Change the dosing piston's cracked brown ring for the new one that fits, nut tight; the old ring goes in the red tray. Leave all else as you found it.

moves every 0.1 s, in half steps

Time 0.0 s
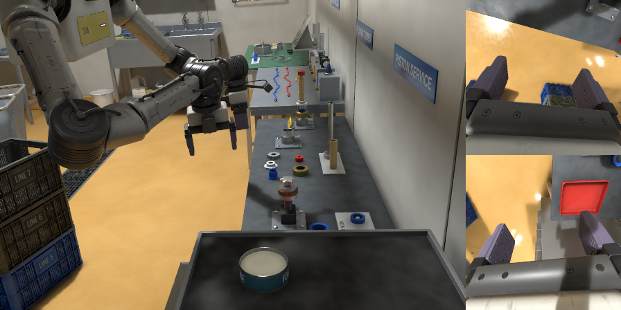C522 R479597510504599513599495508094e424559442 L497610592509599491501491400094e444571661

hold
B500495500
B500482500
B500466500
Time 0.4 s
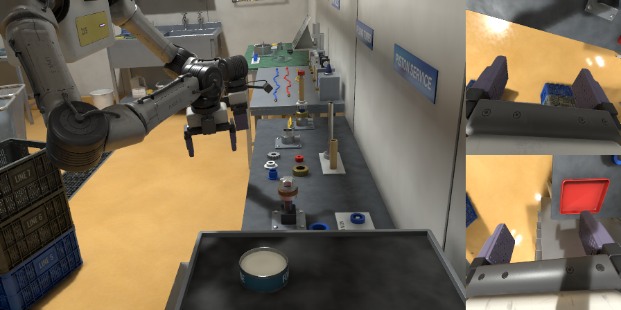C522 R479597507504599513599495509094e424559440 L497610589509599491501491400094e444571658

B500453500
B500448500
B500453500
B500465500
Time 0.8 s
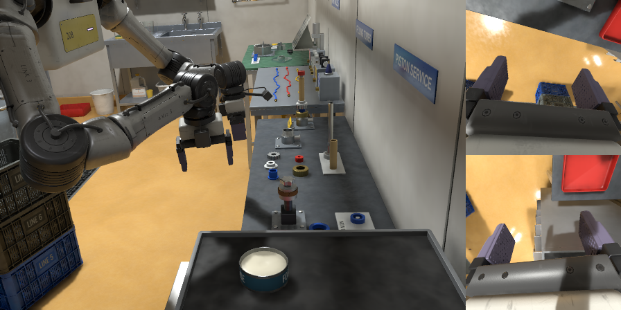C522 R477597484504599513599495508094e422559420 L495610566509599491501491400094e442571638

B500482500
hold
hold
hold
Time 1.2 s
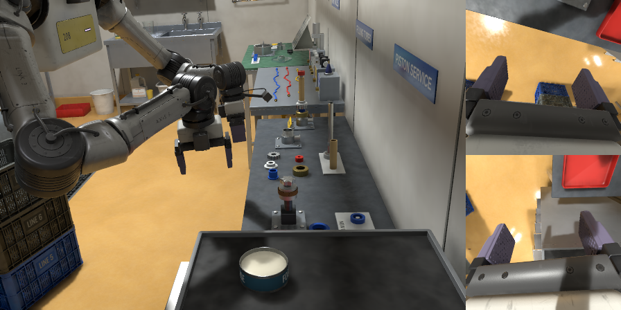C522 R477597483504599513599495509094e422559415 L495610565509599491501491400094e442571634

hold
hold
hold
R516490518498500492500 L506476513500500492500
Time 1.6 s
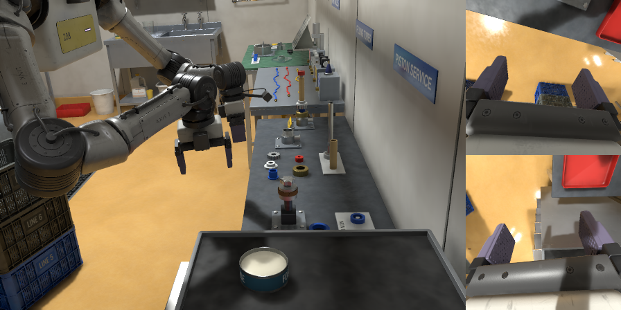C522 R477597483505599513599494508094e422559415 L495610565510599491501491400094e442571634

R535480537497500482500 L513452523498498482500
R551470557496496466500 L523428539499498465500
R559466563493494450500 L524414545500498454500
R566462570495490445500 L524402551502498460500
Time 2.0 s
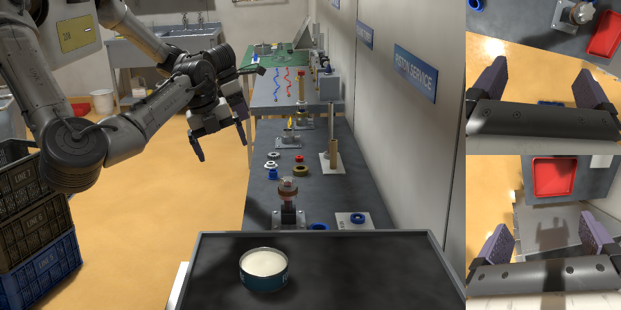C522 R488590495532594509594467512094e428562422 L499594573536593491500491400094e440566643

R570462577497488451500e543508550 L527392559506498473500e504458547
R574460584499484469500e561498561 L528388564508498485500
R576462590498480488500e576488575 L526390565508498491500
R575464594497478499500e580480584 L527392567509496495500
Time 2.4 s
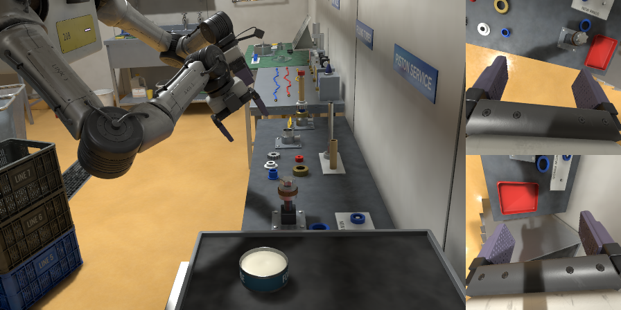C522 R504582513547587514584451524094e441562435 L505570586546589497501496400094e442556653

R573468595494478506500e580470590 L526398565510496497500
R564476585489480524500e583456600 L521418554507498496500
R552482574482482543500 L514442540
R545486564479484553500 L508472519
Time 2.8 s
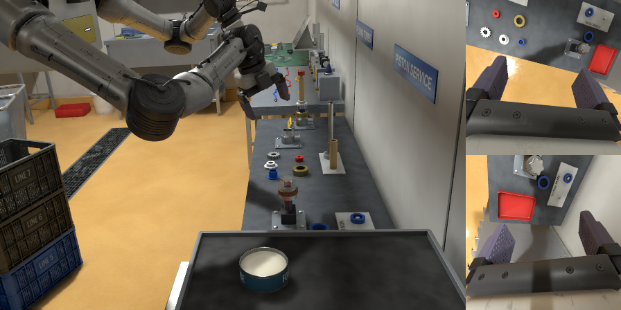C522 R517578530525596510587473540094e458553456 L509554597548588501502500400094e445546659

R540486561479486553500 L502492506
R535488552483492539500 L500500500
R530490541490496522500
R519496521
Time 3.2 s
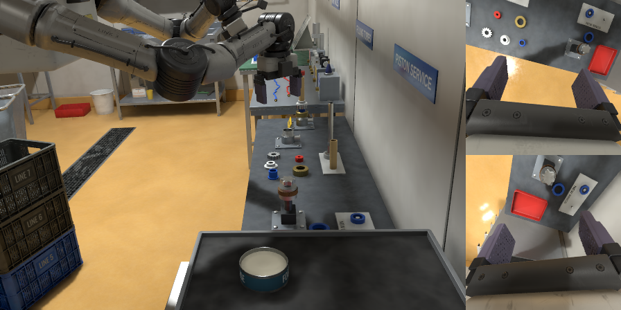C522 R524575541500600500588500547094e468540480 L509554597548588501502500400094e445545659

R508498506499500503500
hold
hold
R500502500
R500506500e501504497 L500506500e500506500
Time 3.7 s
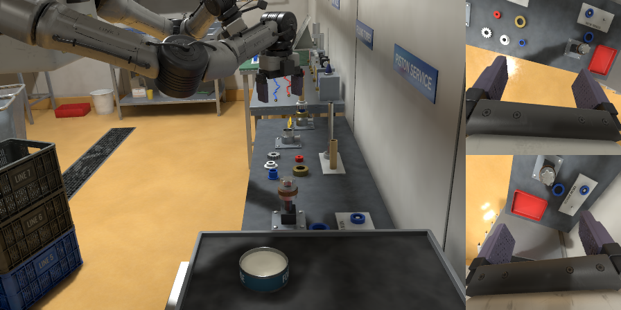C522 R524575541500600500588500547094e469539482 L509554597548588501502500400094e445545659

R500514500e501512497 L500514500e500514500
R499524498e501524497 L500524500e500526500
R500536500e499536498 L500534500e500534500
R500546500e500544500 L500544500e500542500
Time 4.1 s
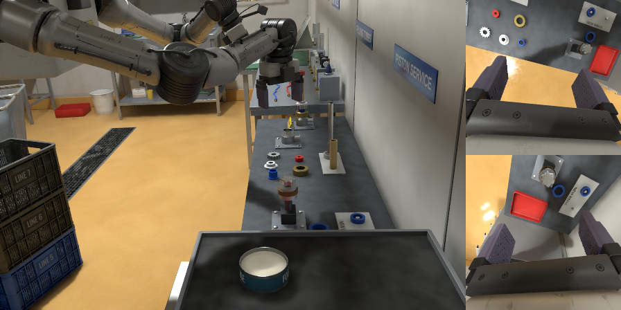C522 R524580541500600500588500547094e469544482 L509559597548588501502500400094e445550659

R500552500e498548501 L500552500e496546501
R500550500e498548501 L500552500e496546501
R500548500e498546501 L500548500e498544501
R500544500e500544500 L500544500e500544500
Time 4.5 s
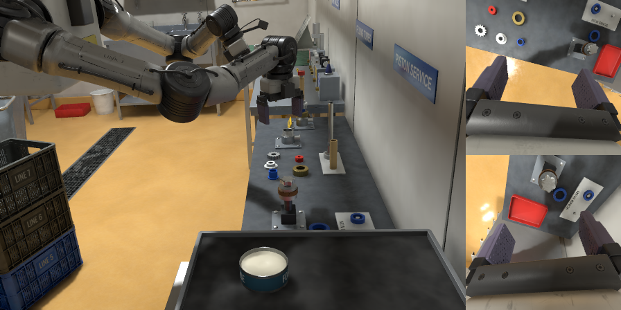C522 R524591541500600500588500547094e468554482 L509570597548588501502500400094e444560659

R500544500e500544500 L500544500e500544500
R500544500e500544500 L500544500e500544500
R500542500e500542500 L500540500e500542500
R500540500e500540500 L500542500e500542500
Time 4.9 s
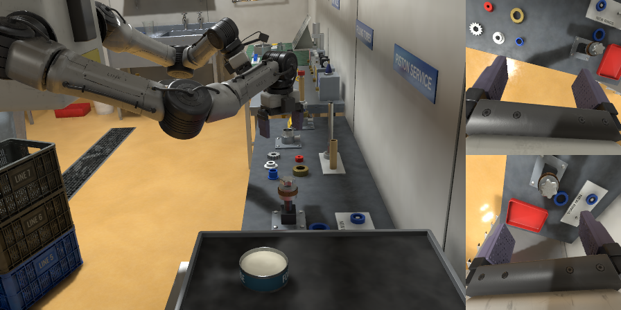C522 R524600541500600500588500547094e468563482 L509579597548588501502500400094e444569659

R500540500e500540500 L499540498e500540500
R500538500e500540500 L500538500e500540500
R500540500e500540500 L500538500e500540500
R500538500e502540499 L500540500e500540500
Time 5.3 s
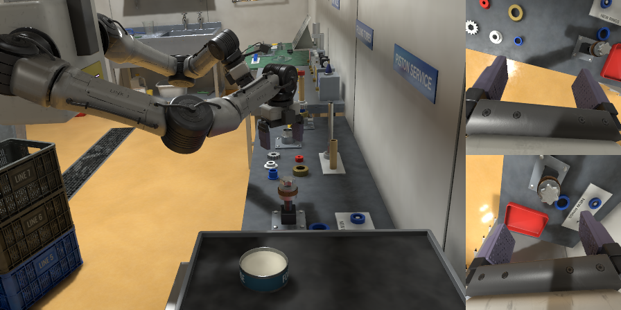C522 R524609541500600500588500547094e468572482 L509588597548588501502500400094e444577659

R500542500e499542498 L500542500e500542500
R500542500e500542500 L500542500e500542500
R500542500e500542500 L500542500e500542500
R500540500e500542500 L500540500e500542500
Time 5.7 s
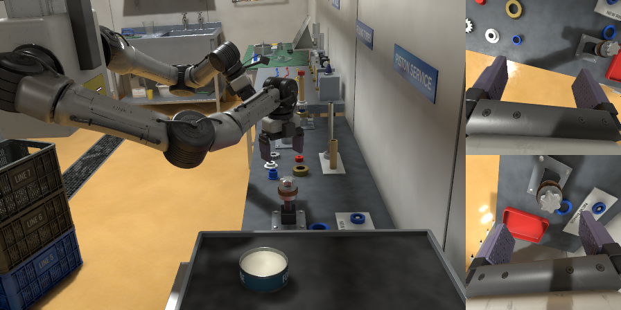C522 R524618541500600500588500547094e468580482 L509597597548588501502500400094e444586659

R500542500e500542500 L500542500e500542500
R500542500e500542500 L500542500e500542500
R500536500e502540499 L500536500e502540499
R500526500e503534497 L500526500e506536498
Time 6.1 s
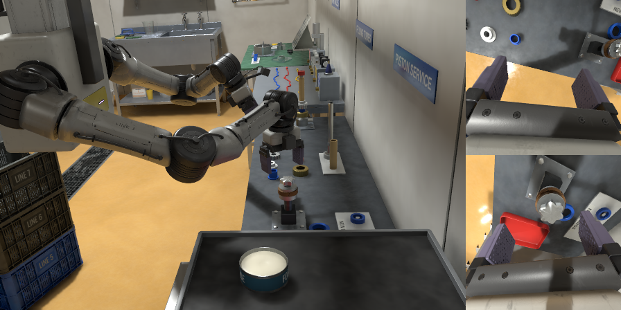C522 R524626541500600500588500547094e468589482 L509605597548588501502500400094e444595659

R500514500e501522497 L500514500e504522499
hold
hold
hold
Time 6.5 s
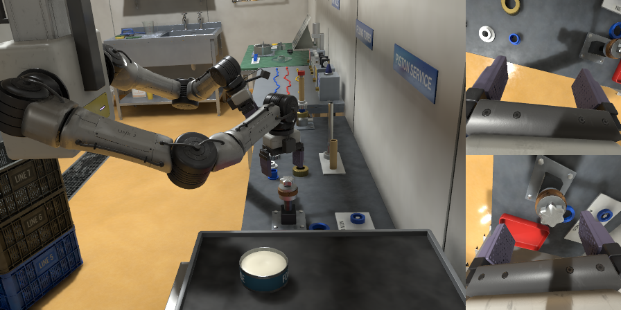C522 R524628541500600500588500547094e469592482 L509607597548588501502500400094e445598659

hold
hold
R509518501500504500460
R517534501500506500500
R517546501500508500500
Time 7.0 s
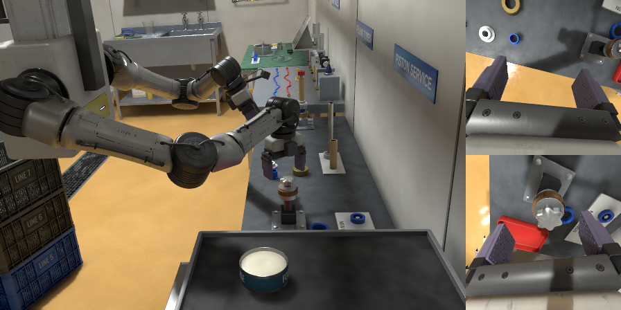C522 R526631541500600500589500545091e468592483 L509607597548588501502500400094e445598659

R513546500499506498500
R506540500499504498500
R502528499
R500514500
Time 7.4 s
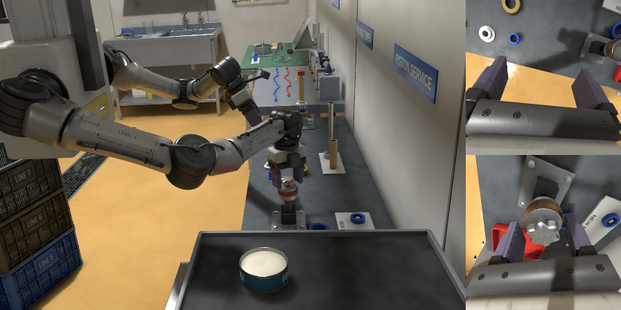C522 R527640541500600500591500542055e467595486 L509607597548588501502500400094e445598659

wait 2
R500500500500500500460
R500502500500500500460
R500502500500500500460
hold
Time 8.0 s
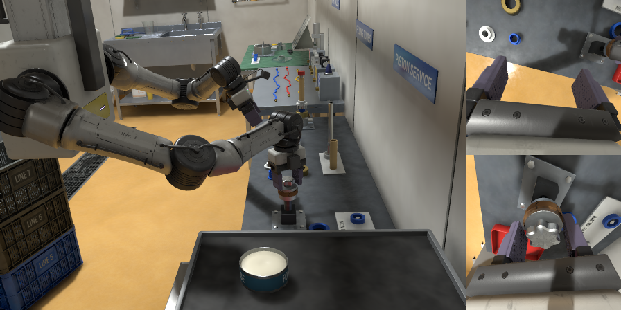C522 R527640541501600500591500542049e467595486 L509607597548588501502500400094e445598659

R501500502500500500460
R500500500500500500460
hold
hold
R500498500500496500500
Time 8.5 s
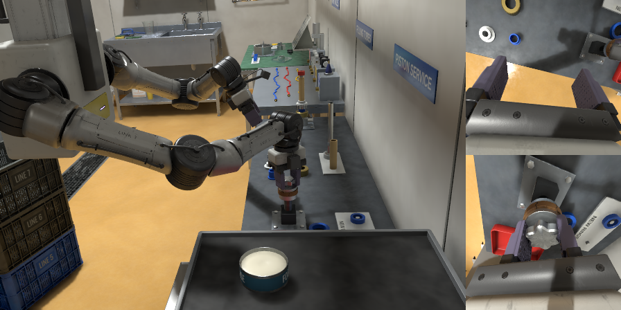C522 R528640541501600500591500542038e467595486 L509607597548588501502500400094e445598659

R500498500500472500500
R500498500500442500500
R500498500500414500500
R500498500501398502500e510480491
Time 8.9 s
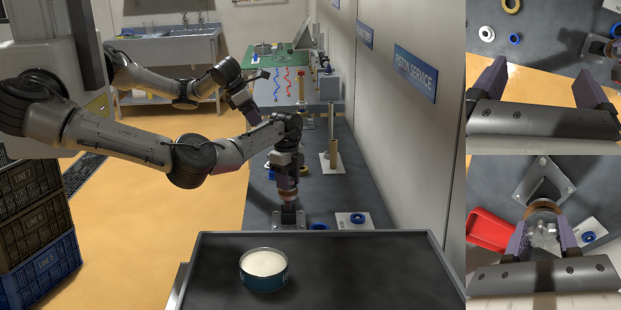C522 R528640541501600500561500579038e468594485 L509607597548588501502500400094e445598659

R500498500500390500500
R500498500498388501500
R500498500498386501500
R500498500498386501500
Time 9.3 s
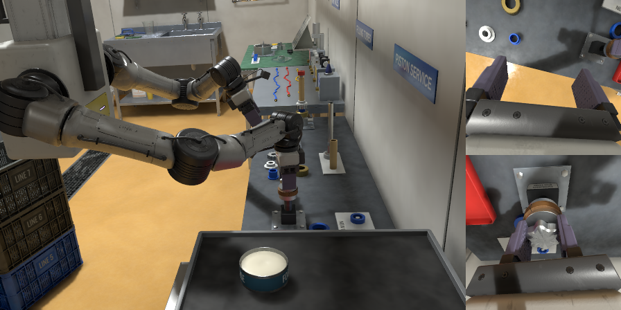C522 R528640541500600500484500599038e469590484 L509607597548588501502500400094e445598659

R499498498498388501500
R499498498498388501500e509480495
R499498498498386501500
R499498498498386501500
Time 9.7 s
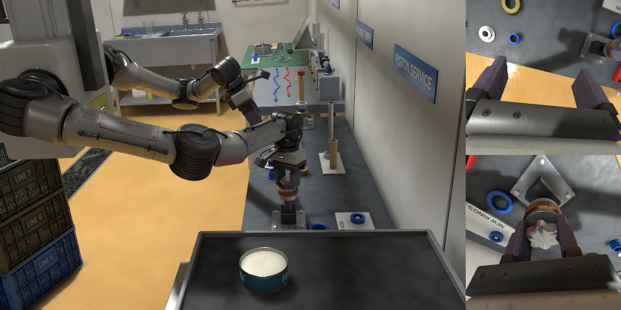C522 R528640541500600501416500555038e471587483 L509607597548588501502500400094e445598659

R499498498497386499500
R499498498497388499500
R499498498497388499500
R501498497497386499500e506482498
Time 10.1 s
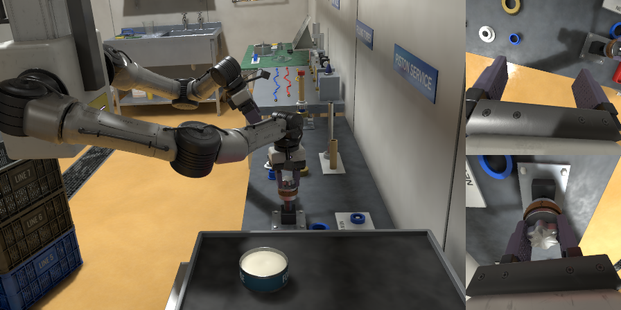C522 R527640541500600500403500476038e471585482 L509607597548588501502500400094e445598659

R501498497499386498500
R501498497499388498500
R501498497499388498500
R501498497499386498500
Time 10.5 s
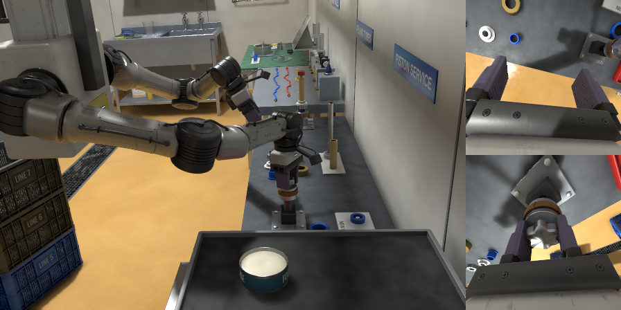C522 R527640541500600500452500413038e472583482 L509607597548588501502500400094e445598659

R502498499499386498500
R502498499499386498500e505484496
R502498499499388498500
R502498499499394498500
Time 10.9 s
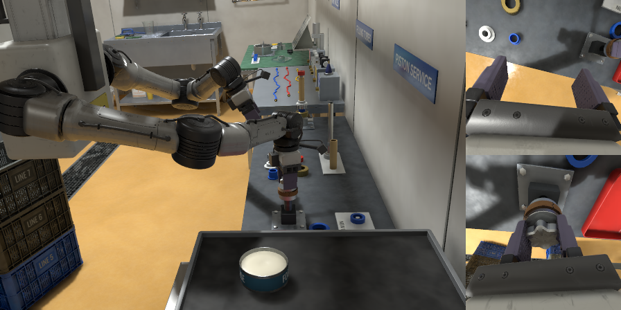C522 R527640541500600500531500405038e473581482 L509607597548588501502500400094e445598659

R502498499500432500500
hold
hold
hold
R502498499500500500519
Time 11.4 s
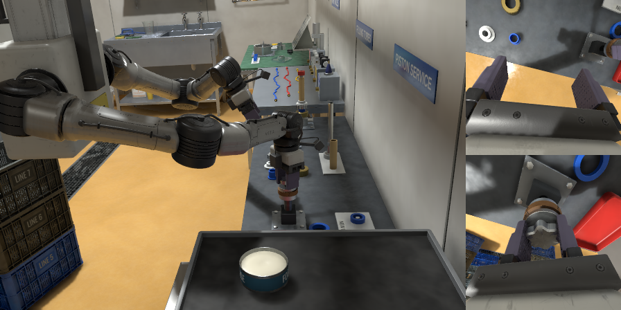C522 R527640541500600500550500413038e473580482 L509607597548588501502500400094e445598659

hold
hold
hold
hold
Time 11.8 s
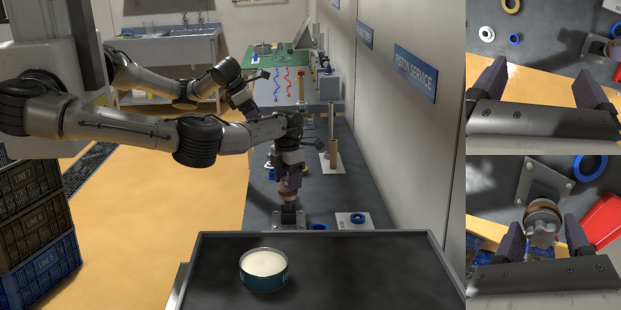C522 R528640541500600500550500413057e473580482 L509607597548588501502500400094e445598659

hold
R498502501500518500500
R500500500500548500500
R500500500500580500500
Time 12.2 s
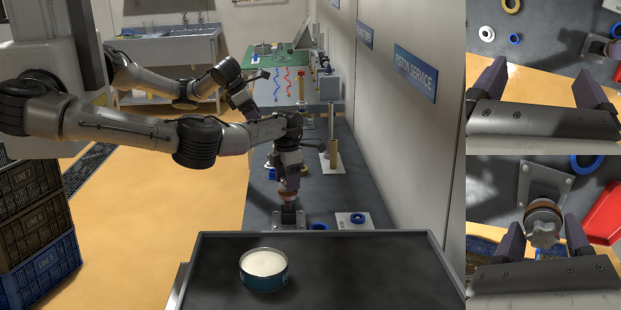C522 R528640541500600500528500404057e473581482 L509607597548588501502500400094e445598659

R500500500499604498500e497506499
R501500502499618498500
R500500500500622500500
R500502500500624500500e496506499
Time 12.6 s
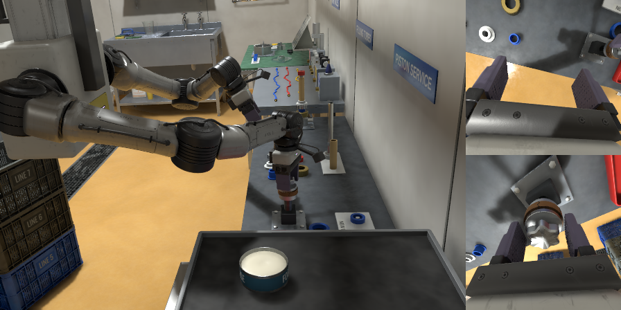C522 R527640541500600500446500416057e472583482 L509607597548588501502500400094e445598659

R500500500500624500500
R500498500500622500500
R500500500500622500500
R500502500500624500500
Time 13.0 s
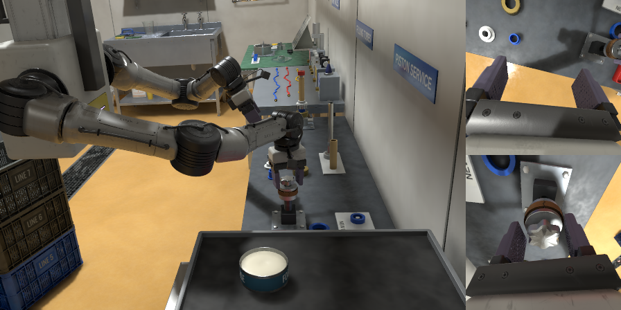C522 R528640541500600500401500490057e472585482 L509607597548588501502500400094e445598659

R500502500500624500500e496508501
R500500500499622498500
R500498500499622498500
R498500501502624499500
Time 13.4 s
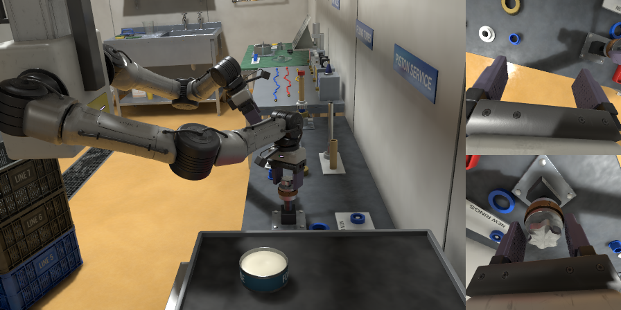C522 R528640541500600500430501571057e471587483 L509607597548588501502500400094e445598659

R498500501502624499500
R500500500500624500500e495510506
R500500500500622500500
R502500499500622500500
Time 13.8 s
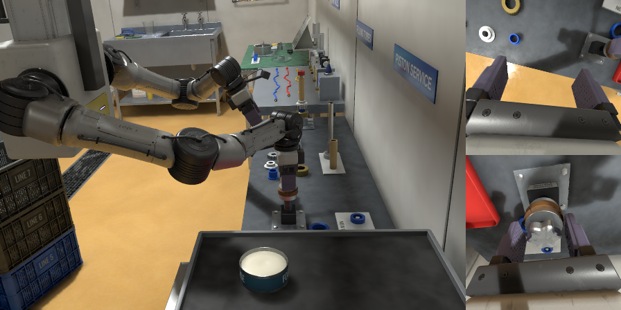C522 R528640541500600500512500599057e469590484 L509607597548588501502500400094e445598659

R500500500500622500500
R498502501500624500500e494514506
R501500502502624499500
R502500499500624500500
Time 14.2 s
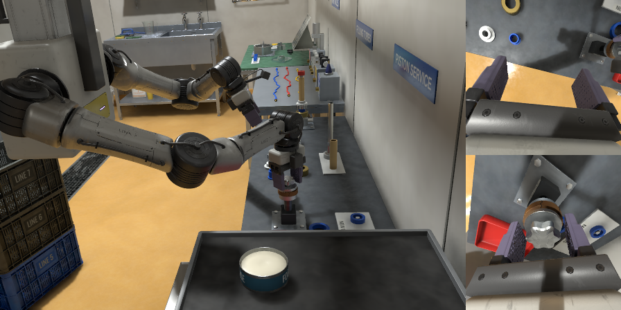C522 R528640541500600500585500552057e468593485 L509607597548588501502500400094e445598659

R500500500500622500500
R498500501499596498500
R498500501499548498500
hold
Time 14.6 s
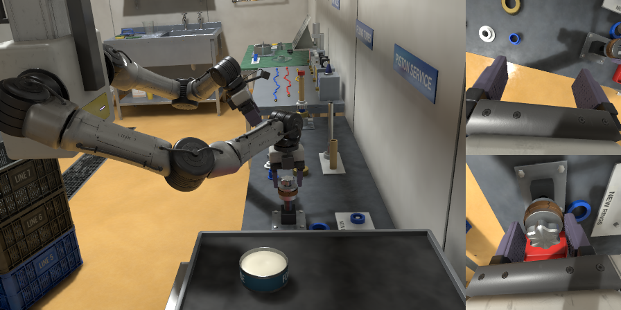C522 R527640541501600500600499499057e466597487 L509607597548588501502500400094e445598659

hold
hold
R500500500500500500460
R500500500500500500460
R500500500500500500460
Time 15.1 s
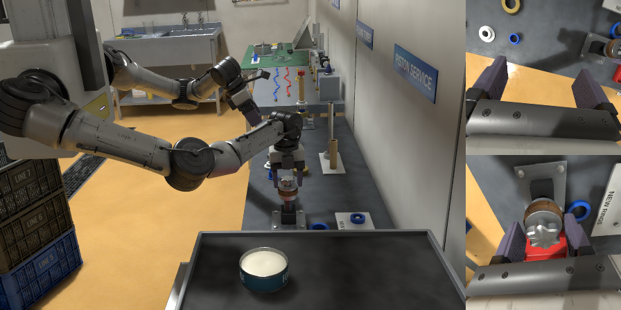C522 R527640541501600500600499500053e466597487 L509607597548588501502500400094e445598659

hold
R500500500501500502460
R500500500501500502460
R500500500500500500500
hold
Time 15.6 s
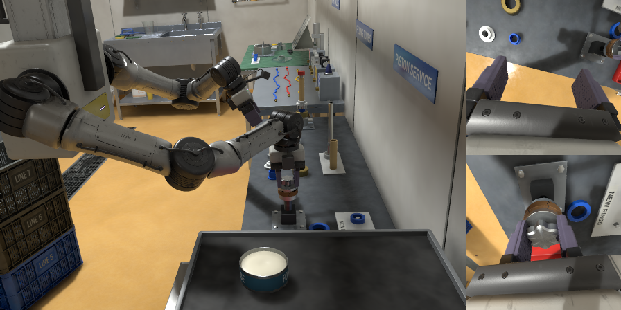C522 R527640541500600500600500500038e466596487 L509607597548588501502500400094e445598659

R500500500500482500500
R500500500500452500500e506488492
R500500500500420500500
R500500500500396500500
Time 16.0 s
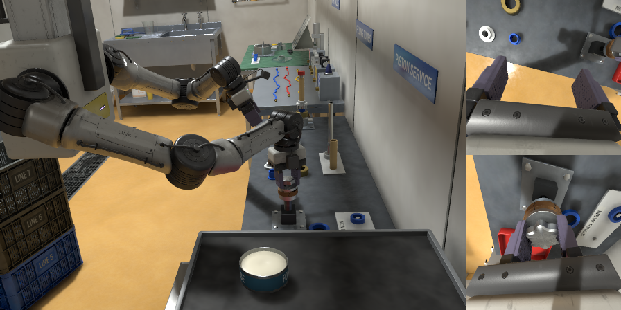C522 R527640541500600500591500541038e467595486 L509607597548588501502500400094e445598659

R500500500500382500500
R500500500500378500500
R500500500500378500500e512480490
R500500500498378501500 L500500500
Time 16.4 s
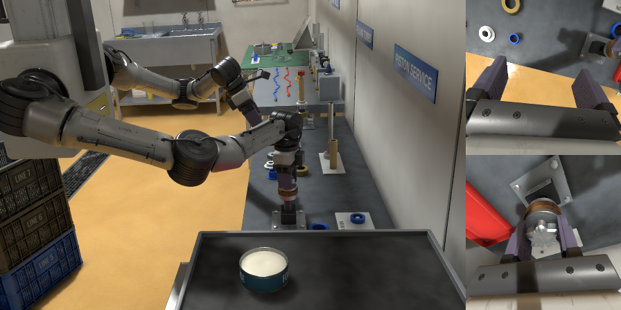C522 R527640541500600500527500596038e469591484 L509607597548588501502500400094e445598659

R500500500498378501500
R500500500498376501500
R500500500498376501500
R500500500498378501500
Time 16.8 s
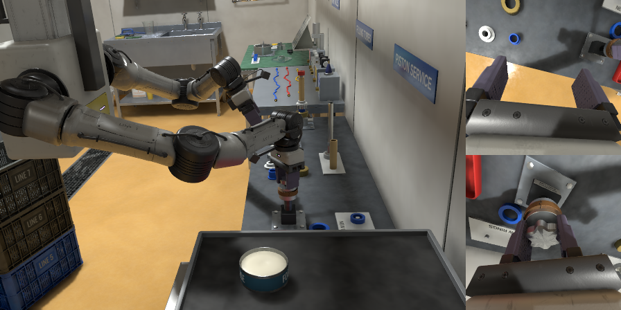C522 R527640541500600501441500581038e470589483 L509607597548588501502500400094e445598659

R500500500498378501500e507480496
R500500500498378501500
R500500500497376499500
R500500500497376499500
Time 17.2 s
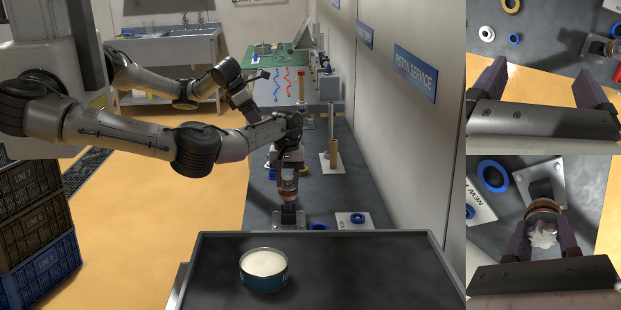C522 R527640541500600500400500505038e471585482 L509607597548588501502500400094e445598659

R500500500499378498500
R500500500499378498500e506484498
R500500500499376498500
R500500500499376498500
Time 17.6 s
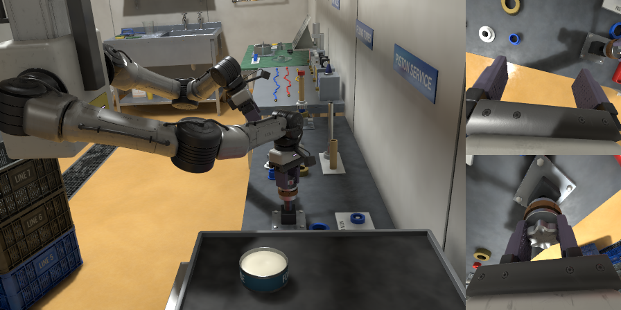C522 R527640541500600500434500425038e472583482 L509607597548588501502500400094e445598659

R500500500499378498500
R500500500499378498500
R500500500499378498500
R500500500500376500500e504488499
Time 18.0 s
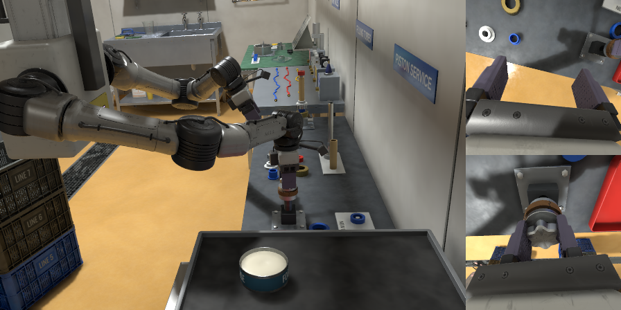C522 R527640541500600500517500401038e473581482 L509607597548588501502500400094e445598659

R500500500500404500500
R500500500500452500500
R500500500500486500500
hold
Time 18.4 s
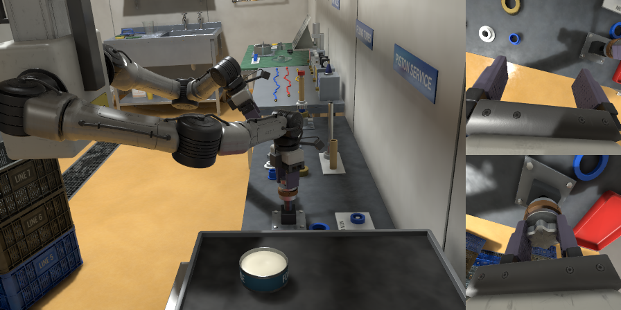C522 R527640541500600500548500412038e473580482 L509607597548588501502500400094e445598659

hold
R500500500500500500519
hold
hold
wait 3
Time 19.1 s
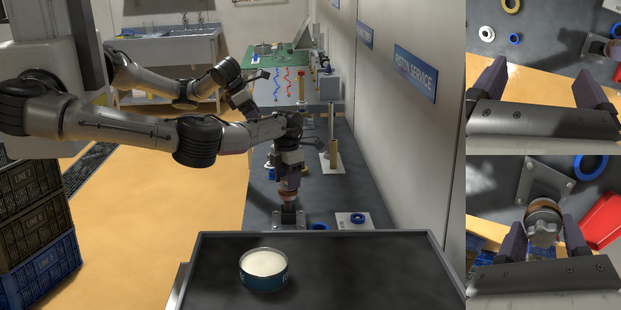C522 R527640541500600500548500412056e473580482 L509607597548588501502500400094e445598659

hold
hold
R500500500500518500500
R500500500500550500500
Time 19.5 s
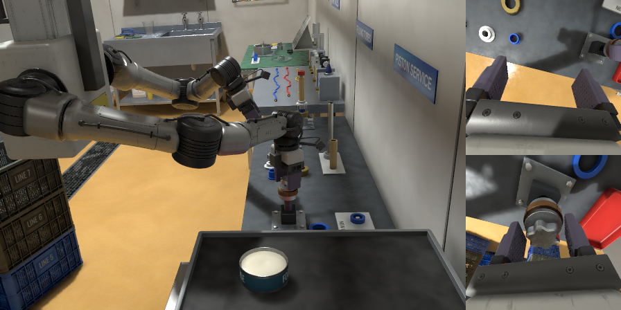C522 R527640541500600500540500408057e473580482 L509607597548588501502500400094e445598659

R500500500500580500500
R500500500499604498500e500502500
R500500500499618498500
R502500499500622500500
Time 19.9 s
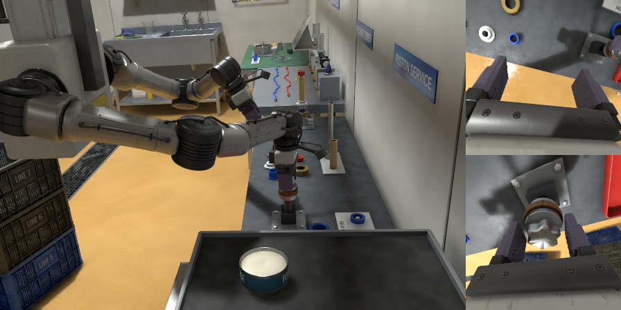C522 R527640541500600500465500406057e473581482 L509607597548588501502500400094e445598659

R500500500502624499500
R500500500500624500500
R500500500500624500500e496508501
R500500500500622500500
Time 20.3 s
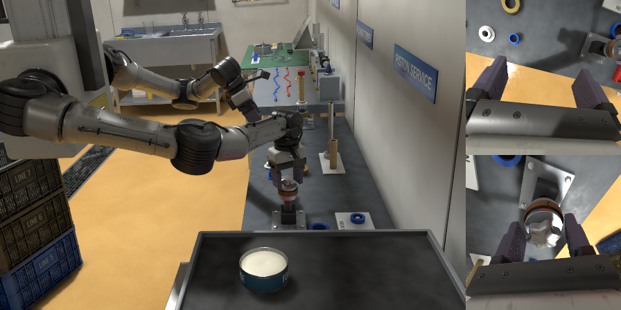C522 R528639541500600500405500470057e472584482 L509607597548588501502500400094e445598659

R500502500500622500500
R500502500500624500500e494510500
R500500500500624500500
R500498500500622500500
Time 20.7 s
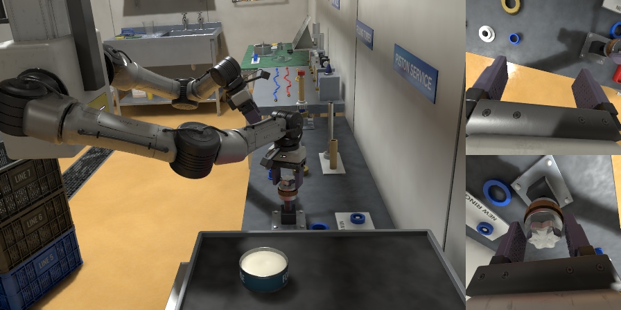C522 R528640541500600500417500556057e471586483 L509607597548588501502500400094e445598659

R500500500500622500500
R498500501500624500500e494512502
R500500500500624500500
R500500500500622500500
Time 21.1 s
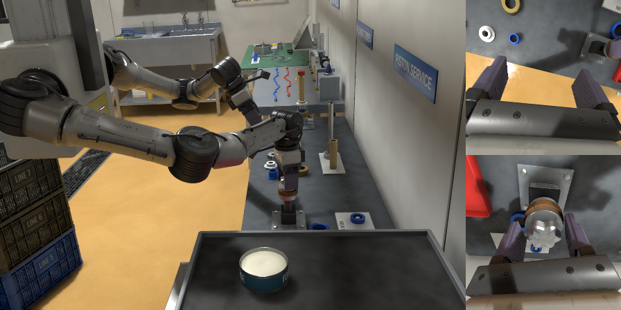C522 R528640541500600500492500600057e470589483 L509607597548588501502500400094e445598659

R500502500500622500500
R499500503499622498500e495512504
R498500501499624498500
R502500499500624500500
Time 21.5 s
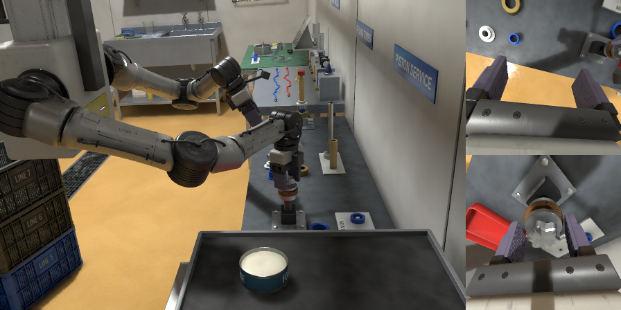C522 R527640541500600500573500568057e469592485 L509607597548588501502500400094e445598659

R502500499502624499500
R500500500500622500500
R498500501500596500500e494510506
R498502501500548500500
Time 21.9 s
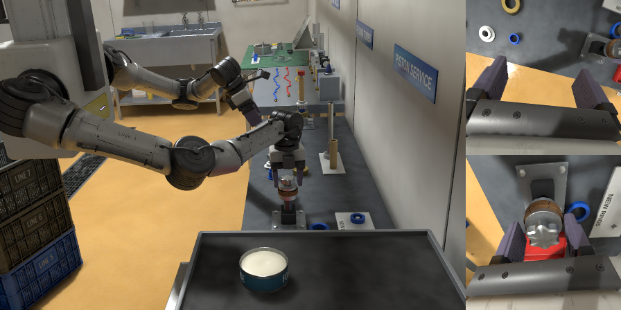C522 R527640541500600500600500499057e467596487 L509607597548588501502500400094e445598659

hold
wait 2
R500498500500500500460
R502498499500500500460
R502500499500500500460
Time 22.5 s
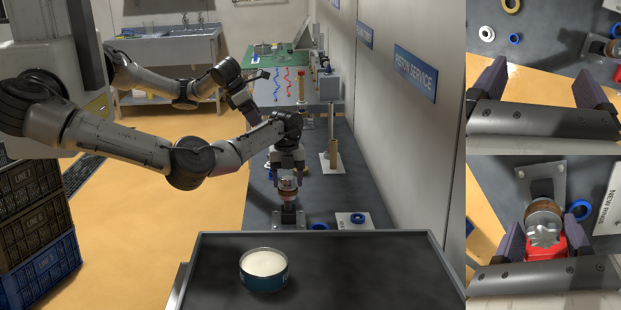C522 R528640541500600500600500498053e467596487 L509607597548588501502500400094e445598659

R500500500500500500460
R498500501500500500460
R500500500500500500462
hold
hold
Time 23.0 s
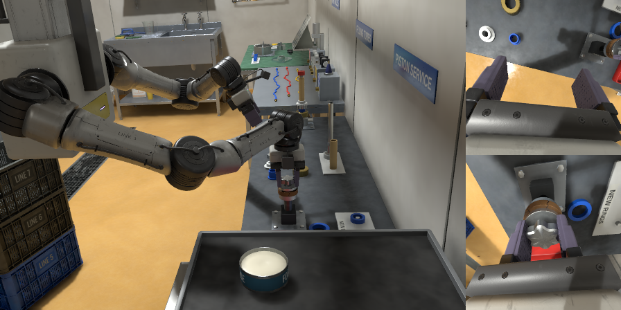C522 R527640541500600500600500498038e467596487 L509607597548588501502500400094e445598659

R500500500500482500500
R500500500500452500500
R500500500500420500500
R500500500500394500500
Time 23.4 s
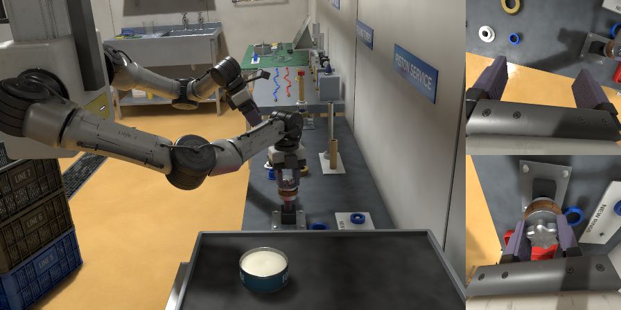C522 R528640541500600500596500529038e467595486 L509607597548588501502500400094e445598659

R500500500500382500500e509480489
R500500500500378500500
R500500500500376500500
R500500500500376500500
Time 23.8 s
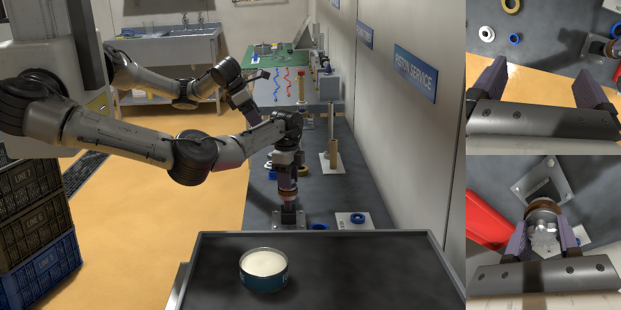C522 R528640541500600500538500592038e469591484 L509607597548588501502500400094e445598659

R500500500500378500500
R500500500500378500500e508482493
R500500500500376500500
R500500500500376500500
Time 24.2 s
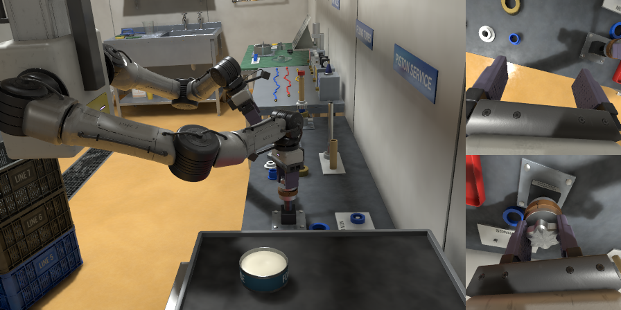C522 R528639541500600500451500587038e470588483 L509607597548588501502500400094e445598659

R500500500500376500500
R499500498500376500500
R499500498500378500500e509482495
R499500498498378501500
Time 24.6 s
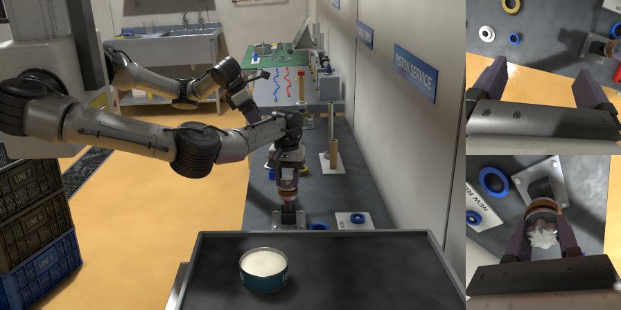C522 R527639541500600500401500517038e471585482 L509607597548588501502500400094e445598659

R499500498500376500500
R499500498500376500500
R502500499499378498500
R502500499499378498500
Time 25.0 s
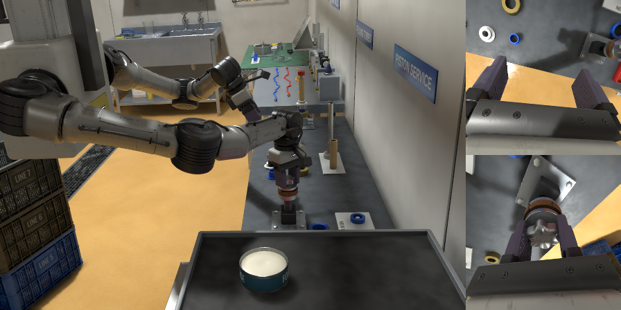C522 R527639541500600500426500433038e472583482 L509607597548588501502500400094e445598659

R502500499499378498500e506482498
R502500499499376498500
R502500499499376498500
R502500499499376498500
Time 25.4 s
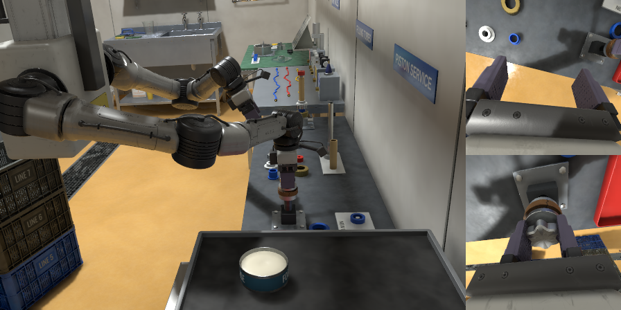C522 R527639541500600500506500400038e473580482 L509607597548588501502500400094e445598659

R502500499499404498500
R502500499499452498500
R502500499499486498500
hold
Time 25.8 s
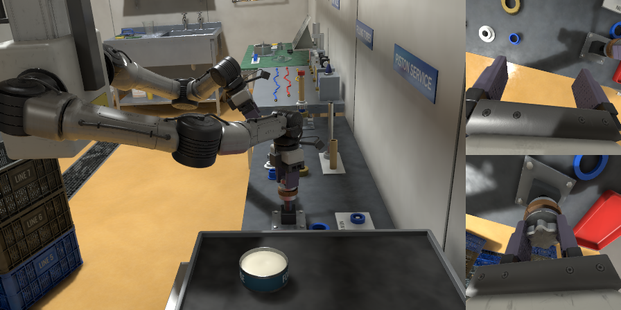C522 R527639541500600500548500412038e473580482 L509607597548588501502500400094e445598659

hold
R502500499499500498519
hold
hold
hold
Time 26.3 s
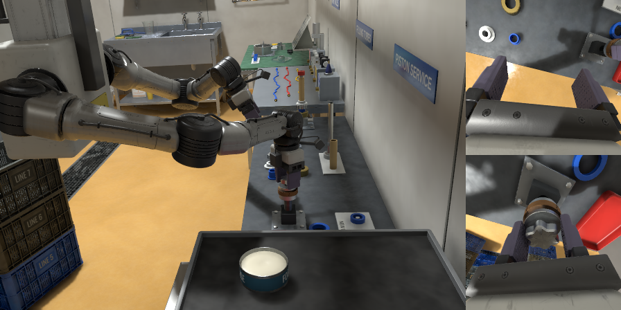C522 R528639541500600500548500412051e473580481 L509607597548588501502500400094e445598659

R499500503500500500500
hold
R500500500500518500500
R500500500500550500500
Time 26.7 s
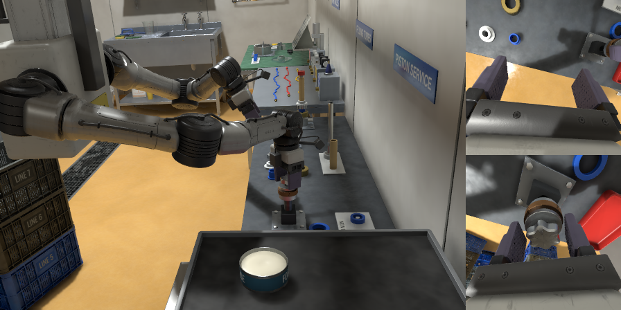C522 R528639541500600500544500410057e473580482 L509607597548588501502500400094e445598659

R500500500500580500500
R500500500500604500500e501500502
R500500500500618500500
R502500499500624500500
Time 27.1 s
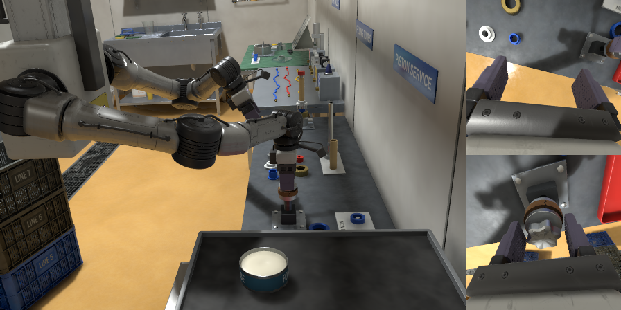C522 R528639541500600500475500403057e473581482 L509607597548588501502500400094e445598659

R500500500500624500500
R498500501499622498500
R498500501499622498500
R500500500502624499500e497508499
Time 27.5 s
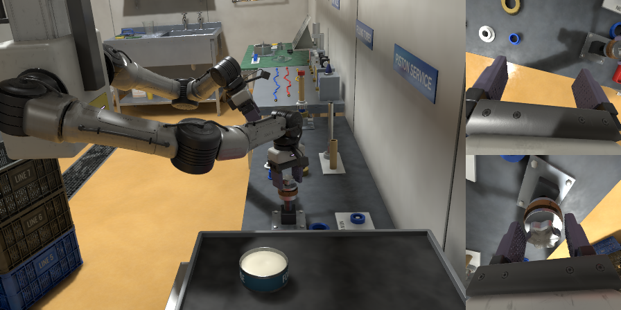C522 R527639541500600500409500459057e472584482 L509607597548588501502500400094e445598659

R502500499502624499500
R501500497500624500500
R498502501500622500500
R498500501500622500500e497510503
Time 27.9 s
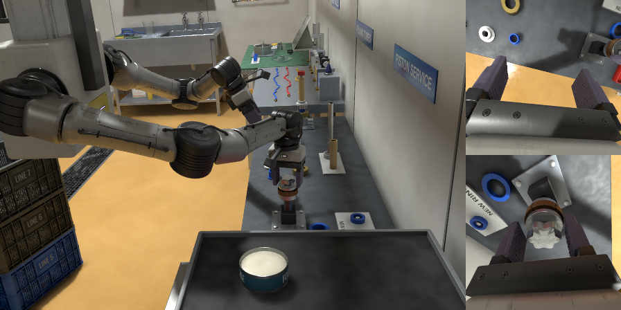C522 R528639541500600500411501546057e471586482 L509607597548588501502500400094e445598659

R500500500500624500500
R502500499500624500500
R500502500500622500500
R498500501502622499500e497514503
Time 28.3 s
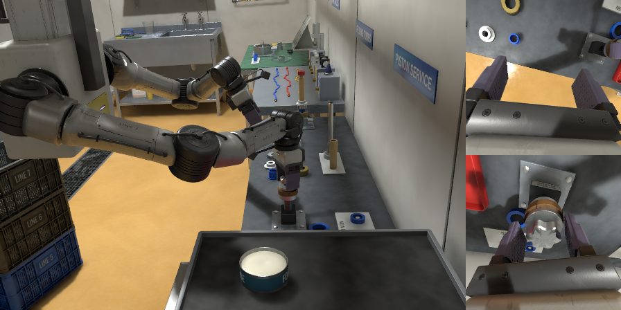C522 R528639541500600500481500598057e470589484 L509607597548588501502500400094e445598659

R498500501502622499500
R502500499500624500500
R500500500500624500500
R499500503500622500500e494512506
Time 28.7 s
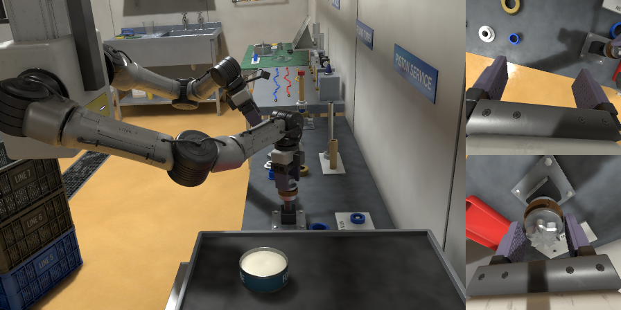C522 R528639541500600500565500576057e468592485 L509607597548588501502500400094e445598659

R500500500500622500500
R502502499500624500500
R500502500500596500500
R498500501500548500500
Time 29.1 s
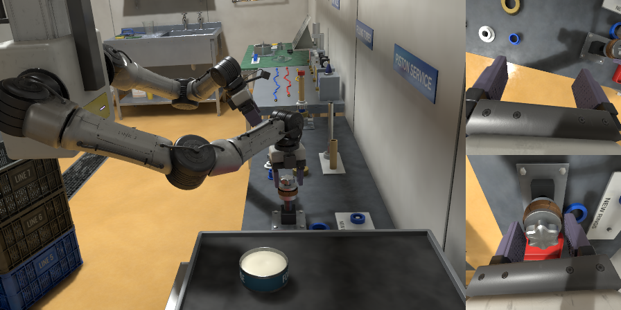C522 R528639541500600500600500503057e467595487 L509607597548588501502500400094e445598659

hold
hold
hold
R501500502499500498460
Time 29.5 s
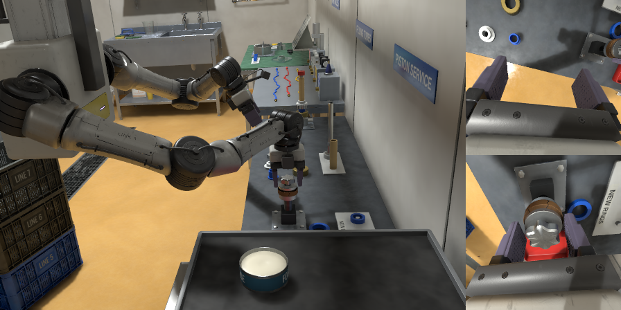C522 R527639541500600500600500498057e467596487 L509607597548588501502500400094e445598659

R500500500500500500460
R500500500500500500460
hold
hold
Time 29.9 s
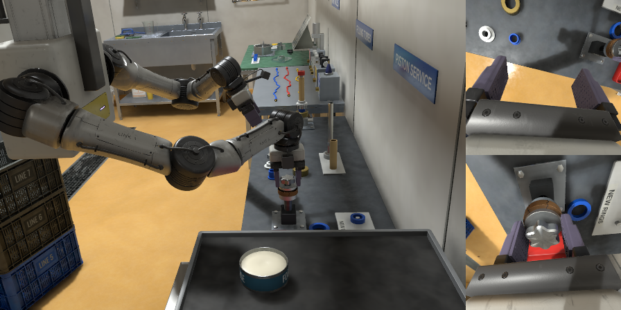C522 R528639541500600500600500497044e467596487 L509607597548588501502500400094e445598659

R500500500500500500460
R500500500500500500461
hold
R500500500500482500500
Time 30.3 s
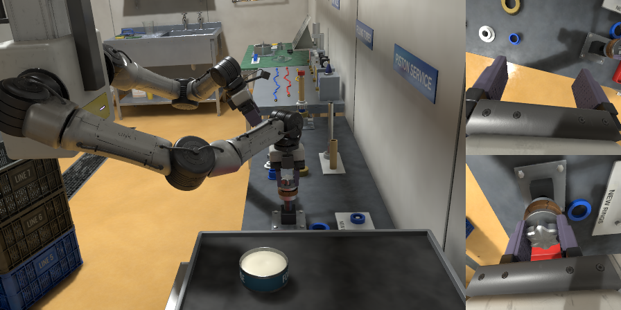C522 R527639541500600500600500499038e467596487 L509607597548588501502500400094e445598659

R500500500500450500500
R500500500500418500500e510484491
R500498500500396500500
R500498500500382500500
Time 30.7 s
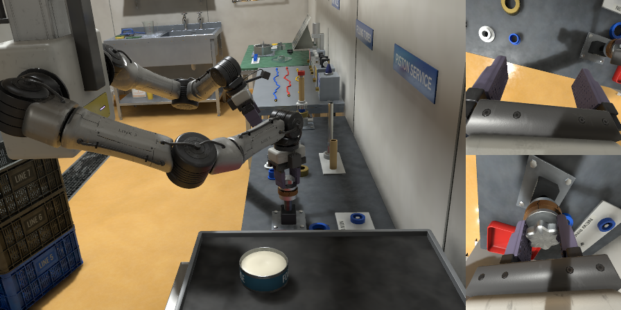C522 R527639541500600500582500558038e468593485 L509607597548588501502500400094e445598659

R500498500498378501500
R500498500498378501500
R500498500498376501500e508480493
R500498500498376501500
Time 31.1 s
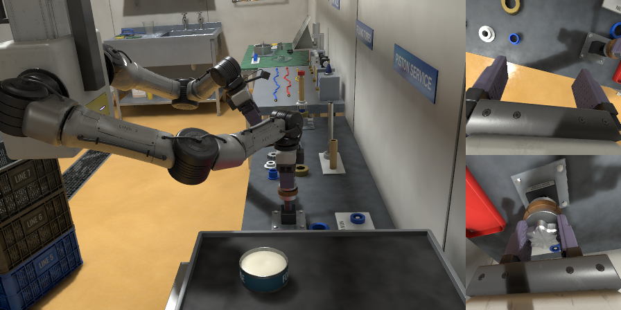C522 R527639541500600500505500600038e469590484 L509607597548588501502500400094e445598659

R500498500498376501500
R500498500498378501500
R500498500498378501500e507480496
R500498500498376501500
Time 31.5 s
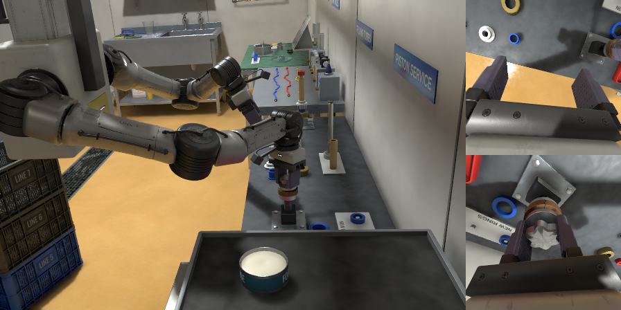C522 R527639541500600500425500567038e471587483 L509607597548588501502500400094e445598659

R500498500497376499500
R500498500497376499500
R500498500499378498500
R500498500499378498500e508482498
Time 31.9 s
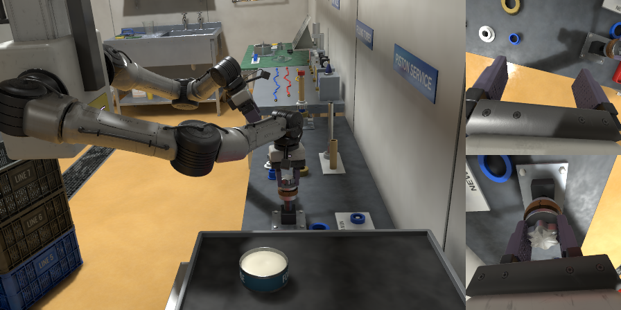C522 R527639541500600500401500483038e472585482 L509607597548588501502500400094e445598659

R500498500499376498500
R500498500499376498500
R500498500499376498500
R500498500499376498500
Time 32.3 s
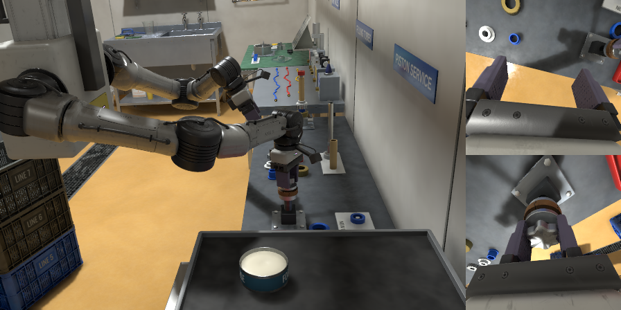C522 R527639541500600500452500412038e473582482 L509607597548588501502500400094e445598659

R500498500499378498500
R500498500500378500500e504486499
R500498500500376500500
R500500500500402500500
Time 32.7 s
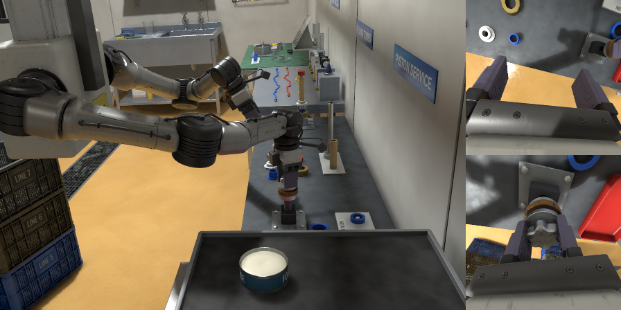C522 R527639541500600500537500407038e473580482 L509607597548588501502500400094e445598659

R500500500500452500500
hold
hold
R500500500500500500519
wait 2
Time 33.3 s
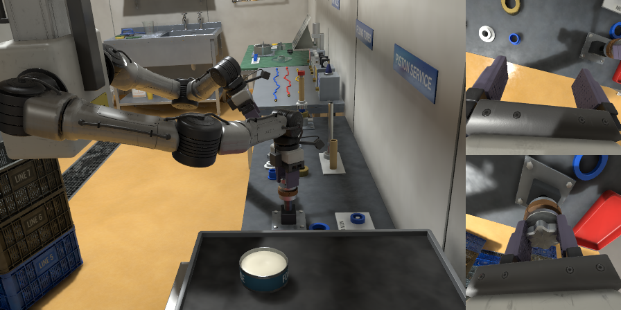C522 R527639541500600500548500412038e473580482 L509607597548588501502500400094e445598659

hold
hold
hold
R500500500500506500500
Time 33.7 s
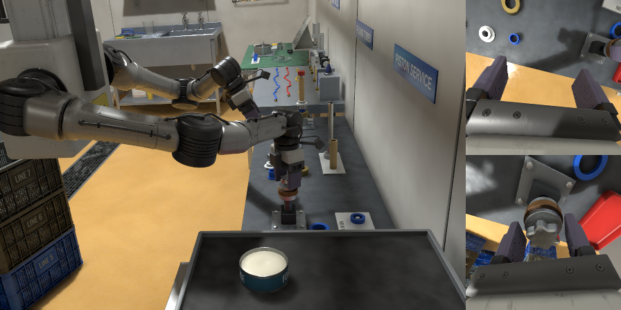C522 R527639541500600500548500412057e473580482 L509607597548588501502500400094e445598659

R500500500500532500500
R500500500500564500500
R500500500500594500500e500502500
R500500500499612498500
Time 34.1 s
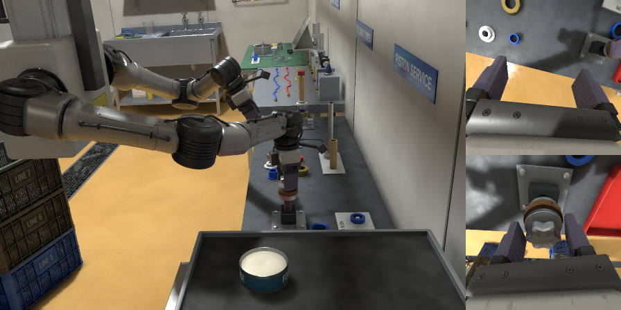C522 R527639541500600500508500400057e473580482 L509607597548588501502500400094e445598659

R502498499499622498500
R500500500500624500500
R500500500500624500500e496506499
R500500500500622500500
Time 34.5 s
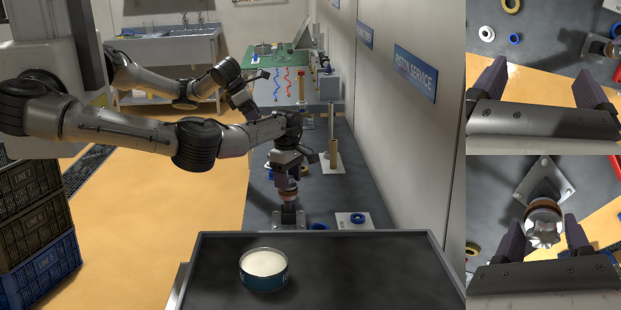C522 R527639541500600500427500431057e472582482 L509607597548588501502500400094e445598659

R500500500500622500500
R500502500500622500500
R500500500500624500500
R500500500500624500500e496508501
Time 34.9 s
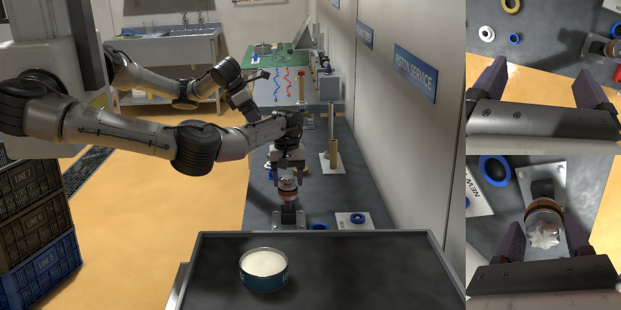C522 R528639541500600500401500514057e471585482 L509607597548588501502500400094e445598659

R500500500499624498500
R500500500499622498500
R498500501502622499500
R500500500502624499500e496512501
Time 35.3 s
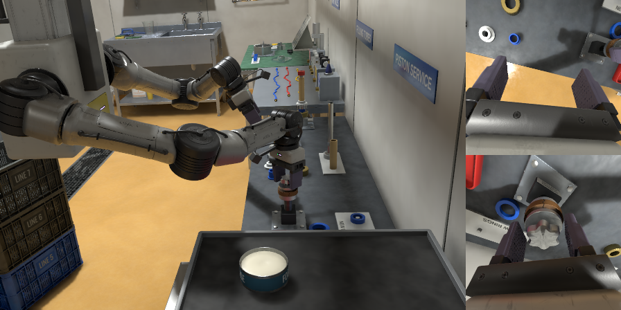C522 R527639541500600500449500586057e470588483 L509607597548588501502500400094e445598659

R502500499500624500500
R502500499500622500500
R498500501500622500500
R498500501500624500500e493514504
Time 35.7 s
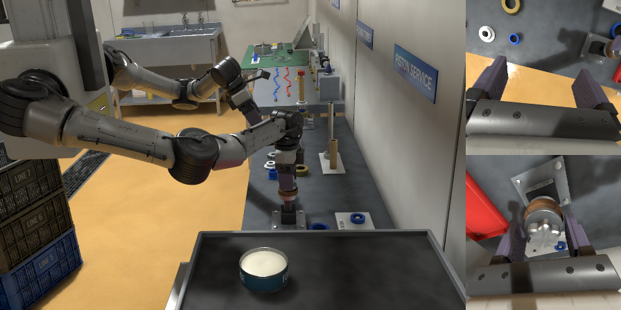C522 R528639541500600500536500593057e469591484 L509607597548588501502500400094e445598659

R500500500500624500500
R500500500500622500500
R500500500500622500500
R500502500499614498500e492512507
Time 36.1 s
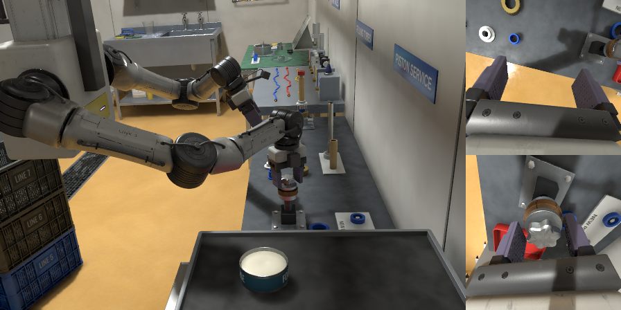C522 R528639541500600500595500530057e468594486 L509607597548588501502500400094e445598659

R500502500499574498500
hold
R500500500500504500500
hold
R500500500500500500460
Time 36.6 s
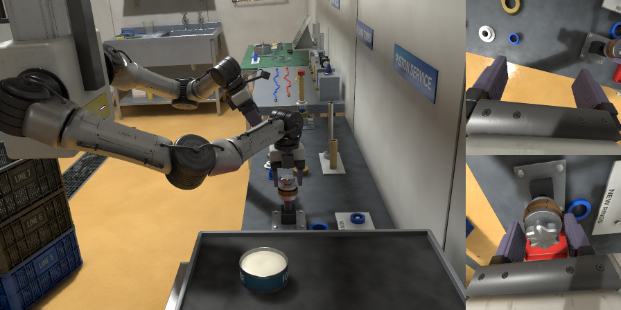C522 R528639541500600500600500497057e467595486 L509607597548588501502500400094e445598659

R500500500500500500460
R500500500500500500460
hold
R500500500500500500460
R500500500500500500460
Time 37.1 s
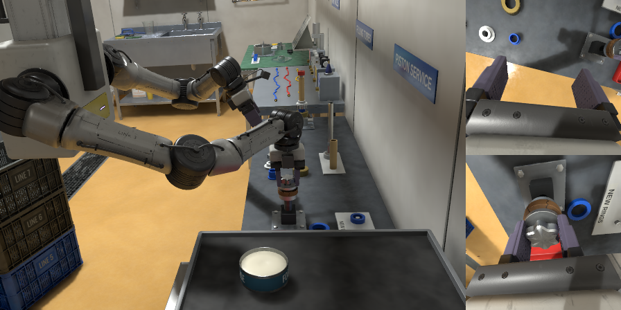C522 R527639541500600500600500497038e467595486 L509607597548588501502500400094e445598659

R500500500500500500462
hold
R500500500500494500500
R500500500500468500500
R500498500500436500500
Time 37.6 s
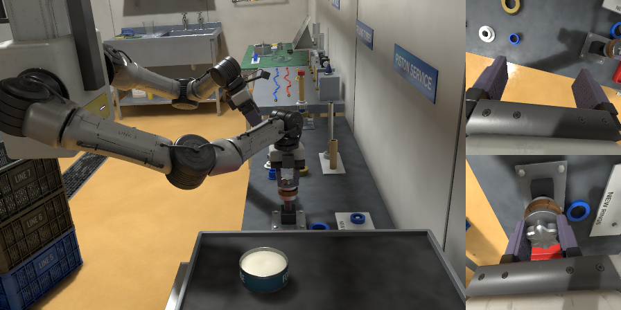C522 R527639541500600500600500507038e467595486 L509607597548588501502500400094e445598659

R500498500500406500500
R500498500500388500500
R500498500500380500500e512480490
R500498500500378500500
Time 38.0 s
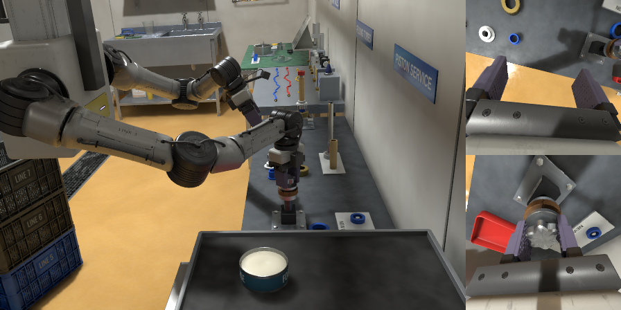C522 R528639541500600500567500574038e469592484 L509607597548588501502500400094e445598659

R500496500500380500500
R500496500498380501500
R500496500498378501500
R500496500498378501500e509478495
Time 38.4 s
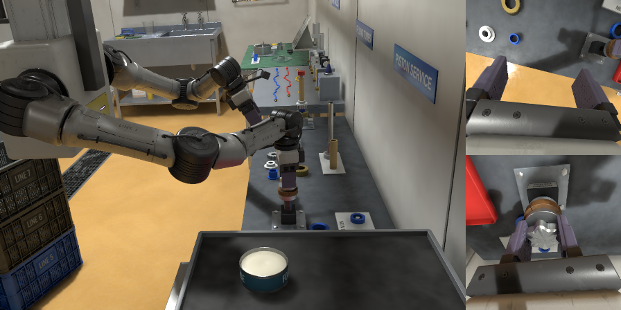C522 R528639541500600500486500599038e470589483 L509607597548588501502500400094e445598659

R500496500498378501500
R500496500498378501500
R499494498498378501500
R499494498498378501500
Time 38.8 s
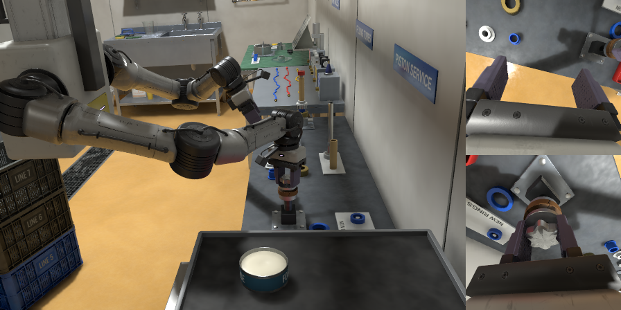C522 R528639541500600501414500551038e471586482 L509607597548588501502500400094e445598659

R499494498497380499500e507480496
R500494500497378499500
R500494500497378499500
R500494500499378498500
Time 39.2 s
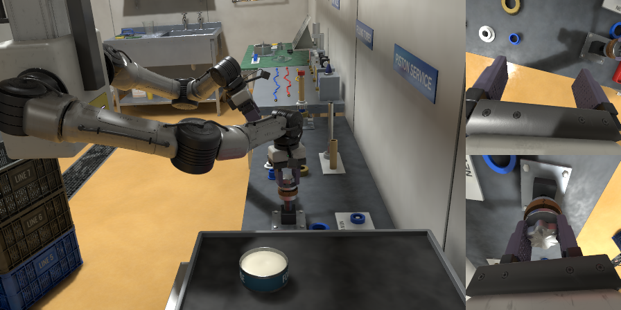C522 R527639541500600500406500466038e472583482 L509607597548588501502500400094e445598659

R502492499499378498500
R502492499499378498500
R502492499499378498500e507482496
R502492499499378498500e507480496
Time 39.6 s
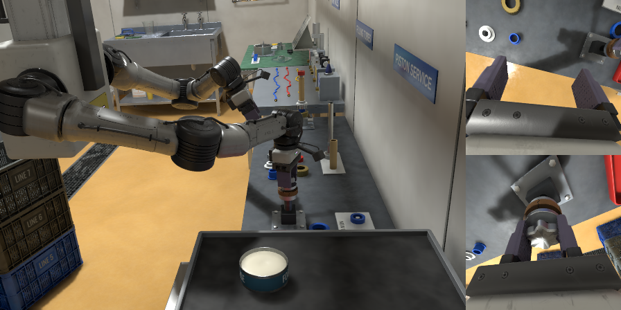C522 R527639541500600500467500406038e473581482 L509607597548588501502500400094e445598659

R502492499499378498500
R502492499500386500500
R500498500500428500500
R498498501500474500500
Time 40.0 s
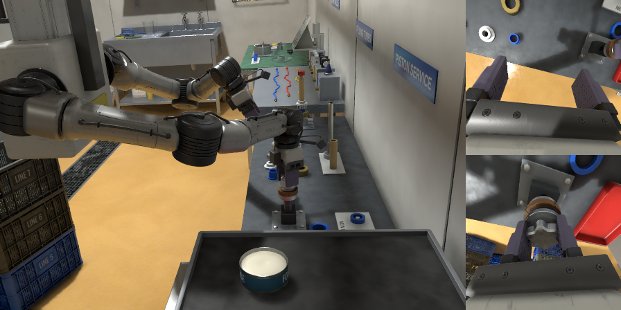C522 R528638541500600500540500409038e473579481 L509607597548588501502500400094e445598659

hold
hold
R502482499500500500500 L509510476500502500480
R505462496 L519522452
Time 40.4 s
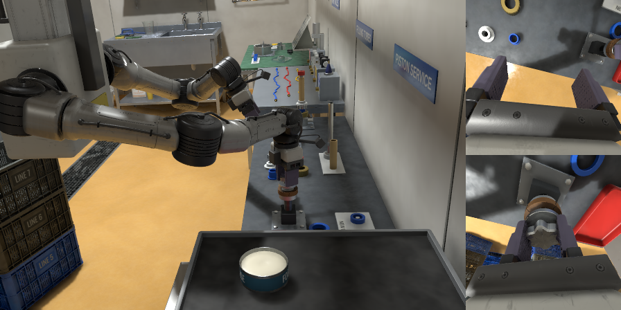C522 R527637541500600500542500409038e474578481 L509608595548588501502500400094e446599658

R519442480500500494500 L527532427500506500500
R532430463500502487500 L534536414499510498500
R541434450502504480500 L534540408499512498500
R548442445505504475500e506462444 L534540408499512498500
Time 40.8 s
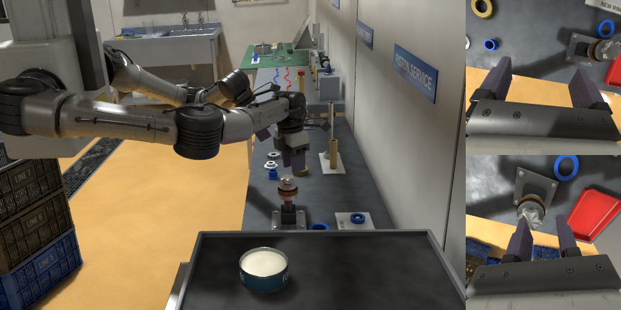C522 R533623535509600501541497409032e475572473 L516615578548588498496500400079e454604644

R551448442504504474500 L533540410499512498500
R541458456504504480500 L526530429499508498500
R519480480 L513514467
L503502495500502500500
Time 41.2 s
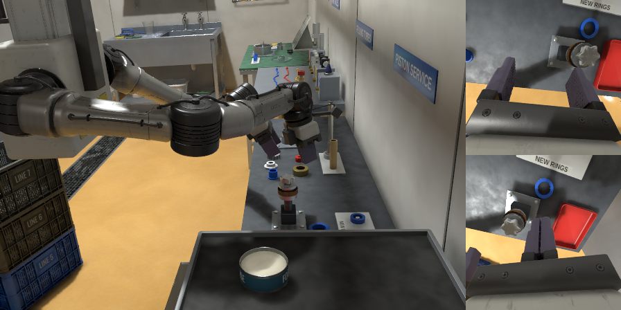C522 R541615526523597503538494408000e475566465 L521621564548587495490500401074e459607633

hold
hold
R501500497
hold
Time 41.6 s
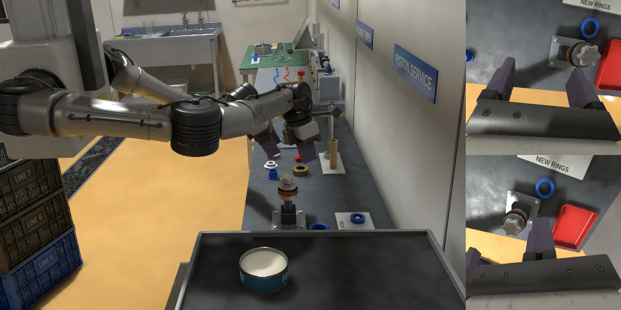C522 R541615526523597503538494408000e475567465 L521621564548587495489500401074e459607633

hold
R489508512499496504540 L501490525
R479518525496494508540 L501480550502498499500
R468526539496488514540 L502474579504498499500
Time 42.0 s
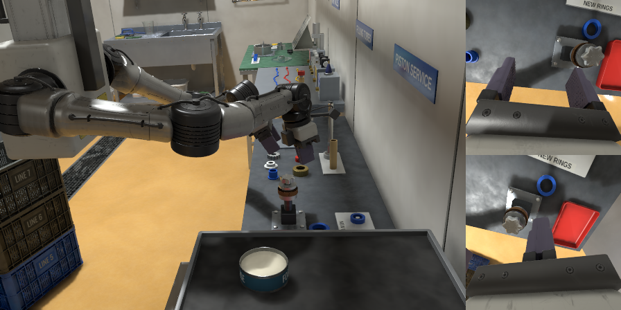C522 R539617528520598502540494408000e475567466 L521619569548587495490500401074e458606637

R462530547496484520540 L501478598506498500500
R459532544494482523540 L502490606506496500500
R459530544494482521540 L502504602506496500500
R467526535497486516540 L500512582e459488550
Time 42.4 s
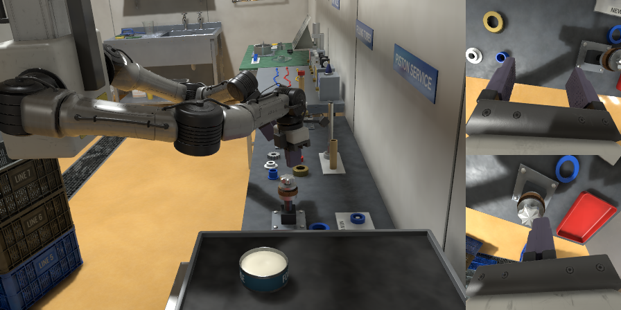C522 R531623538505600500552498414000e475571476 L522617590549587500492505400074e451600652

R475520529497492509540 L499514559502498499500
R488510514499496504540 L499510530
R495502504501498502540
R501500497500500500534 L502500499
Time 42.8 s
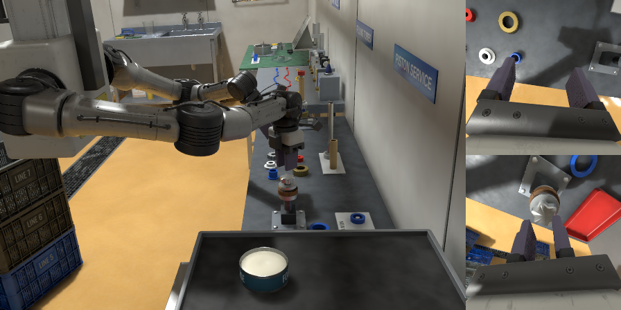C522 R527626542500600500555500417031e475572479 L522619599549587501493506400074e446599657

hold
hold
hold
hold
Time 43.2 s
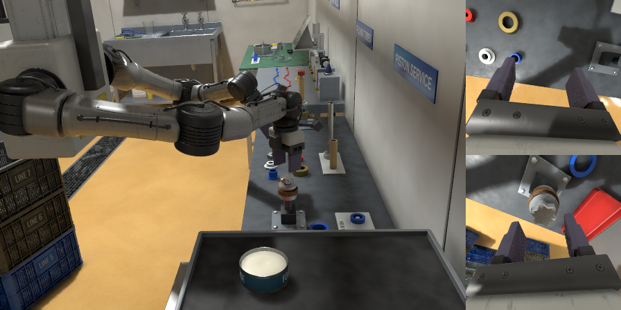C522 R527626542500600499555499417056e475572479 L522619598549587501493506400074e447599657

hold
R499520498
R499538498
R500548500
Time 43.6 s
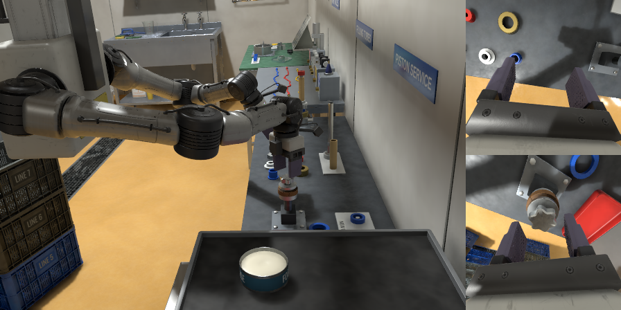C522 R527631541500600499555499417056e474574480 L522619598549587501493506400074e447599657

R500544500503500501500
R500536500
R500526500 L500500500
R499514503
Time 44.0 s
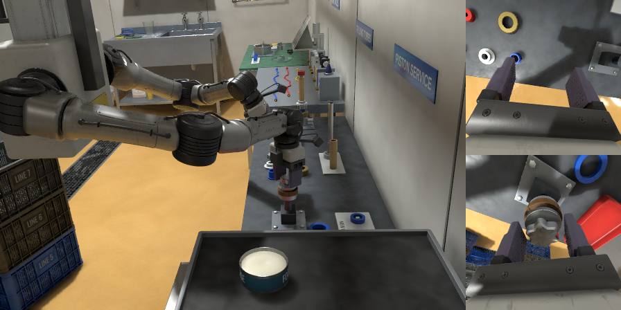C522 R527638541500600500555500417056e473579481 L522619598549587501493506400074e447599657

hold
R500500500
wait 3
R500500500500500500460
R500500500500500500460
R500500500500500500460
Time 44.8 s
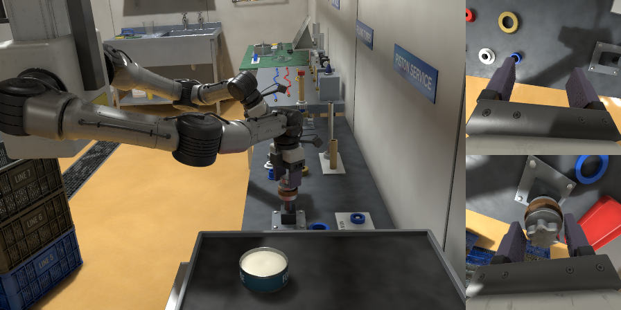C522 R527638541500600500555500417052e473579481 L522619598549587501493506400074e446599657

R500500500500500500460
R500500500500500500460
R500500500500500500490
R500496500500500500490
R500486500500500500490
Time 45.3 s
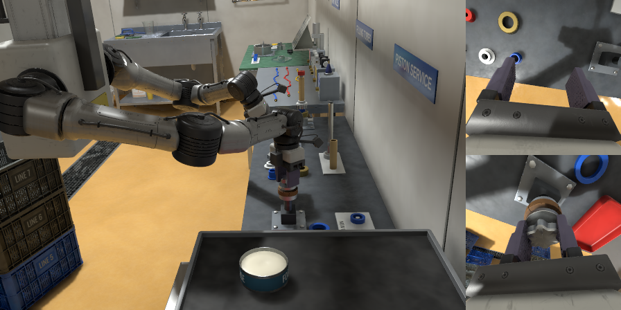C522 R527638541500600500555500417038e473579481 L522619598549587501493506400074e446599657

R500472500
R500456500
R501442502
R503446501e507468489
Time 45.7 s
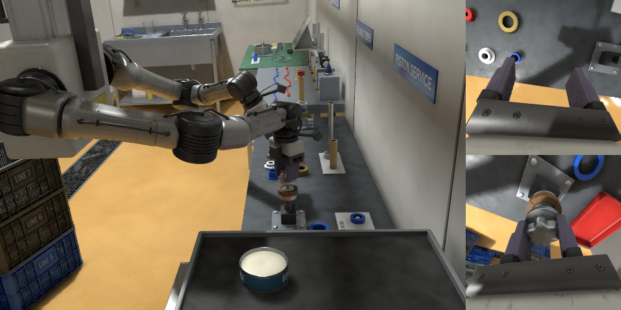C522 R527632541500600500555500417038e474576480 L522619598549587501493506400074e447599657

R502470499e505478494
R500484500
hold
hold
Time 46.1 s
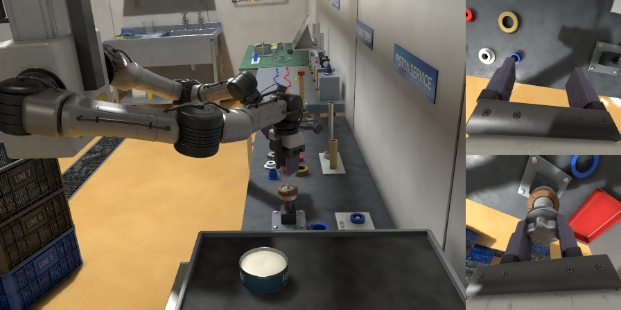C522 R527628541500600500555500417038e475573479 L522619598549587501493506400074e446599657

hold
R514486483499500496500 L504506472500502500500
R529470466500502492500 L509514441
R546456446503508484500 L515518412498504501500
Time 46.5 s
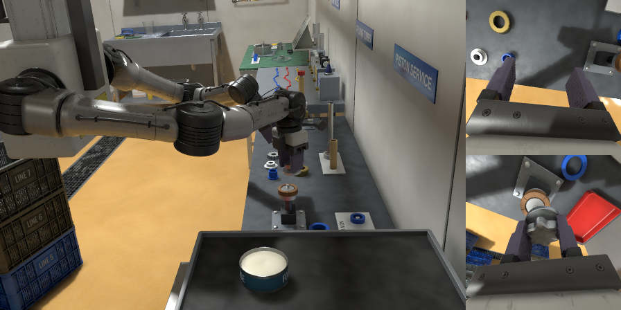C522 R531624537504600500554498416038e475571477 L523621591549587501492506400074e449601653

R553450440506510477500 L518520396497508499500
R553448440506512473500 L516524390496508499500
R554446444506512471500 L516524390496508499500
R553448442506512471500 L516524390496508499500e534526414
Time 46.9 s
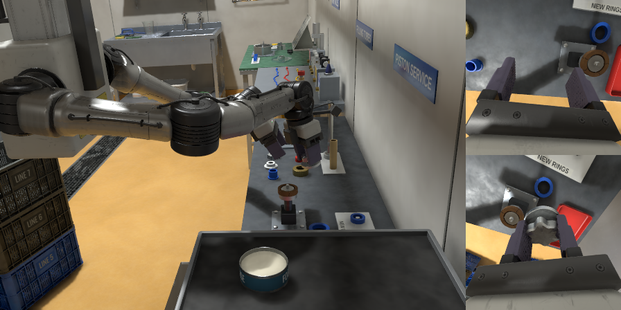C522 R543613524523597503546492411038e475566465 L526626567549587496486503401074e458606637

R553448442506512471500 L516524390496508499500e530524413
R553446440508512472500 L514530391496508499500e526520415
R553446442508512472500 L515538399497508499500e519516419
R553446442508510472500 L512550423497506499500
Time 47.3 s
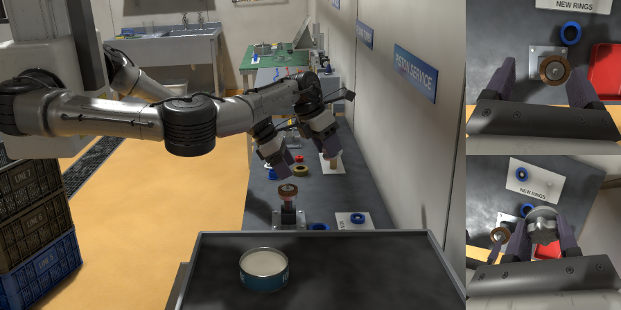C522 R554602512543590506536489407038e474562455 L530633545549587491480501402074e464611619

R552448444509510474500 L507558450
R543456451507508481500 L502552479
R532466463503504491500 L500538494
R519480480 L501518502
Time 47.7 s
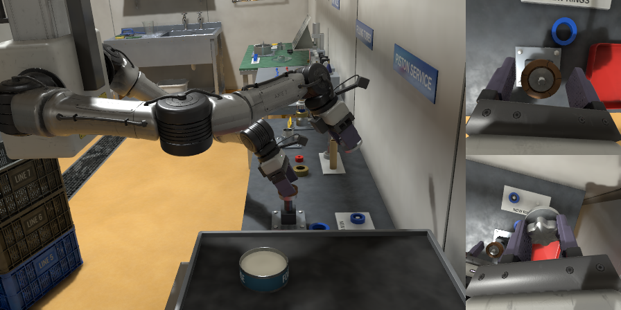C522 R562594502553584507530489405038e472560450 L530643541549587490480500402074e463614613

R506492492499500498500 L501506502
R500498500
hold
L500500500500500500460
L503500501500500500460
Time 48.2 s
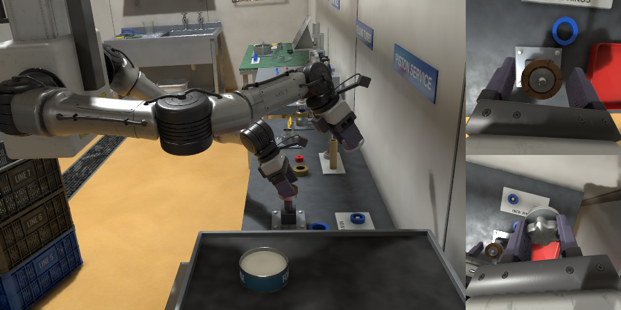C522 R563594502554584507530488405038e472559450 L530643541549587490480500402074e462614613

L503500501500500500460
L500500500
L500500500500500500460
L500500500500500500460
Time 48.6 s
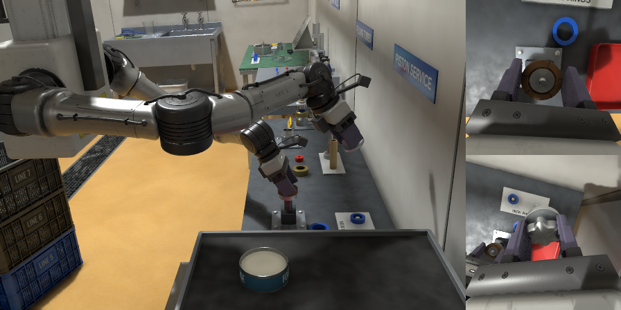C522 R563594502554584507530488405038e472559450 L530643541549587490480500402057e462614613

L500498500500500500490
L500486500500500500490
L501472497500500500490
L500460492
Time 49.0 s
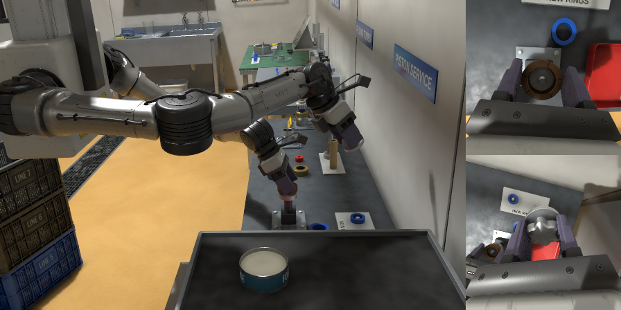C522 R563594502554584507530488405038e472559450 L530640541549587490480500402056e463613613

L498454480500502500500
L491460450500506500500
L486472423501510502500
L481488405501514502500
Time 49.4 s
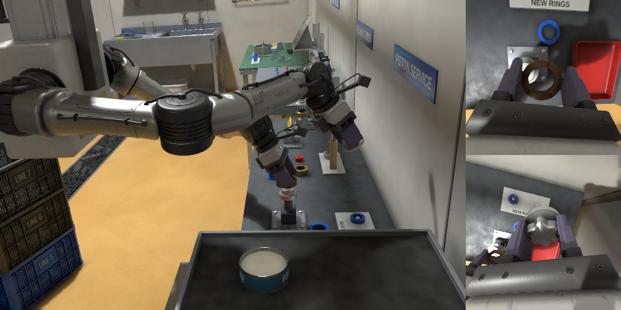C522 R563594502554584507530488405038e472559450 L528633531548587488476500403056e467610606

L480500402500516500500e507500427
L481514403500516500500e500506427
Re499494498 L479530406500516500500
L482546415499516498500
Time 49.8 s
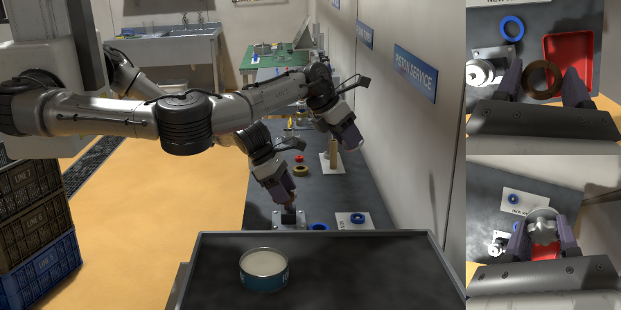C522 R563594502554584507530488405038e472559450 L524635511546587483465500406056e468610591

L485558423499518498500
L486572435498518501500
L489578445498516501500
L491570459499510498500
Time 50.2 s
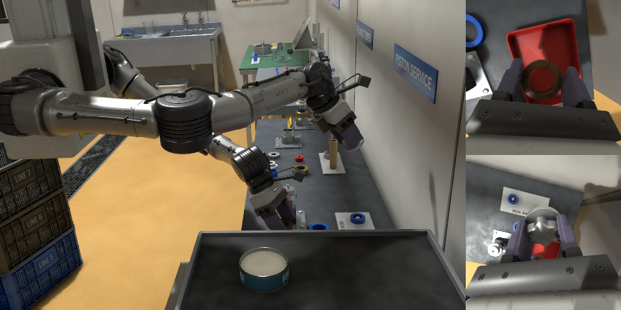C522 R563594502554584507530488405038e472558450 L521650496544587477454500411056e465613580

L495552470
L497530484500502500500
hold
hold
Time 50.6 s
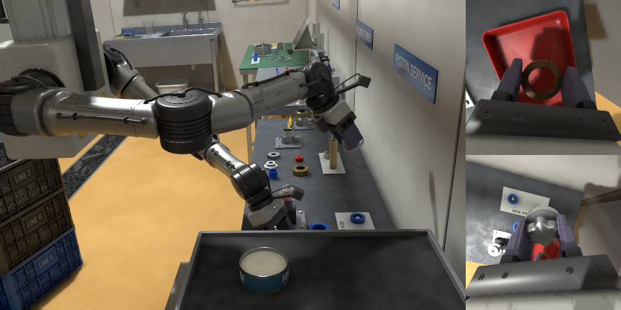C522 R563594502554584507530488405038e472559450 L520657492544587476451500413056e463614576

hold
L500514500
L502530499
L500538500
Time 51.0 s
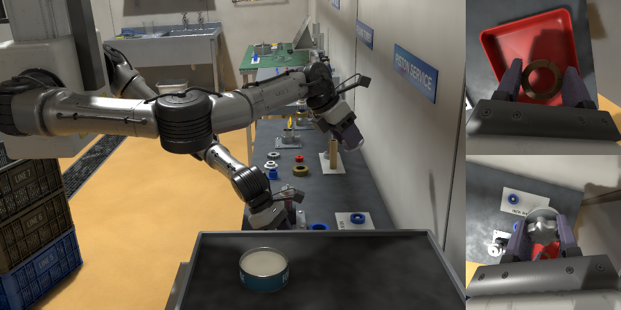C522 R563594502554584507530488405038e472559450 L520660492544587476451500413056e462614575

L500536500
L501530502
L501522502
L501512502
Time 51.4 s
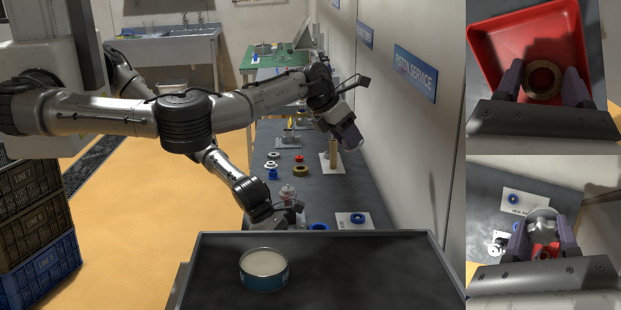C522 R563594502554584507530488405038e472559450 L520666492544587476451500413056e460616574

L502504499
hold
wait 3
L500500500500500500518
hold
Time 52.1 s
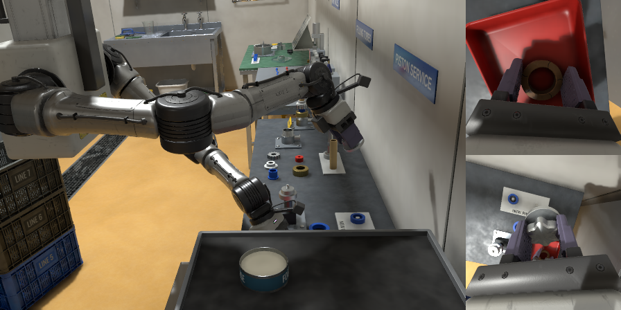C522 R563594502554584507530488405038e472559450 L520667492544587476451500413056e460616574

hold
hold
hold
hold
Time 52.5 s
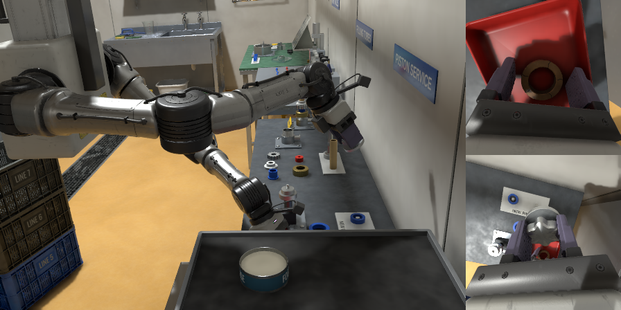C522 R563594502554584507530488405038e472559450 L520667492544587476451500413074e460616574

L502486499
L502462499
L509450508500496500500
L519456521501490502500
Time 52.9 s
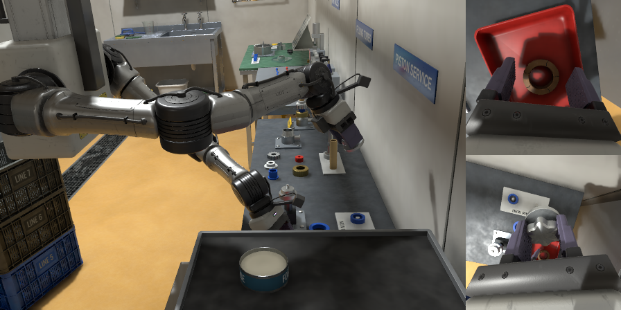C522 R563594502554584507530488405038e472559450 L521661493544587476452500412074e462614575

L529470533501484502500
L535482537501476504500
L538492543501468504500
L538496543501466502500
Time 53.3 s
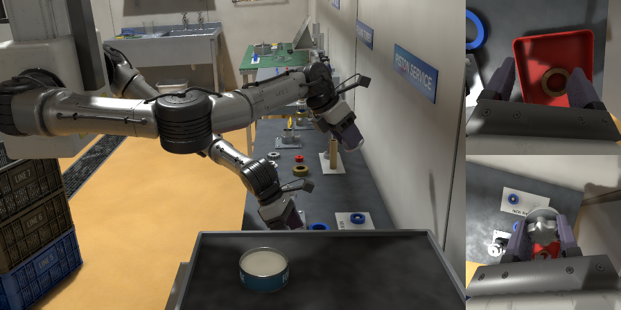C522 R563594502554584507530488405038e472559450 L528656500545588484468500405074e464612577

L538498543501466502500
L538500543501468502500
L538498543502468499500
L538498543501466497500
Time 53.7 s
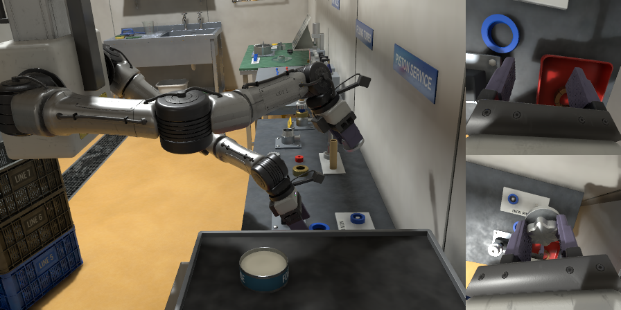C522 R563594502554584507530488405038e472559450 L536656510547588496491500400074e466610577

L536500543501466497500
L536502543501468497500
L538502543501468497500
L541502544499470496500
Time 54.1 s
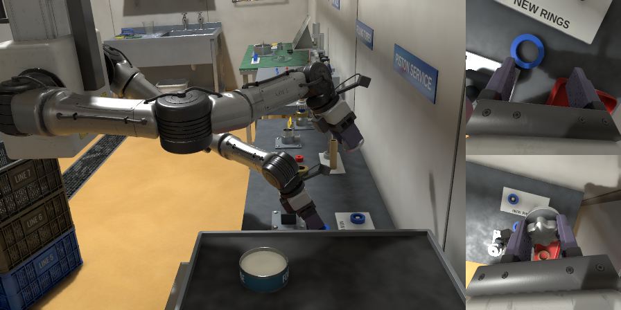C522 R563594502554584507530488405038e472559450 L544656519548588508516501401074e467608575

L537506539499476496500
L529512533501486497500
L519512519
L509506510500498500500
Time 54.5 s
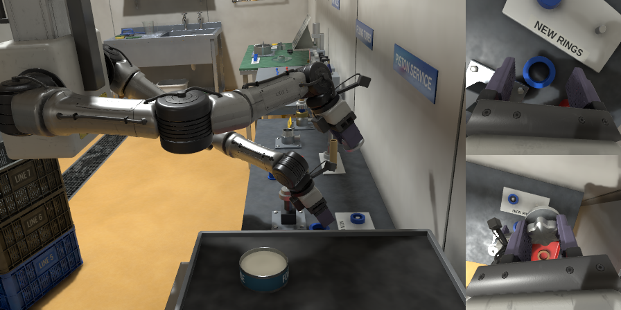C522 R563594502554584507530488405038e472559450 L550658526548587514527500404074e469605574

hold
hold
hold
L500516500
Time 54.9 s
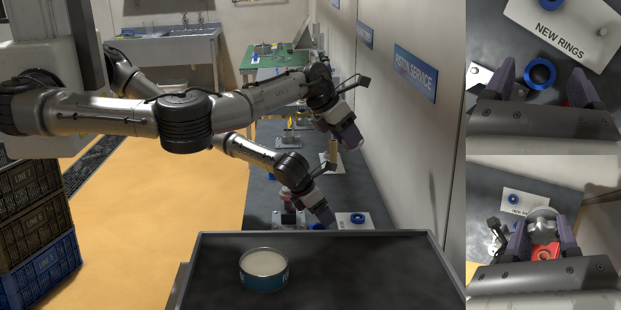C522 R563594502554584507530488405038e472559450 L550659526548587514528500404074e469605574

L500532500
L500536500
L499532498
L500526500
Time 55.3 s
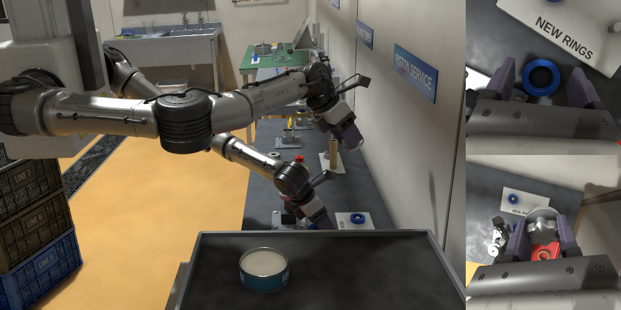C522 R563594502554584507530488405038e472559450 L550666526548587514528500404074e468605571

L501520502
L500512500
hold
hold
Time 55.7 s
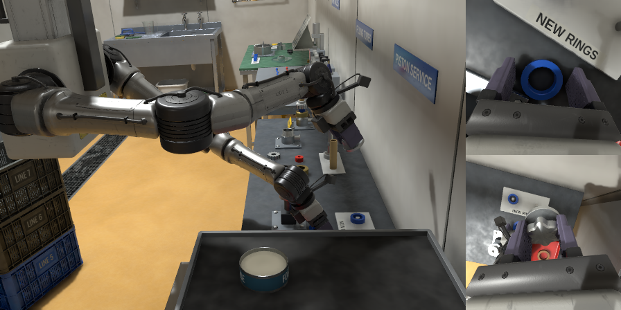C522 R563594502554584507530488405038e472559450 L550668526548587514528500404074e467605569

hold
L501498502500500500460
L501500502500500500460
L502500499500500500460
hold
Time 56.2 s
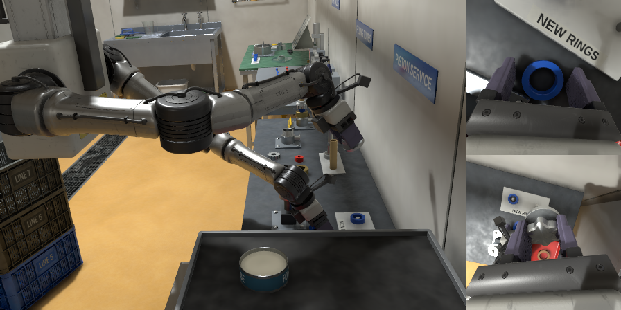C522 R563594502554584507530488405038e472559450 L550668526548587514528500404074e467605569

hold
L500500500500500500460
L501500502500500500460
L501500502500500500490
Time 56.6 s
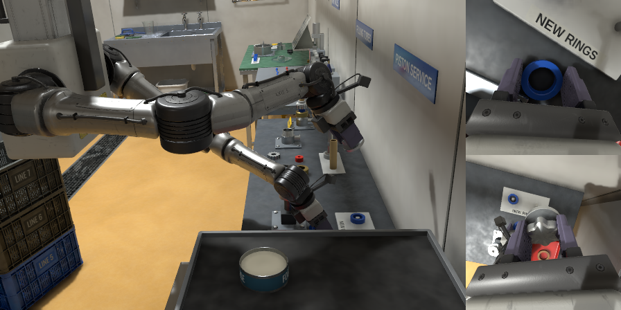C522 R563594502554584507530488405038e472559450 L550668526548587514528500404056e467605569

L500498500500500500490
L500486500500500500490
L502468499
L500444500500502500500
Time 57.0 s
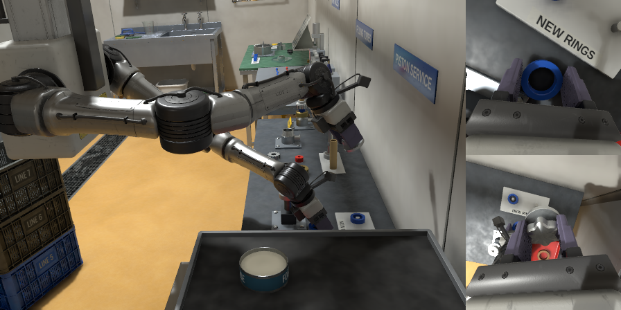C522 R562594502554584507530488405038e472559450 L550665526548587514528500404056e468606571

L497424503500506500500
L494414506500512500500
L490412509500518500500
L483414514500520500500
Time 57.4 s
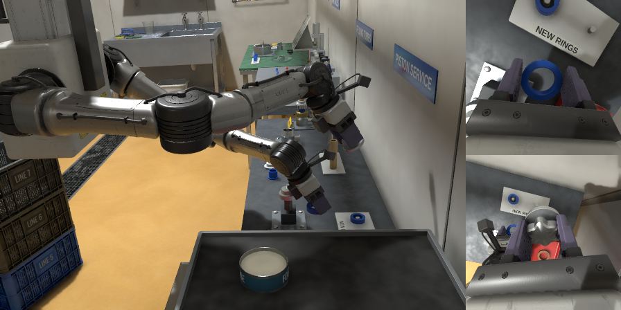C522 R563594502554584507530488405038e472559450 L549648527549587510520500402056e470606582

L476422518500520500500
L466440525501520502500e497510559
L456458535501518502500
L444480542500518500500
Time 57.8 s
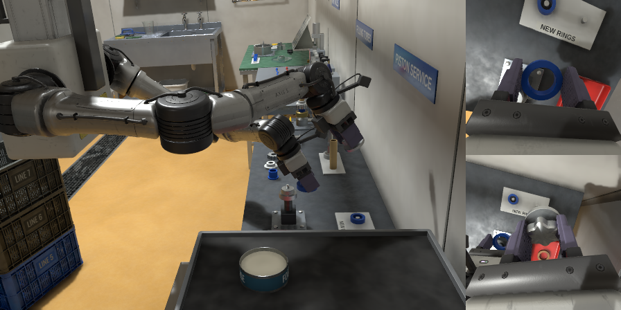C522 R563594502554584507530488405038e472559450 L542634532550587503506500400056e470607595

L439496546500518500500
L450508541500512500500
L465514528
L483512512
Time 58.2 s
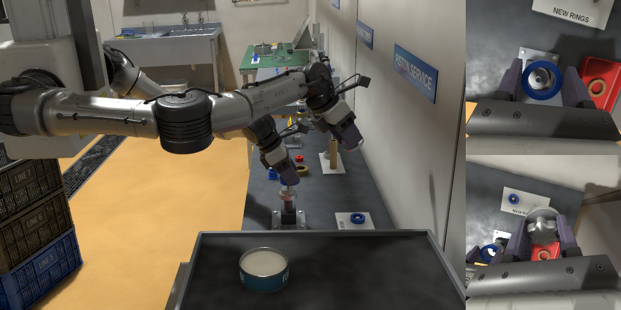C522 R562594502554584507530488405038e472559450 L531635541550586499497500400056e465612609

L495506504
hold
hold
L502514499
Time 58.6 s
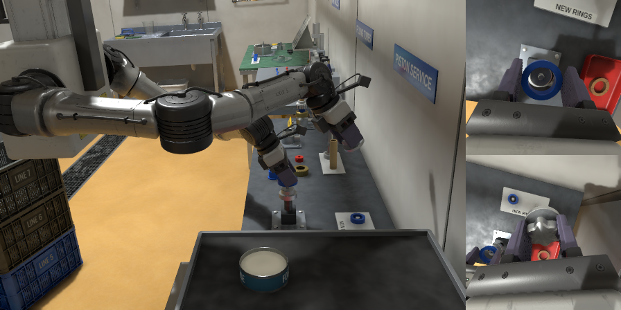C522 R563594502554584507530488405038e472559450 L530635541550587499497500400056e465613609

L502526499
L500528500
L500524500
L500522500
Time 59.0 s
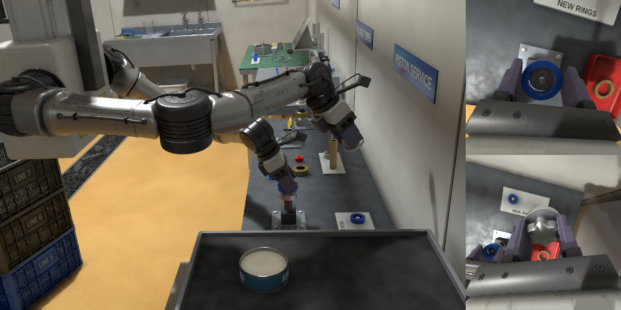C522 R563594502554584507530488405038e472559450 L530641541550587499497500400056e463614609

L500520500
L500512500500502500500
hold
hold
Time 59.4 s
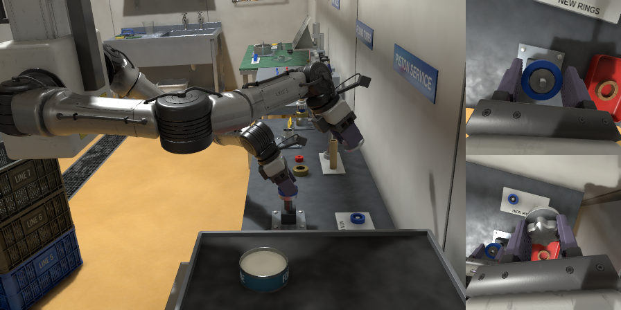C522 R563594502554584507530488405038e472559450 L530643541550586498496500400056e463615609

L500502500500500500522
hold
hold
hold
hold
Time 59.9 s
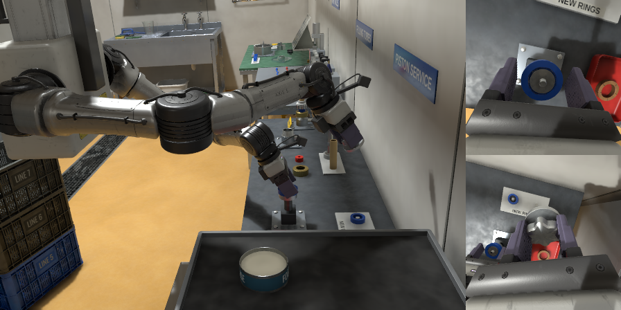C522 R563594502554584507530488405038e472559450 L530644541550587498496500400074e463615609

hold
R499500503 L502496499
R486512517499498503500 L500476500
R471528534498498507500 L500452506
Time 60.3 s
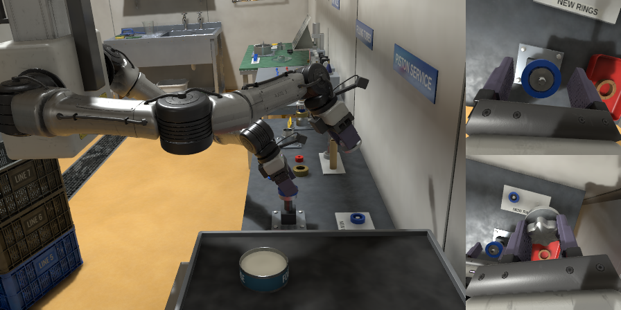C522 R561596504552585507531488406038e472559450 L530640541550587498496500400078e463614610

R457540551496494514500 L492442530
R451548557493490523500 L484446555501498502500
R446550563492488528500 L474458579e483496566
R446550561492490528500 L471468595501496502500
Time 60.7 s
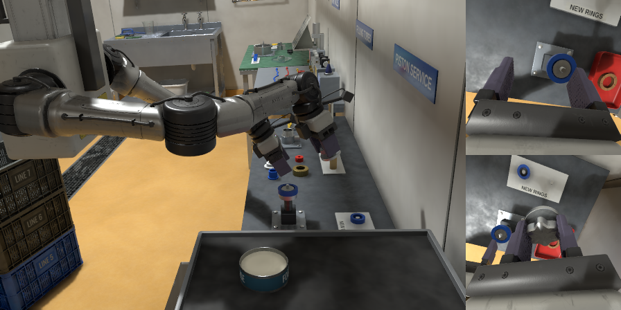C522 R550606516537593505539489409038e474562456 L526630554549587499497500400078e463612619

R445550559492488528500 L466476601
R447550560492488528500 L467480602501496502500
R447550560494488527500 L467482604
R447550560494488527500 L467482604501496502500
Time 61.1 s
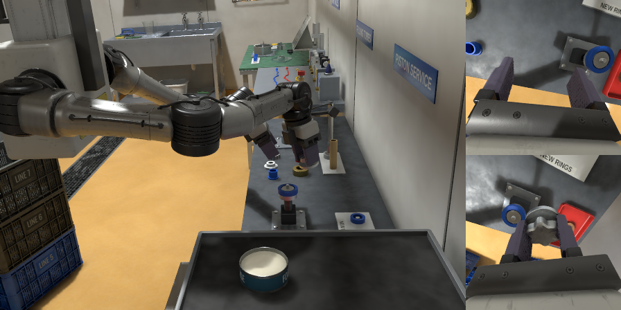C522 R539617529518598503549493413038e475567466 L519625576549587500500500400078e455609638

R449552558494488527500 L467482602e447480586
R450556555496488526500 L468484598499498503500
R458560547498492520500 L472488580
R467560535499496511500e497528537 L480490558500498500500
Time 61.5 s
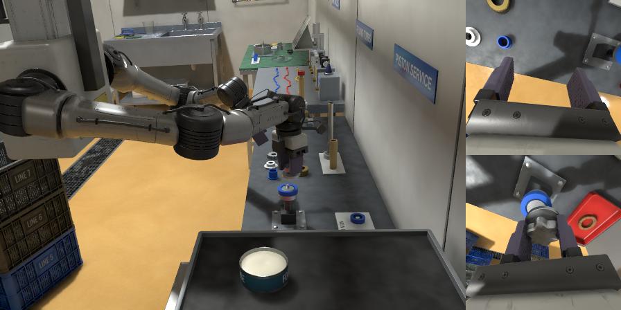C522 R529630540501600500555500417038e475574478 L512622595548588500501500400078e444604656

R485548519499498504500 L491494530
R495532506
R501522497
R501518497
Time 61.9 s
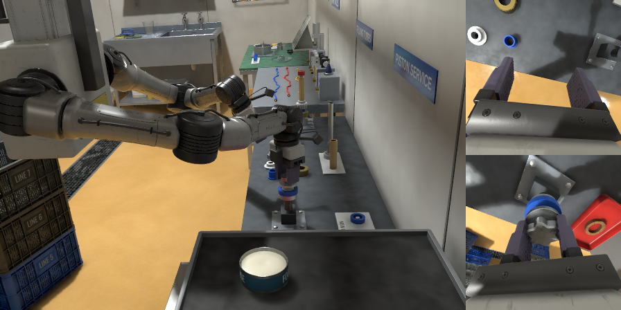C522 R527637541500600500556500417038e474577481 L512622597548588501502500400078e441602659

R500510500
hold
hold
hold
R503500501499532498500
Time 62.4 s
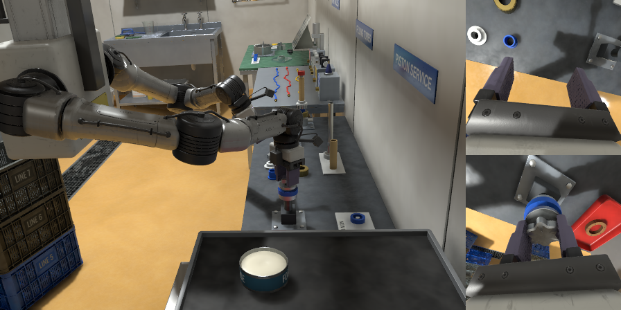C522 R527638541500600500556500417038e474578481 L512622597548588501502500400078e441602659

R503500501499566498500
R503500501499596498500
R503500501499614498500e498504501
R502500499499622498500
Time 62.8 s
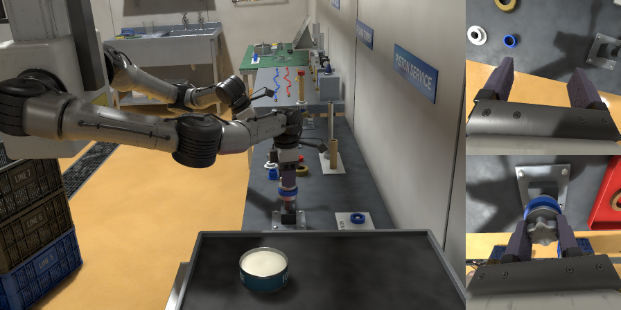C522 R527638541500600500497500400038e473579481 L512622597548588501502500400078e441602659

R502500499499624498500
R502500499500624500500
R502500499500622500500e499506503
R502500499500622500500
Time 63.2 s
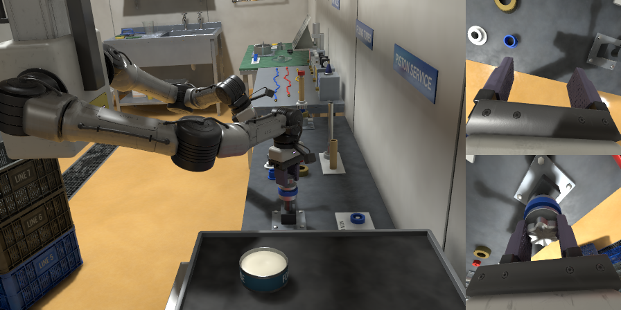C522 R527638541500600500420500440038e473581481 L512622597548588501502500400078e441602659

R502500499500622500500
R501498497500622500500
R501498497500622500500
R501498497500622500500e499508503
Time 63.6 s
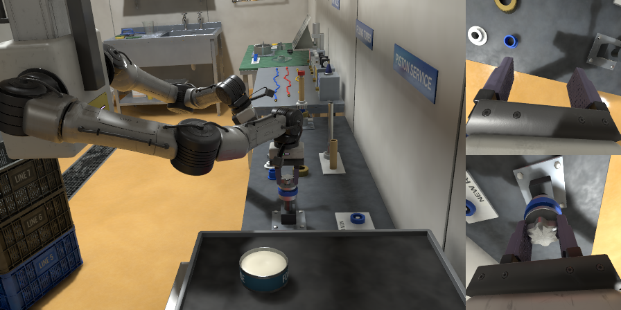C522 R528638542500600500403500525038e472584482 L512622597548588501502500400078e441602659

R499498498500624500500
R499498498500624500500
R499498498500622500500
R499498498500622500500e497510503
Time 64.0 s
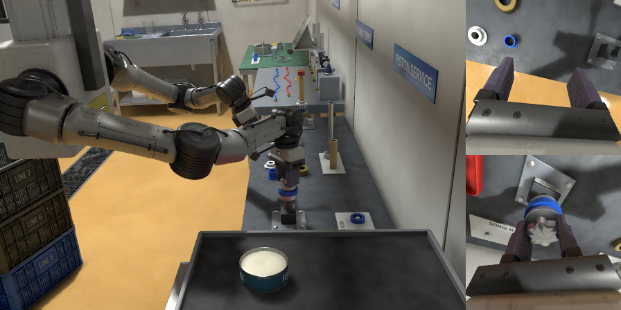C522 R528638541500600500459500591038e471587483 L512622597548588501502500400078e441602659

R497498499500622500500
R498498501500622500500
R498498501500622500500
R498498501500622500500e495512506
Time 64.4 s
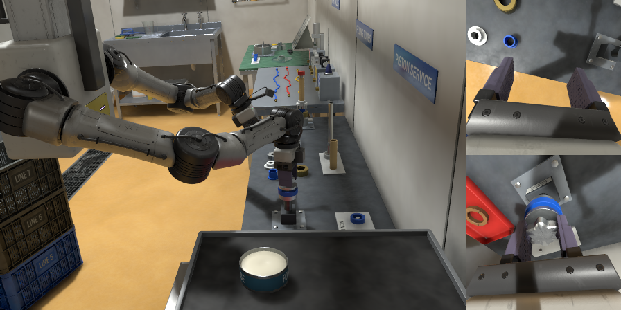C522 R528638541500600500545500589038e469590484 L512622597548588501502500400078e441602659

R498498501500622500500
R498498501500622500500
R499498503500622500500e492514509
R501498502500622500500
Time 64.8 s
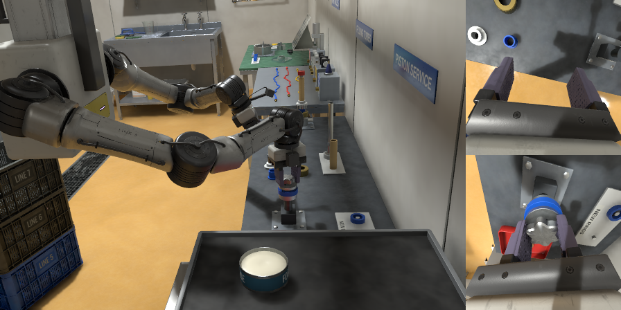C522 R528638541500600500598500521038e468593485 L512622597548588501502500400078e441602659

R501498502500614500500
R501498502500574500500
hold
hold
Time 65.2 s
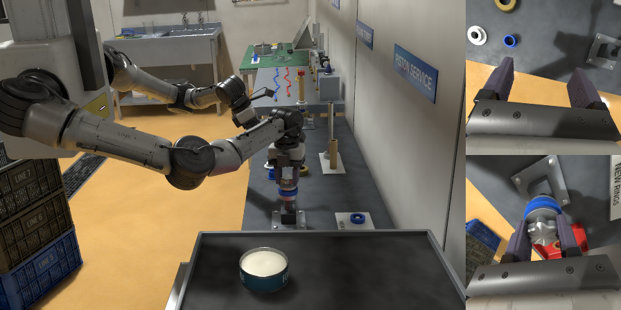C522 R527638541500600500594500467038e467595487 L512622597548588501502500400078e441602659

R501498502500500500500
hold
hold
R501500502500500500519
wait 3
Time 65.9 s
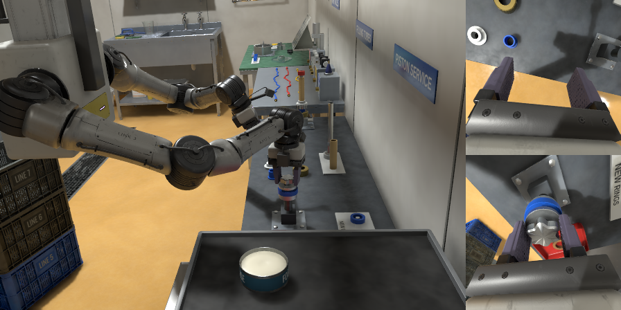C522 R527638541500600500594500467048e467595487 L512622597548588501502500400078e441602659

hold
hold
R499500498500494500500
R500504500500468500500
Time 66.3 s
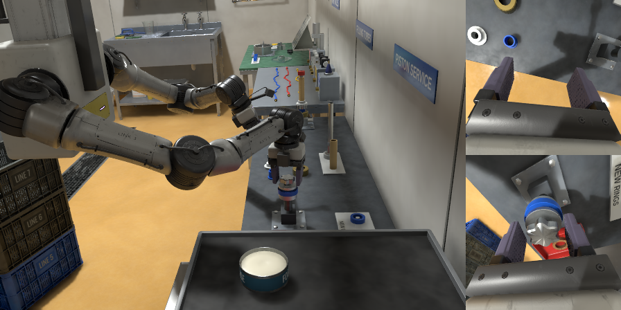C522 R527638541500600500595500468057e467595487 L512622597548588501502500400078e441602659

R500508500500436500500e506488492
R500506500500406500500
R502502499500386500500
R502500499500378500500
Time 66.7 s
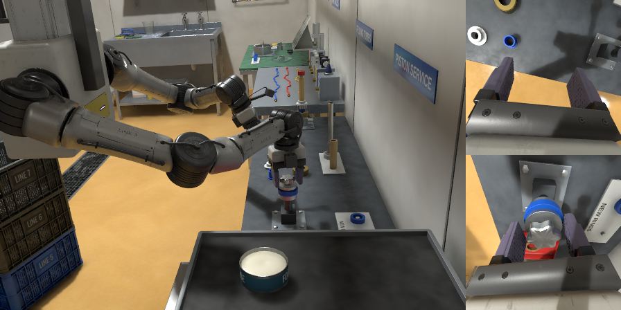C522 R527639541500600500595500530057e468593485 L512622597548588501502500400078e441602659

R500500500500378500500
R500498500500378500500e509482489
R500498500500378500500
R500500500500376500500
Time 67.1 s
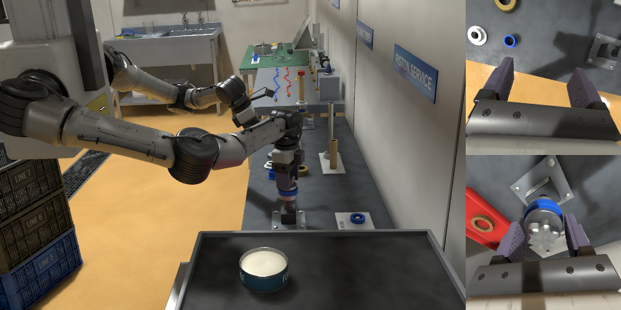C522 R528639541501600500537500593057e470590483 L512622597548588501502500400078e441603659

R500500500501376502500
R500500500500378500500e507482496
R500500500500378500500
R500498500500376500500
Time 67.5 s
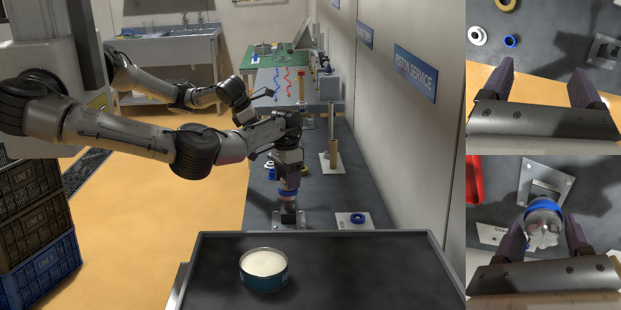C522 R528639541500600500450500586057e471586482 L512622597548588501502500400078e441602659

R500500500498376501500
R500500500500378500500
R500500500500378500500e505486496
R500500500500376500500
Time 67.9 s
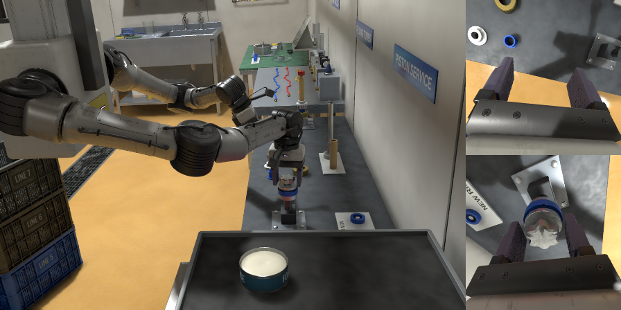C522 R528639541500600500401500515057e472584482 L512622597548588501502500400078e441602659

R500500500500376500500
R500500500500378500500
R500500500500378500500e506484498
R500500500500376500500
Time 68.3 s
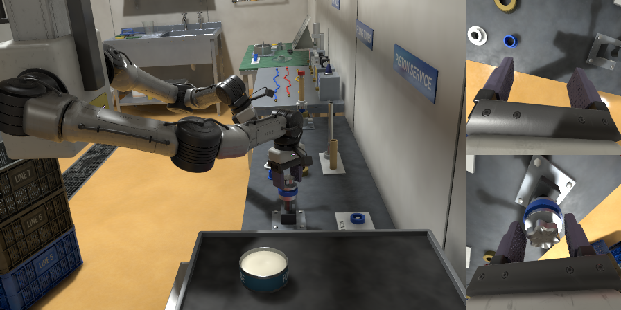C522 R527639541500600500427500432057e473582482 L512622597548588501502500400078e441602659

R500498500500376500500
R500498500500378500500
R500500500500386500500
R500500500500426500500
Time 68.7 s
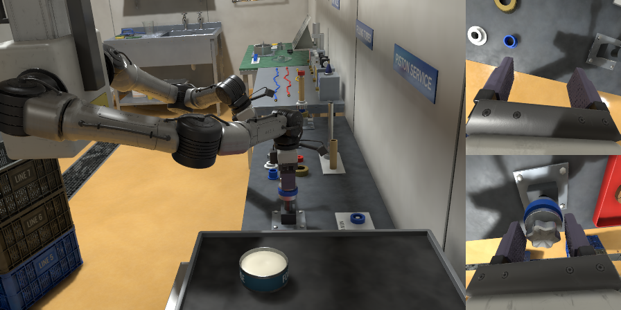C522 R527639541500600500506500400057e473580482 L512622597548588501502500400078e441602659

R500500500
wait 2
R500500500500500500460
R500500500500500500460
R500500500500500500460
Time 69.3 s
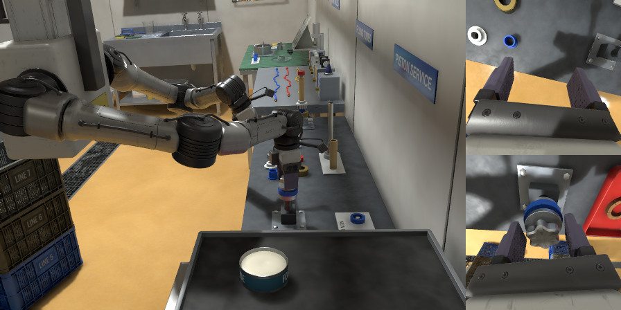C522 R528639541500600500519500402057e473580482 L512622597548588501502500400078e441602659

hold
R500500500500500500460
R500500500500500500460
R500500500500500500490
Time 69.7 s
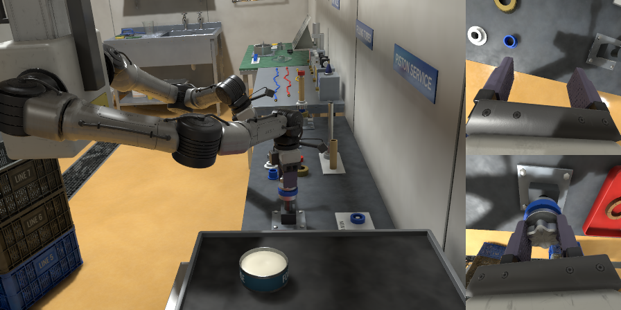C522 R528639541500600500519500402038e473580482 L512622597548588501502500400078e441602659

R500500500500500500490
R500500500500518500490
R500500500500548500500e500496500
R500500500500580500500
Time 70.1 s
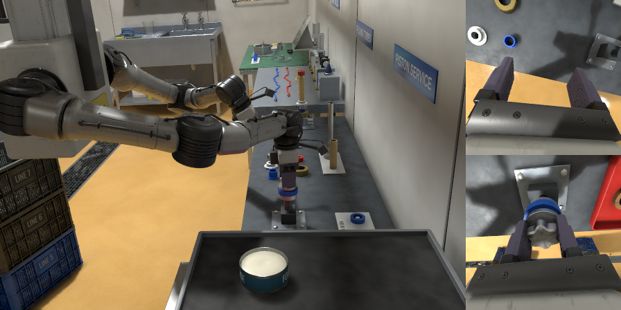C522 R528639541500600500496500400038e473580482 L512622597548588501502500400078e441602659

R500500500500606500500
R500500500500618500500
R500500500500622500500
R500500500500624500500e498506501
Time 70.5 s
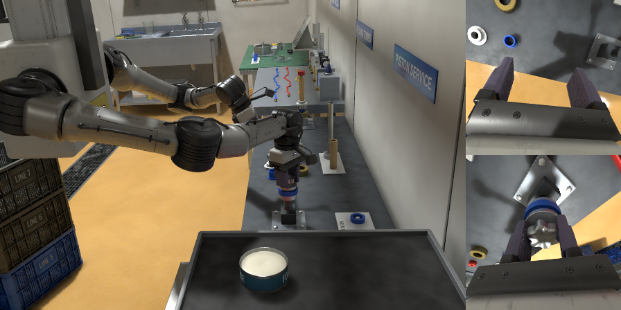C522 R527639541500600500422500438038e472582482 L512622597548588501502500400078e441602659

R500500500500624500500
R500500500500622500500
R500500500500624500500
R500500500500624500500e499508503
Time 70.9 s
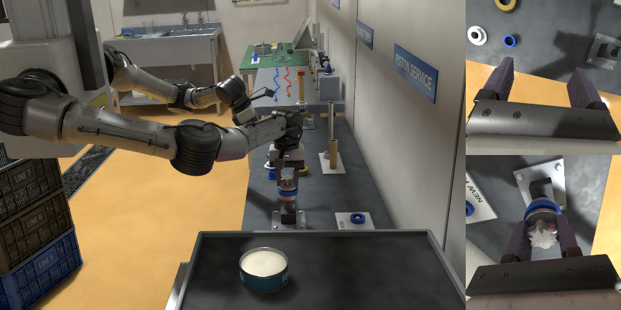C522 R527639541500600500403500523038e472584482 L512622597548588501502500400078e441602659

R500500500500624500500
R500500500500622500500
R500500500500624500500
R500500500500624500500
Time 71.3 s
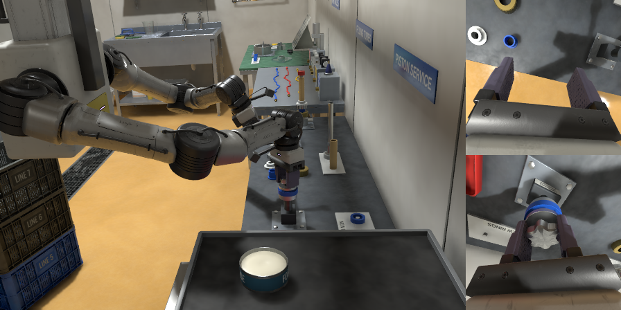C522 R527639541500600500457500590038e471587483 L512622597548588501502500400078e441602659

R500500500500624500500e497510503
R500500500500622500500
R502500499500622500500
R502500499500624500500
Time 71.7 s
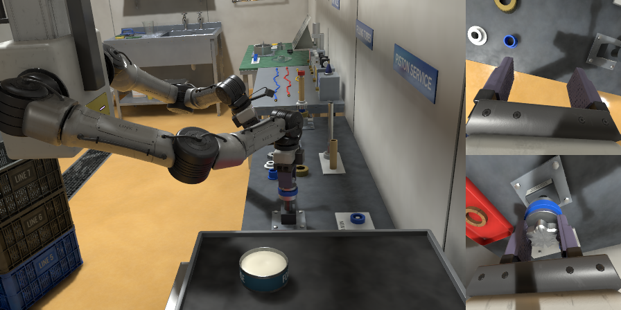C522 R527639541500600500544500590038e470589483 L512622597548588501502500400078e441602659

R502500499500624500500e494512506
R500500500500624500500
R500500500500624500500
R500500500500624500500
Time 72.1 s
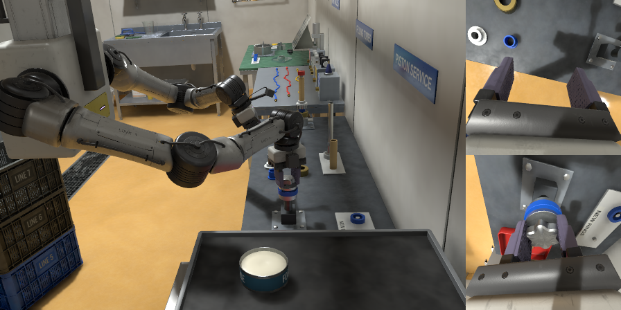C522 R527639541500600500598500521038e468593485 L512622597548588501502500400078e441602659

R500500500500622500500e494514508
R500500500500596500500
R500500500500548500500
hold
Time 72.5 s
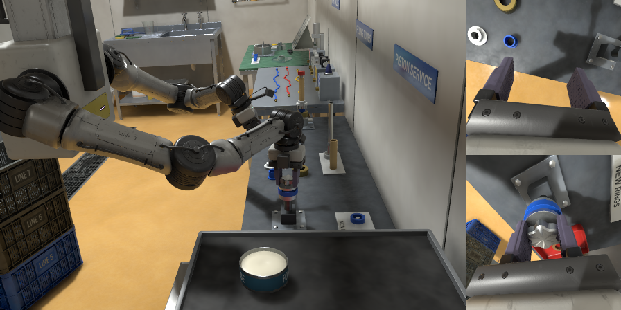C522 R528639541500600500594500467038e467595486 L512622597548588501502500400078e441602659

hold
R500500500500500500519
hold
hold
hold
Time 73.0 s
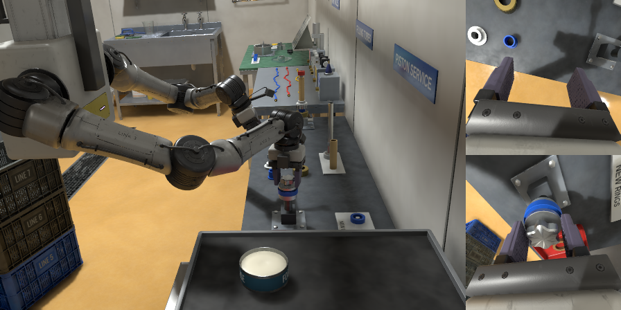C522 R528639541500600500594500467053e467595487 L512622597548588501502500400078e441602659

hold
hold
R500500500500494500500
R500500500500468500500
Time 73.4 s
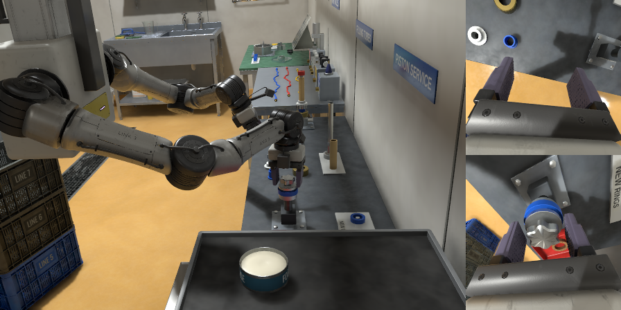C522 R527639541500600500596500471057e467595487 L512622597548588501502500400078e441602659

R500500500500436500500
R500500500500406500500
R500500500500388500500e509480489
R502500499500378500500
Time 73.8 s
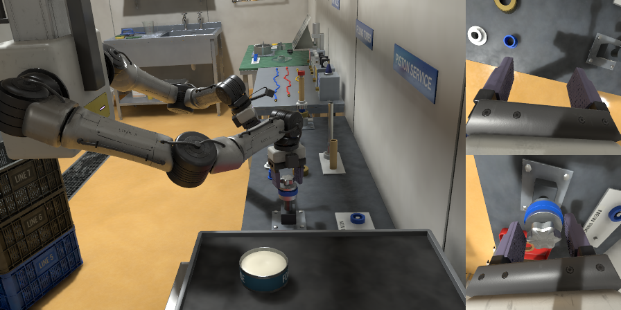C522 R527639542500600500592500540057e468593485 L512622597548588501502500400078e441602659

R501500497500378500500
R500500500500378500500
R500498500500376500500
R500500500500376500500e508482493
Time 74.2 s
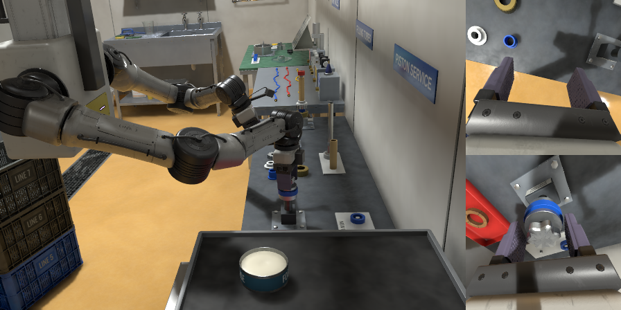C522 R528639541500600500525500597057e469590484 L512622597548588501502500400078e441602659

R500500500500378500500
R500500500498378501500
R500500500498378501500
R500498500500378500500
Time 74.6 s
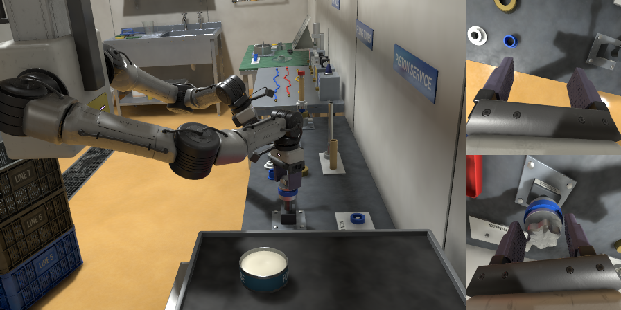C522 R528639541500600500440501580057e471587483 L512622597548588501502500400078e441602659

R500500500500376500500e506484494
R500500500500376500500
R500500500500378500500
R500500500501378502500
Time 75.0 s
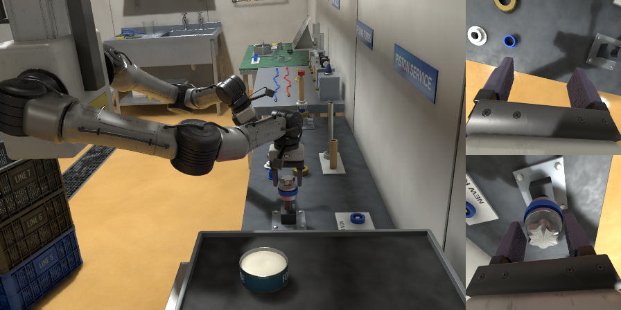C522 R527639541500600500400500503057e472584482 L512622597548588501502500400078e441602659

R500500500498376501500
R500500500500376500500e504486499
R500500500500376500500
R501500497500378500500
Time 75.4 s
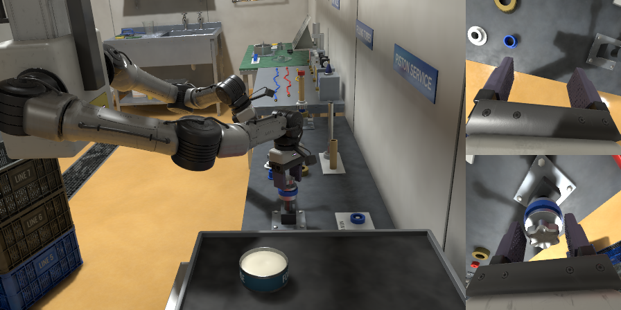C522 R528639541500600500436500424057e473581482 L512622597548588501502500400078e441602659

R500500500500378500500
R500500500500378500500e504486499
R500500500500384500500
R500498500500426500500
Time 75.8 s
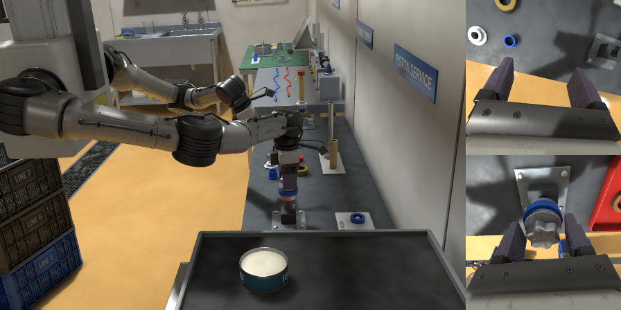C522 R528639541500600500514500401057e473579482 L512622597548588501502500400078e441602659

R500500500500472500500
hold
R500500500
R500500500500502500460
R500500500500500500460
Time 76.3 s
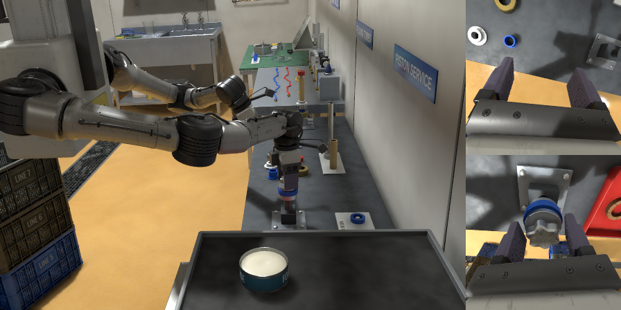C522 R528639541500600500518500402057e473579482 L512622597548588501502500400078e441602659

R500500500500500500460
R498500501500500500460
R500500500500500500460
R500500500500500500462
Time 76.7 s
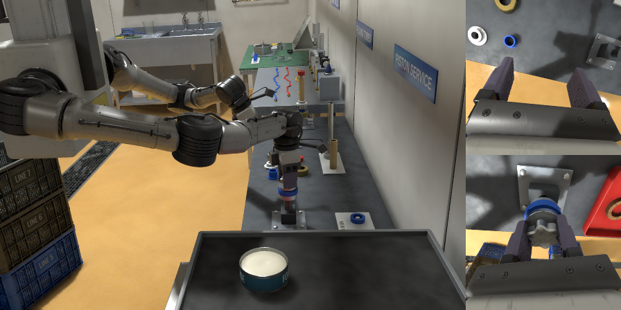C522 R527639541500600500519500402038e473579482 L512622597548588501502500400078e441602659

R500500500500506500500
R500500500500534500500
R500500500500566500500
R500500500500594500500
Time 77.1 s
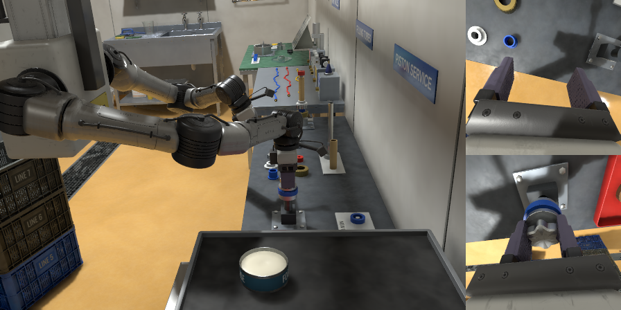C522 R527639541500600500486500401038e473580482 L512622597548588501502500400078e441602659

R500500500500612500500e500504500
R500500500500620500500
R500500500500622500500
R500500500500624500500
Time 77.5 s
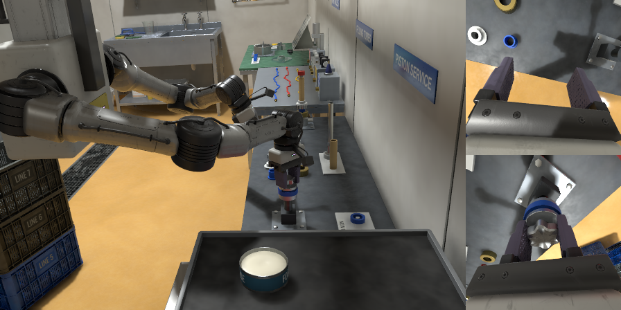C522 R527639541500600500415500447038e473582482 L512622597548588501502500400078e441602659

R500500500500624500500
R500500500500624500500e496508501
R500500500500624500500
R500500500500622500500
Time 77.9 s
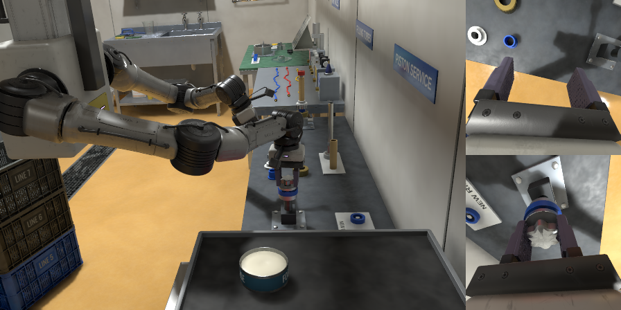C522 R527639541500600500406500534038e472584482 L512622597548588501502500400078e441602659

R500500500499622498500e496510501
R500500500499624498500
R500500500499624498500
R500500500499624498500
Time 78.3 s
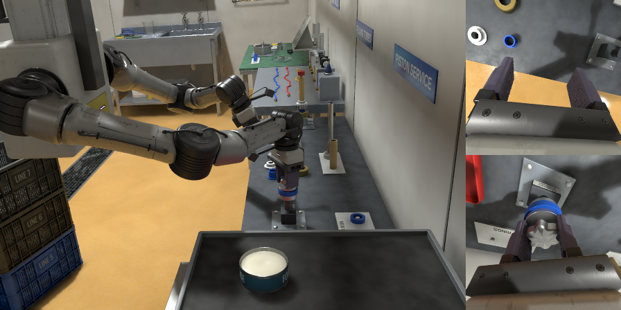C522 R527639541500600500468500595038e471587483 L512622597548588501502500400078e441602659

R500500500499622498500e499510504
R500500500500622500500
R500500500500624500500
R500500500500624500500
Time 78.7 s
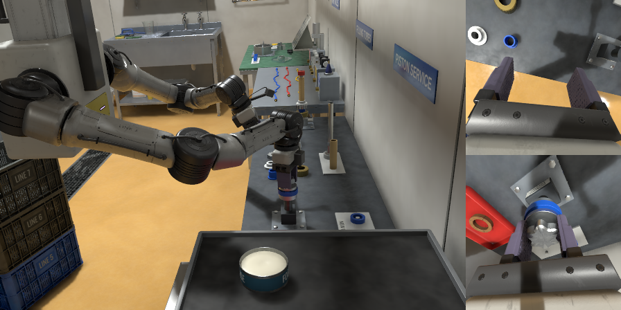C522 R527639541500600500554500584038e469590484 L512622597548588501502500400078e441602659

R500500500500622500500e495512506
R500500500500622500500
R500500500500624500500
R500500500500624500500
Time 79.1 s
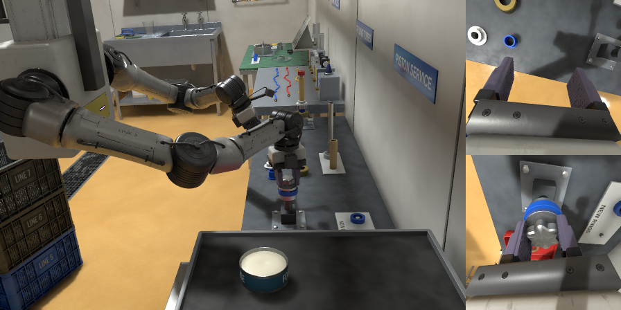C522 R527639541500600500599500510038e468593485 L512622597548588501502500400078e441602659

R500500500500614500500
R500500500500572500500e497504505
R500500500500528500500
hold
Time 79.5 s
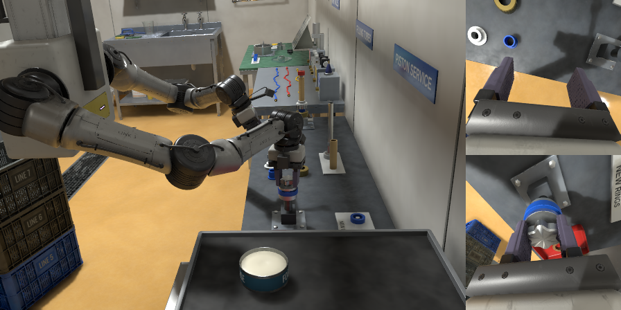C522 R527639541500600500594500467038e467595486 L512622597548588501502500400078e441602659

hold
R500500500500500500519
hold
hold
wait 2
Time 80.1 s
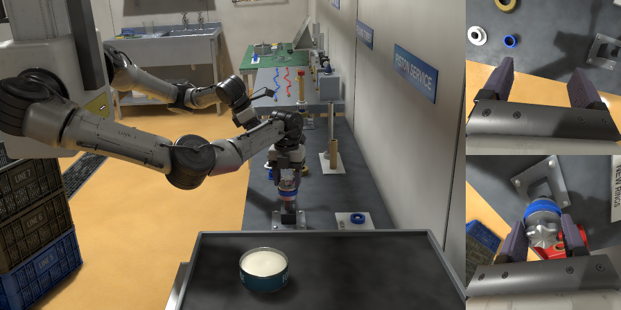C522 R528639541500600500594500467053e467595486 L512622597548588501502500400078e441602659

hold
R500500500500494500500
R500500500500468500500
R500500500500436500500
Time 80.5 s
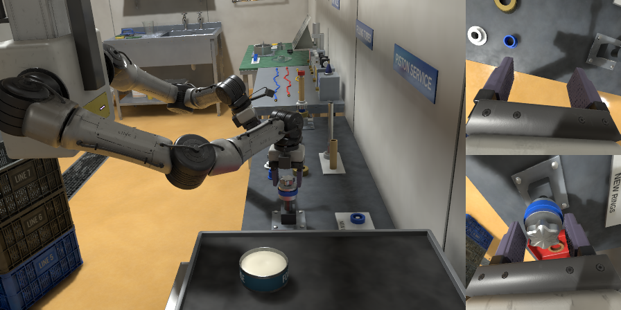C522 R527640541500600500598500482057e467595486 L512622597548588501502500400078e441602659

R500500500500406500500
R502500499500388500500
R502500499500380500500e510480491
R499500498500378500500
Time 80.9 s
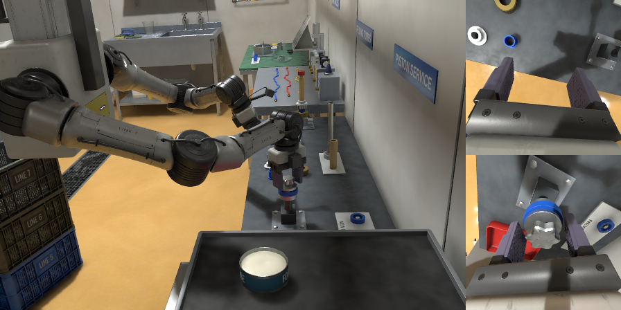C522 R528640541500600500581500559057e468592485 L512622597548588501502500400078e441602659

R499498498500376500500
R500500500500376500500
R501500502500376500500
R501500502500376500500e509480495
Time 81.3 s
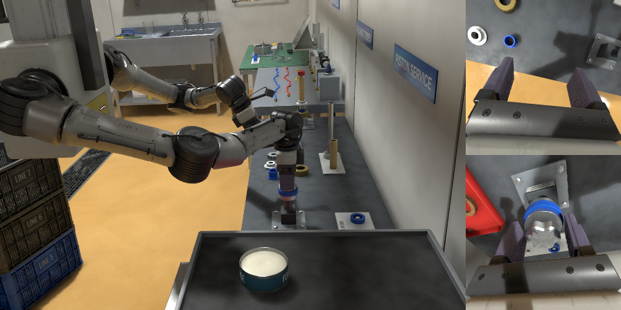C522 R528640541500600500503500600057e470589483 L512622597548588501502500400078e441602659

R500498500500378500500
R499500498500378500500
R500500500498376501500
R500500500500376500500
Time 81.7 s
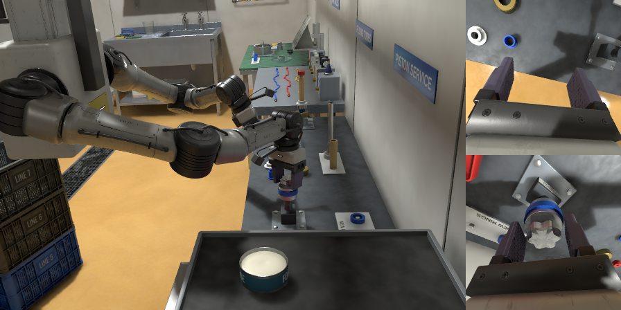C522 R528640541500600500424500565057e471586483 L512622597548588501502500400078e441602659

R500500500500378500500
R500500500500378500500e505484496
R500500500500378500500
R502500499500378500500
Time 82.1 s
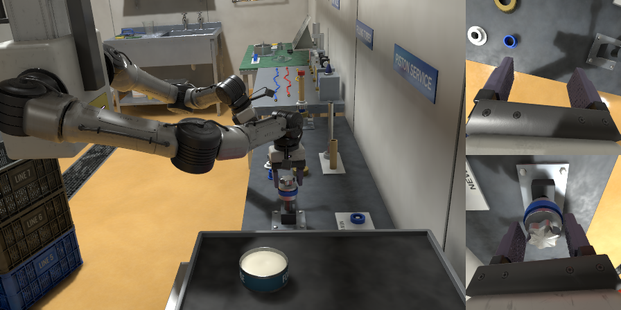C522 R527640541500600500402500481057e472583482 L512622597548588501502500400078e441602659

R500500500500376500500
R500498500500376500500
R500500500500376500500e503484497
R500500500500378500500
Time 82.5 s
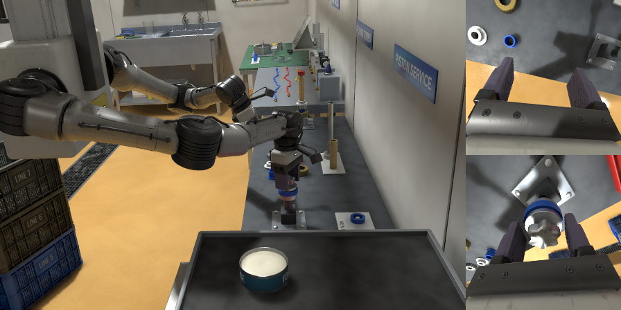C522 R528640541500600500454500411057e473581482 L512622597548588501502500400078e441602659

R500500500500378500500
R500500500500384500500
R500500500500426500500
R500500500500472500500
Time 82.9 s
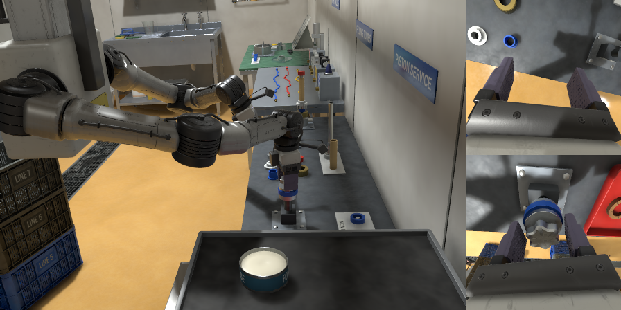C522 R528640541500600500518500402057e473580482 L512622597548588501502500400078e441602659

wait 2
R500500500500500500460
R500500500500500500460
R500500500500500500460
hold
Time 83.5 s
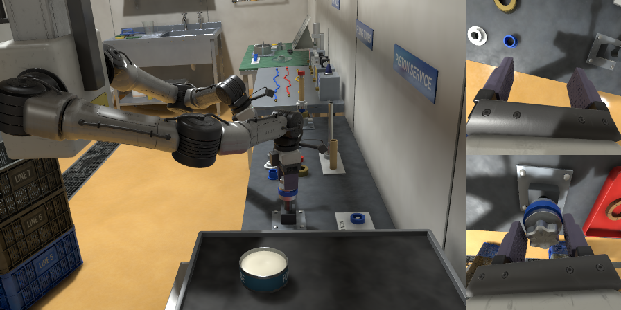C522 R528640541500600500519500402049e473580482 L512622597548588501502500400078e441602659

R500500500500500500460
R500500500500502500460
hold
R500500500500500500500
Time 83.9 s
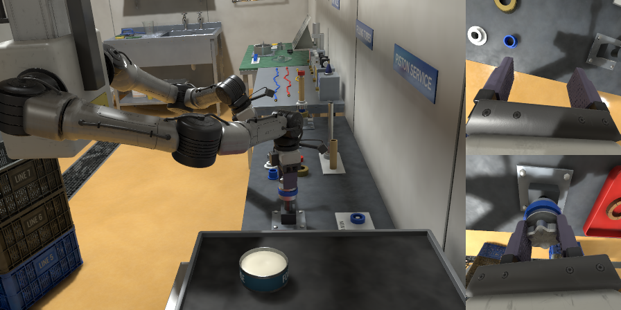C522 R528640541500600500518500402038e473580482 L512622597548588501502500400078e441602659

R500500500500504500500
R500500500500532500500
R500500500500566500500e500500500
R500500500500594500500
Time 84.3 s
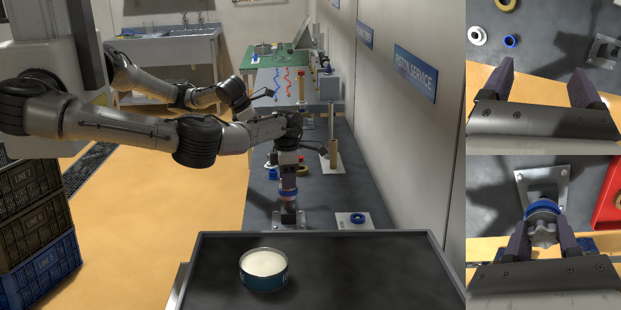C522 R528640541500600500495500400038e473580482 L512622597548588501502500400078e441602659

R500500500500612500500
R500500500500622500500
R500500500500624500500e498506501
R500500500500624500500
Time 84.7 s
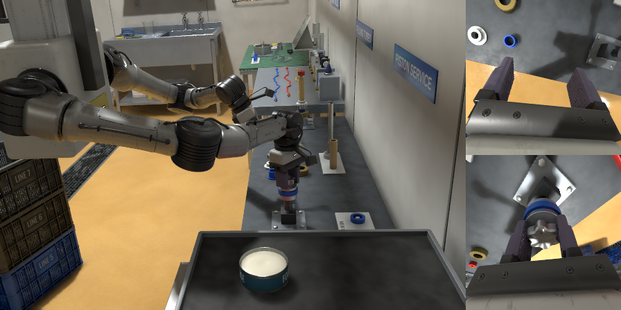C522 R528640541500600500421500438038e472582482 L512622597548588501502500400078e441602659

R500500500500622500500
R500500500500622500500
R500500500500624500500e498508501
R501500502500624500500
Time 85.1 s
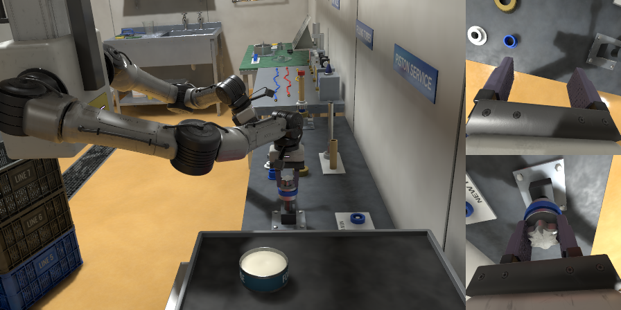C522 R527640541500600500403500523038e472584482 L512622597548588501502500400078e441602659

R500500500500624500500
R500500500500624500500
R500500500500624500500
R500500500500622500500e497508503
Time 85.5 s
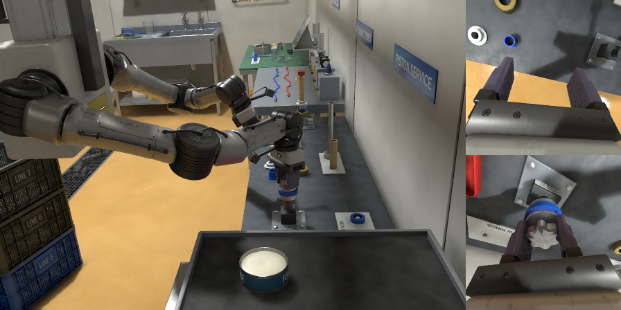C522 R527640541500600500457500590038e471587483 L512622597548588501502500400078e441602659

R502500499500622500500
R502500499500624500500
R502500499500624500500
R502500499500622500500
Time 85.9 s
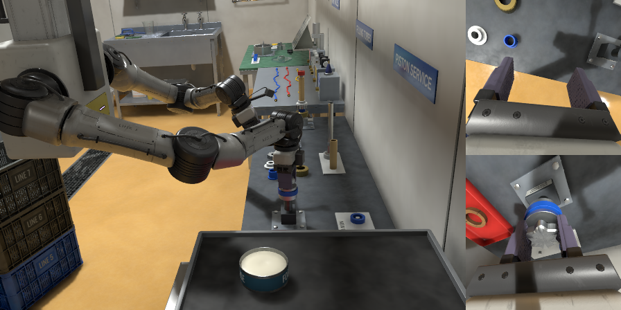C522 R527640541500600500544500590038e469590484 L512622597548588501502500400078e441602659

R502500499500624500500e495510506
R502500499500624500500
R500500500500624500500
R500500500500622500500
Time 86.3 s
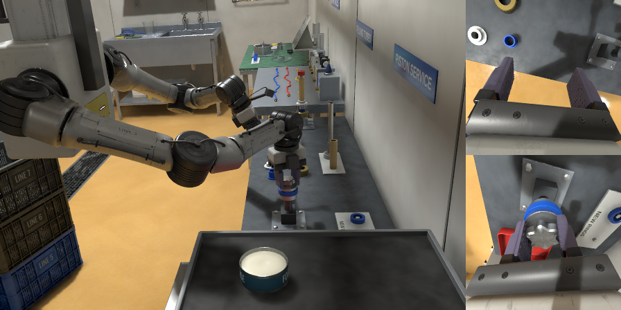C522 R527640541500600500598500521038e468593485 L512622597548588501502500400078e441602659

R500500500500614500500
R500500500500574500500e497506503
hold
R500500500500504500500
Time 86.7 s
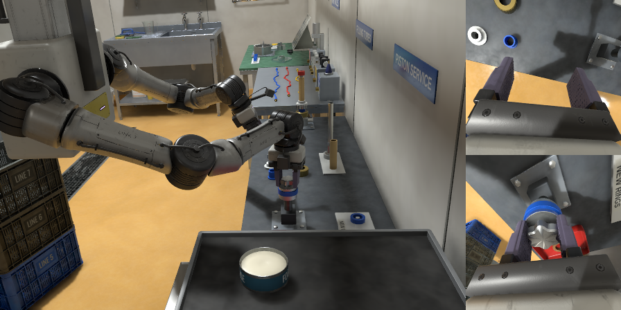C522 R528640541500600500594500467038e467595486 L512622597548588501502500400078e441602659

hold
R500500500500500500519
hold
hold
hold
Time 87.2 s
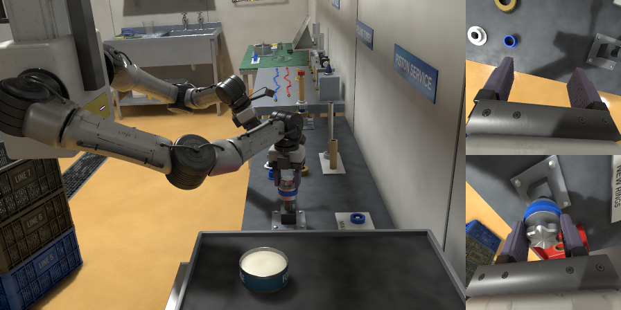C522 R528640541500600500594500467051e467595486 L512622597548588501502500400078e441602659

hold
hold
R500500500500494500500
R500500500500470500500
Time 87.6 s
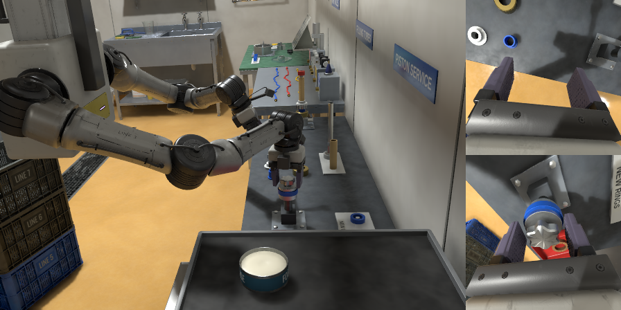C522 R527640541500600500596500471057e467595486 L512622597548588501502500400078e441602659

R500500500500438500500
R500498500500410500500
R502498499500392500500
R501500497500384500500e510480491
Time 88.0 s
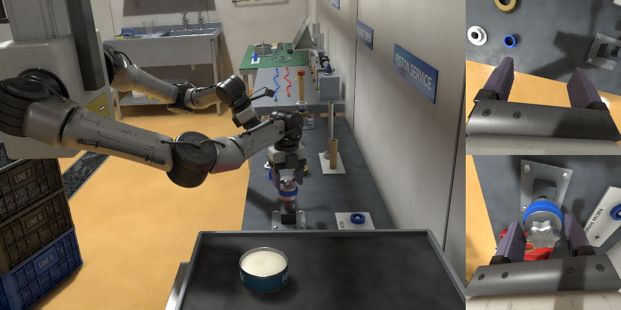C522 R528640541500600500593500537057e468593485 L512622597548588501502500400078e441602659

R499502498500380500500
R500500500500380500500
R499500503500382500500
R500498500500382500500
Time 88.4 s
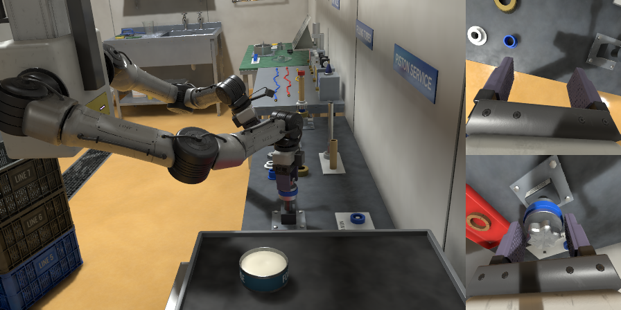C522 R527640541500600500531500595057e469590484 L512622597548588501502500400078e441602659

R500498500500380500500e508482493
R502500499500380500500
R500500500500382500500
R500500500498382501500
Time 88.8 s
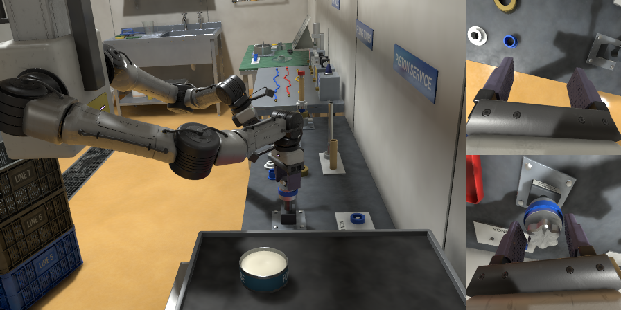C522 R527640541500600500448500585057e471587483 L512622597548588501502500400078e441602659

R500500500498382501500
R500500500500380500500e507482496
R500500500500380500500
R501498497500382500500
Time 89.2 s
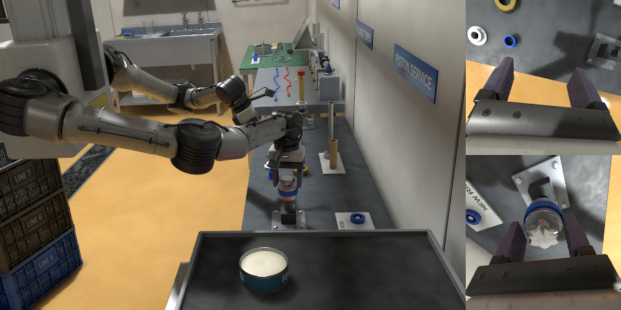C522 R528640541500600500401500515057e472583482 L512622597548588501502500400078e441602659

R500500500500382500500
R500500500500382500500
R500500500500388500500
R500500500500428500500
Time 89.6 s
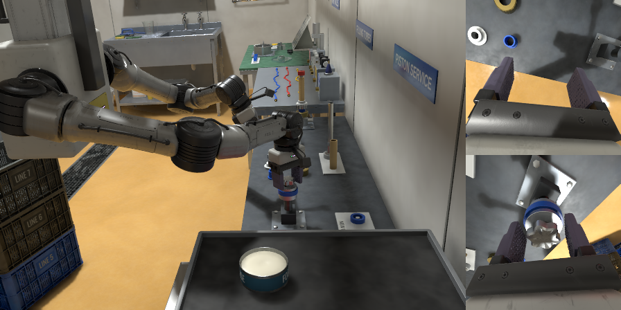C522 R528640541500600500421500438057e472582482 L512622597548588501502500400078e441602659

hold
R500500500500496500500
R500500500
hold
R500500500500500500460
R500500500500500500460
R500500500500500500460
hold
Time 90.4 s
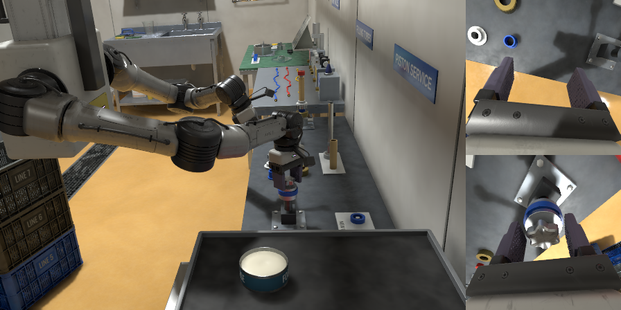C522 R528640541500600500424500435057e472582482 L512622597548588501502500400078e441602659

hold
R500500500500500500460
R500500500500500500460
hold
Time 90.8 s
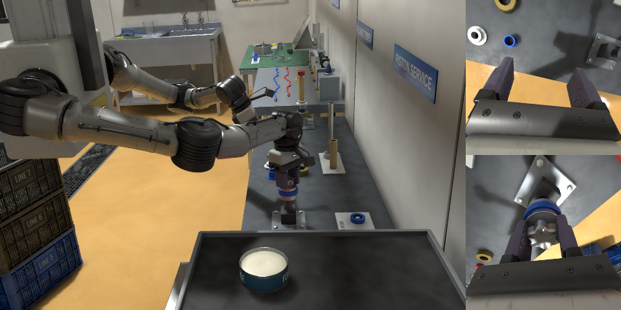C522 R528640541500600500424500435038e472582482 L512622597548588501502500400078e441602659

R500500500500506500500
R500500500500532500500e503496501
R500500500500560500500
R500500500500588500500
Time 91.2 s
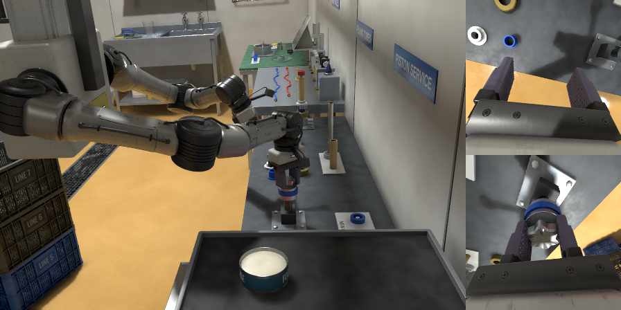C522 R528640541500600500412500453038e472582482 L512622597548588501502500400078e441602659

R501500502500606500500
R501500502500616500500
R501500502500618500500e497508503
R501500502500618500500
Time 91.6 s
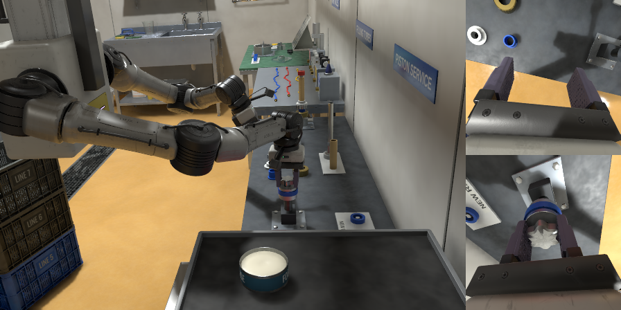C522 R527640541500600500405500532038e472584482 L512622597548588501502500400078e441602659

R501500502500618500500
R501500502500618500500
R501500502500616500500e496508501
R503500501500618500500
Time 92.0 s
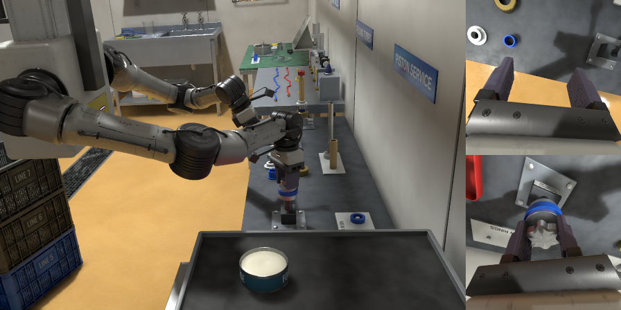C522 R527640541500600500462500592038e471587483 L512622597548588501502500400078e441602659

R503500501500618500500
R502500499499618498500
R502500499499616498500
R502500499499618498500e495510504
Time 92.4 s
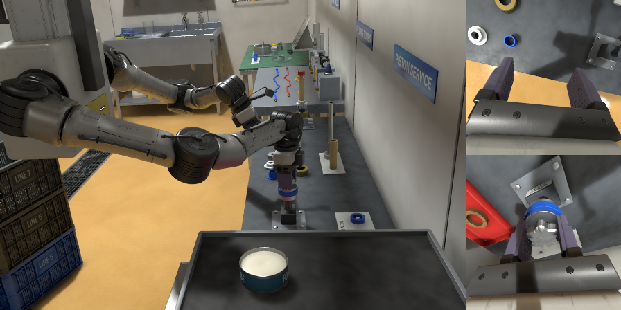C522 R527640541500600500545500589038e469590484 L512622597548588501502500400078e441602659

R502500499499614498500
R502500499499598498500
R502500499500576500500
R502500499500554500500
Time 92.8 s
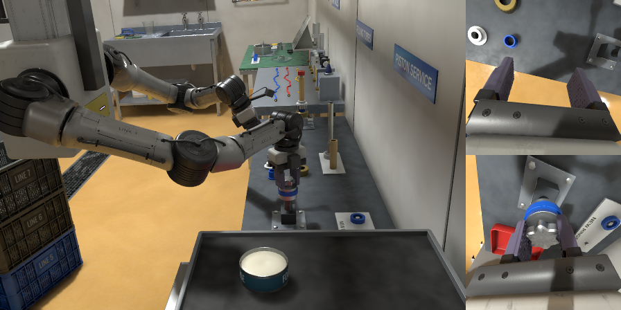C522 R527640541500600500592500538038e468592485 L512622597548588501502500400078e441602659

R502500499500538500500
R502500499500522500500
hold
hold
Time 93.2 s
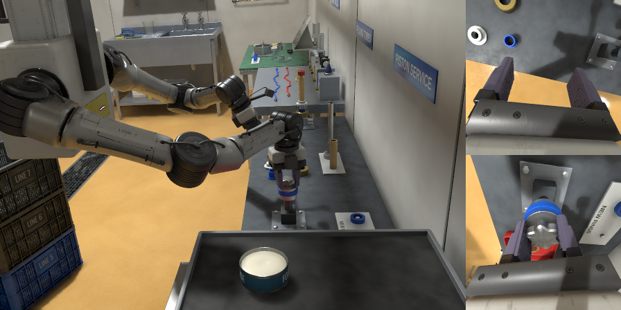C522 R527640541500600500598500521038e468593486 L512622597548588501502500400078e441602659

R502500499500508500500
R502500499500514500500
R500500500500518500500
R500500500500518500500
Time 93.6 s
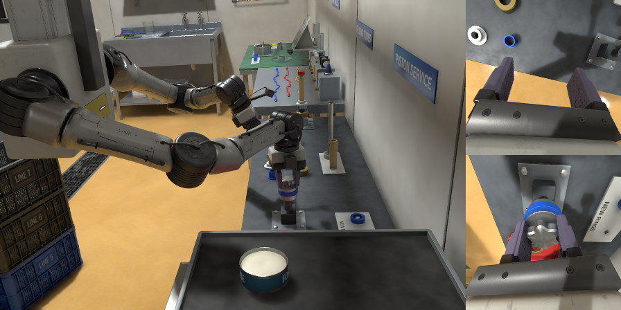C522 R527640541500600500599500512038e468594486 L512622597548588501502500400078e441602659

R500500500500518500500e501498497
R500500500500518500500
R499500498500514500500
hold
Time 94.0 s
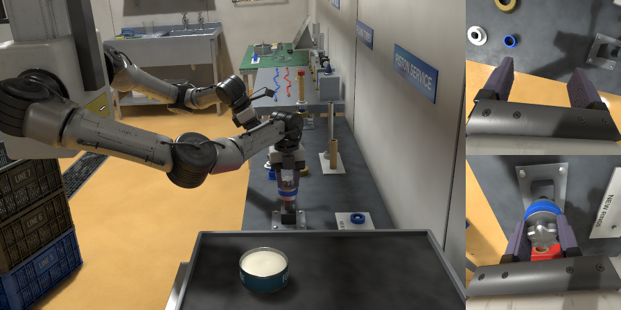C522 R527640541500600500600500503038e468593485 L512622597548588501502500400078e441602659

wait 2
R500498500500506500540
R500498500500506500540
R500496500500506500540
R500490500500506500540
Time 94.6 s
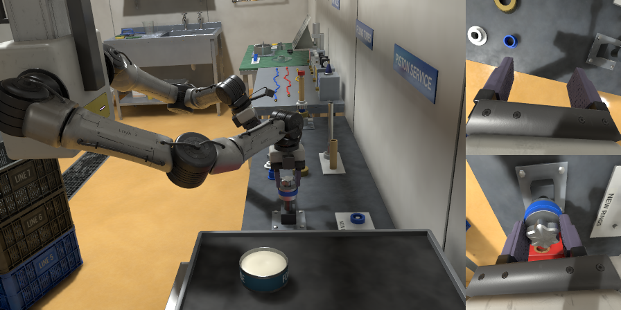C522 R527639541500600500600500501049e468593485 L512622597548588501502500400078e441602659

R500474500500504500540
R501456497499502498540
R501450489500500494500
R500456481503500489500
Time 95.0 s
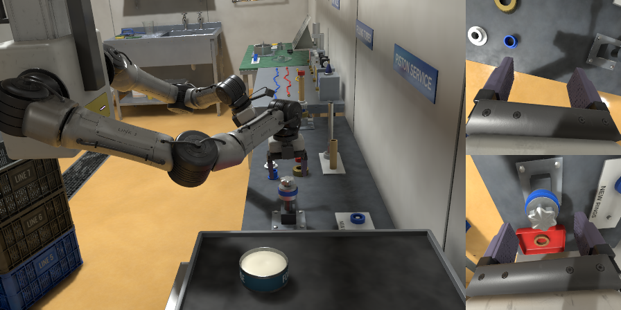C522 R528631540503600501600497500085e469591483 L512622597548588501502500400078e441602659

R501464468505500482500
R500470460507500475500
R500474454508500470500e487514418
R500476454508500470500e486510421
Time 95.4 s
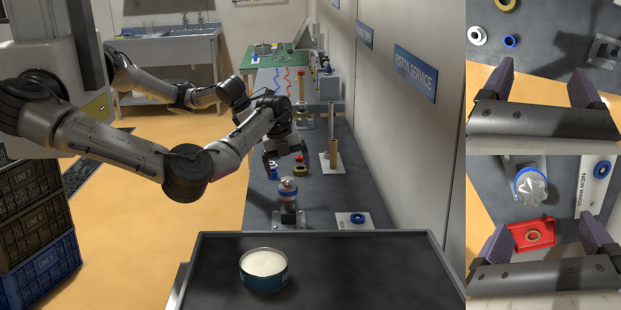C522 R528624531522597505598478500094e467594468 L512622597548588501502500400078e441602659

R500480452508500472500
R500482452508500472500
R501482449508500470500
R500482452506500473500
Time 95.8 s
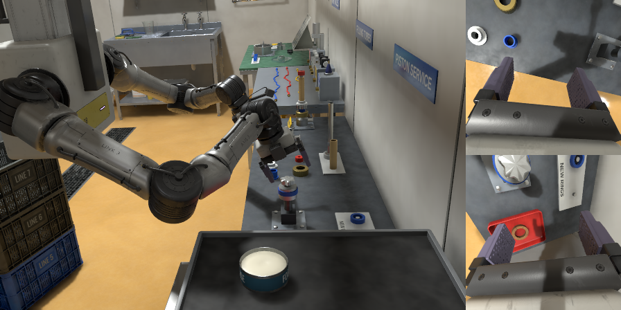C522 R528620521542590511591458498094e463597453 L512622597548588501502500400078e441602659

R499484456504500480500
R499488463502500487500
R499492477502500493500
hold
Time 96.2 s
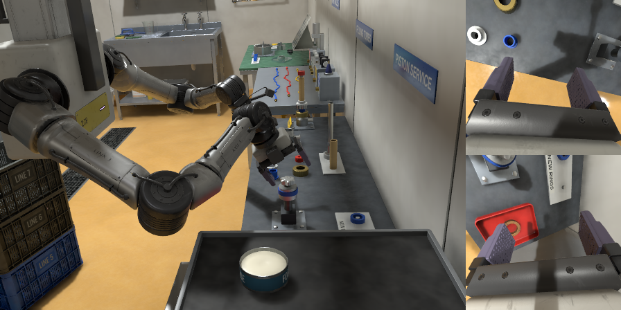C522 R527618514550586513587450497094e459598444 L512622597548588501502500400078e441602659

hold
hold
hold
hold
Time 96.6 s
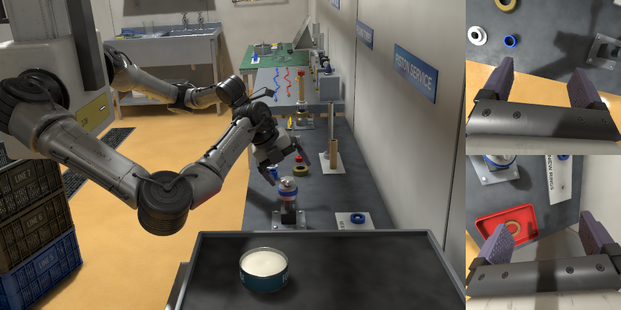C522 R527618515550586513587450497094e459598444 L512622597548588501502500400078e441602659

hold
hold
hold
hold
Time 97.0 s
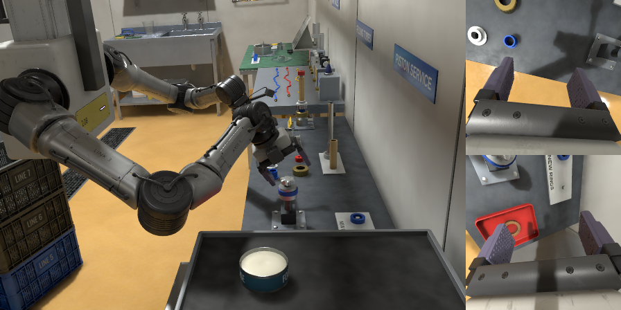C522 R527618515550586513587450497094e459598444 L512622597548588501502500400078e441602659

hold
hold
hold
hold
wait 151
done
